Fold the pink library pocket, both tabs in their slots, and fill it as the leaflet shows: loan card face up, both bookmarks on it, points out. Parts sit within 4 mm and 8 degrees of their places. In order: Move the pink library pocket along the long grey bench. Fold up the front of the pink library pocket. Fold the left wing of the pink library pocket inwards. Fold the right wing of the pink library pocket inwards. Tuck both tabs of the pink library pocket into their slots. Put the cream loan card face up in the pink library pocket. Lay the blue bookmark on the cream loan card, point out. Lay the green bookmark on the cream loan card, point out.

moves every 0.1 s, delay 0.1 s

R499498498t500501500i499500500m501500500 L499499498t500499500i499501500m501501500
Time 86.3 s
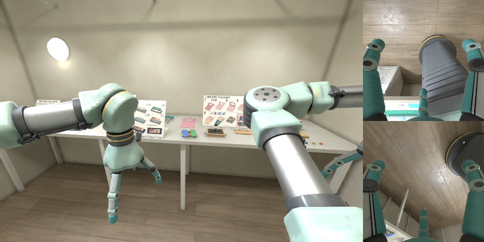C521 R618568320500600500408500461142t500418647i571541647m429541647e551522334 L464577326500600500592500540142t500582647i571459647m429459647e409524282 E477521

Rt500509500i492496500m508496500 L484497496501492499500t500491500i492505500m508505500
Rt500512500i490494500m510494500 L461494492502480497500t500488500i490506500m510506500
Rt500511500i491494500m509494500 L439490488504469495500t500489500i490505500m510505500
Rt500508499i491495499m509495499 L427489485505463494500t500492500i491505500m509505500
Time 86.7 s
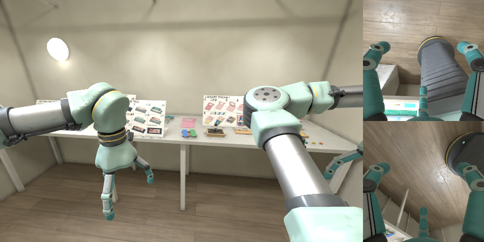C521 R618569320500600500408499461127t500428647i562536647m438536647e550521333 L458576325501600501587498550127t500572647i562464647m438464647e405525280 E477521

R499498499t500506500i491495500m509495500 L423488484505460494500t500494500i490505500m510505500
R500499499t500505500i491495500m509495500 L423488484506459494500t500495500i490506500m510506500
Rt500506500i490494500m510494500 L423488484506459495500t500494500i491506500m509506500
Rt500507500i490494500m510494500 L423488483507459496500t500493500i490506500m510506500
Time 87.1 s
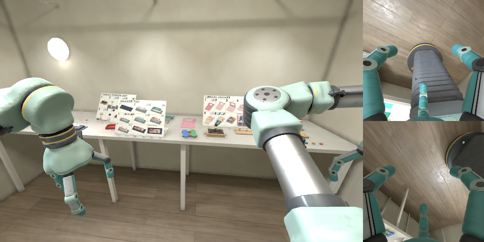C521 R618568320500600500408500461102t500438647i550529647m450529647e551522334 L432572320506599510552488584102t500563647i549472647m451472647e383528262 E477521

Rt500508500i490494500m510494500 L422489483507459497500t500492500i490506500m510506500
Rt500508500i490494500m510494500 L422489483507459498500t500492500i490506500m510506500
Rt500508500i490494500m510494500 L423489484507459499500t500492500i490506500m510506500
Rt500508500i490494500m510494500 L423488484508460500500t500492500i489506500m511506500
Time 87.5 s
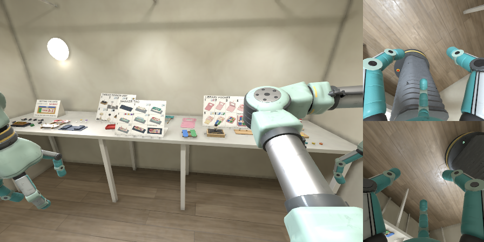C521 R618568320500600500408500461076t500448647i538522647m462522647e552522334 L407569316503598520510479597077t500552647i538479647m462479647e371530245 E477521

Rt500509500i489494500m511494500 L424488484508460501500t500492500i489506500m511506500
Rt500512500i489494500m511494500 L424488484508459502500t500489500i489506500m511506500
Rt500512500i489494500m511494500 L424488485507459503500t500488500i489506500m511506500
Rt500512500i489493500m511493500 L424489485507459504500t500487500i489506500m511506500
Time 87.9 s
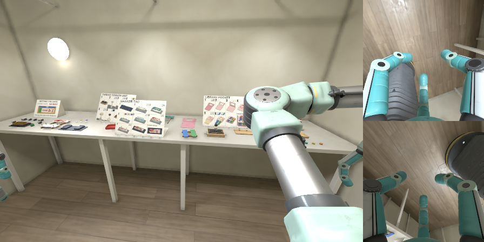C521 R618568320500600500408500461048t500461647i525515647m475515647e552522334 L382565311491596527468471590049t500540647i525486647m475486647e366532232 E477521

Rt500512500i489493500m511493500 L439491487505467503500t500487499i488507499m512507499
Rt500513500i495497500m505497500 L462494491504479502500t500487499i489506499m511506499
Rt500513499i495497499m505497499 Lt500487500i495503500m505503500
Rt500510500i498499499m502499499 Lt500488500i496502500m504502500
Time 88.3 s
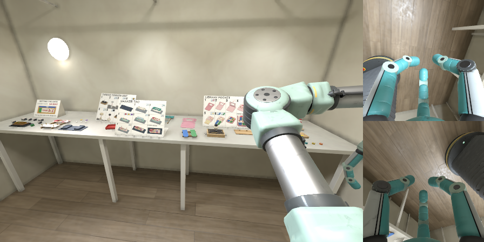C521 R618568320500600500408500461024t500477647i516509647m484509647e552522334 L367563308481594528444466576019t500523646i513493647m487493647e365532227 E477521

Rt500507497i487493494m513493494 L499498499500499501500t500489500
Rt500503500i498499500m502499500 Lt500494497i488507494m512507494
Rt500506498i494496497m506496497 Lt500497500i499501500m501501500
Rt500513495i487493492m513493492 Lt500495497i493504496m507504496
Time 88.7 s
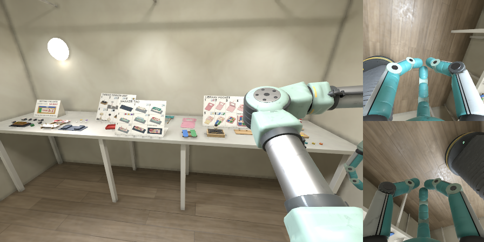C521 R618568320500600500408500461009t500484645i510505645m490505645e551522334 L366563308480594527444466575003t500513645i507496645m493496645e365532227 E477521

Rt500499500i501500500m499500500 Lt500488495i487507492m513507492
R501498498t500496503i507505504m493505504 L501498498t500501500i500499500m500499500
Ri507505504m493505504 Lt500503503i505496503m495496503
hold
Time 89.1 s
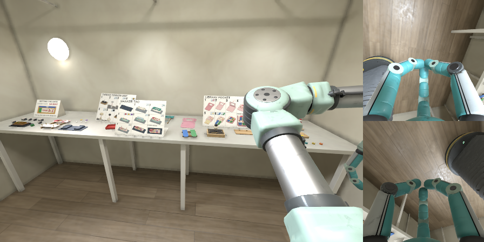C521 R618568320500600500408500461012t500485646i512507646m488507646e552522334 L366563308479594527444466575003t500512645i508496645m492496645e365532227 E477521

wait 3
R500499498
R501499497499500500500
R502500495497500499500
R503501493495500499500
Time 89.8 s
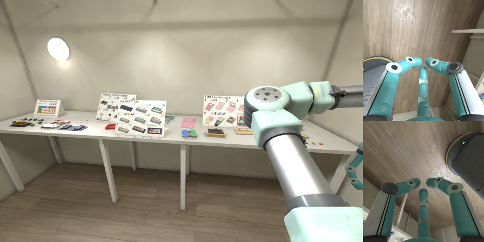C521 R618568320500600500408500461014t500485647i513507646m487507646e552521334 L366563308480594527444466575009t500512647i511494647m489494647e365532227 E477521

R505503490493500498500e501516507
R506503487490500497500e502520508
R508504483487500497500e503526510
R509503480484500496500e504529510
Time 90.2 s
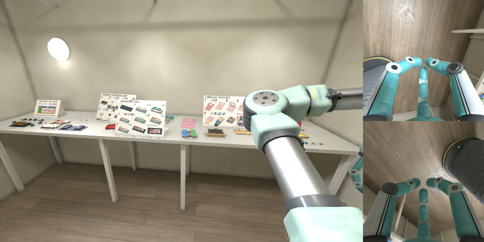C521 R620569317502600491408499461014t500485647i513507646m487507646e553527336 L366563308480594527444466575009t500512647i511494647m489494647e365532227 E477521

R510502477482500496500e506534511
R511500475480500495500e507538511
R511498473477500495500e509541510
R511496471475501495500e510545509
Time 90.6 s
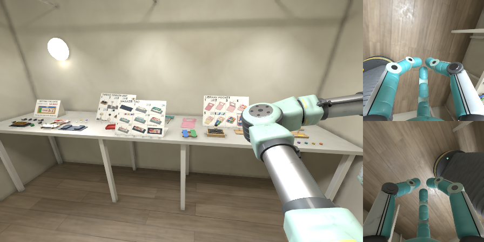C521 R623570310506596474408496461014t500485647i513507646m487507646e554534338 L366563308480594527444466575009t500512647i511494647m489494647e365532227 E477521

R511492469473501494500e512548507
R510488468471502494500e515551505
R509483468469502494500e516554503
R508478470466504494500e518558500
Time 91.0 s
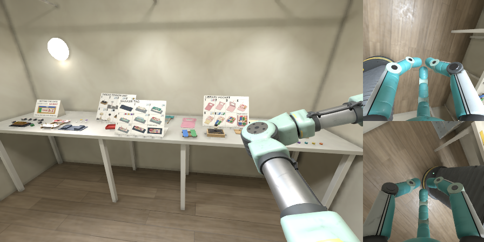C521 R626568300512585448407491464014t500485647i513507646m487507646e558548341 L366563308480594527444466575009t500512647i511494647m489494647e365531227 E477521

R505473472465504494500e519557497
R502468475463506493500e522558493
R499464479463507493500e523559489
R495460485461508492500e527560484
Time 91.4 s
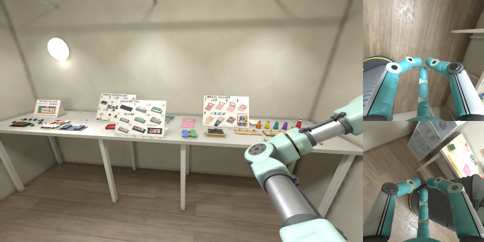C521 R628558289514554417405485474014t500485647i513507646m487507646e567571340 L366563308479594527444466575009t500512647i511494647m489494647e365532227 E477521

R491458492461510492500e530558480
R486457499460511492500e531556476
R481457507461513491500e533552472
R477459515460515489500e534549468
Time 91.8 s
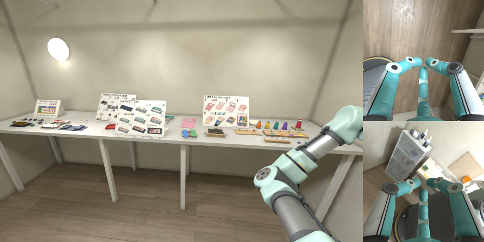C521 R625544287508514401401487490014t500485647i513507646m487507646e577589333 L366563308480594527444466575009t500512647i511494647m489494647e365532227 E477521

R472462523461516488500e536545464
R469468530461517487500e537540462
R465474537462518486500e537535460
R463482543463519484500e538530458
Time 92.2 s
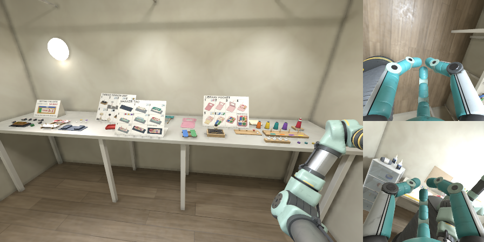C521 R617532293493476403400498508014t500485647i513507646m487507646e585600324 L366563308480594527444466575009t500512647i511494647m489494647e365532227 E477521

R461491548465519483500e538524457
R460502552466519481500e538519456
R459512553468518479500e537514456
R460522553469518478500e536509457
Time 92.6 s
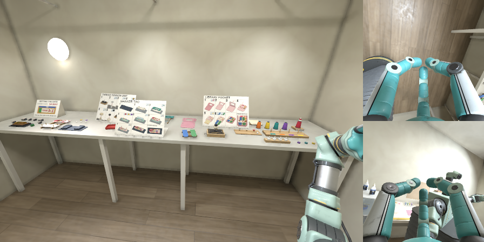C521 R603528310464443426407526525014t500485647i513507646m487507646e600610307 L366563308480594527444466575009t500512647i511494647m489494647e365532227 E477521

R462532551471517477500e535504458
R465541549473517476500e533499460
R468549545474515475500e532495462
R472555540476514474500e530491465
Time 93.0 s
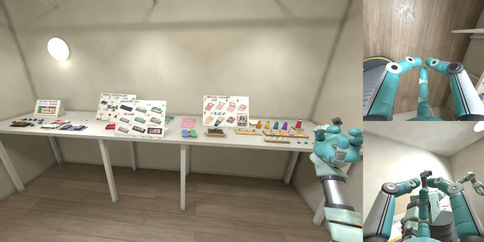C521 R590538328437436456422556528014t500485647i513507646m487507646e611611294 L366563308480594527444466575009t500512647i511494647m489494647e365532227 E477521

R476561534477512474500e528489467
R480564527479511474500e526486471
R484566521481509474500e524485474
R488566515482507475500e521484477
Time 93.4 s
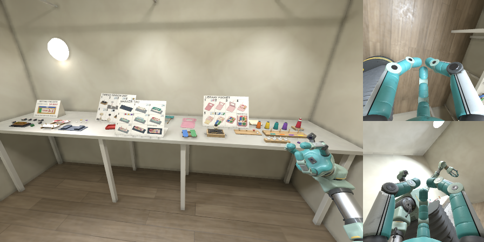C521 R582558340417448480445581519014t500485647i513507646m487507646e620608284 L366563308480594527444466575009t500512647i511494647m489494647e364532227 E477521

R492565510484506476500e519483480
R496563505485504477500e517482483
R498560501486503478500e515483485
R501555497488502480500e513484488
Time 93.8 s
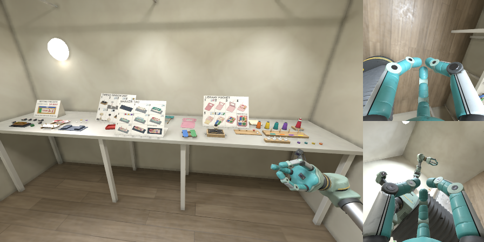C521 R579577344406466492466594508014t500485647i513507646m487507646e624604279 L366563308479594527444466575009t500512647i511494647m489494647e364532227 E477521

R502550495489502482500e511486489
R504544493490501484500e510486492
R504538492491500486500e508487493
R505532491493500488500e507489495
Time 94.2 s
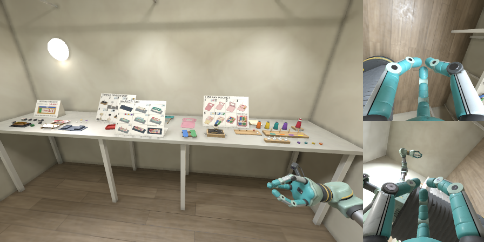C521 R579594343401486497486599496014t500485647i513507646m487507646e628599275 L366563308479594527444466575009t500512647i511494647m489494647e364532227 E477521

R504526492495499490500
R504520493496499492500
R502513494497499494500
R501507496
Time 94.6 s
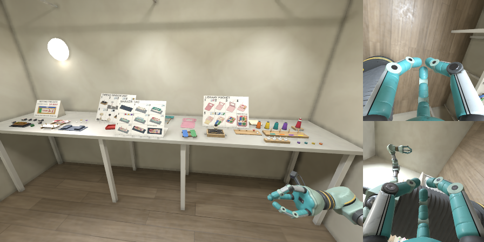C521 R581605341400498497498599488014t500485647i513507646m487507646e630596274 L366563308479594527444466575009t500512647i511494647m489494647e364532227 E477521

R500503497499500498500
hold
hold
hold
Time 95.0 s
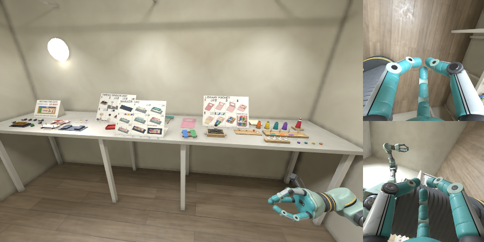C521 R581607341400500497501599487014t500485647i513507646m487507646e630596273 L366563308479594527444466575009t500512647i511494647m489494647e364532227 E477521

R500498499
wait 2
R499499499
R497499499
R494500499500499501500
R491502500500498501500
R489503501500498502500
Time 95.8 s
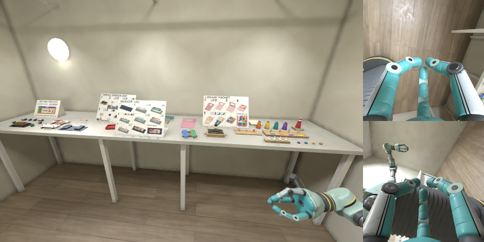C521 R580607341400500497501599487014t500485647i513507646m487507646e630596273 L366563308479594527444466575009t500512647i511494647m489494647e364532227 E477521

R486504501500497502500
R483504501501496502500
R479505502501495502500
R475505503501495502500
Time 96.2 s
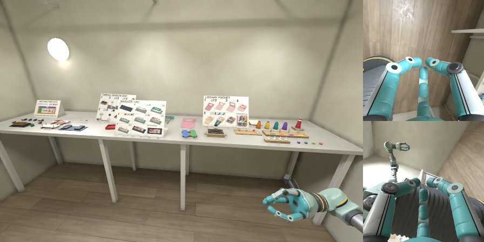C521 R576609341400498493499599487014t500485647i513507646m487507646e628598277 L366563308479594527444466575009t500512647i511494647m489494647e364532227 E477521

R472505503501494503500
R468505503501493503500
R465504504501492503500
R461503504502491503500
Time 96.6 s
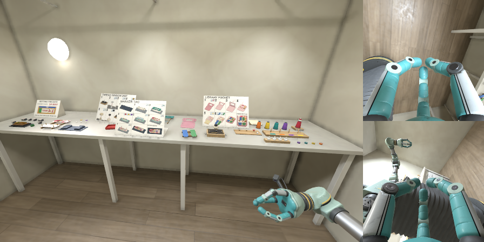C521 R567611342401495486496599488014t500485647i513507646m487507646e624603282 L366563308479594527444466575009t500512647i511494647m489494647e364532227 E477521

R458501504502491502500
R455499504503490502500
R452497503503489502500e477510530
R449495503504487501500e475507534
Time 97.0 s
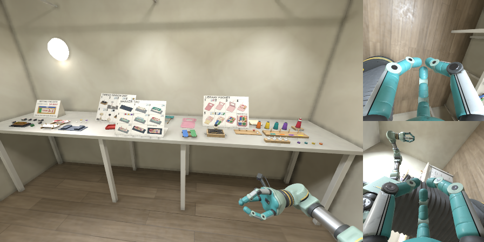C521 R553612344403492475495599489014t500485647i513507646m487507646e617607290 L366563308479594527444466575009t500512647i511494647m489494647e364532227 E477521

R447493502505486501500e473503536
R446491501506485500500e471501538
R445488499507485499500e470498539
R445486498508485498500e469494540
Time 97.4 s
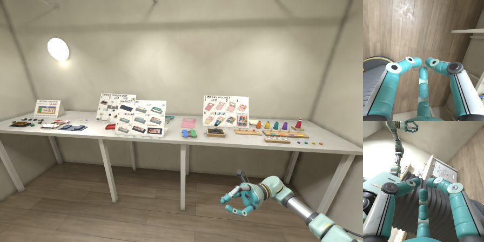C521 R537610344409493460495600494014t500485647i513507646m487507646e608608301 L366563308479594527444466575009t500512647i511494647m489494647e365532227 E477521

R445484496509484497500e468490540
R447482495509484496500e467486541
R448481493510484495500e467481541
R451480492511484494500e467477540
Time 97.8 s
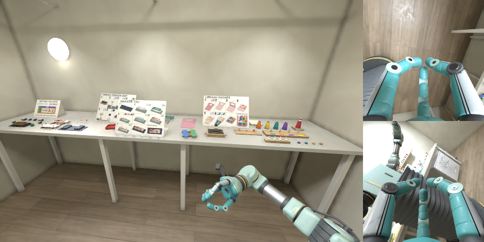C521 R520606342417500444498600502014t500485647i513507646m487507646e599604313 L366563308479594527444466575009t500512647i511494647m489494647e365532227 E477521

R454480491513484493500e467472540
R457480491514485492500e468468538
R461480491514485491500e469464535
R464480491515486491500e469461533
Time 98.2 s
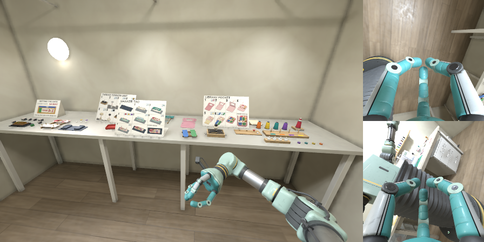C521 R505600339429514431504599516014t500485647i513507646m487507646e589595325 L366563308479594527444466575009t500512647i511494647m489494647e365532227 E477521

R469481491515487490500e471458530
R473482492516488489500e473456526
R478483493516489488500e476454522
R482484495516490488500e475454520
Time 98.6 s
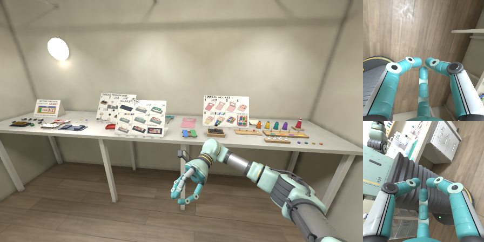C521 R496595337442533425511594533014t500485647i513507646m487507646e581581334 L367563308479594527444466575009t500512647i511494647m489494647e365531227 E477521

R486485496516491488500e477452517
R489485498516492488500e480451513
R492486500516494488500e482453510
R496487501515495489500e484455508
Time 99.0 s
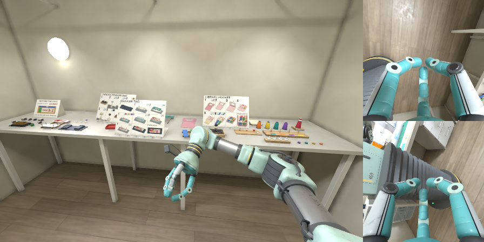C521 R491591336455552428519585550014t500485647i513507646m487507646e575566338 L367563308480594527444466575009t500512647i511494647m489494647e365531227 E477521

R499487503514496489500e485457505
R501487504514496490500e487458503 Le500503504
R502488505513497490500e487459501
R503488505512498491500e490464499
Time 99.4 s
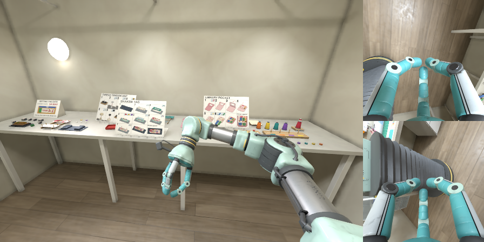C521 R491589337465568435525573563014t500485647i513507646m487507646e571553339 L367564308480594527444466575009t500512647i511494647m489494647e365533227 E477521

R504488505511498491500e490467498
R505489505510499492500e492470497
R506490505509499493500e493474497
R506492504508500494500e495478497
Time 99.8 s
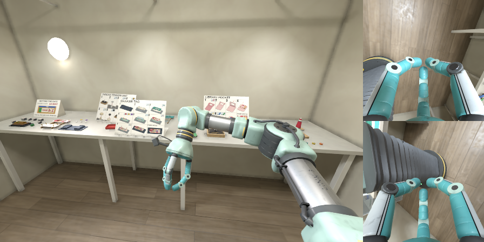C521 R492585339473577442530564571014t500485647i513507646m487507646e570545339 L367563308480594527444466575009t500512647i511494647m489494647e365532227 E477521

R505493503507500496500e496481497
R504494502505500497500e496487498
R503495502503500498500
R502497501502500498500
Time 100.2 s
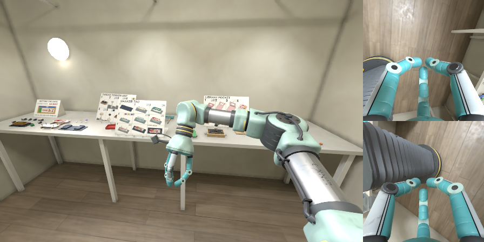C521 R493584341477583449533556576014t500485647i513507646m487507646e569538337 L367563308480594528444466575009t500512647i511494647m489494647e365532227 E477521

hold
hold
hold
hold
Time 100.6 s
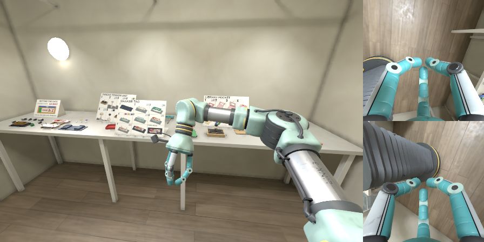C521 R494583341479584450534554577014t500485647i513507646m487507646e569537337 L367563308480594527444466575009t500512647i511494647m489494647e365532227 E477521

B502499499
B505498497
R501499500 B509496494
B513494492
B517492490
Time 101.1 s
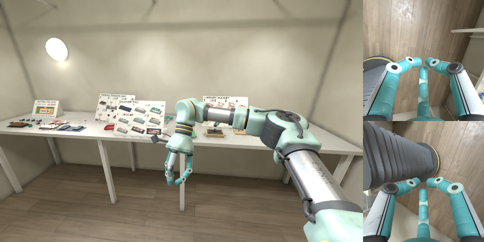C521 R493583342479584450534554577014t500485647i513507646m487507646e569537339 L366563308480594528444466575009t500512647i511494647m489494647e365532229 E477521

B521490487
B524488485
B528486483
B531485481
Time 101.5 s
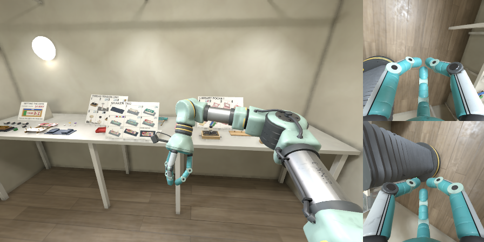C521 R494583342479584450534554577014t500485647i513507646m487507646e569537338 L367563308480594528444466575009t500512647i511494647m489494647e365532228 E477521

B535483478
B538481476
B540480475
B543479473
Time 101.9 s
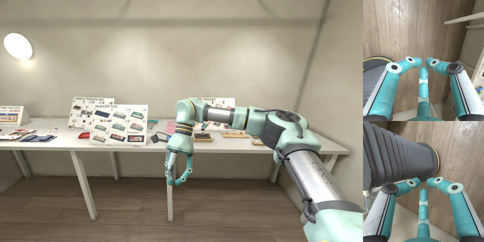C521 R494583342479584450534554577014t500485647i513507646m487507646e570537339 L367563308480594528444466575009t500512647i511494647m489494647e365532231 E477521

B546477471
B548476470
B550475469
B552474468
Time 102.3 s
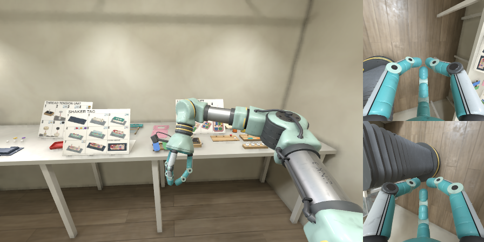C521 R494583342479584450534554577014t500485647i513507646m487507646e569537338 L367563308480594528444466575009t500512647i511494647m489494647e365532227 E477521

R502499499 B554473467
B555472466
B556472465
B557472464
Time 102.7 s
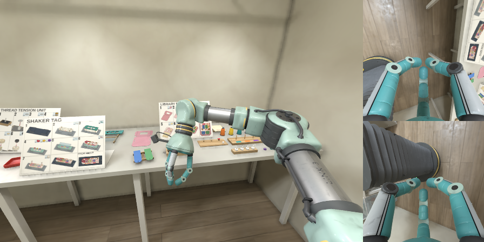C521 R494583342479584450534554577014t500485647i513507646m487507646e569537337 L367563308480594527444466575009t500512647i511494647m489494647e365532227 E477521

B557471464
B557471464
B558471464
B558471464
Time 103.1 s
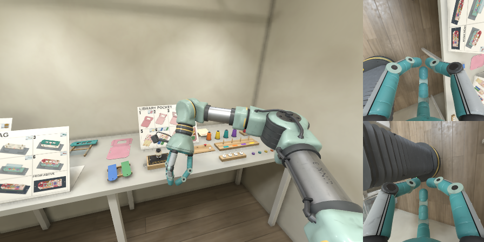C521 R494583341479584450534554577014t500485647i513507646m487507646e571537340 L367563308480594527444466575009t500512647i511494647m489494647e365532232 E477521

B557471464
B556471465
B555472465
B554473466
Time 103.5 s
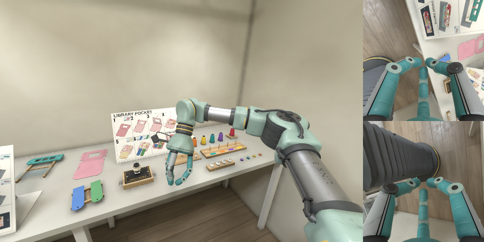C521 R494583341479584450534554577014t500485647i513507646m487507646e571537339 L367563308480594527444466575009t500512647i511494647m489494647e365532232 E477521

B552474467
B551474469
B549475470
B547477471
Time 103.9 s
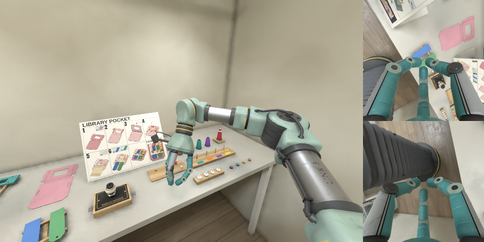C521 R494583341479584450534554577014t500485647i513507646m487507646e571537339 L367563308480594527444466575009t500512647i511494647m489494647e365532231 E477521

B544478472
B541480474
B538481476
B535483478
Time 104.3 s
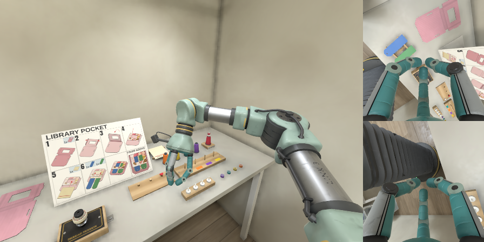C521 R494583341479584450534554577014t500485647i513507646m487507646e569537336 L367563308480594527444466575009t500512647i511494647m489494647e365532226 E477521

B532484480
B529486482
B526488484
B522490487
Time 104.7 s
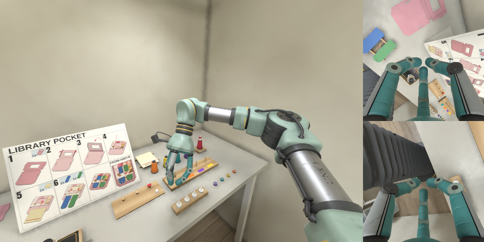C521 R494583341478584450534554577014t500485647i513507646m487507646e570537338 L367563308479594527444466575009t500512647i511494647m489494647e365532228 E477521

B518491489
B514493491
B511495493
B507497496
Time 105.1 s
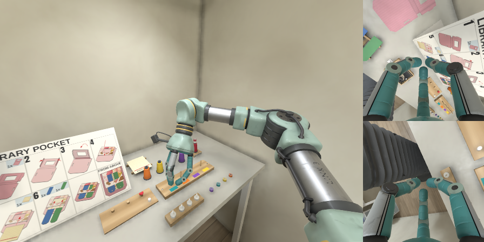C521 R494583341478584450534554577014t500485647i513507646m487507646e569537337 L367563307479594527444466575009t500512647i511494647m489494647e365532227 E477521

hold
hold
hold
hold
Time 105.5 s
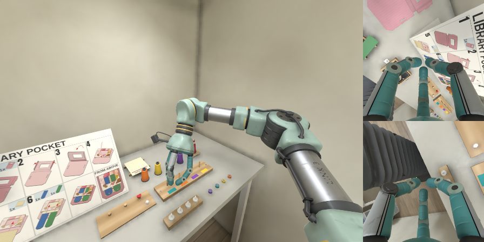C521 R494583341478584450534554577014t500485647i513507646m487507646e569537337 L367563308480594527444466575009t500512647i511494647m489494647e365532227 E477521

hold
hold
E508505
E531518
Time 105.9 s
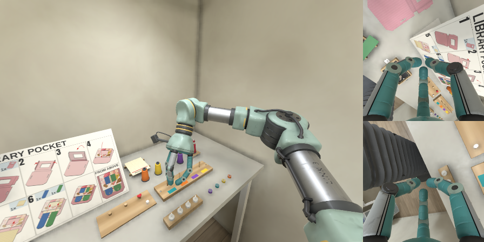C521 R494583341478584450534554577014t500485647i513507646m487507646e569537337 L367563308480594527444466575009t500512647i511494647m489494647e365532227 E477521

L501498498 E564538
E597559
E621573
E631579
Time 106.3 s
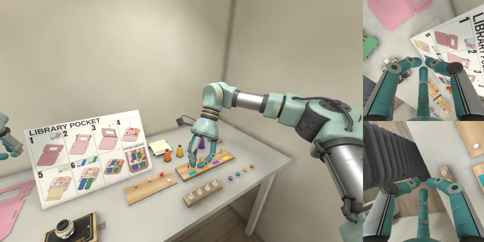C528 R519580341468584456550554568014t500485647i513507646m487507646e591534321 L387560336486594531461466586009t500512647i511494647m489494647e368529257 E490528

E625575
E603562
E569541
hold
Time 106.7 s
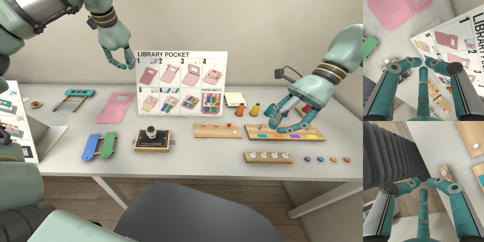C548 R578573317449584480579554530014t500485647i513507646m487507646e628527261 L465552384505594534514466593009t500512647i511494647m489494647e406522329 E523548

hold
hold
hold
hold
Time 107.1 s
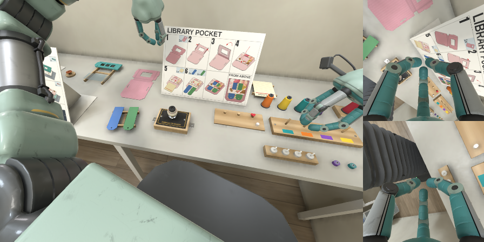C551 R585572311448584485581554523014t500485647i513507646m487507646e630526251 L478552388508594533522466591009t500512647i511494647m489494647e415521337 E528551

hold
Li504498500m496498500
Li508495499m492495499
Li512493502m488493502
Li519489505m481489505
Li519489505m481489505
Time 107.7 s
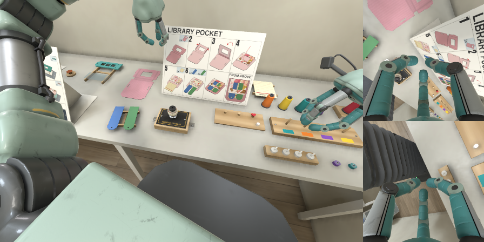C551 R585572311448584485581554523014t500485647i513507646m487507646e630526251 L478552388508594533522466591028t500513647i523487649m477487649e415521337 E528551

Li519489503m481489503
Li520489501m480489501
Li520489499m480489499
Li520489497m480489497
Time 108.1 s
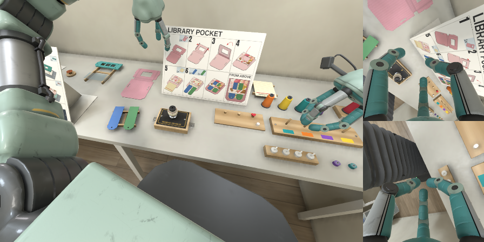C551 R585572311448584485581554523014t500485647i513507646m487507646e630526251 L478552388508594533522466591065t500512647i547473652m453473652e415521337 E528551

Li520489496m480489496
Li519489494m481489494
Li517490493m483490493
Li514492494m486492494
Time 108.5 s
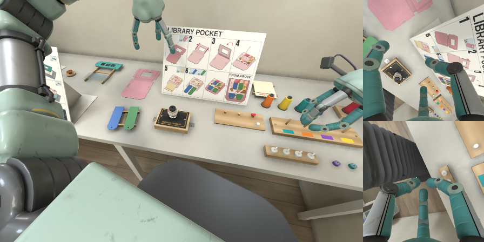C551 R585572311448584485581554523014t500485647i513507646m487507646e630526251 L478552388508594533522466591100t500513647i570460646m430460646e415521337 E528551

hold
L498501500
L486514510
L472529521
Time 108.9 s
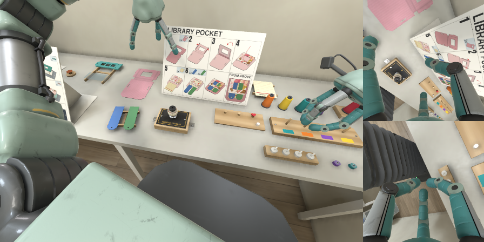C551 R585572311448584485581554523014t500485647i513507646m487507646e630526251 L477553388508594533522466591114t500512647i579455642m421455642e414521337 E528551

L462542531
L458549536500499500500
L458551537
L459551538
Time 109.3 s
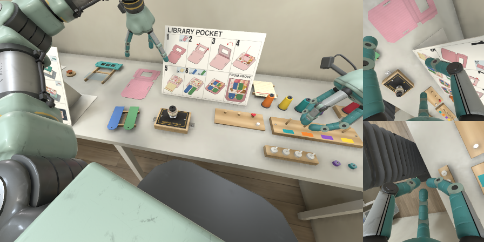C551 R585572311448584485581554523014t500485647i513507646m487507646e630526251 L467565398508594533522466592114t500512647i580455642m421455642e409528337 E528551

L461551539
L463552540
L466553542501499500500
L470554543
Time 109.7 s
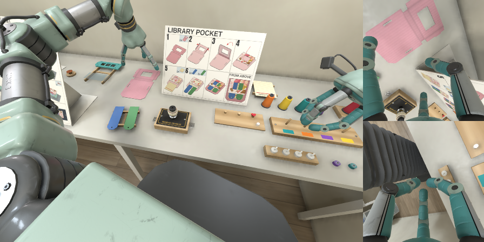C551 R585572311448584485581554523014t500485647i513507646m487507646e630526251 L455582411508594533521466592114t500512647i580455642m421455642e406537336 E528551

L476555545
L481552543
L488538531
L494521517
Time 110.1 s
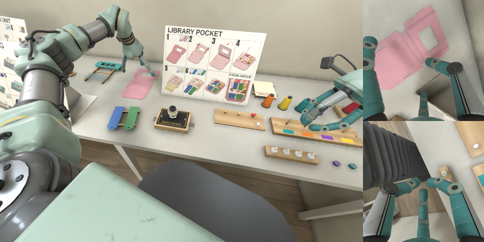C551 R585572311448584485581554523014t500485647i513507646m487507646e630526251 L446601426508594532521467592114t500512647i580455642m421455642e414547341 E528551

hold
hold
hold
hold
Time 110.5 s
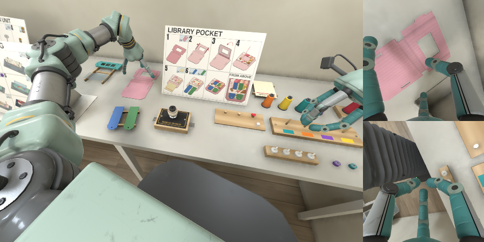C551 R585572311448584485581554523014t500485647i513507646m487507646e630526251 L445603428508594533521466592114t500512647i580455642m421455642e415548342 E528551

hold
hold
L501497498
L502497498
hold
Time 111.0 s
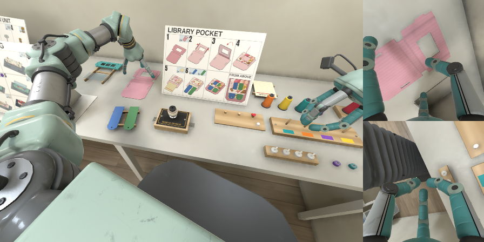C551 R585572311448584485581554523014t500485647i513507646m487507646e630526251 L446603428508594533521466592114t500512647i580455642m421455642e415548342 E528551

hold
hold
hold
L501507498
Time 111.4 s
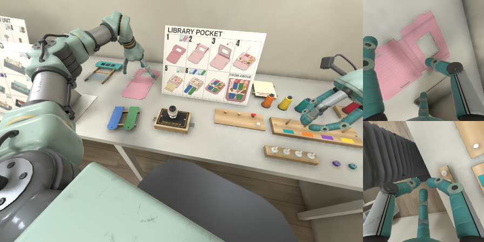C551 R585572311448584485581554523014t500485647i513507646m487507646e630526251 L446603428508594533521466592114t500512647i580455642m421455642e415548342 E528551

L501516498
L501525498
L501526498
L500524498
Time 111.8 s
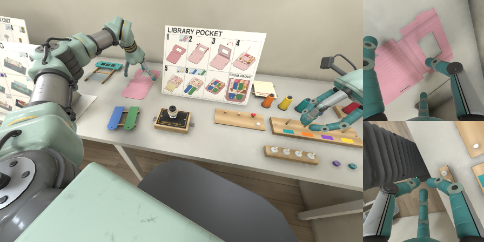C551 R585572311448584485581554523014t500485647i513507646m487507646e630526251 L446608428508594533521466592114t500512647i580455642m421455642e415550342 E528551

L500518498
L500511498
hold
hold
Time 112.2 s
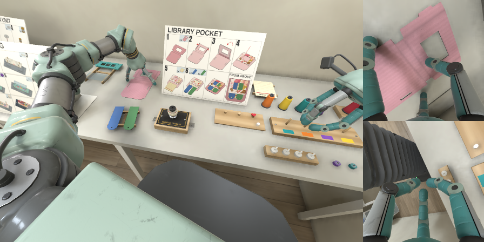C551 R585572311448584485581554523014t500485647i513507646m487507646e630526251 L446615428508594533521466592114t500512647i580455642m421455642e416553342 E528551

hold
L500498499
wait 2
Li494503503m505503503
Li493504503m508504503
Li500499499m519511508
Li494503503m520511508
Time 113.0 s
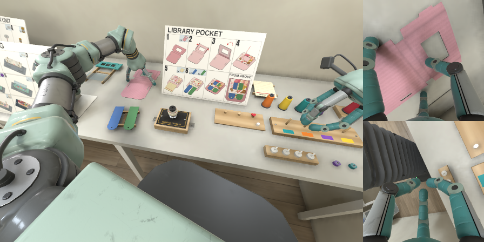C551 R585572311448584485581554523014t500485647i513507646m487507646e630526251 L446615428508594533521466592108t500512647i576457644m425457645e416553342 E528551

Li491505503m511505505
Li481511507m499498499
Li480511507m500498498
Li480510505m505501500
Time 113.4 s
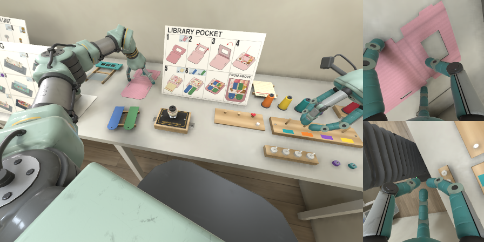C551 R585572311448584485581554523014t500485647i513507646m487507646e630526251 L446614428508594533520466592097t500512647i570461646m433463649e416553342 E528551

Li479509504m506502501
Li478507504m504501501
Li477505503
Li475503502m505501501
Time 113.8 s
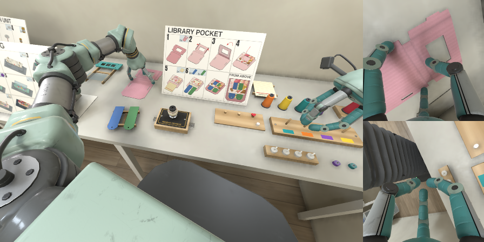C551 R585572311448584485581554523014t500485647i513507646m487507646e630526251 L446614428507594533521466592090t500513647i559469650m431462646e416553343 E528551

Li477501501m508502502
Li480500501m510503503
Li482499501m512504504
L502500498m513504504
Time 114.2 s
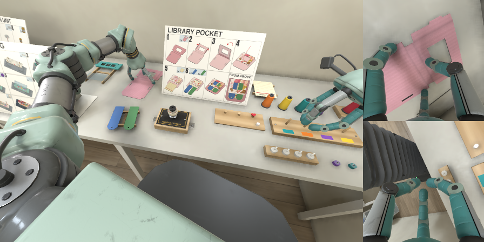C551 R585572311448584485581554523014t500485647i513507646m487507646e630526251 L446614428506594534521466592089t500513647i556470651m428462645e416553343 E528551

L502492498i482499501
L501481497
L495462491500503499500
L490446482500506500500i482501501
L484437471500510500500i481502501m515503504
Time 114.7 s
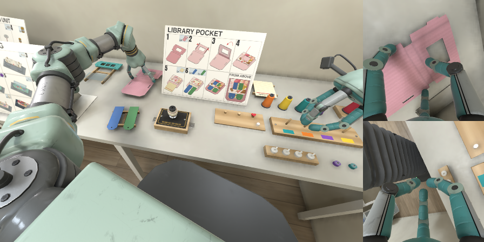C551 R585572311448584485581554523014t500485647i513507646m487507646e630526250 L445608427508594533522466591090t500513647i555467651m426462645e413549340 E528551

L481436464499513500500
L481437458499517500500i481502501
L485438455498521500500
L491439452498526501500
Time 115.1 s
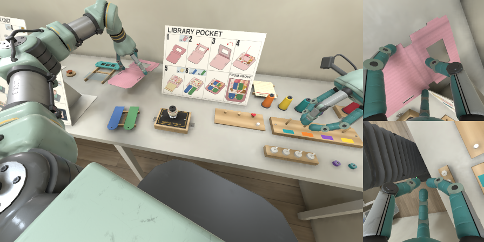C551 R585571311448584485581554523014t500485647i513507646m487507646e630526251 L441590418511594532533466588090t500513647i554467651m426462645e404543335 E528551

L497441450498530501500
L506444448498535502500
L515447446498539502500
L526453446498543503500
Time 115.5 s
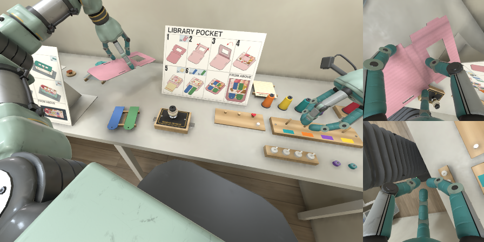C551 R585572311448584485581554523014t500485647i513507646m487507646e630526251 L440570401520595525562468572090t500513647i554467651m426462644e394535327 E528551

L536459445498546503500
L544467446498549503500
L549473447499550503500
L553479448499550503500
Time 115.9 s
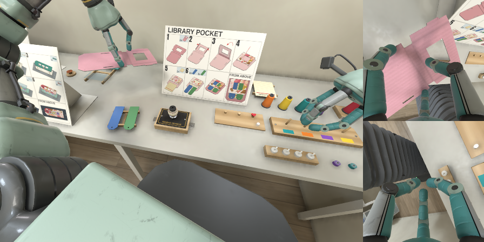C551 R585572311448584485581554523014t500485647i513507646m487507646e630526251 L449559386526596513587471540090t500513647i554467651m426462644e395531327 E528551

L556484448500549503500e524479513
L557488449500549503500
L558491448500548503500
L558494448501548503500
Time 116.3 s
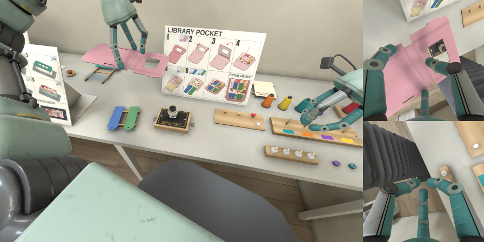C551 R585572311448584485581554523014t500485647i513507646m487507646e630526251 L466554370525597499596475488090t500513647i554467651m426462644e401525330 E528551

L558496448501547502500
L557499448502547502500
L557501447502546501500
L557503446502547501500
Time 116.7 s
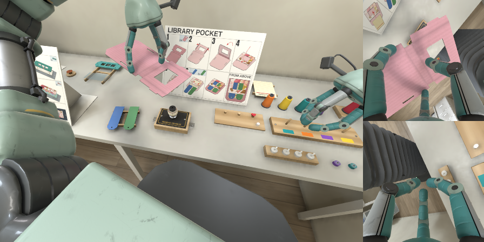C551 R585572311448584485581554523014t500485647i513507646m487507646e630526251 L487552352518598488574479436090t500513647i554467651m426462644e416518337 E528551

L556505446502547501500
L555509446502547501500
L554514446502547500500
L554520449503547500500
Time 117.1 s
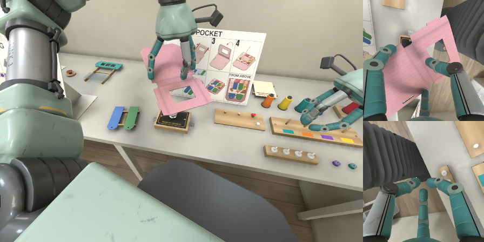C551 R585572311448584485581554523014t500485647i513507646m487507646e630526251 L504555335508598484533482407090t500513647i554467651m426462644e434515342 E528551

L553527452503547499500
L552536459503546499500
L548541467502543499500
L534533478501531499500
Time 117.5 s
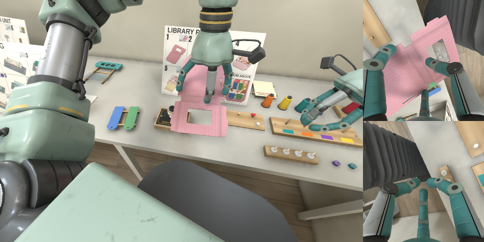C551 R585572311448584485581554523014t500485647i513507646m487507646e630526251 L521564321500599485483485403090t500513647i554467651m426462644e456516345 E528551

hold
L506507495
L500501498500502499500
hold
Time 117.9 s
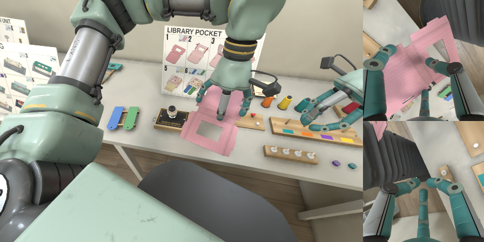C551 R585572311448584485581554523014t500485647i513507646m487507646e629526251 L528571317497599486463486408090t500513647i554467651m426462644e462518346 E528551

hold
hold
hold
L498499500
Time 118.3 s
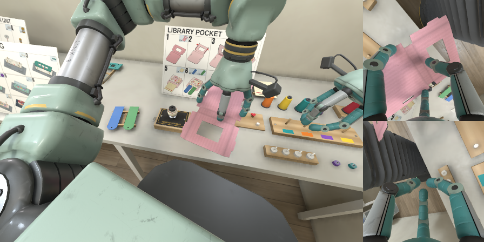C551 R585572311448584485581554523014t500485647i513507646m487507646e630526251 L528571317498599486463486408090t500513647i554467651m426462644e462518346 E528551

L497500500
hold
hold
hold
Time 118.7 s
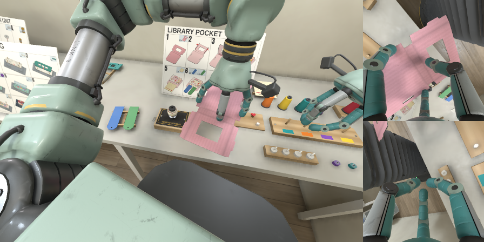C551 R585572311448584485581554523014t500485647i513507646m487507646e630526251 L527571317498599486463486408090t500513647i554467651m426462644e462518346 E528551

hold
B498498505
B491492518
B481483535
B473475550
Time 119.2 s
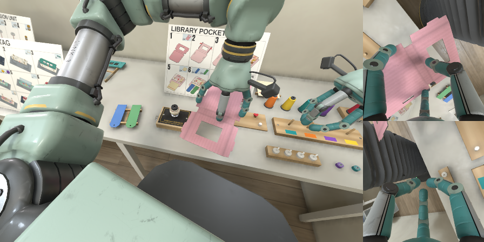C551 R585572310448584484581554523014t500485647i513507646m487507646e630525248 L527571316498599485463485408090t500513647i554467651m426462644e462518344 E528551

B469470560
B468469562
B470471557
B476477546
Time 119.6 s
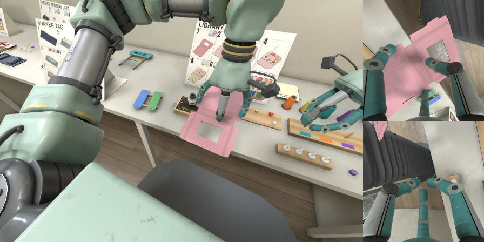C551 R585571311448584485581554523014t500485647i513507646m487507646e630526251 L527571317498599486463486408090t500513647i554467651m426462644e464518350 E528551

B485486529
B495495511
hold
hold
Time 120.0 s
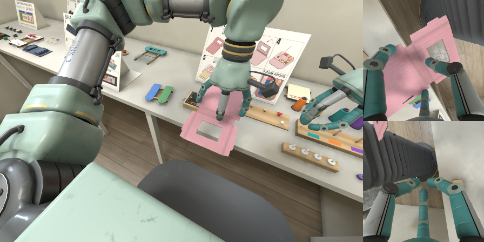C551 R585572312448584485581554523014t500485647i513507646m487507646e629526252 L527571318498599486463486408090t500513647i554467651m426462644e461519347 E528551

hold
hold
L499497496
hold
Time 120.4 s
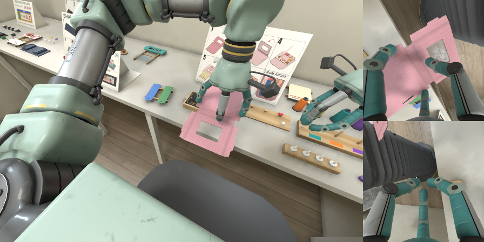C551 R585572311448584485581554523014t500485647i513507646m487507646e630526251 L527571317498599486463486408090t500513647i554467651m426462644e462518346 E528551

hold
hold
hold
hold
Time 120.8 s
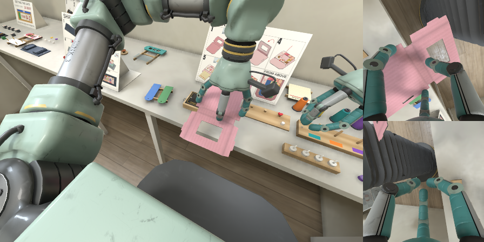C551 R585572311448584485581554523014t500485647i513507646m487507646e630526251 L527571317498599486463486408090t500513647i554467651m426462644e462518346 E528551

hold
E487501
E461502
E428504
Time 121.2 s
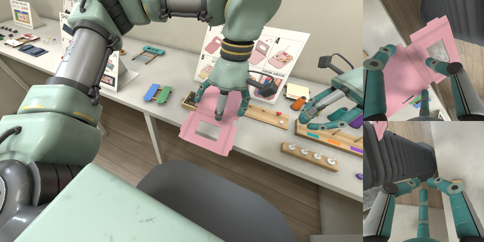C551 R581572316449584482579554527014t500485647i513507646m487507646e629526258 L523571319498599486467486407090t500513647i554467651m426462644e456518344 E525551

E403505
E395506
E408505
E439503
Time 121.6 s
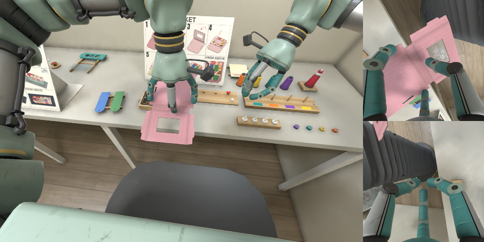C552 R546571339458584465565554554014t500485647i513507646m487507646e611525302 L491571321504599486503486401090t500513647i554467651m426462644e419518321 E504552

hold
hold
hold
hold
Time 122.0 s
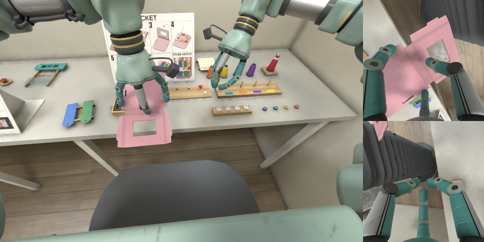C553 R529571345464584459555554563014t500485647i513507646m487507646e599525318 L477570318506599487518486403090t500513647i554467651m426462644e406518307 E495553

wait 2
L513516506
L527533513
L538547518
R500502502 L543551520
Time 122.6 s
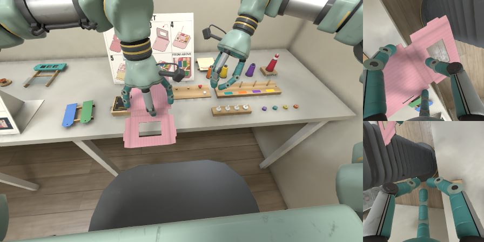C553 R529571345465584459555554563014t500485647i513507646m487507646e599525318 L483578322506599486518486403090t500513647i554467651m426462644e412523311 E495553

R496516515 L544553520501501500500
R491532528 L544553520
R481545537 L544554520501501500500
R473551538 L542553520
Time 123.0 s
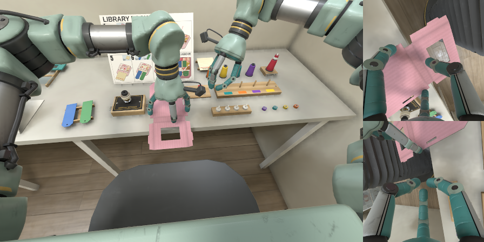C553 R526579352464584459555555563014t500485647i513507646m487507646e593529322 L497595329505599486518486403090t500513647i554467651m426462644e426533318 E495553

R464552536 L532548515
R459552533 L521540510
R456552531 L511532504
R458549529 L504526501
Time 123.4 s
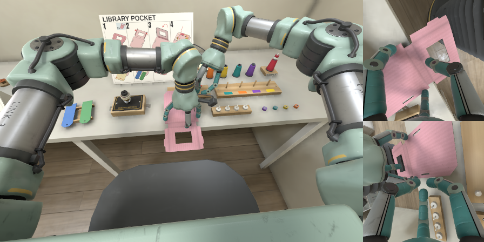C553 R514596363465584458555555563014t500485647i513507646m487507646e575539329 L506610333505599487517486403090t500513647i554467651m426462644e436542321 E495553

R470536520 L501517499
R483520511
hold
hold
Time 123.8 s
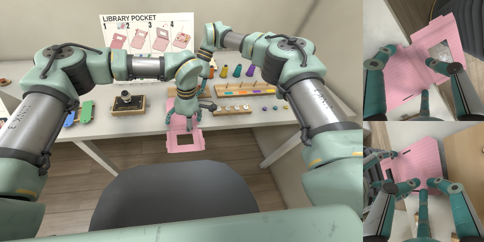C553 R507605369465584458555555563014t500485647i513507646m487507646e563546332 L506614333505599487517486402090t500513647i554467651m425462644e437545321 E495553

hold
R499499498
hold
hold
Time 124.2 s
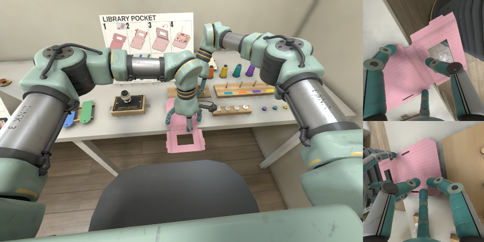C553 R507605369464584459555554563014t500485647i513507646m487507646e563546332 L506614333505599487517486402090t500513647i554467651m425462644e436545321 E495553

hold
R499498497
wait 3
Li506496500m494496497
Li510494498m484490489
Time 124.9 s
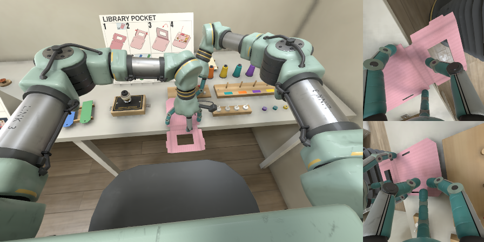C553 R507605369464584459555554563014t500485647i513507646m487507646e563546332 L506614333505599487517486402091t500513647i554466651m426462644e436545321 E495553

Li517491495m482490489
Li520490492m489492492
Li518491491m501498501
Li514494492m506500504
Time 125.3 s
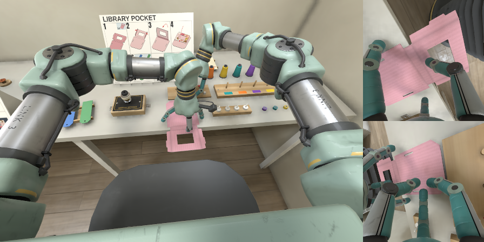C553 R507605369464584459555554563014t500485647i513507646m487507646e563546332 L506614333505599487517486402117t500512647i573457646m410451635e436545321 E495553

Lm506501504
hold
hold
Lm501500501
hold
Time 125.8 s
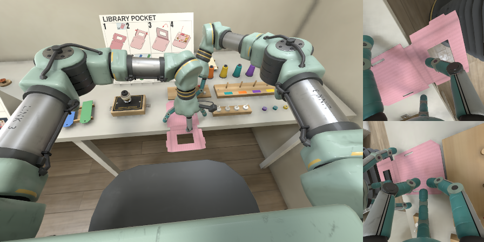C553 R507605369464584459555554563014t500485647i513507646m487507646e563546332 L506614333505599487517486402120t500512647i583452639m416452639e436545321 E495553

hold
R495508498 L500494484503501501500
R491517499 L500490469507501501500e495495499
R489525499 L500492460512502503500e498493500
R491527499 L499497458516503503500
R494523498 L499501460519503504500
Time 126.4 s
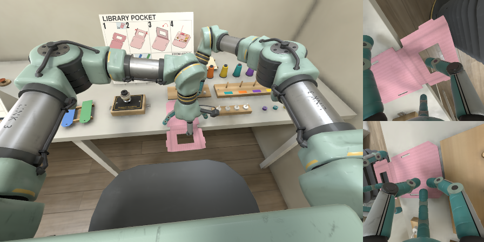C553 R505609369464584459555555563014t500485647i513507646m487507646e560548332 L506612326504600493517492402120t500512647i583452639m417452639e435543321 E495553

R497521498 L498505460520503504500
R499513497 L498510462520503504500
L498514465519503504500
R500505497500499500500 L498519475513503502500
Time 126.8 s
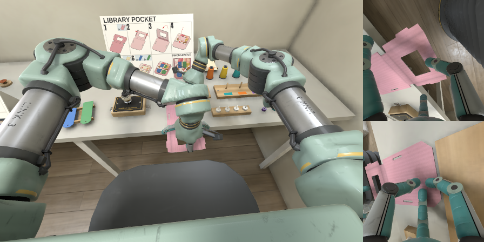C553 R504617370464584459555554563012t500485647i513505645m487504645e557554332 L506616314498599517513517402120t500512647i583452639m417452639e443541322 E495553

Ri501504502m499505502 L499521486508502501500
Ri501506502 L498516498
Rm499507503 L498507506
Ri502507503 L498494508501500500500
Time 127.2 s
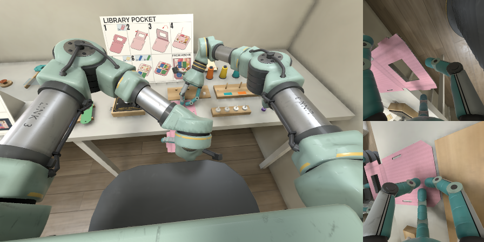C553 R504617370464584459555555563012t500485647i513504645m487504645e556554333 L506622310497597526510526404120t500512647i583452639m417452639e447543322 E495553

Ri502508503m499508503 L498482506502500500500
Ri502509503m498509503 L499471506503500500500
Ri502509503m498509503 L499463508505500501500
R499505497i502509503m498510503 L498459513506500501500e495470495
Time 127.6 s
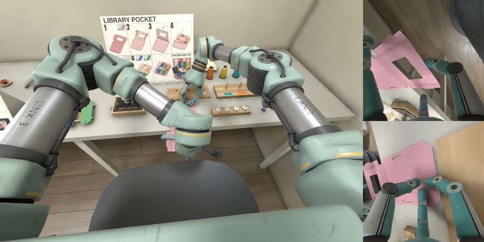C553 R504617370464584459555555563012t500485647i513505645m487505646e556554333 L505618312497596528510528404121t500513647i583452639m417452639e446539322 E495553

Ri503510503m498510503 L498458519506500501500
Rm498510503 L496459526503500500500
Ri503510503m498511503 L496460534
Ri503510504 L495466539499500500500
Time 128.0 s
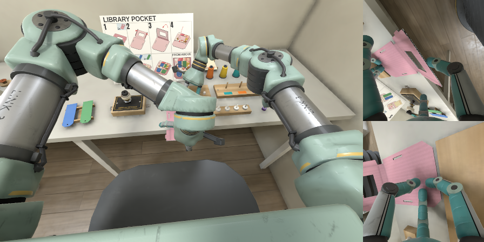C553 R503616370464584459554555563012t500485647i512506646m487506646e556553333 L504603319496594533510533406121t500514647i583452639m417452639e442526320 E495553

Ri503511504 L495473542
Ri504511504m498511504 L495482542498500500500
L496489542
L496495539
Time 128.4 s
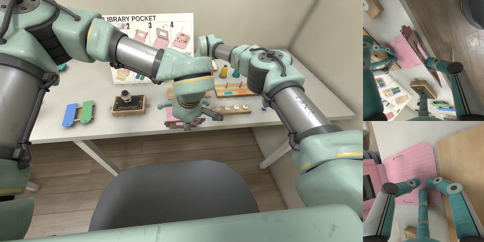C553 R503615370464584459554555563013t500485647i512507646m487507646e556553333 L503595332496595532510532406121t500514647i583452639m417452639e437522318 E495553

Ri505511503m497511503 L496500536
L496502528
Rm497512503 L497504520
Ri506511503 L498502511
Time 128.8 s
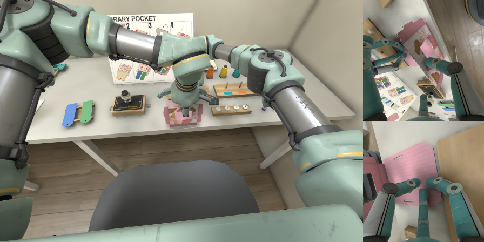C553 R503615370464584458554555563013t500485647i512507646m487507646e556553333 L502594343496595531510531405120t500513647i583452639m417452639e436523319 E495553

L499501505
Ri506512504m496512503
hold
Rm496512503
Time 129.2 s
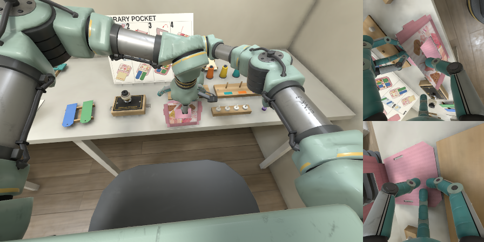C553 R503615370464584458554555563013t500485647i512507646m487507646e556553333 L502595345496595531510531406120t500513647i583452639m417452639e436524319 E495553

Rm496512503
Ri507512504 Lt500517501i479512508m522512508
Lt500550498i467519507m533519507
Rm496512504 Lt500563494i479512505m521512505
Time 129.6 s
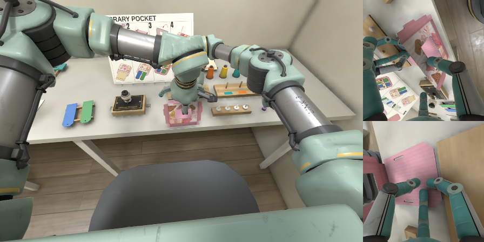C553 R503615370464583458554555563014t500485647i512508646m487508646e556553333 L502595345496595531510531406106t500533648i565463646m435462646e436524319 E495553

Ri508512504 Lt500556491i499500500m500500501
Lt500539492i514492500m486492500
Lt500512501
Ri509512505m496513504 Lt500497504
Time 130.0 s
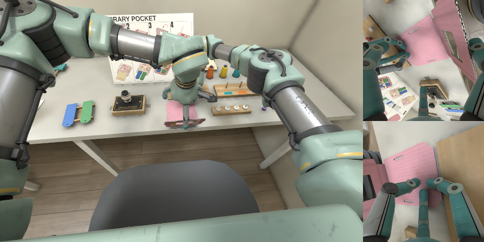C553 R503615370464583458554555563013t500485647i512508646m487508646e556553333 L502595345496595531510531406142t500592640i567461647m432461647e436524319 E495553

Lt500492505i502499500
Rm495513504 Lt500491504
Lt500493503
L499500504t500494503
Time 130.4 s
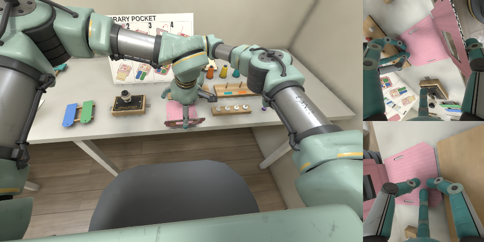C553 R503615370464583458554555563014t500485647i512508646m487508646e556553333 L502595345496595531510531406142t500582646i571459647m429459647e436524319 E495553

Ri510512505 L498503512501500500500t500496502
L497505519502500500500
L497508521503500500500t500499500e499512503
L498509518503500500500
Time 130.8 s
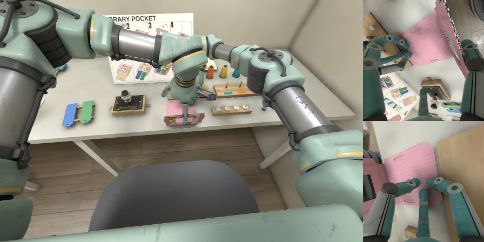C553 R503615370464583458554555563014t500485647i512508646m487508646e556553333 L501596348496595532510532406142t500579648i571459647m429459647e436524319 E495553

Rm494513504 L498512514503500500500t500501499
L499514509t500502499
Ri511511505 L499519504499500500500t500502499
L500523499494500499500
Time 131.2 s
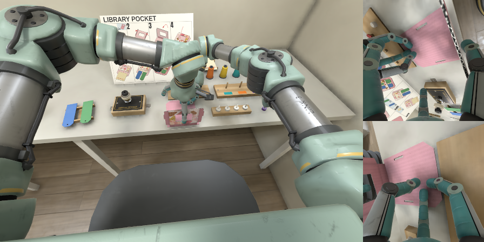C553 R503615370464583458554555563014t500485647i512508646m487508646e556553333 L501601353496594534510535407142t500581647i571459647m429459647e436529320 E495553

L500525494490500499500t500501500
L500524492487500498500t500501500
Ri512512505m493513504 L500522496485500498500t500501500
L500519501485500498500
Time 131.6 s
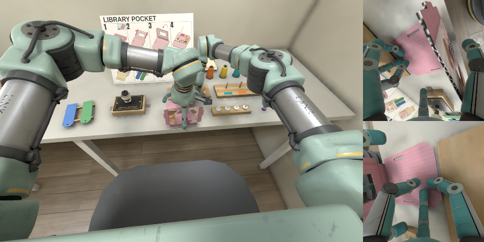C553 R503615370464583458554555563014t500485647i512508646m487508646e556553333 L501609351498597522510522403142t500582647i571459647m429459647e436535321 E495553

L499519505485500499500
L499518504487500499500
L499516501491500499500
Ri513512505 L500513498
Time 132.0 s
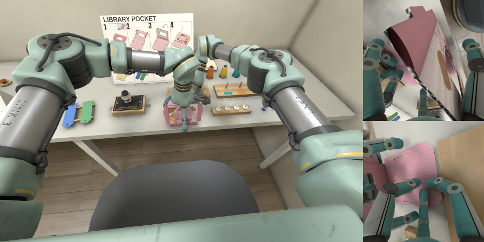C553 R503615370464583458554555563014t500485647i512508646m487508646e556553333 L501615352499600508511508401142t500582647i571459647m429459647e438541322 E495553

L500510497502500500500
L499511497506500501500
Ri513511505m492512505 L499511497509500501500
L499512496509500501500
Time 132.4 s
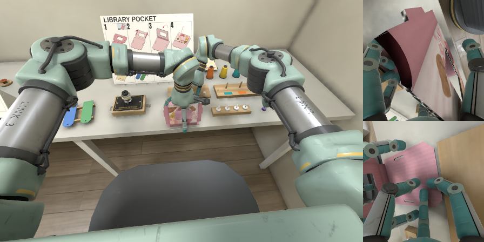C553 R503615370464584459554555563014t500485647i513508646m488508646e556553333 L501615351499600509511509401142t500582647i571459647m429459647e438541322 E495553

L499513497509500501500
Ri513511505 L499509498508500501500
L499505498
Ri513512505m491513504
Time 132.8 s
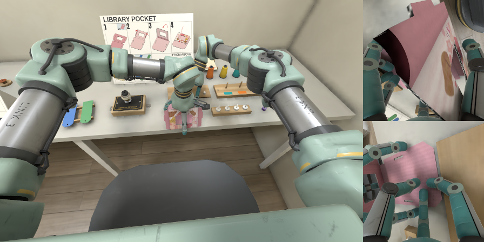C553 R503615370464583458554555563014t500485647i513508646m487507647e556553333 L501618351499599516510516402142t500582647i571459647m429459647e437542322 E495553

Lt500499500
hold
hold
Ri514511506
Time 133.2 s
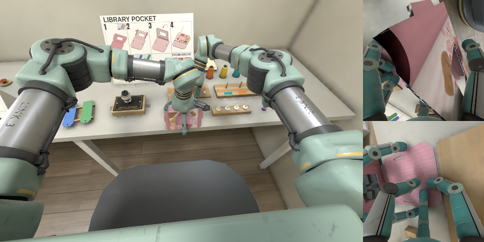C553 R503615370464584458554555563014t500485647i513508646m487508646e556553333 L501618350498599517511517402142t500581647i571459647m429459647e437542322 E495553

Rm491513505 L499490500
L499469500
L500448497501500500500t500501500e497468496
Ri515512506 L500435492499500500500e497460494
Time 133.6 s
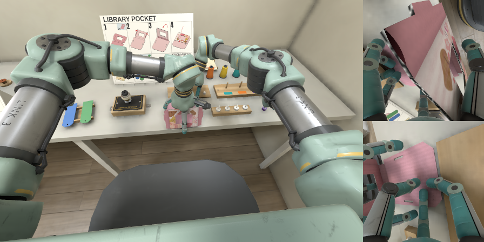C553 R503615370464583458554555563014t500485647i513508646m487507646e557553333 L501611350498598518511518402142t500582647i571459647m429459647e436537321 E495553

L501436479496500500500e497462493
L503444464493500500500
Rm490514505 L505457450492500499500
L506469440
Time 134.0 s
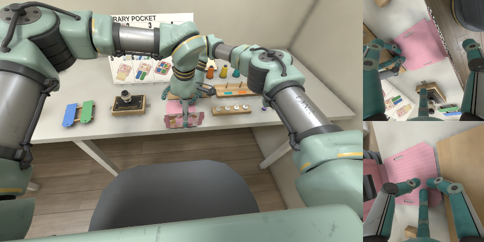C553 R503615370464583458554555563014t500485647i513508646m487507647e557553333 L502592341499599512511512401142t500582647i571459647m429459647e435525319 E495553

L506481434
Ri516512506 L506492430500500500500
L506504432502500501500
L505517436503500501500
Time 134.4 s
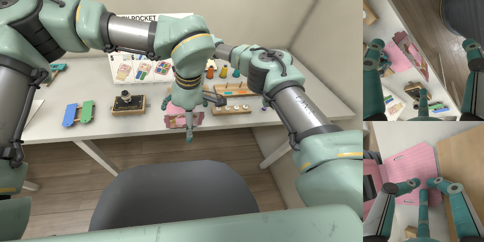C553 R503615370464583458554555563014t500485647i513508647m487508647e557553333 L505588320499599511511511401142t500582647i571459647m429459647e436521318 E495553

L504532452503500501500e518522508
L502548473
L499551501
Ri515511505m490513504 L496543528
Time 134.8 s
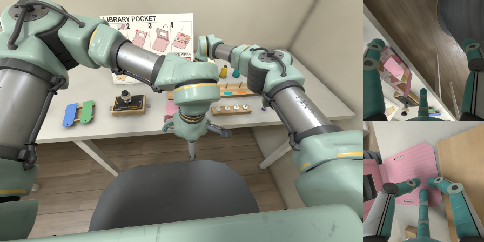C553 R503615370464583459554555563015t500485647i514508647m487508647e556553333 L506601309498599514511514402142t500582647i571459647m429459647e441529321 E495553

L495527541
L495514538
Ri515512505 L496505531
L497500526499500499500
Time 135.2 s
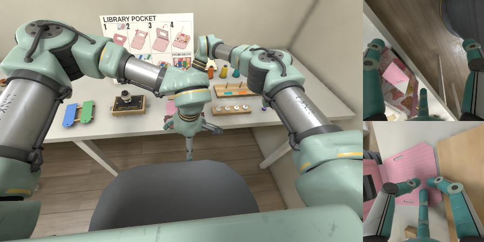C553 R503615370464583458554555563015t500485647i514507647m486508646e557553333 L505608320498599514511514402142t500582647i571459647m429459647e439533321 E495553

L497498526496500499500
L497499526494500499500
L497502524492500499500m500499500
Ri514512505 L497505521492500499500
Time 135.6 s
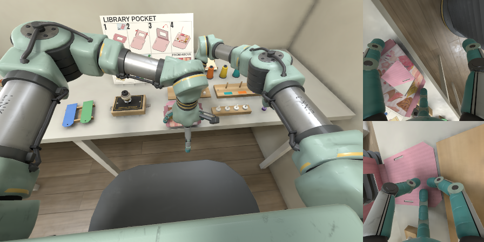C553 R503615370464584459554555563015t500485647i514508647m487508646e557553333 L504608328499600509511509401142t500582647i571459647m429460647e436534321 E495553

L497507518492500499500
L498507515493500499500
L498507512494500499500i499500500m500499499
L499506509495500499500
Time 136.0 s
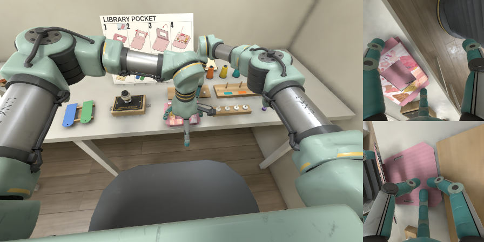C553 R503615370464584459554555563015t500485647i514508647m487508646e557553333 L503610333500600501511501401142t500582647i572459647m429459647e436536321 E495553

L499505506
Rm490513505 L499503505498500500500i499499500
hold
Ri513512505 L500501502499500500500
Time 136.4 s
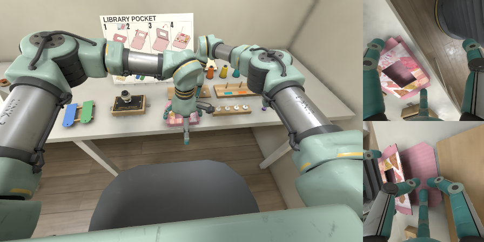C553 R503615370464584459554555563015t500485647i514508647m487508646e557553333 L503612335500600497511497401142t500583647i571460646m429459646e436538321 E495553

L500500501m500498500
hold
hold
L499502500m501499501
L499505500
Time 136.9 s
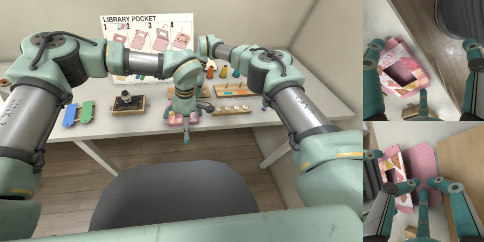C553 R503615370464584458554555563015t500485647i514508647m487508646e557553333 L503612336500600497511497401142t500583647i571459646m428458646e436539321 E495553

L499508499m501500501
L499510499
Ri512512505 L500511498
L500511498m501501500
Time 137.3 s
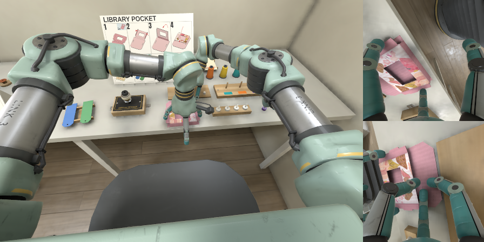C553 R503615370464583458554555563015t500485647i514508647m487508646e556553333 L503614336500600497511497401142t500583647i572459646m429458647e436540322 E495553

L500512498i498500501
Rm490512505 L499514498m502502501
L499515499m503503501
L498515499m504504502
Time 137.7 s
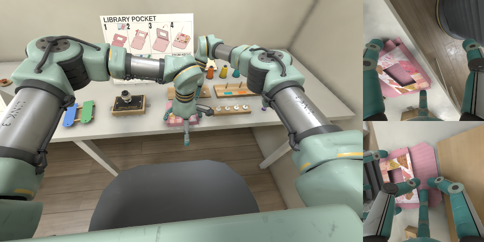C553 R503615370464584459554555563015t500485647i514508647m487508647e556553333 L503616336500600498511498401142t500583647i574457645m426456645e437541322 E495553

Li494502503m506505503
Ri511512505 L498509499i493503503m509505505
Li491503504m512505506
Li489503505m513505506
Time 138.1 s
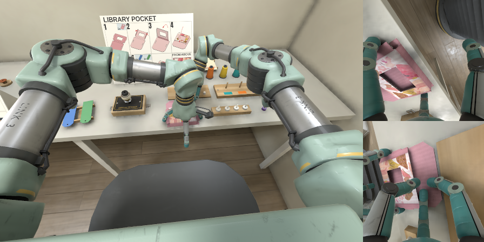C553 R503615370464584459554555563015t500485647i514508647m487508647e556553333 L503618336500600498511498401142t500583647i577457644m422458643e437543322 E495553

Li487503505m514505506
Li486504506m516505507
Li485504506m517505507
Li484504506m518505507
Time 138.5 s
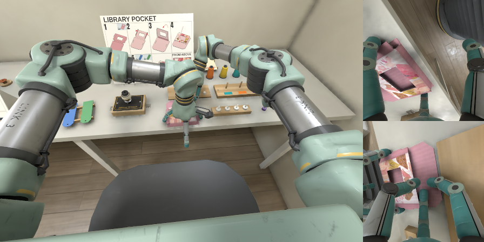C553 R503615370464584459554555563015t500485647i514508647m487508647e556553333 L503618336500600498511498401142t500583647i577457644m422458644e436543322 E495553

Li483504506m520506507
Rt500485499 Li482505506m521506507
Rt500483501 Li481505507m522506508
Rt500472504 Li480505507m523506508
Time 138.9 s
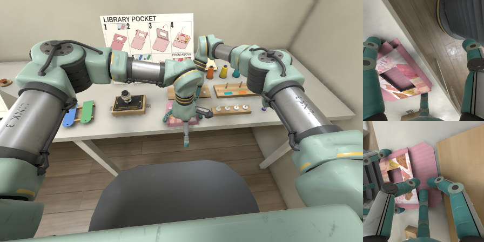C553 R503615370464584459554555563020t500477647i514508647m487508647e556553333 L503618336500600498511498401142t500582647i576458644m423458644e436543322 E495553

Rt500472502 Li479505507m524506508
Rt500472500 Li477505508m526506508
Rt500473497 Li476506508m527507508
Rt500480497 Li475506508m528507508
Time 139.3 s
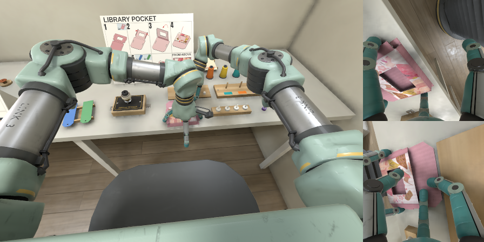C553 R503615370464584459554555563040t500447649i514508647m487508647e556553333 L503618336500600498511498401142t500582647i576458644m423458644e436543322 E495553

Rt500487498 Li474506508m529507508
Li473506508m529507508
Li472506508m530507508
Li472506508m531507508
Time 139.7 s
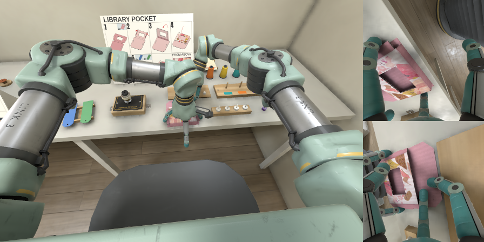C553 R503615370464584459554555563054t500426647i514508647m487508647e556553333 L503618336500600498511498401142t500582647i576458645m425458645e436543322 E495553

Li471506508m532507508
Li470507508
Li470507507m532508507
hold
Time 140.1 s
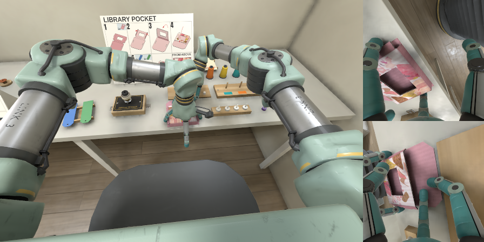C553 R503615370464584459554555563055t500425647i514508647m487508647e556553333 L503618336500600499511499401142t500582647i574458646m427458646e436542322 E495553

Li470507507
Lt500499500i474506506m527507506
L499502499t500495500i492502503m508502503
L499495500t500495500i497500501m502501501
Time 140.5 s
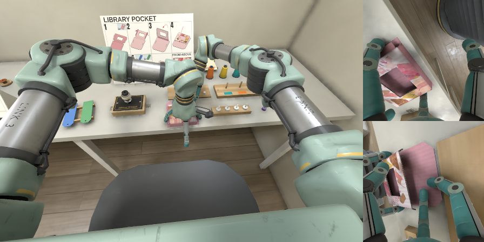C553 R503615370464584459554555563055t500425647i514508647m487508647e556553333 L503618336500600499511499401142t500581647i572459646m428459646e437542322 E495553

L499492502t500496500i498500501m501501501
L499491505t500498501i492504503m508504503
L499493506t500487504i476512507m524513507
L499496506t500473505i458522507m542522507
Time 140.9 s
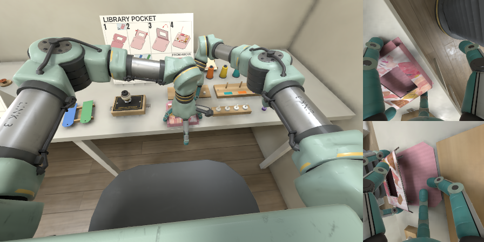C553 R503615370464583458554555563055t500425647i514508647m487508647e556553333 L503616336500600497511497401142t500576647i573461646m427461646e436541322 E495553

L499498505t500467503i448526503m551527503
Lt500476500i454522500m545522500
R501508497503500497500 Lt500490499i458517500m541516500
R500508496506500494500 L500499496t500502500i462512501m535511501
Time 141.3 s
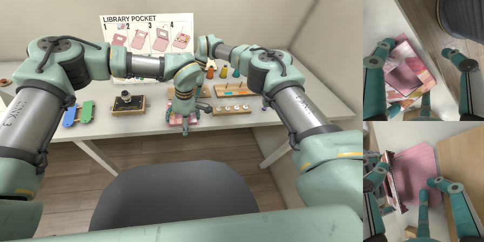C553 R503615370464583458554555563055t500425646i514508647m486508647e557553333 L502616339500600497511497401101t500542651i564474650m439475650e437541321 E495553

R499508495510500492500 Lt500534496i502488496m494486496
R498508495511500490500t500498500 L501498495i503487495m493485495
R498508495512500490500t500495500 Lt500524495i503487494m492484494
R498508495512500489500t500494499 Lt500509497i502491495m496490495
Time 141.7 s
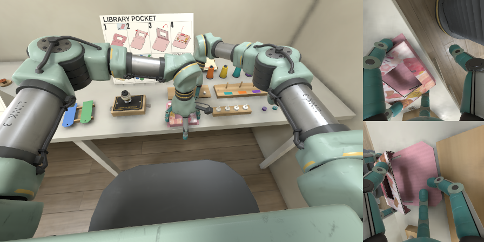C553 R503615369471589466558545568057t500423646i514508647m487508647e561549333 L503616337500600496511496401132t500571648i567465647m433464647e437541322 E495553

R499509496510500491500t500493499 L499499500t500503499i499494497m499493497
Rt500496499 Lt500501500i497496499m501497499
Rt500501500 Lt500499500i496498501m503499501
Lt500499500i496500502m504501502
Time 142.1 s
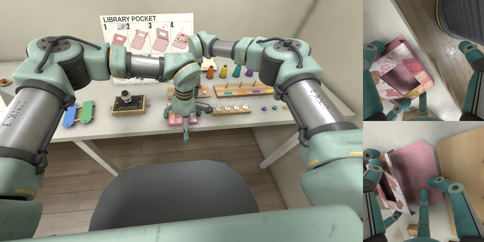C553 R502615369478594475561533572062t500415645i514509647m487509647e562546333 L503615338500600496511496401142t500576646i569458643m430457643e436541322 E495553

Li495501503m505502502
Li494502503m506503502
Li494502503m506503503
Li493503503m506504503
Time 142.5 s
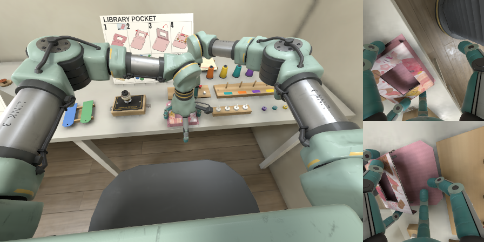C553 R502615369478595476561532572061t500417645i514509647m487509647e562546333 L503615338500600497511497401141t500575646i568459645m431458644e436541322 E495553

Li493503503m506504503
Rt500509502 Li490508502m509508502
Rt500512502 Li489508502m518513504
Rt500513502
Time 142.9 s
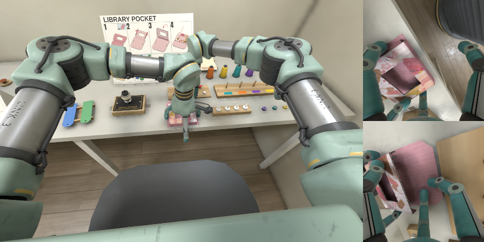C553 R502615369479595476561532572060t500418645i514509647m487509647e562546333 L503615338500600497511497401137t500575647i566461646m433461646e436541322 E495553

Li491503502m514507504
Rt500502501 Li490501502m510504503
Rt500496501 Lm509503502
Li490502502
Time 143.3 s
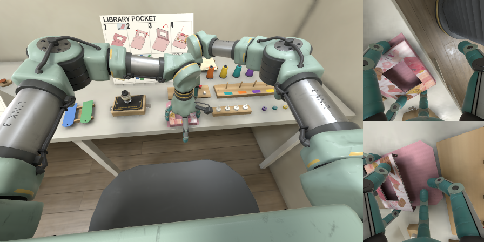C553 R502615369478595476561532572055t500427647i514509647m486509647e563546333 L502616338500600496511496401130t500575647i564464646m438465648e437541322 E495553

L501498499
hold
hold
L500499501
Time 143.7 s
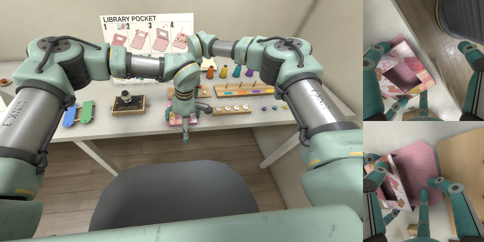C553 R502615369478595476561532572057t500423647i514509647m486509647e563546333 L503616338500600496511496401130t500575647i563464647m438465648e437541322 E495553

L500500502
hold
hold
Rt500500499
Rt500498497
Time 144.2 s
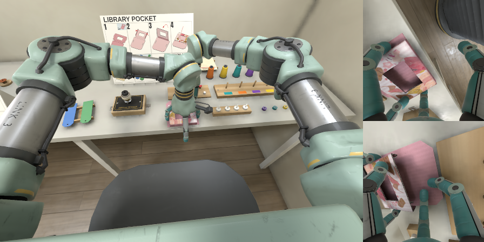C553 R502615369478595476561532572057t500423647i514509647m486509647e563546333 L503616338500600496511496401129t500575647i562465647m438466648e437541322 E495553

Rt500496496
Rt500497498
Rt500502501
Rt500504503
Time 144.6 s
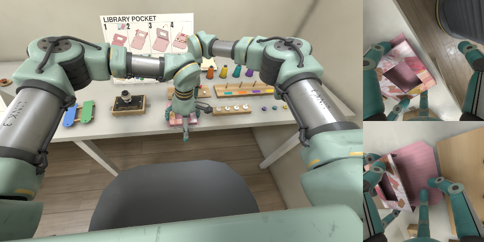C553 R502615369479595476561532572059t500420644i514509647m486509647e563546333 L502616338500600497511497401129t500575647i562465647m438466648e437541322 E495553

hold
R502509498501500498500 L500500501
R501509498502500497500 L500500502
R501509498503500497500 L500500502
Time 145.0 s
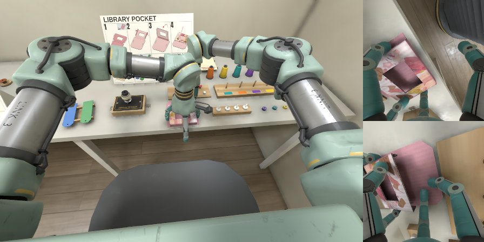C553 R502615369479595476562532572057t500423647i514509647m486509647e563546333 L502616338500600497511497401129t500575647i562465647m438466648e437541322 E495553

R501509498503500497500 L500500502
hold
hold
Rt500499500
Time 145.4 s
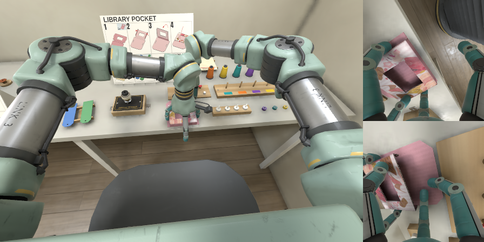C553 R502615369481596480562528573057t500424647i514509647m486509647e563545333 L502616339500600496511496401129t500575647i562466647m438466648e437541322 E495553

Rt500496499
R502509498500500499500t500494498
Rt500493497
Rt500498499
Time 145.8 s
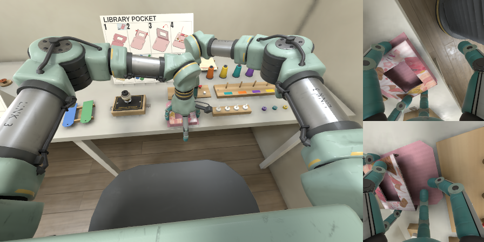C553 R502615369482596480563527573060t500419645i514509647m486509647e563545333 L502616339500600496511496401129t500575647i562466647m438466648e437541322 E495553

R502509499t500505501
R502509499501500498500
R501509498504500495500
R500510497508500493500
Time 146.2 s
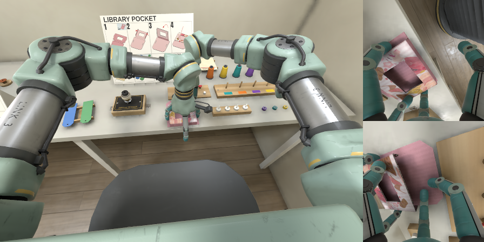C553 R502615369483597481563526573059t500421645i514510647m486510647e562544333 L502616339500600497511497401129t500575647i562466647m438466648e437541322 E495553

R500510496510500491500t500504501 L500500499
R500510496509500492500t500502502
R501510497506500494500t500500502
hold
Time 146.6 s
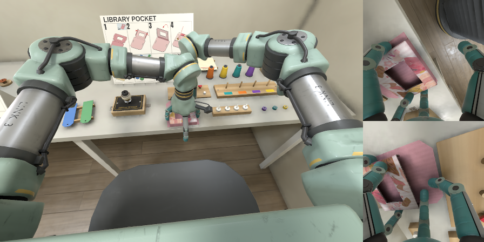C553 R502615369489599490564515575063t500422646i517513649m484512648e562541333 L502616339500600496511496401129t500575647i562465647m438466648e437541322 E495553

Rt500499502
Rt500499500
hold
hold
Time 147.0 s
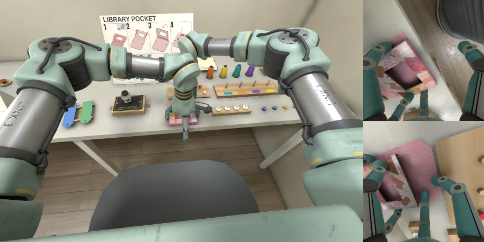C553 R502615369489599490564515575068t500420647i519514650m483514649e562541333 L502616339500600497511497401129t500575647i562465647m437466648e437541322 E495553

Rt500505500
Rt500506499
Rt500506499 Li499499500m499496499
Rt500504500 Li499498499m499494498
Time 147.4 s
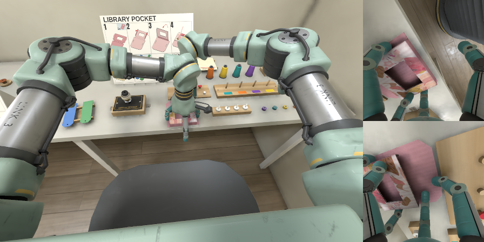C553 R502615369490599491565514575068t500422645i519515650m482515649e562541333 L502616339500600497511497401129t500575647i562465647m437466648e437541322 E495553

Rt500502502 Li498498499m499493497
Rt500503504 Li496499499m501494497
Li495500500m502498498
Rt500503501 Li494500501m504502501
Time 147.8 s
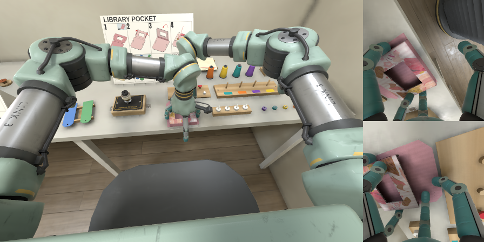C553 R502615369490599491564513575068t500421646i519516650m482515649e562541333 L502616339500600496511496401133t500575646i562464646m435460644e437541322 E495553

hold
Rt500502500
Rt500501501
Rt500500501
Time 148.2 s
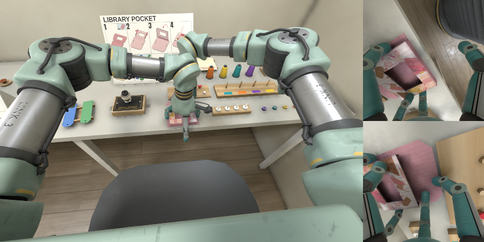C553 R502615369490599491565513575068t500421645i519515650m482515649e562541333 L502616339500600496511496401132t500575646i562464646m436461645e437541322 E495553

Rt500500502
hold
hold
hold
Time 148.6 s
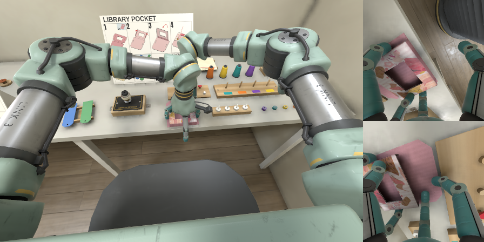C553 R502615369490599490564514575069t500420647i519515650m482515649e562541333 L502616339500600496511496401132t500575646i561464646m435461645e437541322 E495553

R501512498500500498500
R501512498498500499500
R502512498497500501500
R502512498496500502500t500505499
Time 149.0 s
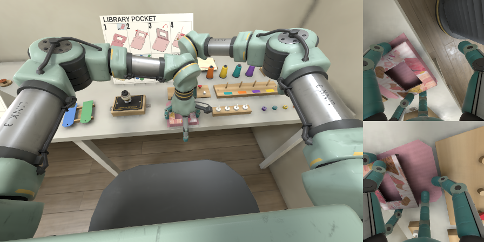C553 R502615369489599489564516575068t500420647i519515649m482515649e562541333 L502616339500600496511496401132t500575646i562464646m436461645e437541322 E495553

R502512498t500505498
Rt500505497 Li499501501m503505503
Rt500501498 Li499501502m505508505
Rt500497500 Lm505509505
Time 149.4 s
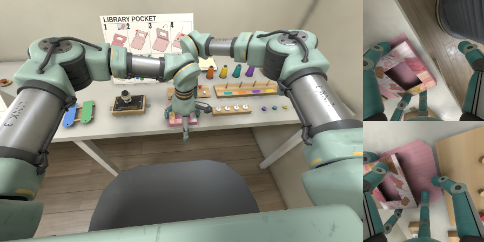C553 R502615369487598487564518575065t500425644i519514649m482514649e563542333 L502616339500600497511497401134t500575646i564464646m434463646e437541322 E495553

Rt500499502 Li494501503m509509505
Li491501502m512507503
Li488501501m511502501
hold
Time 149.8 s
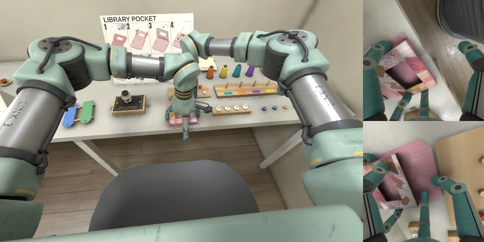C553 R502615369487598487564518575066t500424646i519514649m482514649e563542333 L502616339500600497511497401130t500575646i563465647m437467648e437541322 E495553

hold
Li499500500m500497499
Lm501495498
Li498499500m502494497
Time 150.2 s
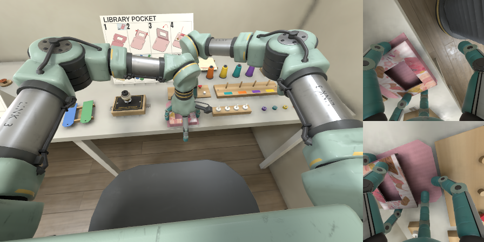C553 R502615369487598487564518575066t500424646i519514649m482514649e563542333 L502616339500600496511496401132t500575647i564464646m435464646e437541322 E495553

L501499500i495500500m504494497
R501512497499500499500 Li492501501m507495499
R501512497501500498500 L501499501i490502502m509498502
R500512496503500496500t500497501
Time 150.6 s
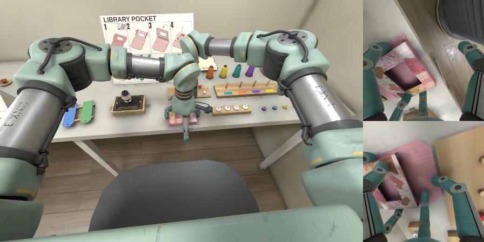C553 R502615369488599488564517575065t500424646i519514649m482514649e562542333 L503616339500600496511496401133t500575646i563463646m435460644e437541322 E495553

R500513495505500494500 L500500501
R499513495506499494500t500496500
Rt500493498 Li499501500m502504502
Rt500492497 Li498501501m504507503
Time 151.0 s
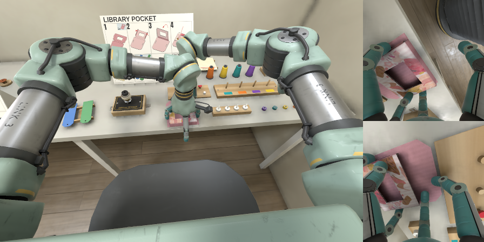C553 R502615369491599493565511575068t500422647i520515650m482514649e562540333 L503616339501600496511496401133t500575646i562464646m435461645e437542322 E495553

Li498501501m506509504
Li497501502m509508505
R500512496t500508501 Li496501501m512507504
R501512497500500498500t500514502 Li495500501m514505503
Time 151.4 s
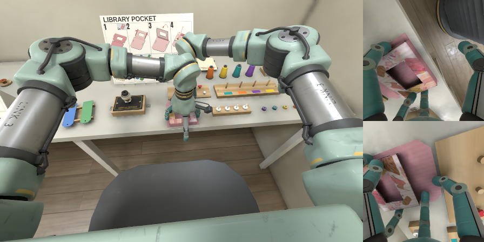C553 R502615369493600494565509576072t500417645i520516650m482515649e562540333 L503616339500600497511497401131t500575646i563465647m435465648e437541322 E495553

Rt500517502
Rt500517504
Rt500515505 Lt500487502i490504501m506501500
Rt500512507 Lt500472505m506500500
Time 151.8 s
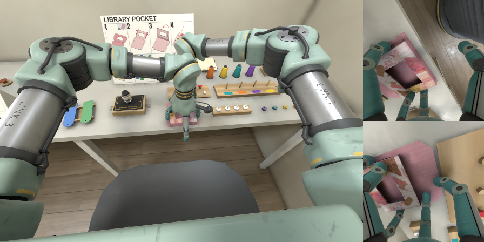C553 R501615368493600494565509576071t500423645i520519650m482518650e562540333 L503616339500600497511497401131t500575647i563464647m436465648e437541322 E495553

Lt500474504
Rt500502501 Lt500481500m508501500
Rt500501499 Lt500490499i492503501
R502513498t500500497 Lt500493498m508502501
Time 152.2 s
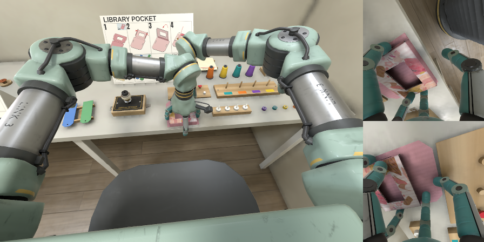C553 R501615369492599493565511575071t500420646i520517650m482517650e562540333 L503616339501600497511497401110t500544650i562465646m435464646e437542322 E495553

Rt500501498 Lt500493497m508502501
hold
Rt500503502
hold
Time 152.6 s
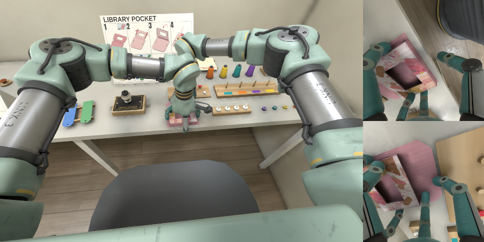C553 R502615369493600495565508575071t500419644i520517650m482516649e562540333 L503617339501600497511496401105t500537647i562465646m435464645e437542322 E495553

hold
Rt500506504
Rt500508505
hold
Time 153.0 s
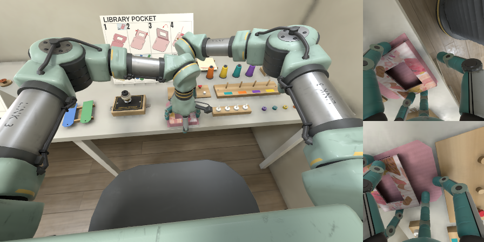C553 R502615369493600494565509575071t500419645i520517650m482516649e562540333 L503617339501600496511496401105t500537647i562465646m435464645e437542322 E495553

Rt500509504
R502499498501500497500t500504502i502501501m498502501
R503476499t500499499i500499500m500499500
R512458500501509498500t500498499i501500500m499500500 L500494499
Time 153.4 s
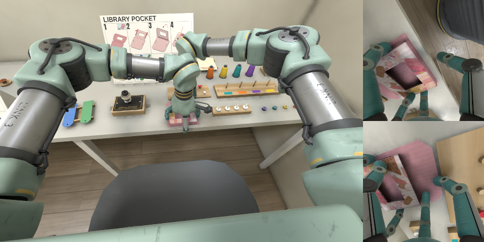C553 R502614368493599492565511575072t500420647i521518650m481517650e562539332 L503616339501600496511496401105t500537647i562465646m435465645e437541321 E495553

R527449500500525500500t500496498i502501499m498501499 L500485498e501496500
R541453498498541503500t500495499i514506498m486505498 L500471499500496500500e500487499
R550460497497550505500i526512497m473512497 L500457503500487500500e499480498
R553464497497554507500t500499501i537518497m462518498 L499454508500476500500
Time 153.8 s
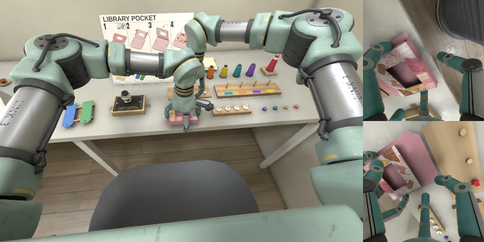C553 R512599368489599495587513548092t500415645i533522649m469521648e575530329 L503609339501600496515496401105t500537647i562466646m435465645e436538321 E495553

R553465497498556507500i528513498m470514498 L498461512500465500500
R552466497499556507500 L497472513500458500500
R551465496500556507500t500501500 L497480515500453500500
R551465496501556507500 L497485515500452500500
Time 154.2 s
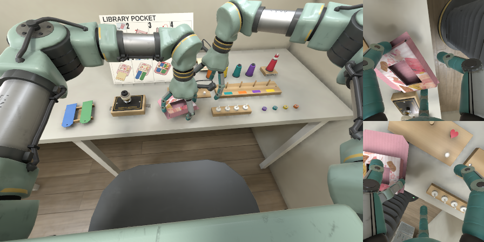C553 R529589368480598503597521490132t500416646i560535647m440535647e595527321 L502599343502600497554496416104t500537647i562466646m436465645e435533320 E495553

R551465496502556507500t500502500e549490466 L497488516500451500500
R551466496503556507500 L497491516500451500500
R551466496504556506500t500503500 L497492516500451500500
R551466496505556505500t500504500 L497494516501452500500
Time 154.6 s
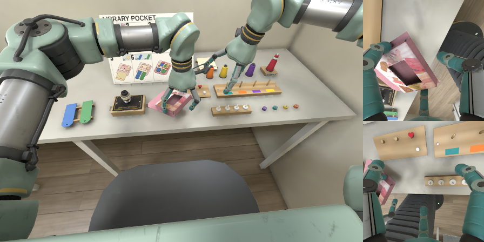C553 R545578368479596519572529437131t500418646i560535647m439535647e610524309 L501596349503600498589496455104t500537647i562466646m436465645e435533320 E495553

R550466496506556504500t500505500 L497496515501452500500
R550466496507556503500t500506500 L497498515501452500500
R549465497508556502500t500506500 L497499516501451500500
R549465498508556501500t500506500 L497500516500451500500e507511502
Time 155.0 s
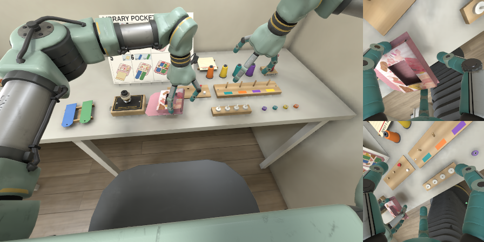C553 R560569368490594534529535411127t500425647i560535647m439535647e617521302 L501595353504600500600496500104t500537647i562466646m436465645e436534320 E495553

R548465498508557500500t500504500 L497501516500451500500e507514502
R540471498507548500500 L497503515500451500500e510513503
R525480498504531499500t500501500 L497504515501451500500
R512490498502515499500 L497506516501451500500
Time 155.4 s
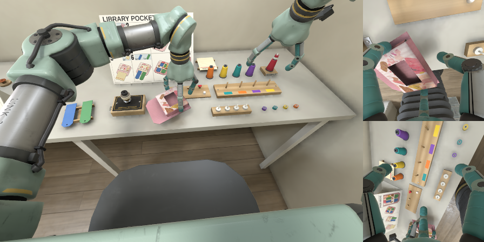C553 R575559368511590541476543413124t500430647i560535647m439535647e620517297 L500596359503600502586497552104t500537647i562466646m436465645e438537321 E495553

L498508516501451500500
L498510516500451500500
L498512515500452500500
L497516515500452500500
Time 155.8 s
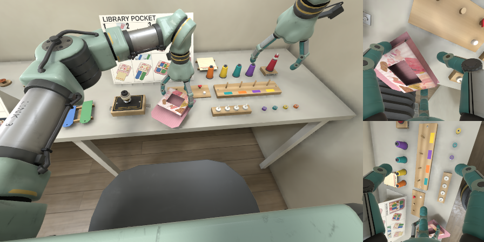C553 R577558367515590541470544415124t500430647i560535647m439535647e620515296 L499599365501600503541497591104t500537647i562466646m436465645e441541321 E495553

L497522515501452500500
L497528513501458500500
L498533509501471500500
L499532504
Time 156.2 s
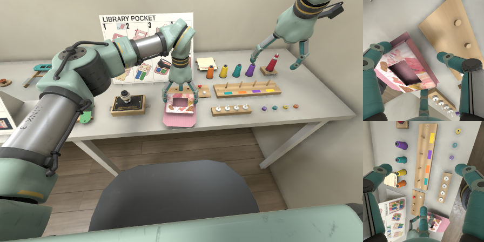C553 R577558367515590541470544415124t500430647i560535647m439535647e620515296 L499608370499600504496496600104t500537647i562466646m436465645e445548322 E495553

L499529501500494500500
L499522499
hold
hold
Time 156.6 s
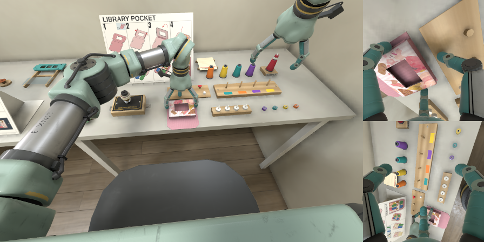C553 R577558367515590541470544415124t500430647i560535647m439535647e620515296 L499615370499600503490497599104t500537647i562466646m436465645e446553322 E495553

hold
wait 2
Lt500499499
Lt500496499m507501501
Lt500495498m507501500
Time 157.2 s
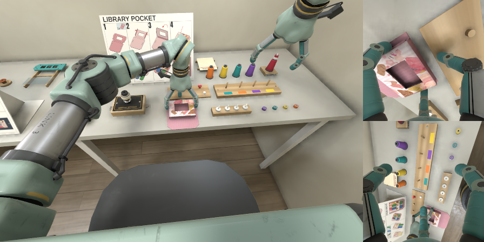C553 R577558368515590541470544415124t500430647i560535647m439535647e620515296 L499616370499600503490497599104t500535646i562466646m435465645e446553322 E495553

R499498500 Lt500499500
Lt500502501
Lt500503501
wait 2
Li502499501m497498501
Li500500502m499500502
Li498501503m501501503
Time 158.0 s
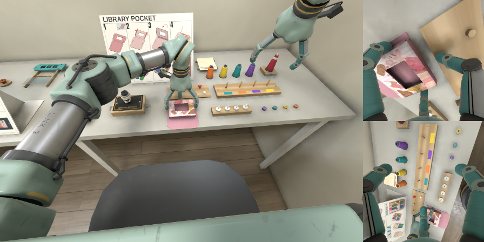C553 R577558368515590541470544415124t500430647i560535647m439535647e619515296 L499616370499600503490496599104t500534646i563466646m435464644e446553322 E495553

Lt500501500i501499502m497498501
Li505497500m493496499
Li509495497m491495497
Lt500499500i513492495m496497498
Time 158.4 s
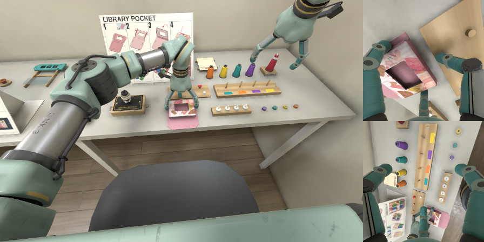C553 R577558368515590541470544415124t500430647i560535647m439535647e620515296 L499616370499600504490496599109t500534645i565465648m431462646e446554322 E495553

Li512493495m499499499
Lt500498500i504498498
Lt500497499i498501501
Lt500495499
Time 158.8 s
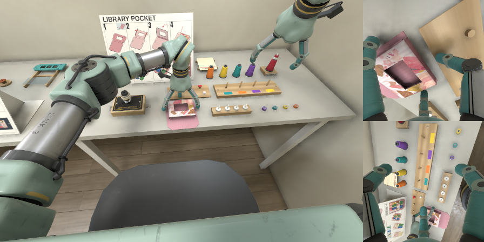C553 R577558368515590541470544415124t500430647i560535647m439535647e620515296 L499616370499600504490496599120t500533645i577458644m427460644e446554322 E495553

Lt500494497i498501501
Lt500493496
Lt500495496
Lt500503501i499500500
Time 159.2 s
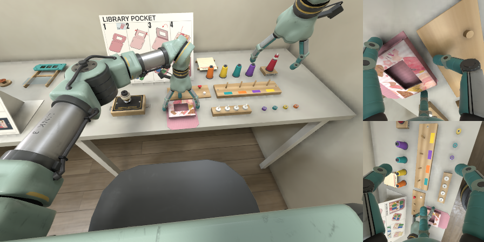C553 R577558368515590541470544415124t500430647i560535647m439535647e620515296 L499617370499600504490496599113t500526641i574459645m427460644e446554322 E495553

Lt500508504i499499500m500499501
L499498498t500509505
L498498498t500507504
Lt500507503m501499501
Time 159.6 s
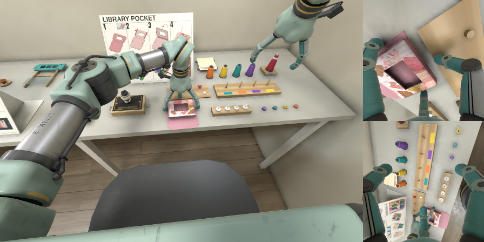C553 R577558368515590541470544415124t500430647i560535647m439535647e620515296 L499616370499600504491496599117t500531644i573459645m426459644e446554322 E495553

hold
Lt500502500
Lt500498498
Lt500495496
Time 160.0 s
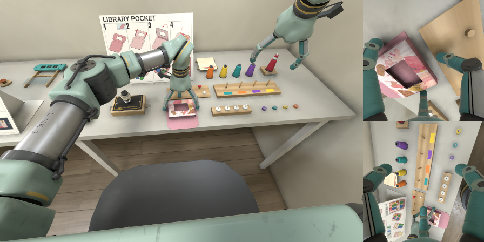C553 R577558368515590541470544415124t500430647i560535647m439535647e619515296 L499616370499600504491496599119t500535646i573458645m427458645e445554322 E495553

Lt500493496
Lt500499499i495502501m505503501
L499491498t500528507i497501502m502501502
L499481498t500552505i499500501m501500501e502495500
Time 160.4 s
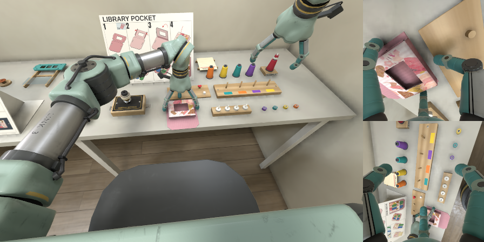C553 R577558368515590541470544415124t500430647i560535647m439535647e620515296 L499616370499600504491496599114t500529642i572459645m428459646e445554322 E495553

L491465496502501500500t500548501e490483501
L480450493504503500500t500525497e475473500
L464443488507505500500t500507498
L449443483509507500500
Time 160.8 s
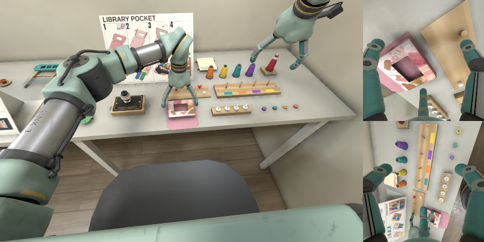C553 R577558368515590541470544415124t500430647i560535647m439535647e619515296 L497608369499600505492495600142t500581647i571459646m429459647e442549322 E495553

L438448479511509500500
L432452478513510500500
L430456477513510500500
L429459476513511499500
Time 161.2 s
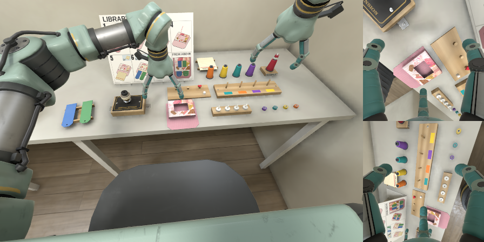C553 R577557368515590541470544415124t500430647i560535647m439535647e620515296 L477589364500598519502481598142t500582646i571459646m429459647e413537315 E495553

L427462476513511499500
L426465475514511498500
L441474480511509499500
L463484487
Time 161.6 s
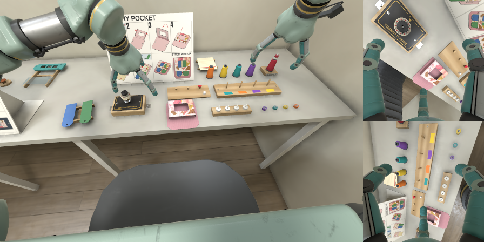C553 R577558368515590541470544415124t500430647i560535647m439535647e620515296 L454577357505594534513466593142t500582646i571459646m429459647e389534300 E495553

hold
hold
L499498499500500500500
hold
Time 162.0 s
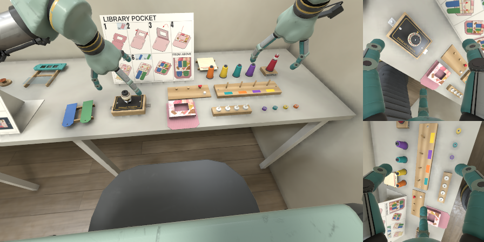C553 R577558368515590541470544415124t500430647i560535647m439535647e620515296 L448575355506593537516463591142t500582646i571459646m429459647e386533297 E495553

hold
R499501498e498502501 L499502498e501507502
R500509498e498509502 L500510498e501515502
R500519499e498518502 L500520499e501523502
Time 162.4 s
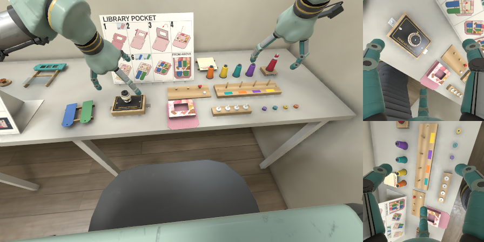C553 R577558368515590541470544415124t500430647i560535647m439535647e620515296 L448575355506593537516463591142t500582646i571459646m429459647e386534297 E495553

R500527499e499526502 L500527499e501529502
R500530499e499530503 L500530500e501531501
R499527499e498529502 L500527499e501529501
R499518499e497523502 L500519499e501523501
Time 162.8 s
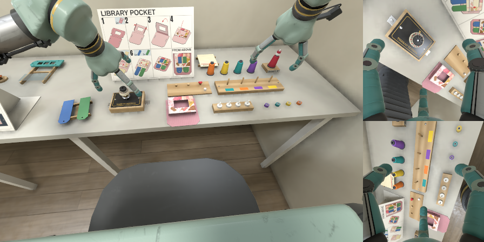C553 R577559368515590541470544415124t500430647i560535647m439535647e620515296 L448576355506593537516463591142t500582646i571459646m429459647e385535297 E495553

hold
hold
hold
hold
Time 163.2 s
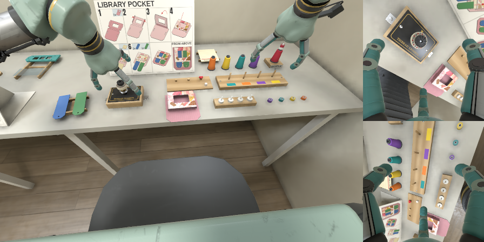C553 R577557368515590541470544415124t500430647i560535647m439535647e620514296 L448575355506593537516463591142t500582646i571459646m429459647e386534297 E495553

hold
B499494507
L499499499 B498483519
R502500498 B497469534
B497457546
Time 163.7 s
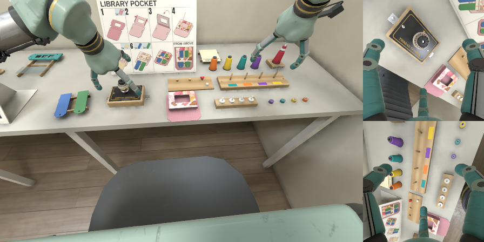C553 R578557368515590541470544415124t500430647i560535647m439535647e622514296 L449575355507593537516463591142t500582646i571459646m429459647e387534297 E495553

B496448557
B496442564
B496438569
B496438569
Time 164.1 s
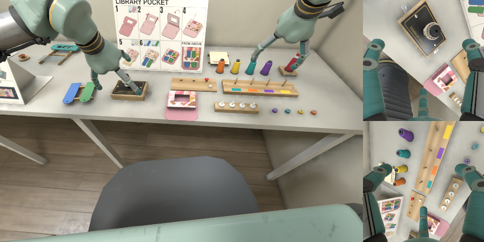C553 R577557368515590541470544415124t500430647i560535647m439535647e621515300 L448575355506593537516463591142t500582646i571459646m429459647e387534295 E495553

B496441566
B496447559
B497455550
B497466537
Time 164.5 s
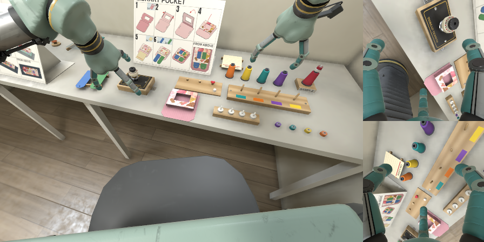C553 R577558368514590541470544415124t500430647i560535647m439535647e620514299 L448575355506593537516463591142t500582646i571459646m429459647e386534296 E495553

B498479523
B499492510
hold
hold
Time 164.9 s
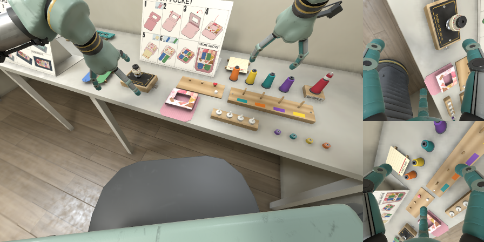C553 R576558368514590541470544415124t500430647i560535647m439535647e618514297 L447575355506593537516463591142t500582646i571459646m429459647e384534297 E495553

hold
hold
hold
hold
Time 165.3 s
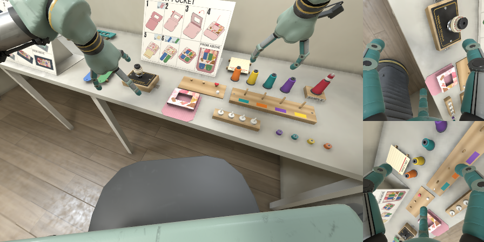C553 R577558368515590541470544415124t500430647i560535647m439535647e620515296 L448575355506593537516463591142t500582646i571459646m429459647e386534297 E495553

hold
R498500503 L496500501
R496512522 L480503511
R494525545 L462507522
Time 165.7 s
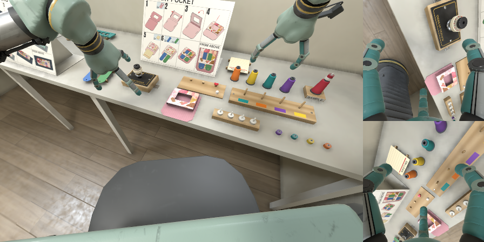C553 R577558369515590541470544415124t500430647i560535647m439535647e619515297 L448575355506593537516463591142t500582646i571459646m429459647e385534297 E495553

R491536563 L447511531
R489541572 L440513536
R489542574 L437514536
R490542573501501500500 L437513536
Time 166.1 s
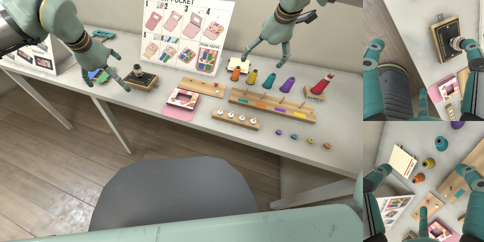C553 R575569388515590540470543415124t500430647i560535647m439535647e608521310 L432578365507593536516463592142t500582646i571459646m429459647e380538293 E495553

R491540570 L440512534
R491538566 L443511532
R493530552 L444511532
R495518531 L443512533
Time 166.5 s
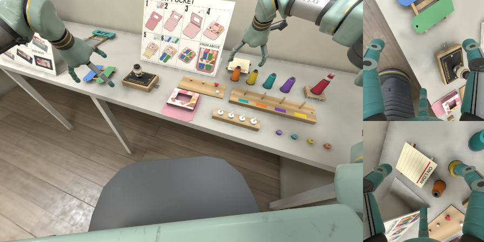C553 R572582410515591540469542415124t500430647i560535647m439535647e591530323 L413583376507593536516463592142t500582646i571459646m429459647e379540292 E495553

L441512535
R500501503 L441511535
L451509528
L468506518
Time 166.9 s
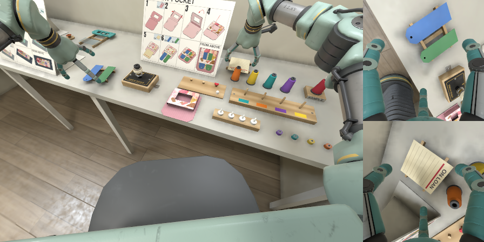C553 R571585415515590540469543415124t500430647i560535647m439535647e588532325 L397587386507593536516463592142t500582646i571459646m429459647e383542295 E495553

hold
hold
hold
hold
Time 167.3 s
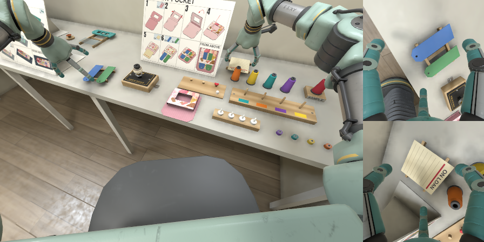C553 R571585416515590541469544415124t500430647i560535647m439535647e588533325 L389588391507593537516463591142t500582646i571459646m429459647e386542298 E495553

hold
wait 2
R501499498 L503499498
hold
hold
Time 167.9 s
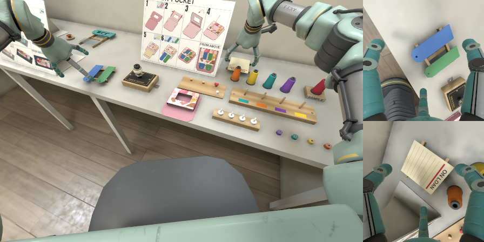C553 R571585416515590541469544415124t500430647i560535647m439535647e588533325 L389589391506593537516463591142t500582646i571459646m429459647e386542298 E495553

hold
hold
R503507500 L501498499
R504515503
R505523504
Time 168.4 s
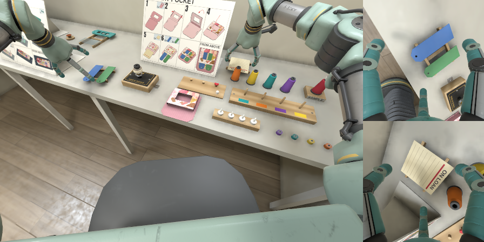C553 R571586416515590541469544415124t500430647i560535647m439535647e588533325 L389589391506593537516463591142t500582646i571459646m429459647e386542298 E495553

R505525504
R504522502
R502518500
R501511499
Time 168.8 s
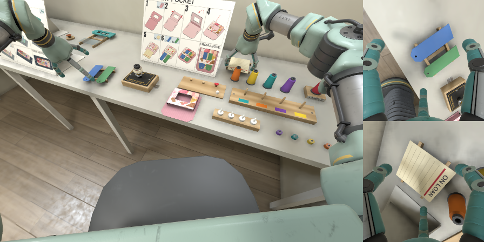C553 R573594417515590541469543415124t500430647i560535647m439535647e587538326 L389589391506593537516463591142t500582646i571459646m429459647e386542298 E495553

hold
hold
hold
hold
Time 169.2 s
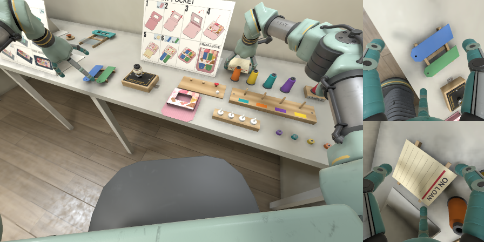C553 R573596418515590541469544415124t500430647i560535647m439535647e587539326 L389588391506593537516463591142t500582646i571459646m429459647e386542299 E495553

Ri487492501m514492501
hold
Ri489493500m512493500
Ri492496499m507496499
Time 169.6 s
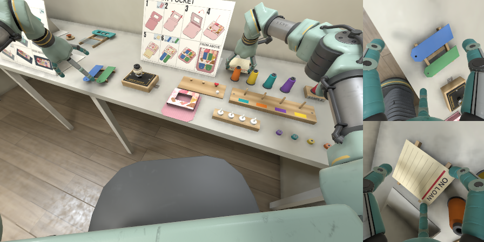C553 R573597418515590541469544415107t500430647i550529648m450529647e587539326 L389588391506593537516463591142t500582646i571459646m429459647e386542299 E495553

Ri490496499m510495499
Rm511496499
hold
hold
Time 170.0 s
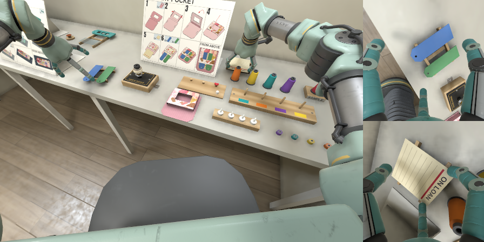C553 R573596418515590541469544415106t500430647i551526647m450526646e587539326 L389588391506593537516463591142t500582646i571459646m429459647e386542298 E495553

Rm511498499
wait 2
R500489498
R500477497
R499460489501500500500
R497449478
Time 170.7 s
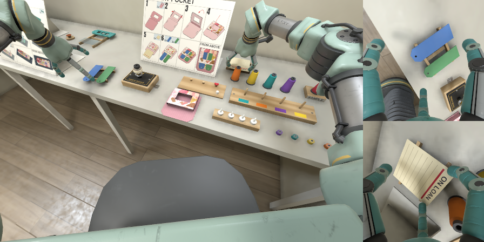C553 R573593417515590541469544416106t500430647i551526647m450526646e588536325 L389589391506593537516463591142t500582646i571459646m429459647e386542298 E495553

R493449461
R487457446501500500500
R482468435
R477477430501500499500
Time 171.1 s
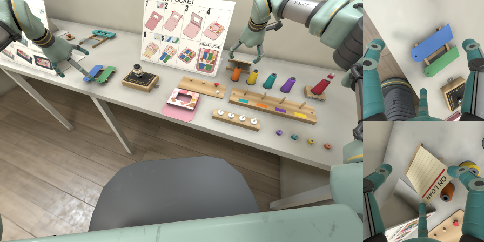C553 R570578406515589542469545416106t500430647i551526647m450526646e599526318 L389588391506593537516463591142t500582646i571459646m429459647e386542298 E495553

R473483429
R469488429
R465492430
R462496431500500500500
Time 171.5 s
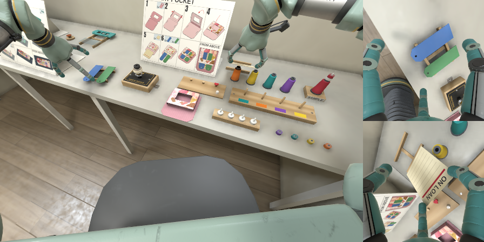C553 R563573387516589544470546417106t500430647i551526647m450526646e605521313 L389588391506593537516463591142t500582646i571459646m429459647e386542299 E495553

R459499434
R456502436500500500500
R452504439500499500500e475487511
R449507441500499499500
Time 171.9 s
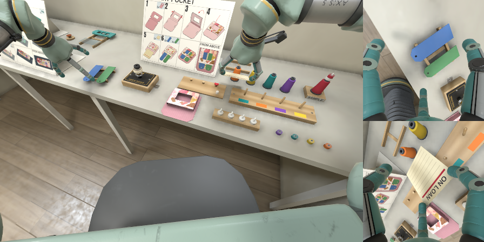C553 R549573364516588544470547417106t500430647i551526647m450526646e604516312 L389588391506593537516463591142t500582646i571459646m429459647e386542299 E495553

R447511444
R445514447501500499500
R445518449501500500500
R445520449
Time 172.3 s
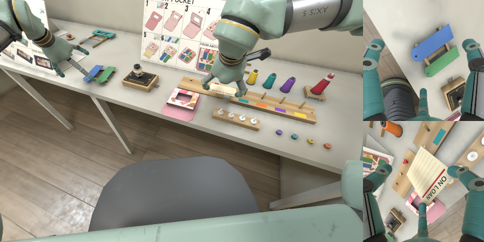C553 R532576346517587545471548418106t500430647i551526647m450526646e589513319 L389588391506593537516463591142t500582646i571459646m429459647e387542299 E495553

R448523448501499500500
R450525447
R455527445
R460527445
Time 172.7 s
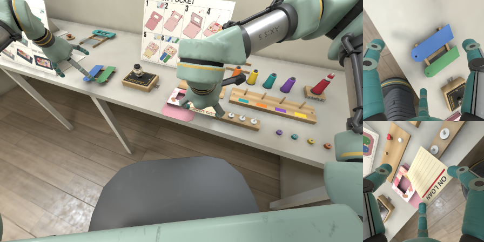C553 R517583332517587547471550418106t500430647i551526647m450526646e572514325 L389588391506593537516463591142t500582646i571459646m429459647e387542299 E495553

R473520459
R486511475
hold
hold
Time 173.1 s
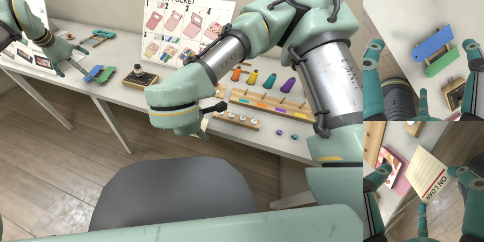C553 R507590318517587547471550418106t500430647i551526647m450526646e553519328 L390589391506593537516463591142t500582646i571459646m429459647e387542299 E495553

hold
hold
R488500501505500498500
R476501502510501496500
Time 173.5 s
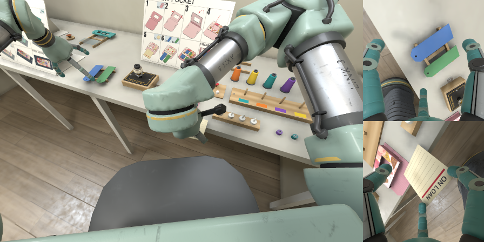C553 R506590318517587546471549418106t500430647i551526647m450526646e552519328 L390588391506593537516463591142t500582646i571459646m429459647e387542299 E495553

R466502503515502495500
R462503503516502494500
R461504503517502494500
R463505504516501495500
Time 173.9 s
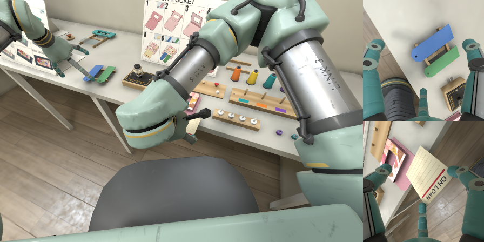C553 R496591319522578558473562427106t500430647i551526647m450526646e530516324 L389589391506593537516463591142t500582646i571459646m429459647e387542299 E495553

R473509502512501496500
R484512502
R496511507504500499500
R504508514
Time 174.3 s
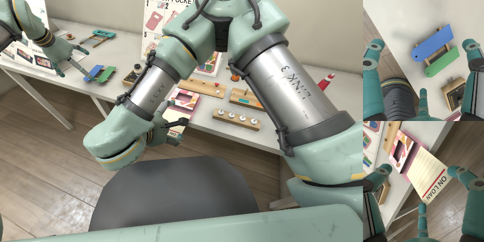C553 R488594321527569567475572435106t500430647i551526647m450526646e518518320 L390589391506593537516463591142t500582646i571459646m429459647e387542299 E495553

R510505523
R513503531501500500500
R516501537
R518500541501500500500
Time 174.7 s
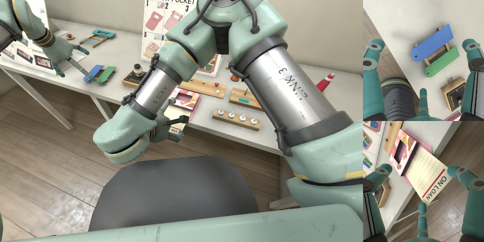C553 R490596328527568568476573436106t500430647i551526647m450526646e524518322 L390588391506593537516463591142t500582646i571459646m429459647e387542299 E495553

R518499540e531497509
R516499537e526494506
R513499531e521495504
R511500525
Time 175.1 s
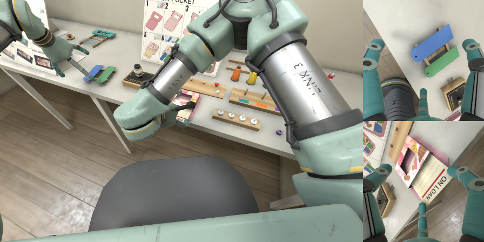C553 R495596341527568569476574437106t500430647i551526647m450526646e533517324 L390589391506593537516463591142t500582646i571459646m429459647e387542299 E495553

R508500517
R506500510499500501500
R503499504
hold
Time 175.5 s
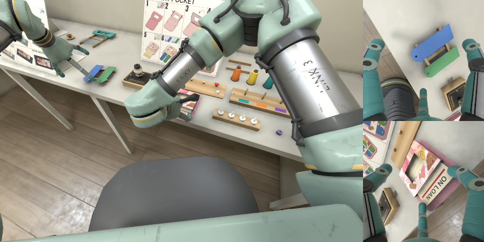C553 R497597347527568568476573436106t500430647i551526647m450526646e537517325 L390589391506593537516463591142t500582646i571459646m429459647e387542299 E495553

hold
hold
R500499500
R500499502
R500499502
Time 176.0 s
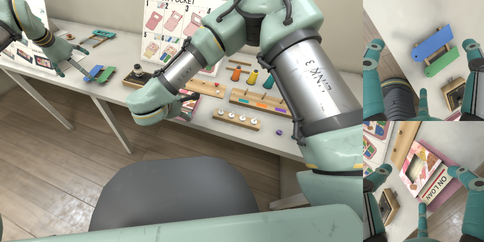C553 R497597347526569568475573436106t500430647i551526647m450526646e537517325 L390589391506593537516463591142t500582646i571459646m429459647e387542299 E495553

R500499502
R500499501
hold
hold
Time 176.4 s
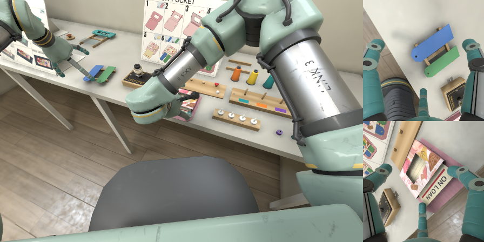C553 R497597348526569568475573436106t500430647i551526647m450526646e537517326 L390589391506593537516463591142t500582646i571459646m429459647e387542299 E495553

hold
Ri511506499m488507499
Ri514508498m485509498
Ri515508498m483509497
Ri505504500m494504500
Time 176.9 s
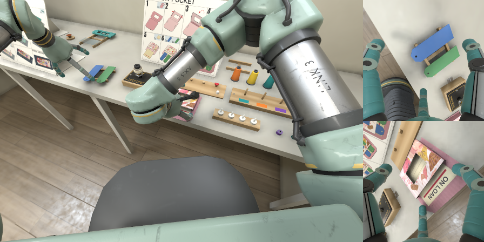C553 R497597348526569568475573436125t500430647i563533646m438533645e537517326 L390589391506593537516463591142t500582646i571459646m429459647e387542299 E495553

Ri497501501m502500502
Ri494499501m506499502
hold
hold
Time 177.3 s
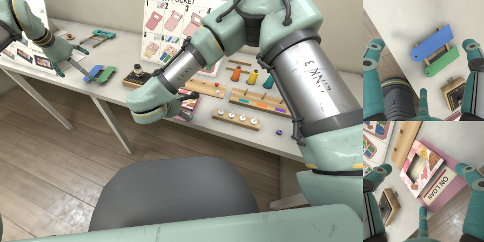C553 R497597348526569568475573436121t500430647i559533646m440534646e537517326 L390589391506593537516463591142t500582646i571459646m429459647e387542299 E495553

hold
Ri499500500m501500500
hold
R502499500
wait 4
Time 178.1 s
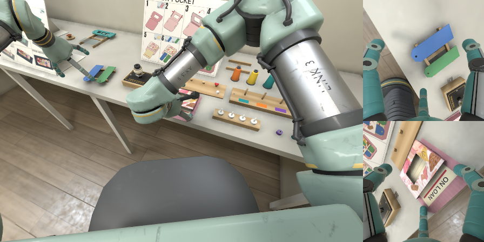C553 R497597348526569568475573436120t500430647i558533646m441534646e537517326 L390589391506593537516463591142t500582646i571459646m430459647e387542299 E495553

Li495503500m504503500
Li481511506m519511506
Li480511505m519512505
Li480511504m518511504
Li487507501m511507501
Li491506499m509505499
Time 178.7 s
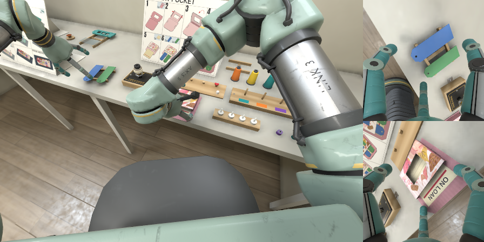C553 R497597348526569568475573436120t500430647i558533646m441534646e537517326 L390589391506593537516463591118t500582647i551470651m448470652e387542299 E495553

Li493504499m507504499
Li494504498m506503498
Li494504498m506503498
Li494503498m506503498
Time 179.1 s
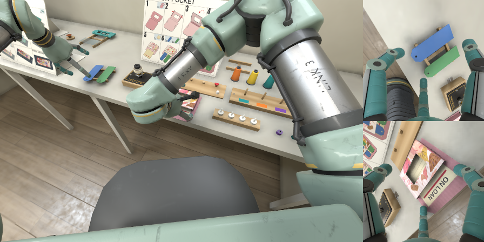C553 R497597348526569568475573436120t500430647i558533646m441534646e537517326 L390589391506593537516463591102t500582647i541477650m458476651e387542299 E495553

Li494503497m506503497
Lm505503497
hold
hold
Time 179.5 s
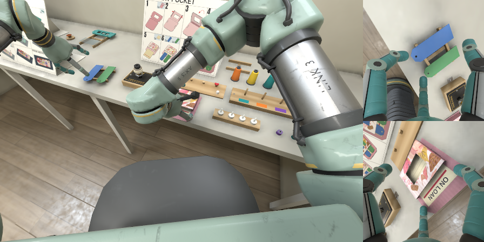C553 R497597348526569568475573436120t500430647i558533646m441534646e537517326 L390589391506593537516463591091t500582646i533481647m466480647e387542299 E495553

R501489499 L501507503
R502478499 L502515508
R510465500498500500500 L502523511
R521459501496499501500 L502524511
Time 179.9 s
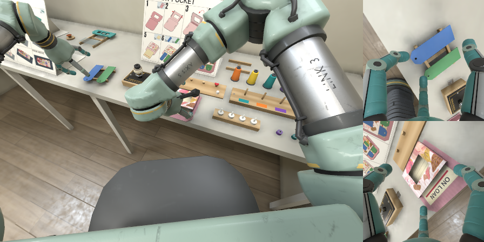C553 R498592348526569568475573436120t500430647i558533646m441534646e539513325 L390592393507593537516463591089t500582646i533481647m467481646e389544301 E495553

R536462504493498503500 L501522507
R549468505491498504500 L502517504
R558474506490498504500 L502511500
R561477506489498504500 L502505499
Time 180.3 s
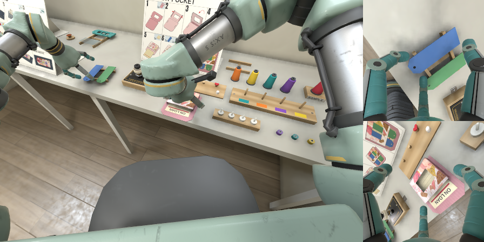C553 R510581350523575562474566429120t500430647i558533646m441534646e560507323 L390599396506593537516463592089t500582646i533481647m467481646e392548303 E495553

R562478506488497504500
R562478506488497504500
R562479506488497504500
R562479506488497504500
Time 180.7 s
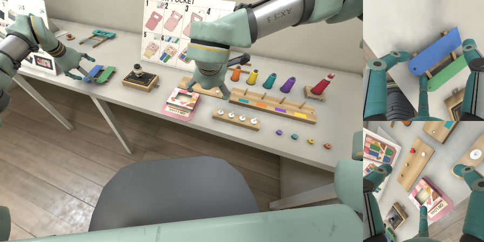C553 R527576352518583553474556421120t500430647i558533646m441534646e580506319 L389600396506593537516463591089t500582646i533481647m467481646e392548303 E495553

R562479507488498504500
R559480507489498504500
R543485504492498503500
R525491501
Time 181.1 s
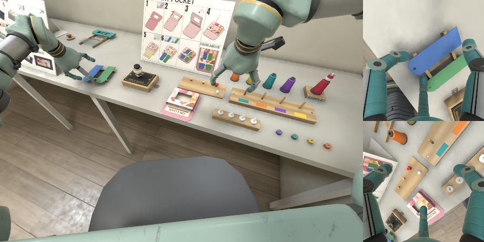C553 R546570354513589543474545414120t500430647i558533646m441534646e602507308 L389600396506593537516463591089t500582646i533481647m467481646e391548303 E495553

hold
hold
hold
hold
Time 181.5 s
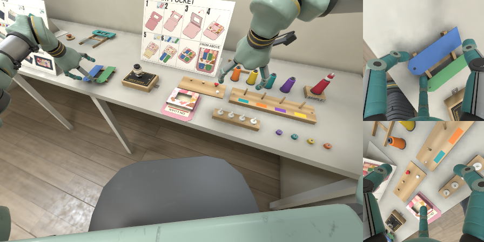C553 R550569354512591540475542413120t500430647i558533646m441534646e608508304 L389600396506593537516463591089t500582646i533481647m467481646e392548303 E495553

Li494504500m506503500
Li496502501m504502501
Li491505497m509505497
Li491505497m509506497
Li491505497m509506497
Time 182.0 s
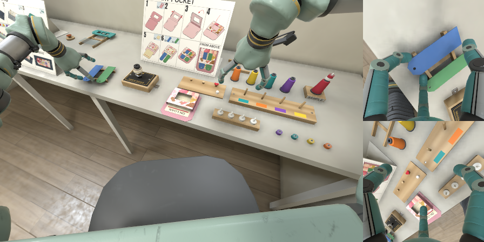C553 R550569354512591541475542413120t500430647i558533646m441534646e608508304 L389600396506593537516463591079t500582646i526485646m474485645e392548303 E495553

Li491505496m509505496
Li491504496m510504496
hold
Lm509501497
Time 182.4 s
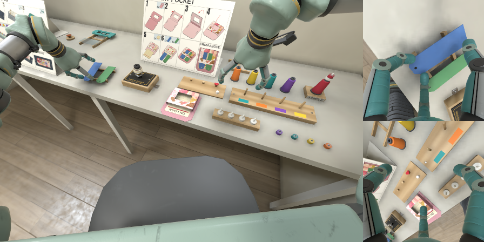C553 R550569354512591541475542413120t500430647i558533646m441534646e608508304 L389600396506593537516463591074t500582646i524489644m476489644e392548303 E495553

Li491501497
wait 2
L501491498
L502482497
L510467491500501500500
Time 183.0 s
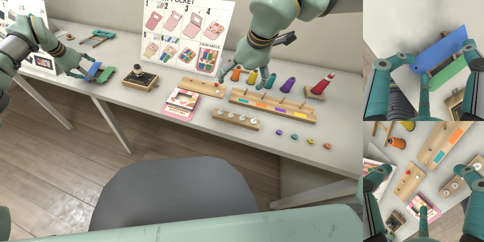C553 R550569354512591541475542413120t500430647i558533646m441534646e608508304 L389599396506593537516463591074t500582646i524489644m476489644e391547303 E495553

L520455482499502500500
L532450472498502500500
L541451465497503500500
L547457460497503501500
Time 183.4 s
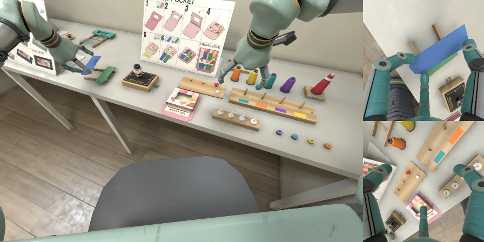C553 R550569354512591541475542413120t500430647i558533646m441534646e608508304 L396586391507593536517463591074t500582646i524489644m476489644e386539298 E495553

L551463457497503501500
L554469455496503501500
L555475453496503500500
L557481452496504500500
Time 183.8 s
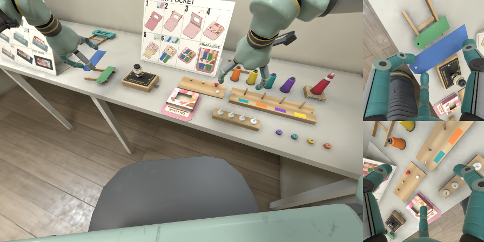C553 R550569354512591541475542413120t500430647i558533646m441534646e608508305 L412575378507594533521466592074t500582646i524489644m476489644e382533294 E495553

L557486451496504500500
L558491451496504501500
L559496451495504501500
L559500451496504501500
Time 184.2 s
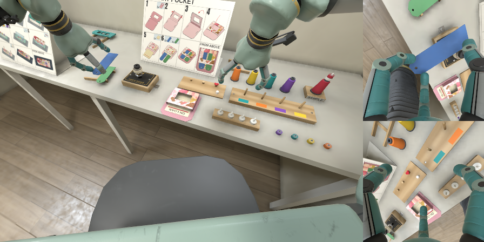C553 R550569354512591541475542413120t500430647i558533646m441534646e608508305 L428571365507595530524469592074t500582646i524489644m476489644e382531293 E495553

L559504451496504501500
L558509451496503501500
L557514452496503500500
L555520453496503500500
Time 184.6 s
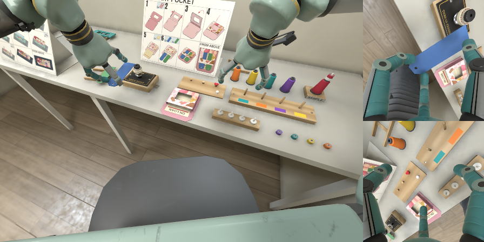C553 R550569354512591541475542413120t500430647i558533646m441534646e608508305 L446572350507596526528473592074t500582646i524489644m476489644e385529296 E495553

L554524454496504500500e529516526
L552530456496504501500
L550535458497504501500
L548541460497503501500
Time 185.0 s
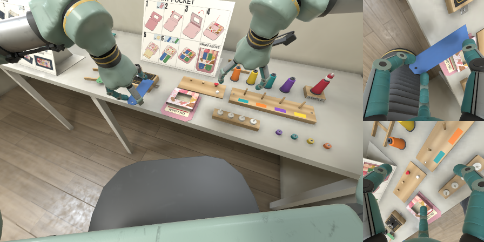C553 R550569354512591541475542413120t500430647i558533646m441534646e608508305 L464579335507597521532478592073t500582646i524489644m476489644e393533303 E495553

L544542463497503500500
L531532473
L517518484
hold
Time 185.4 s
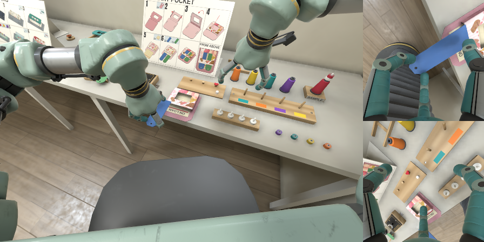C553 R550569354512591540475542413120t500430647i558533646m441534646e608509305 L479593323507598518535481592074t500582646i524489644m476489644e405542312 E495553

R499498499
L500499498
hold
L500500499
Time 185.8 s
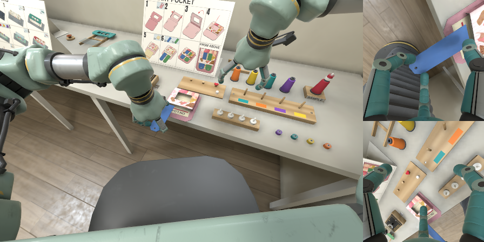C553 R550569354512591541475542413120t500430647i558533646m441534646e608509305 L480594322507598518535481592074t500582646i524489644m476489644e406542312 E495553

L501506500
L502514502
L502517502
L502515502
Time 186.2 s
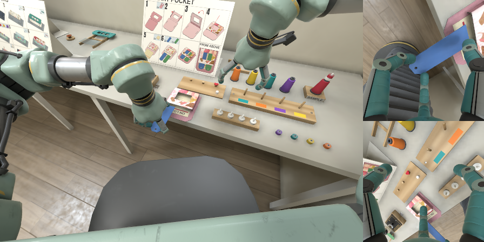C553 R550569355512591541475542413120t500430647i558533646m441534646e608509305 L480597323507598518535481592073t500582646i524489644m476489644e406543313 E495553

L503510507
L505507513
L509504523501500500500
L512502530
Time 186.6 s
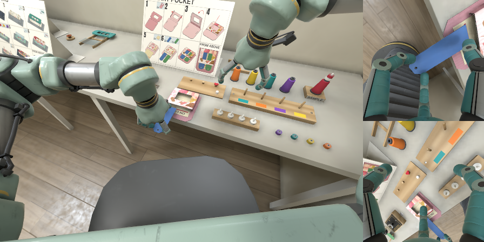C553 R550569354512591541475542413120t500430647i558533646m441534646e608509305 L482601327507598518535481592073t500582646i524489644m476489644e408547313 E495553

L515501537
L517500541
L516500541501500500500
L515499537
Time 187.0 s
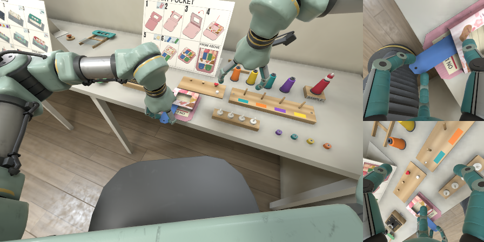C553 R550569354512591541475542413120t500430647i558533646m441534646e608509305 L486601338507598518535481592074t500582646i524489644m476489644e412546315 E495553

L512499531
L510499525
L507500517500500500500
L504501510499500500500
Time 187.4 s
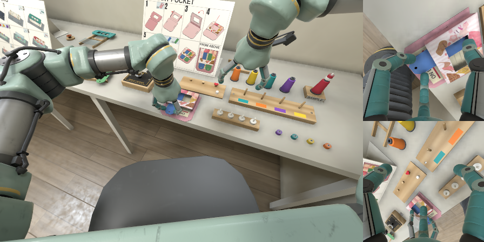C553 R550569354512591541475542413120t500430647i558533646m441534646e608508305 L490602348507598518536481591073t500582646i524489644m476489644e419546318 E495553

hold
L500500501
hold
hold
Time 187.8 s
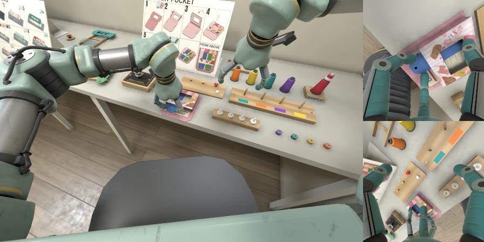C553 R550569354512591541475542413120t500430647i558533646m441534646e608508305 L491602350507598517536482592073t500582646i524489644m476489644e420546318 E495553

hold
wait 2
L498499499
L497499499
hold
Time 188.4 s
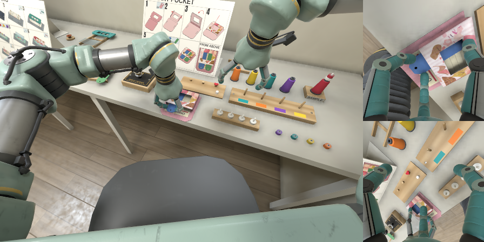C553 R550569354512591541475542413120t500430647i558533646m441534646e608508305 L491602350507598517535482592073t500582646i524489644m477489644e420546318 E495553

hold
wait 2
Li500499499m500499499
Li505497499m495497499
Li504498499m496498499
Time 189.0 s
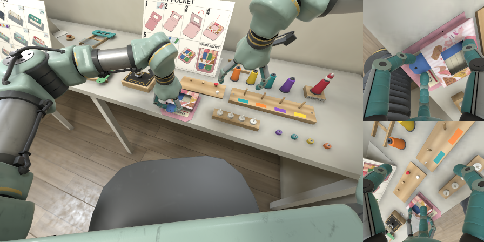C553 R550569354512591541475542413120t500430647i558533646m441534646e608508305 L490602350507598517535482592074t500582646i524489644m476489644e420546318 E495553

Li505498499m495498499
Li503498501m497498501
Li499499502m501499502
Li496500502m504500502
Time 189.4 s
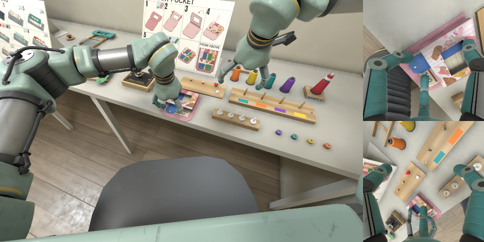C553 R550569354512591541475542413120t500430647i558533646m441534646e608508305 L490602350507598517535482592081t500582646i528486643m472486643e420546318 E495553

Li497500502m503500502
Li499499502
Lm500499501
Lm500499501
hold
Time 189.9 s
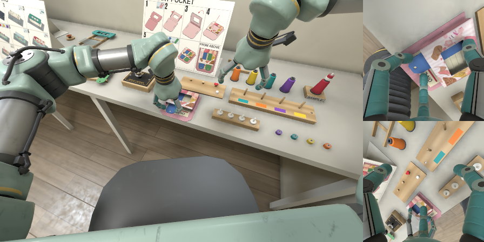C553 R550569354512591541475542413120t500430647i558533646m441534646e608508305 L490602350507598517535482592079t500582646i526485647m474485646e420546318 E495553

hold
L500497499
L500495499
L500491499
L499488499
L499482499
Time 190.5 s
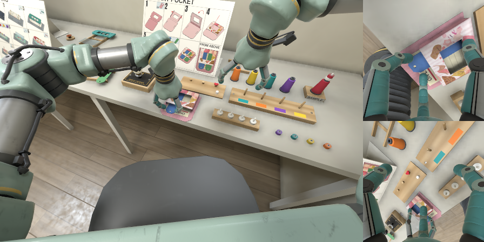C553 R550569354512591541475542413120t500430647i558533646m441534646e608508305 L491600350507598517535482592079t500582646i526485647m474485646e420545318 E495553

L497476500
L486464506501499500500
L472453512501498500500
L456450520503497499500
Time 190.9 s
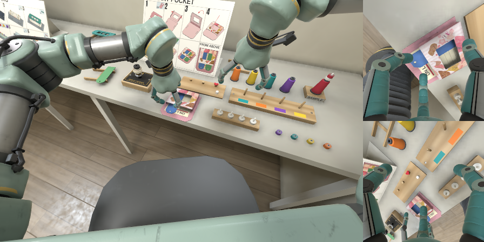C553 R550569354512591541475542413120t500430647i558533646m441534646e608508305 L487591351506598518535481592079t500582646i526485647m474485646e418538317 E495553

L444454526503497498500
L435463530504496498500
L430471532504495498500
L428479533505495499500
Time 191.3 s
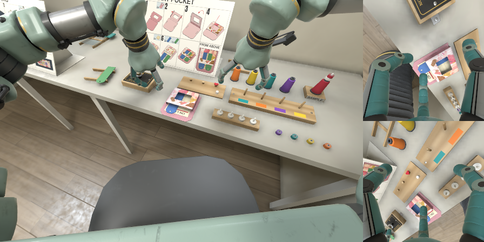C553 R550569354512591541475542413120t500430647i558533646m441534646e608508305 L469578361508597522531477592079t500582646i526485647m474485646e405531311 E495553

L427485534505495499500
L426491535505495499500e470505482
L425496535505495499500e473511484
L425503535506495499500e478513488
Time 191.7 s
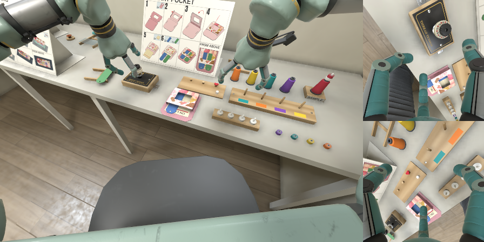C553 R550569354512591541475542413120t500430647i558533646m441534646e608508305 L446575372508596527525472593079t500582646i526485647m474485646e395531304 E495553

L426509534506495499500
L427516533506495499500
L429522533505495499500
L431530532505495500500
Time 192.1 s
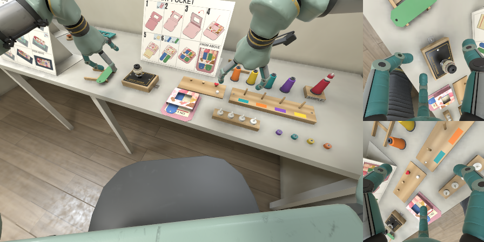C553 R550569354512591541475542413120t500430647i558533646m441534646e608508305 L423579383508594533520466592079t500582646i526485647m474485646e389536301 E495553

L438534529505495500500
L455527520
L475516510
hold
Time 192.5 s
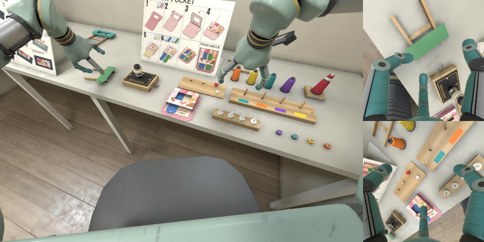C553 R550569354512591541475542413120t500430647i558533646m441534646e608508304 L407588391507593536516463592079t500582646i526485647m474485646e389542300 E495553

hold
hold
hold
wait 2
L501498499
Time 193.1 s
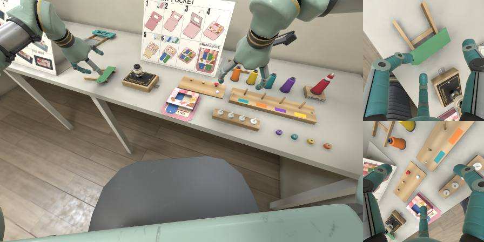C553 R550569354512591541475542413120t500430647i558533646m441534646e608508304 L406589391506593537516463591079t500582646i526485647m474485646e388542300 E495553

L502498499
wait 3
Li506497500m494497500
hold
Li505497500
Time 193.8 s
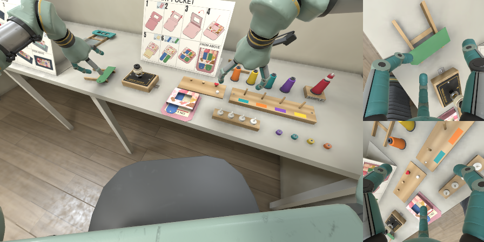C553 R550569354512591541475542413120t500430647i558533646m441534646e608508305 L406589391506593537516463591083t500582646i529483647m471483647e388542301 E495553

hold
hold
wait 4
L500507500
L500516502
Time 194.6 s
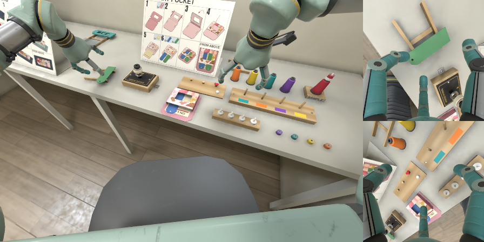C553 R550569354512591541475542413120t500430647i558533646m441534646e608508304 L406589391506593537516463591088t500582646i532481647m468482647e388542301 E495553

L500523503
L501526503
L501523501
L501518500
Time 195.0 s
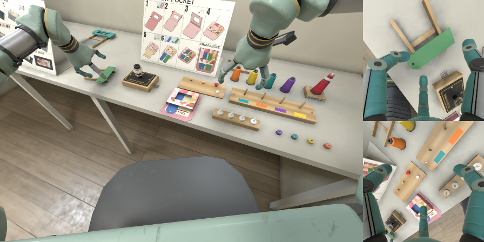C553 R550569354512591541475542413120t500430647i558533646m441534646e608508304 L406595393506593537516463591088t500582646i532481647m468482647e389546301 E495553

hold
L500504499
hold
hold
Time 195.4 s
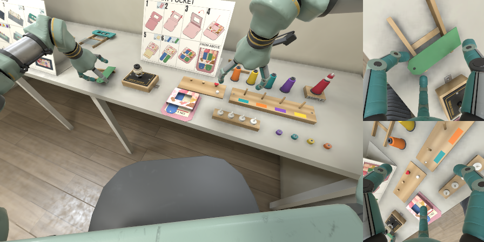C553 R550569354512591541475542413120t500430647i558533646m441534646e608508304 L406600393506593537516463591088t500582646i532481647m468482647e389549301 E495553

hold
Li494503500m505503500
Li496502501m504502501
Li491505497m509505497
Li491506497m509505497
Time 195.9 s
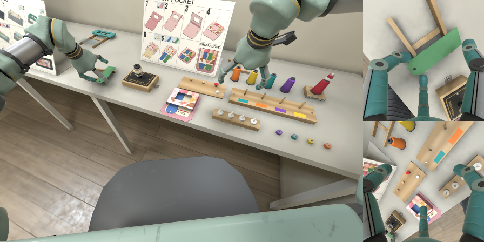C553 R550569354512591541475542413120t500430647i558533646m441534646e608508304 L406600393506593537516463591083t500582646i528483647m472484647e389549301 E495553

Li491505497m509505497
Li491505496m509505496
Li490503496m510504496
Lm509502497
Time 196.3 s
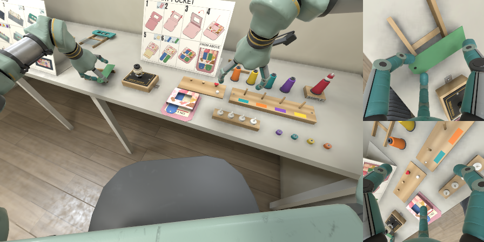C553 R550569354512591541475542413120t500430647i558533646m441534646e608508304 L406600393506593537516463591074t500582646i524488645m476488645e389549301 E495553

hold
Lm508500498
Li491501497
hold
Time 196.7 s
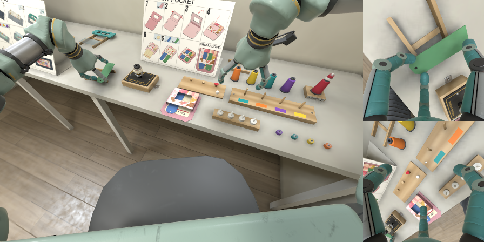C553 R550569354512591541475542413120t500430647i558533646m441534646e608508304 L406600393506593537516463591074t500582646i524489644m476489645e389549301 E495553

hold
L501491498
L502482497500501500500
L509466490
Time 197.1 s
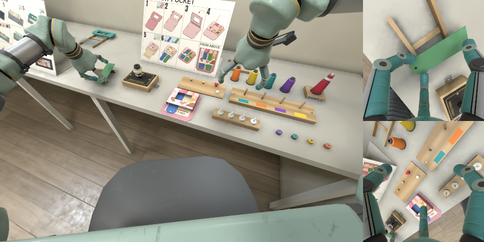C553 R550569354512591541475542413120t500430647i558533646m441534646e608508304 L406600393506593537516463591074t500582646i523489644m476488645e389549301 E495553

L519453481499502500500
L530447471498502500500
L538449463497503501500
L544456457496503501500
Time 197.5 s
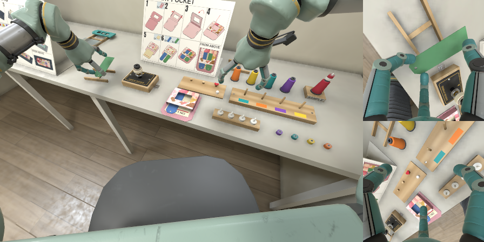C553 R550569354512591541475542413120t500430647i558533646m441534646e608508304 L412585387507593536518463591074t500582646i523489644m476488645e386539299 E495553

L548462454496503501500
L551469451496503501500
L553475449496504501500
L554482447495504501500
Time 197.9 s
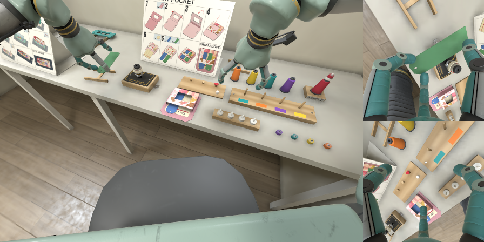C553 R550569354512591541475542413120t500430647i558533646m441534646e608508305 L425575375507594533521466592074t500582646i523489644m476488645e385533297 E495553

L555488447495504500500
L556495447495504500500
L556500447495504501500
L556506447496504501500
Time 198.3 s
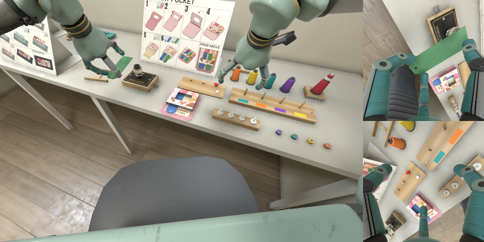C553 R550569354512591541475542413120t500430647i558533646m441534646e608508305 L445571357507596528525471592074t500582646i523489644m476488645e388529298 E495553

R500499499 L555511447496505501500
L553518448496504501500
L552524449496504501500e528516524
L550531451496504501500e532521526
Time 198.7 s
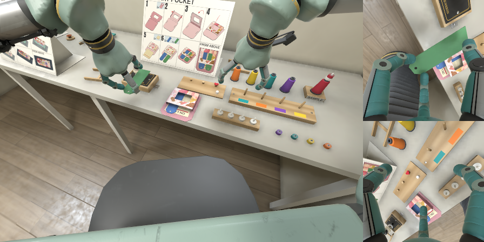C553 R550569354512591541475542413120t500430647i558533646m441534646e608508305 L460574343507597524529475592074t500582646i523489644m476488645e392529302 E495553

L548537454496504501500
L545543456496504500500
L540545460497503500500
L528534471498502500500
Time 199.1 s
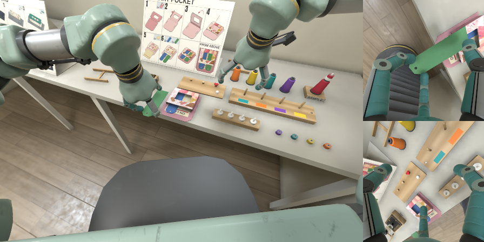C553 R550569355512591541475542413120t500430647i558533646m441534646e608509305 L478587326507598519534479592074t500582646i523489644m476488645e406538312 E495553

L516519483
hold
hold
hold
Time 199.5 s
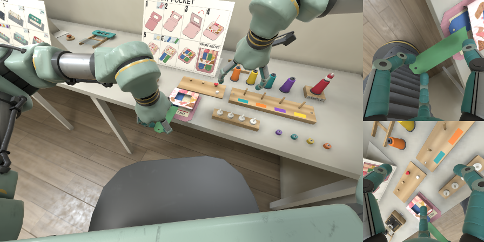C553 R550569354512591541475542413120t500430647i558533646m441534646e608509305 L483594321507598518535481592074t500582646i523489644m476488645e410542314 E495553

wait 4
L498499500
hold
hold
hold
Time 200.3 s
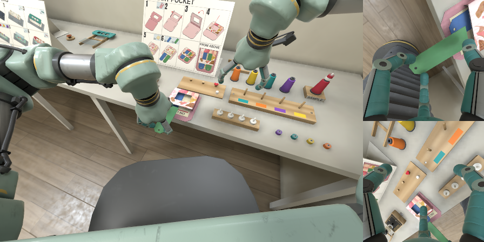C553 R550569355512591541475542413120t500430647i558533646m441534646e608509305 L483594321507598518535481592074t500582646i523489644m476488645e409542314 E495553

hold
L514503494501499500500
L527508490501498500500
L529514489
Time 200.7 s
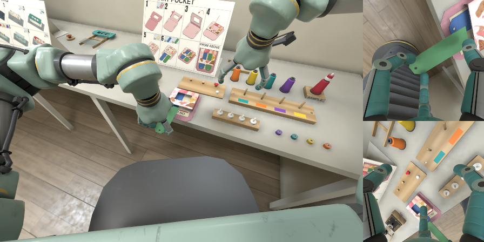C553 R550569355512591541475542413120t500430647i558533646m441534646e608509305 L486595320507598518534480592074t500582646i523489644m476488645e413542316 E495553

L522516494
L514514503501499499500
L510510512
L510505522
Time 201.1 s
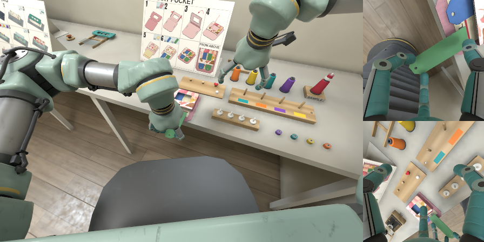C553 R550569355512591541475542413120t500430647i558533646m441534646e608509305 L492600320507598519533480592074t500582646i523489644m476488645e419546318 E495553

L512503530502500499500
L515501537
L516500542
L516499541
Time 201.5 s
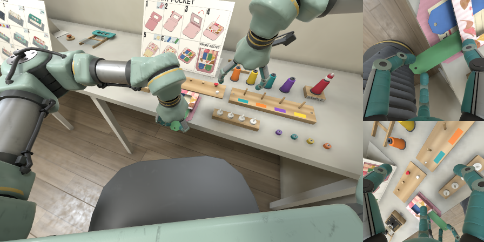C553 R550569354512591541475542413120t500430647i558533646m441534646e608509305 L496601329507598520533479592074t500582646i523489644m476488645e421546319 E495553

L515499537
L512499531
L510500525
L506500517500500500500
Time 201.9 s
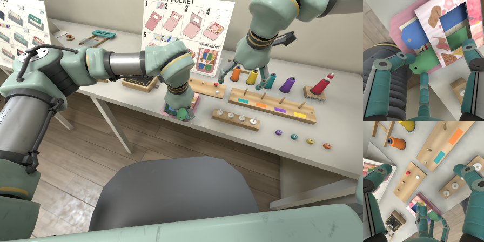C553 R550569354512591541475542413120t500430647i558533646m441534646e608509305 L501601342507598520533478592074t500582646i523489644m476488645e428546320 E495553

L503501510499500500500
hold
L500500501499500500500
hold
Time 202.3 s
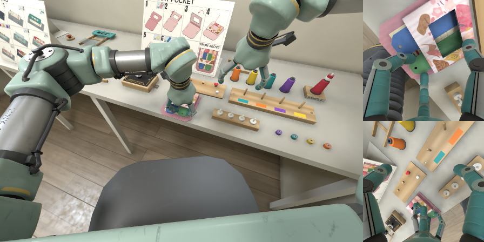C553 R550569354512591541475542413120t500430647i558533646m441534646e608509305 L502602345507598519533479592074t500582646i523489644m476488645e429546320 E495553

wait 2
Li505497500m494497500
Li504498498m495497499
hold
Li505497501m496497501
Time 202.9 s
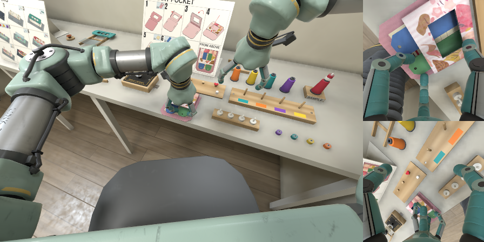C553 R550569354512591541475542413120t500430647i558533646m441534646e608509305 L502602345507598519533480592079t500582646i526487643m472486644e429546320 E495553

Li502498502m499498502
Li499499502m501499502
Li499499502
hold
hold
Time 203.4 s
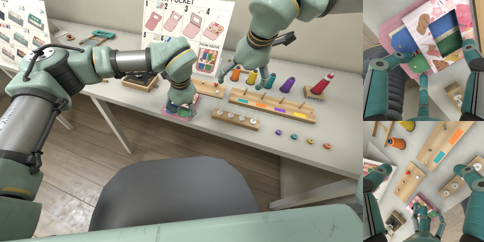C553 R550569354512591541475542413120t500430647i558533646m441534646e608509305 L502602345507598519533480592082t500582646i528484646m472484646e429546320 E495553

L499496499
L499494499
L499491499
L499488499
L499483499
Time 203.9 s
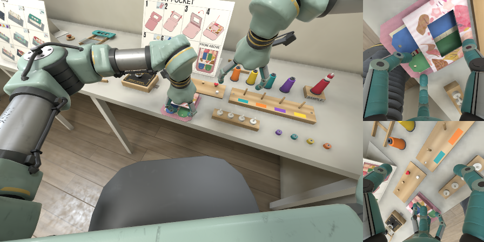C553 R550569354512591541475542413120t500430647i558533646m441534646e608509305 L502600345507598519533480592082t500582646i528484646m472484646e429544320 E495553

L497476500
L487465502
L473454505
L458448509
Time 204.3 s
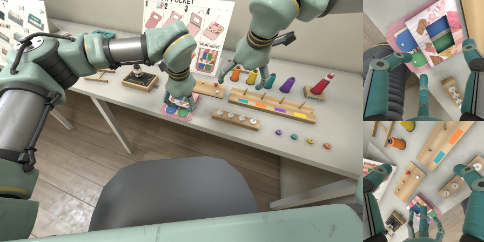C553 R550569354512591541475542413120t500430647i558533646m441534646e607509305 L500593346507598519533480592082t500582646i528484646m472484646e428540320 E495553

L447448511
L441450512
L439451513e458475479
L438452513
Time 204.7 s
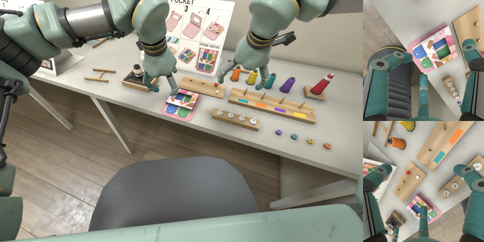C553 R550569354512591541475542413120t500430647i558533646m441534646e608509305 L482575350507598519533480592082t500582646i528484646m472484646e413528313 E495553

L441454512
L457466508
L475480504
hold
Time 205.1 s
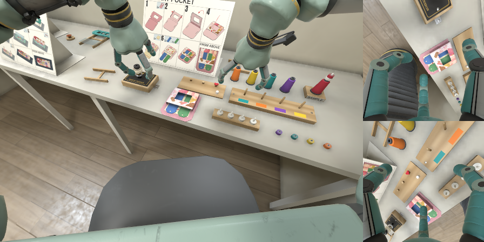C553 R550569354512591541475542413120t500430647i558533646m441534646e608509305 L467563353507598519533480592082t500582646i528484646m472484646e404521307 E495553

hold
hold
hold
hold
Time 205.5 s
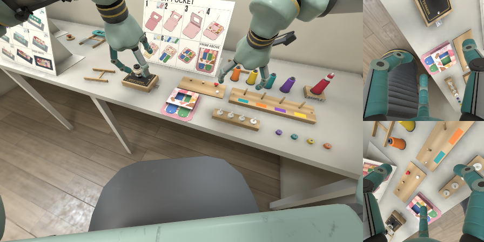C553 R550569354512591541475542413120t500430647i558533646m441534646e608508305 L466563354507598519533480592082t500582646i528484646m472484646e404521307 E495553

hold
hold
hold
hold
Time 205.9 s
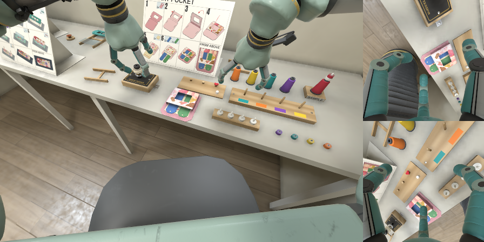C553 R550569354512591541475542413120t500430647i558533646m441534646e608508305 L466563354507598519533480592082t500582646i528484646m472484646e404521307 E495553

hold
hold
hold
hold
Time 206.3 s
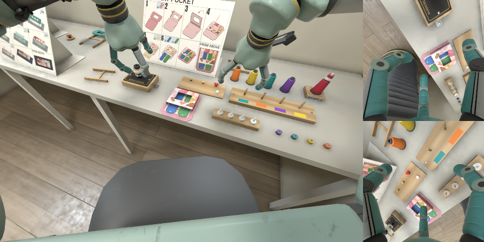C553 R550569354512591541475542413120t500430647i558533646m441534646e608508305 L466563354507598519533480592082t500582646i528484646m472484646e404521307 E495553

done
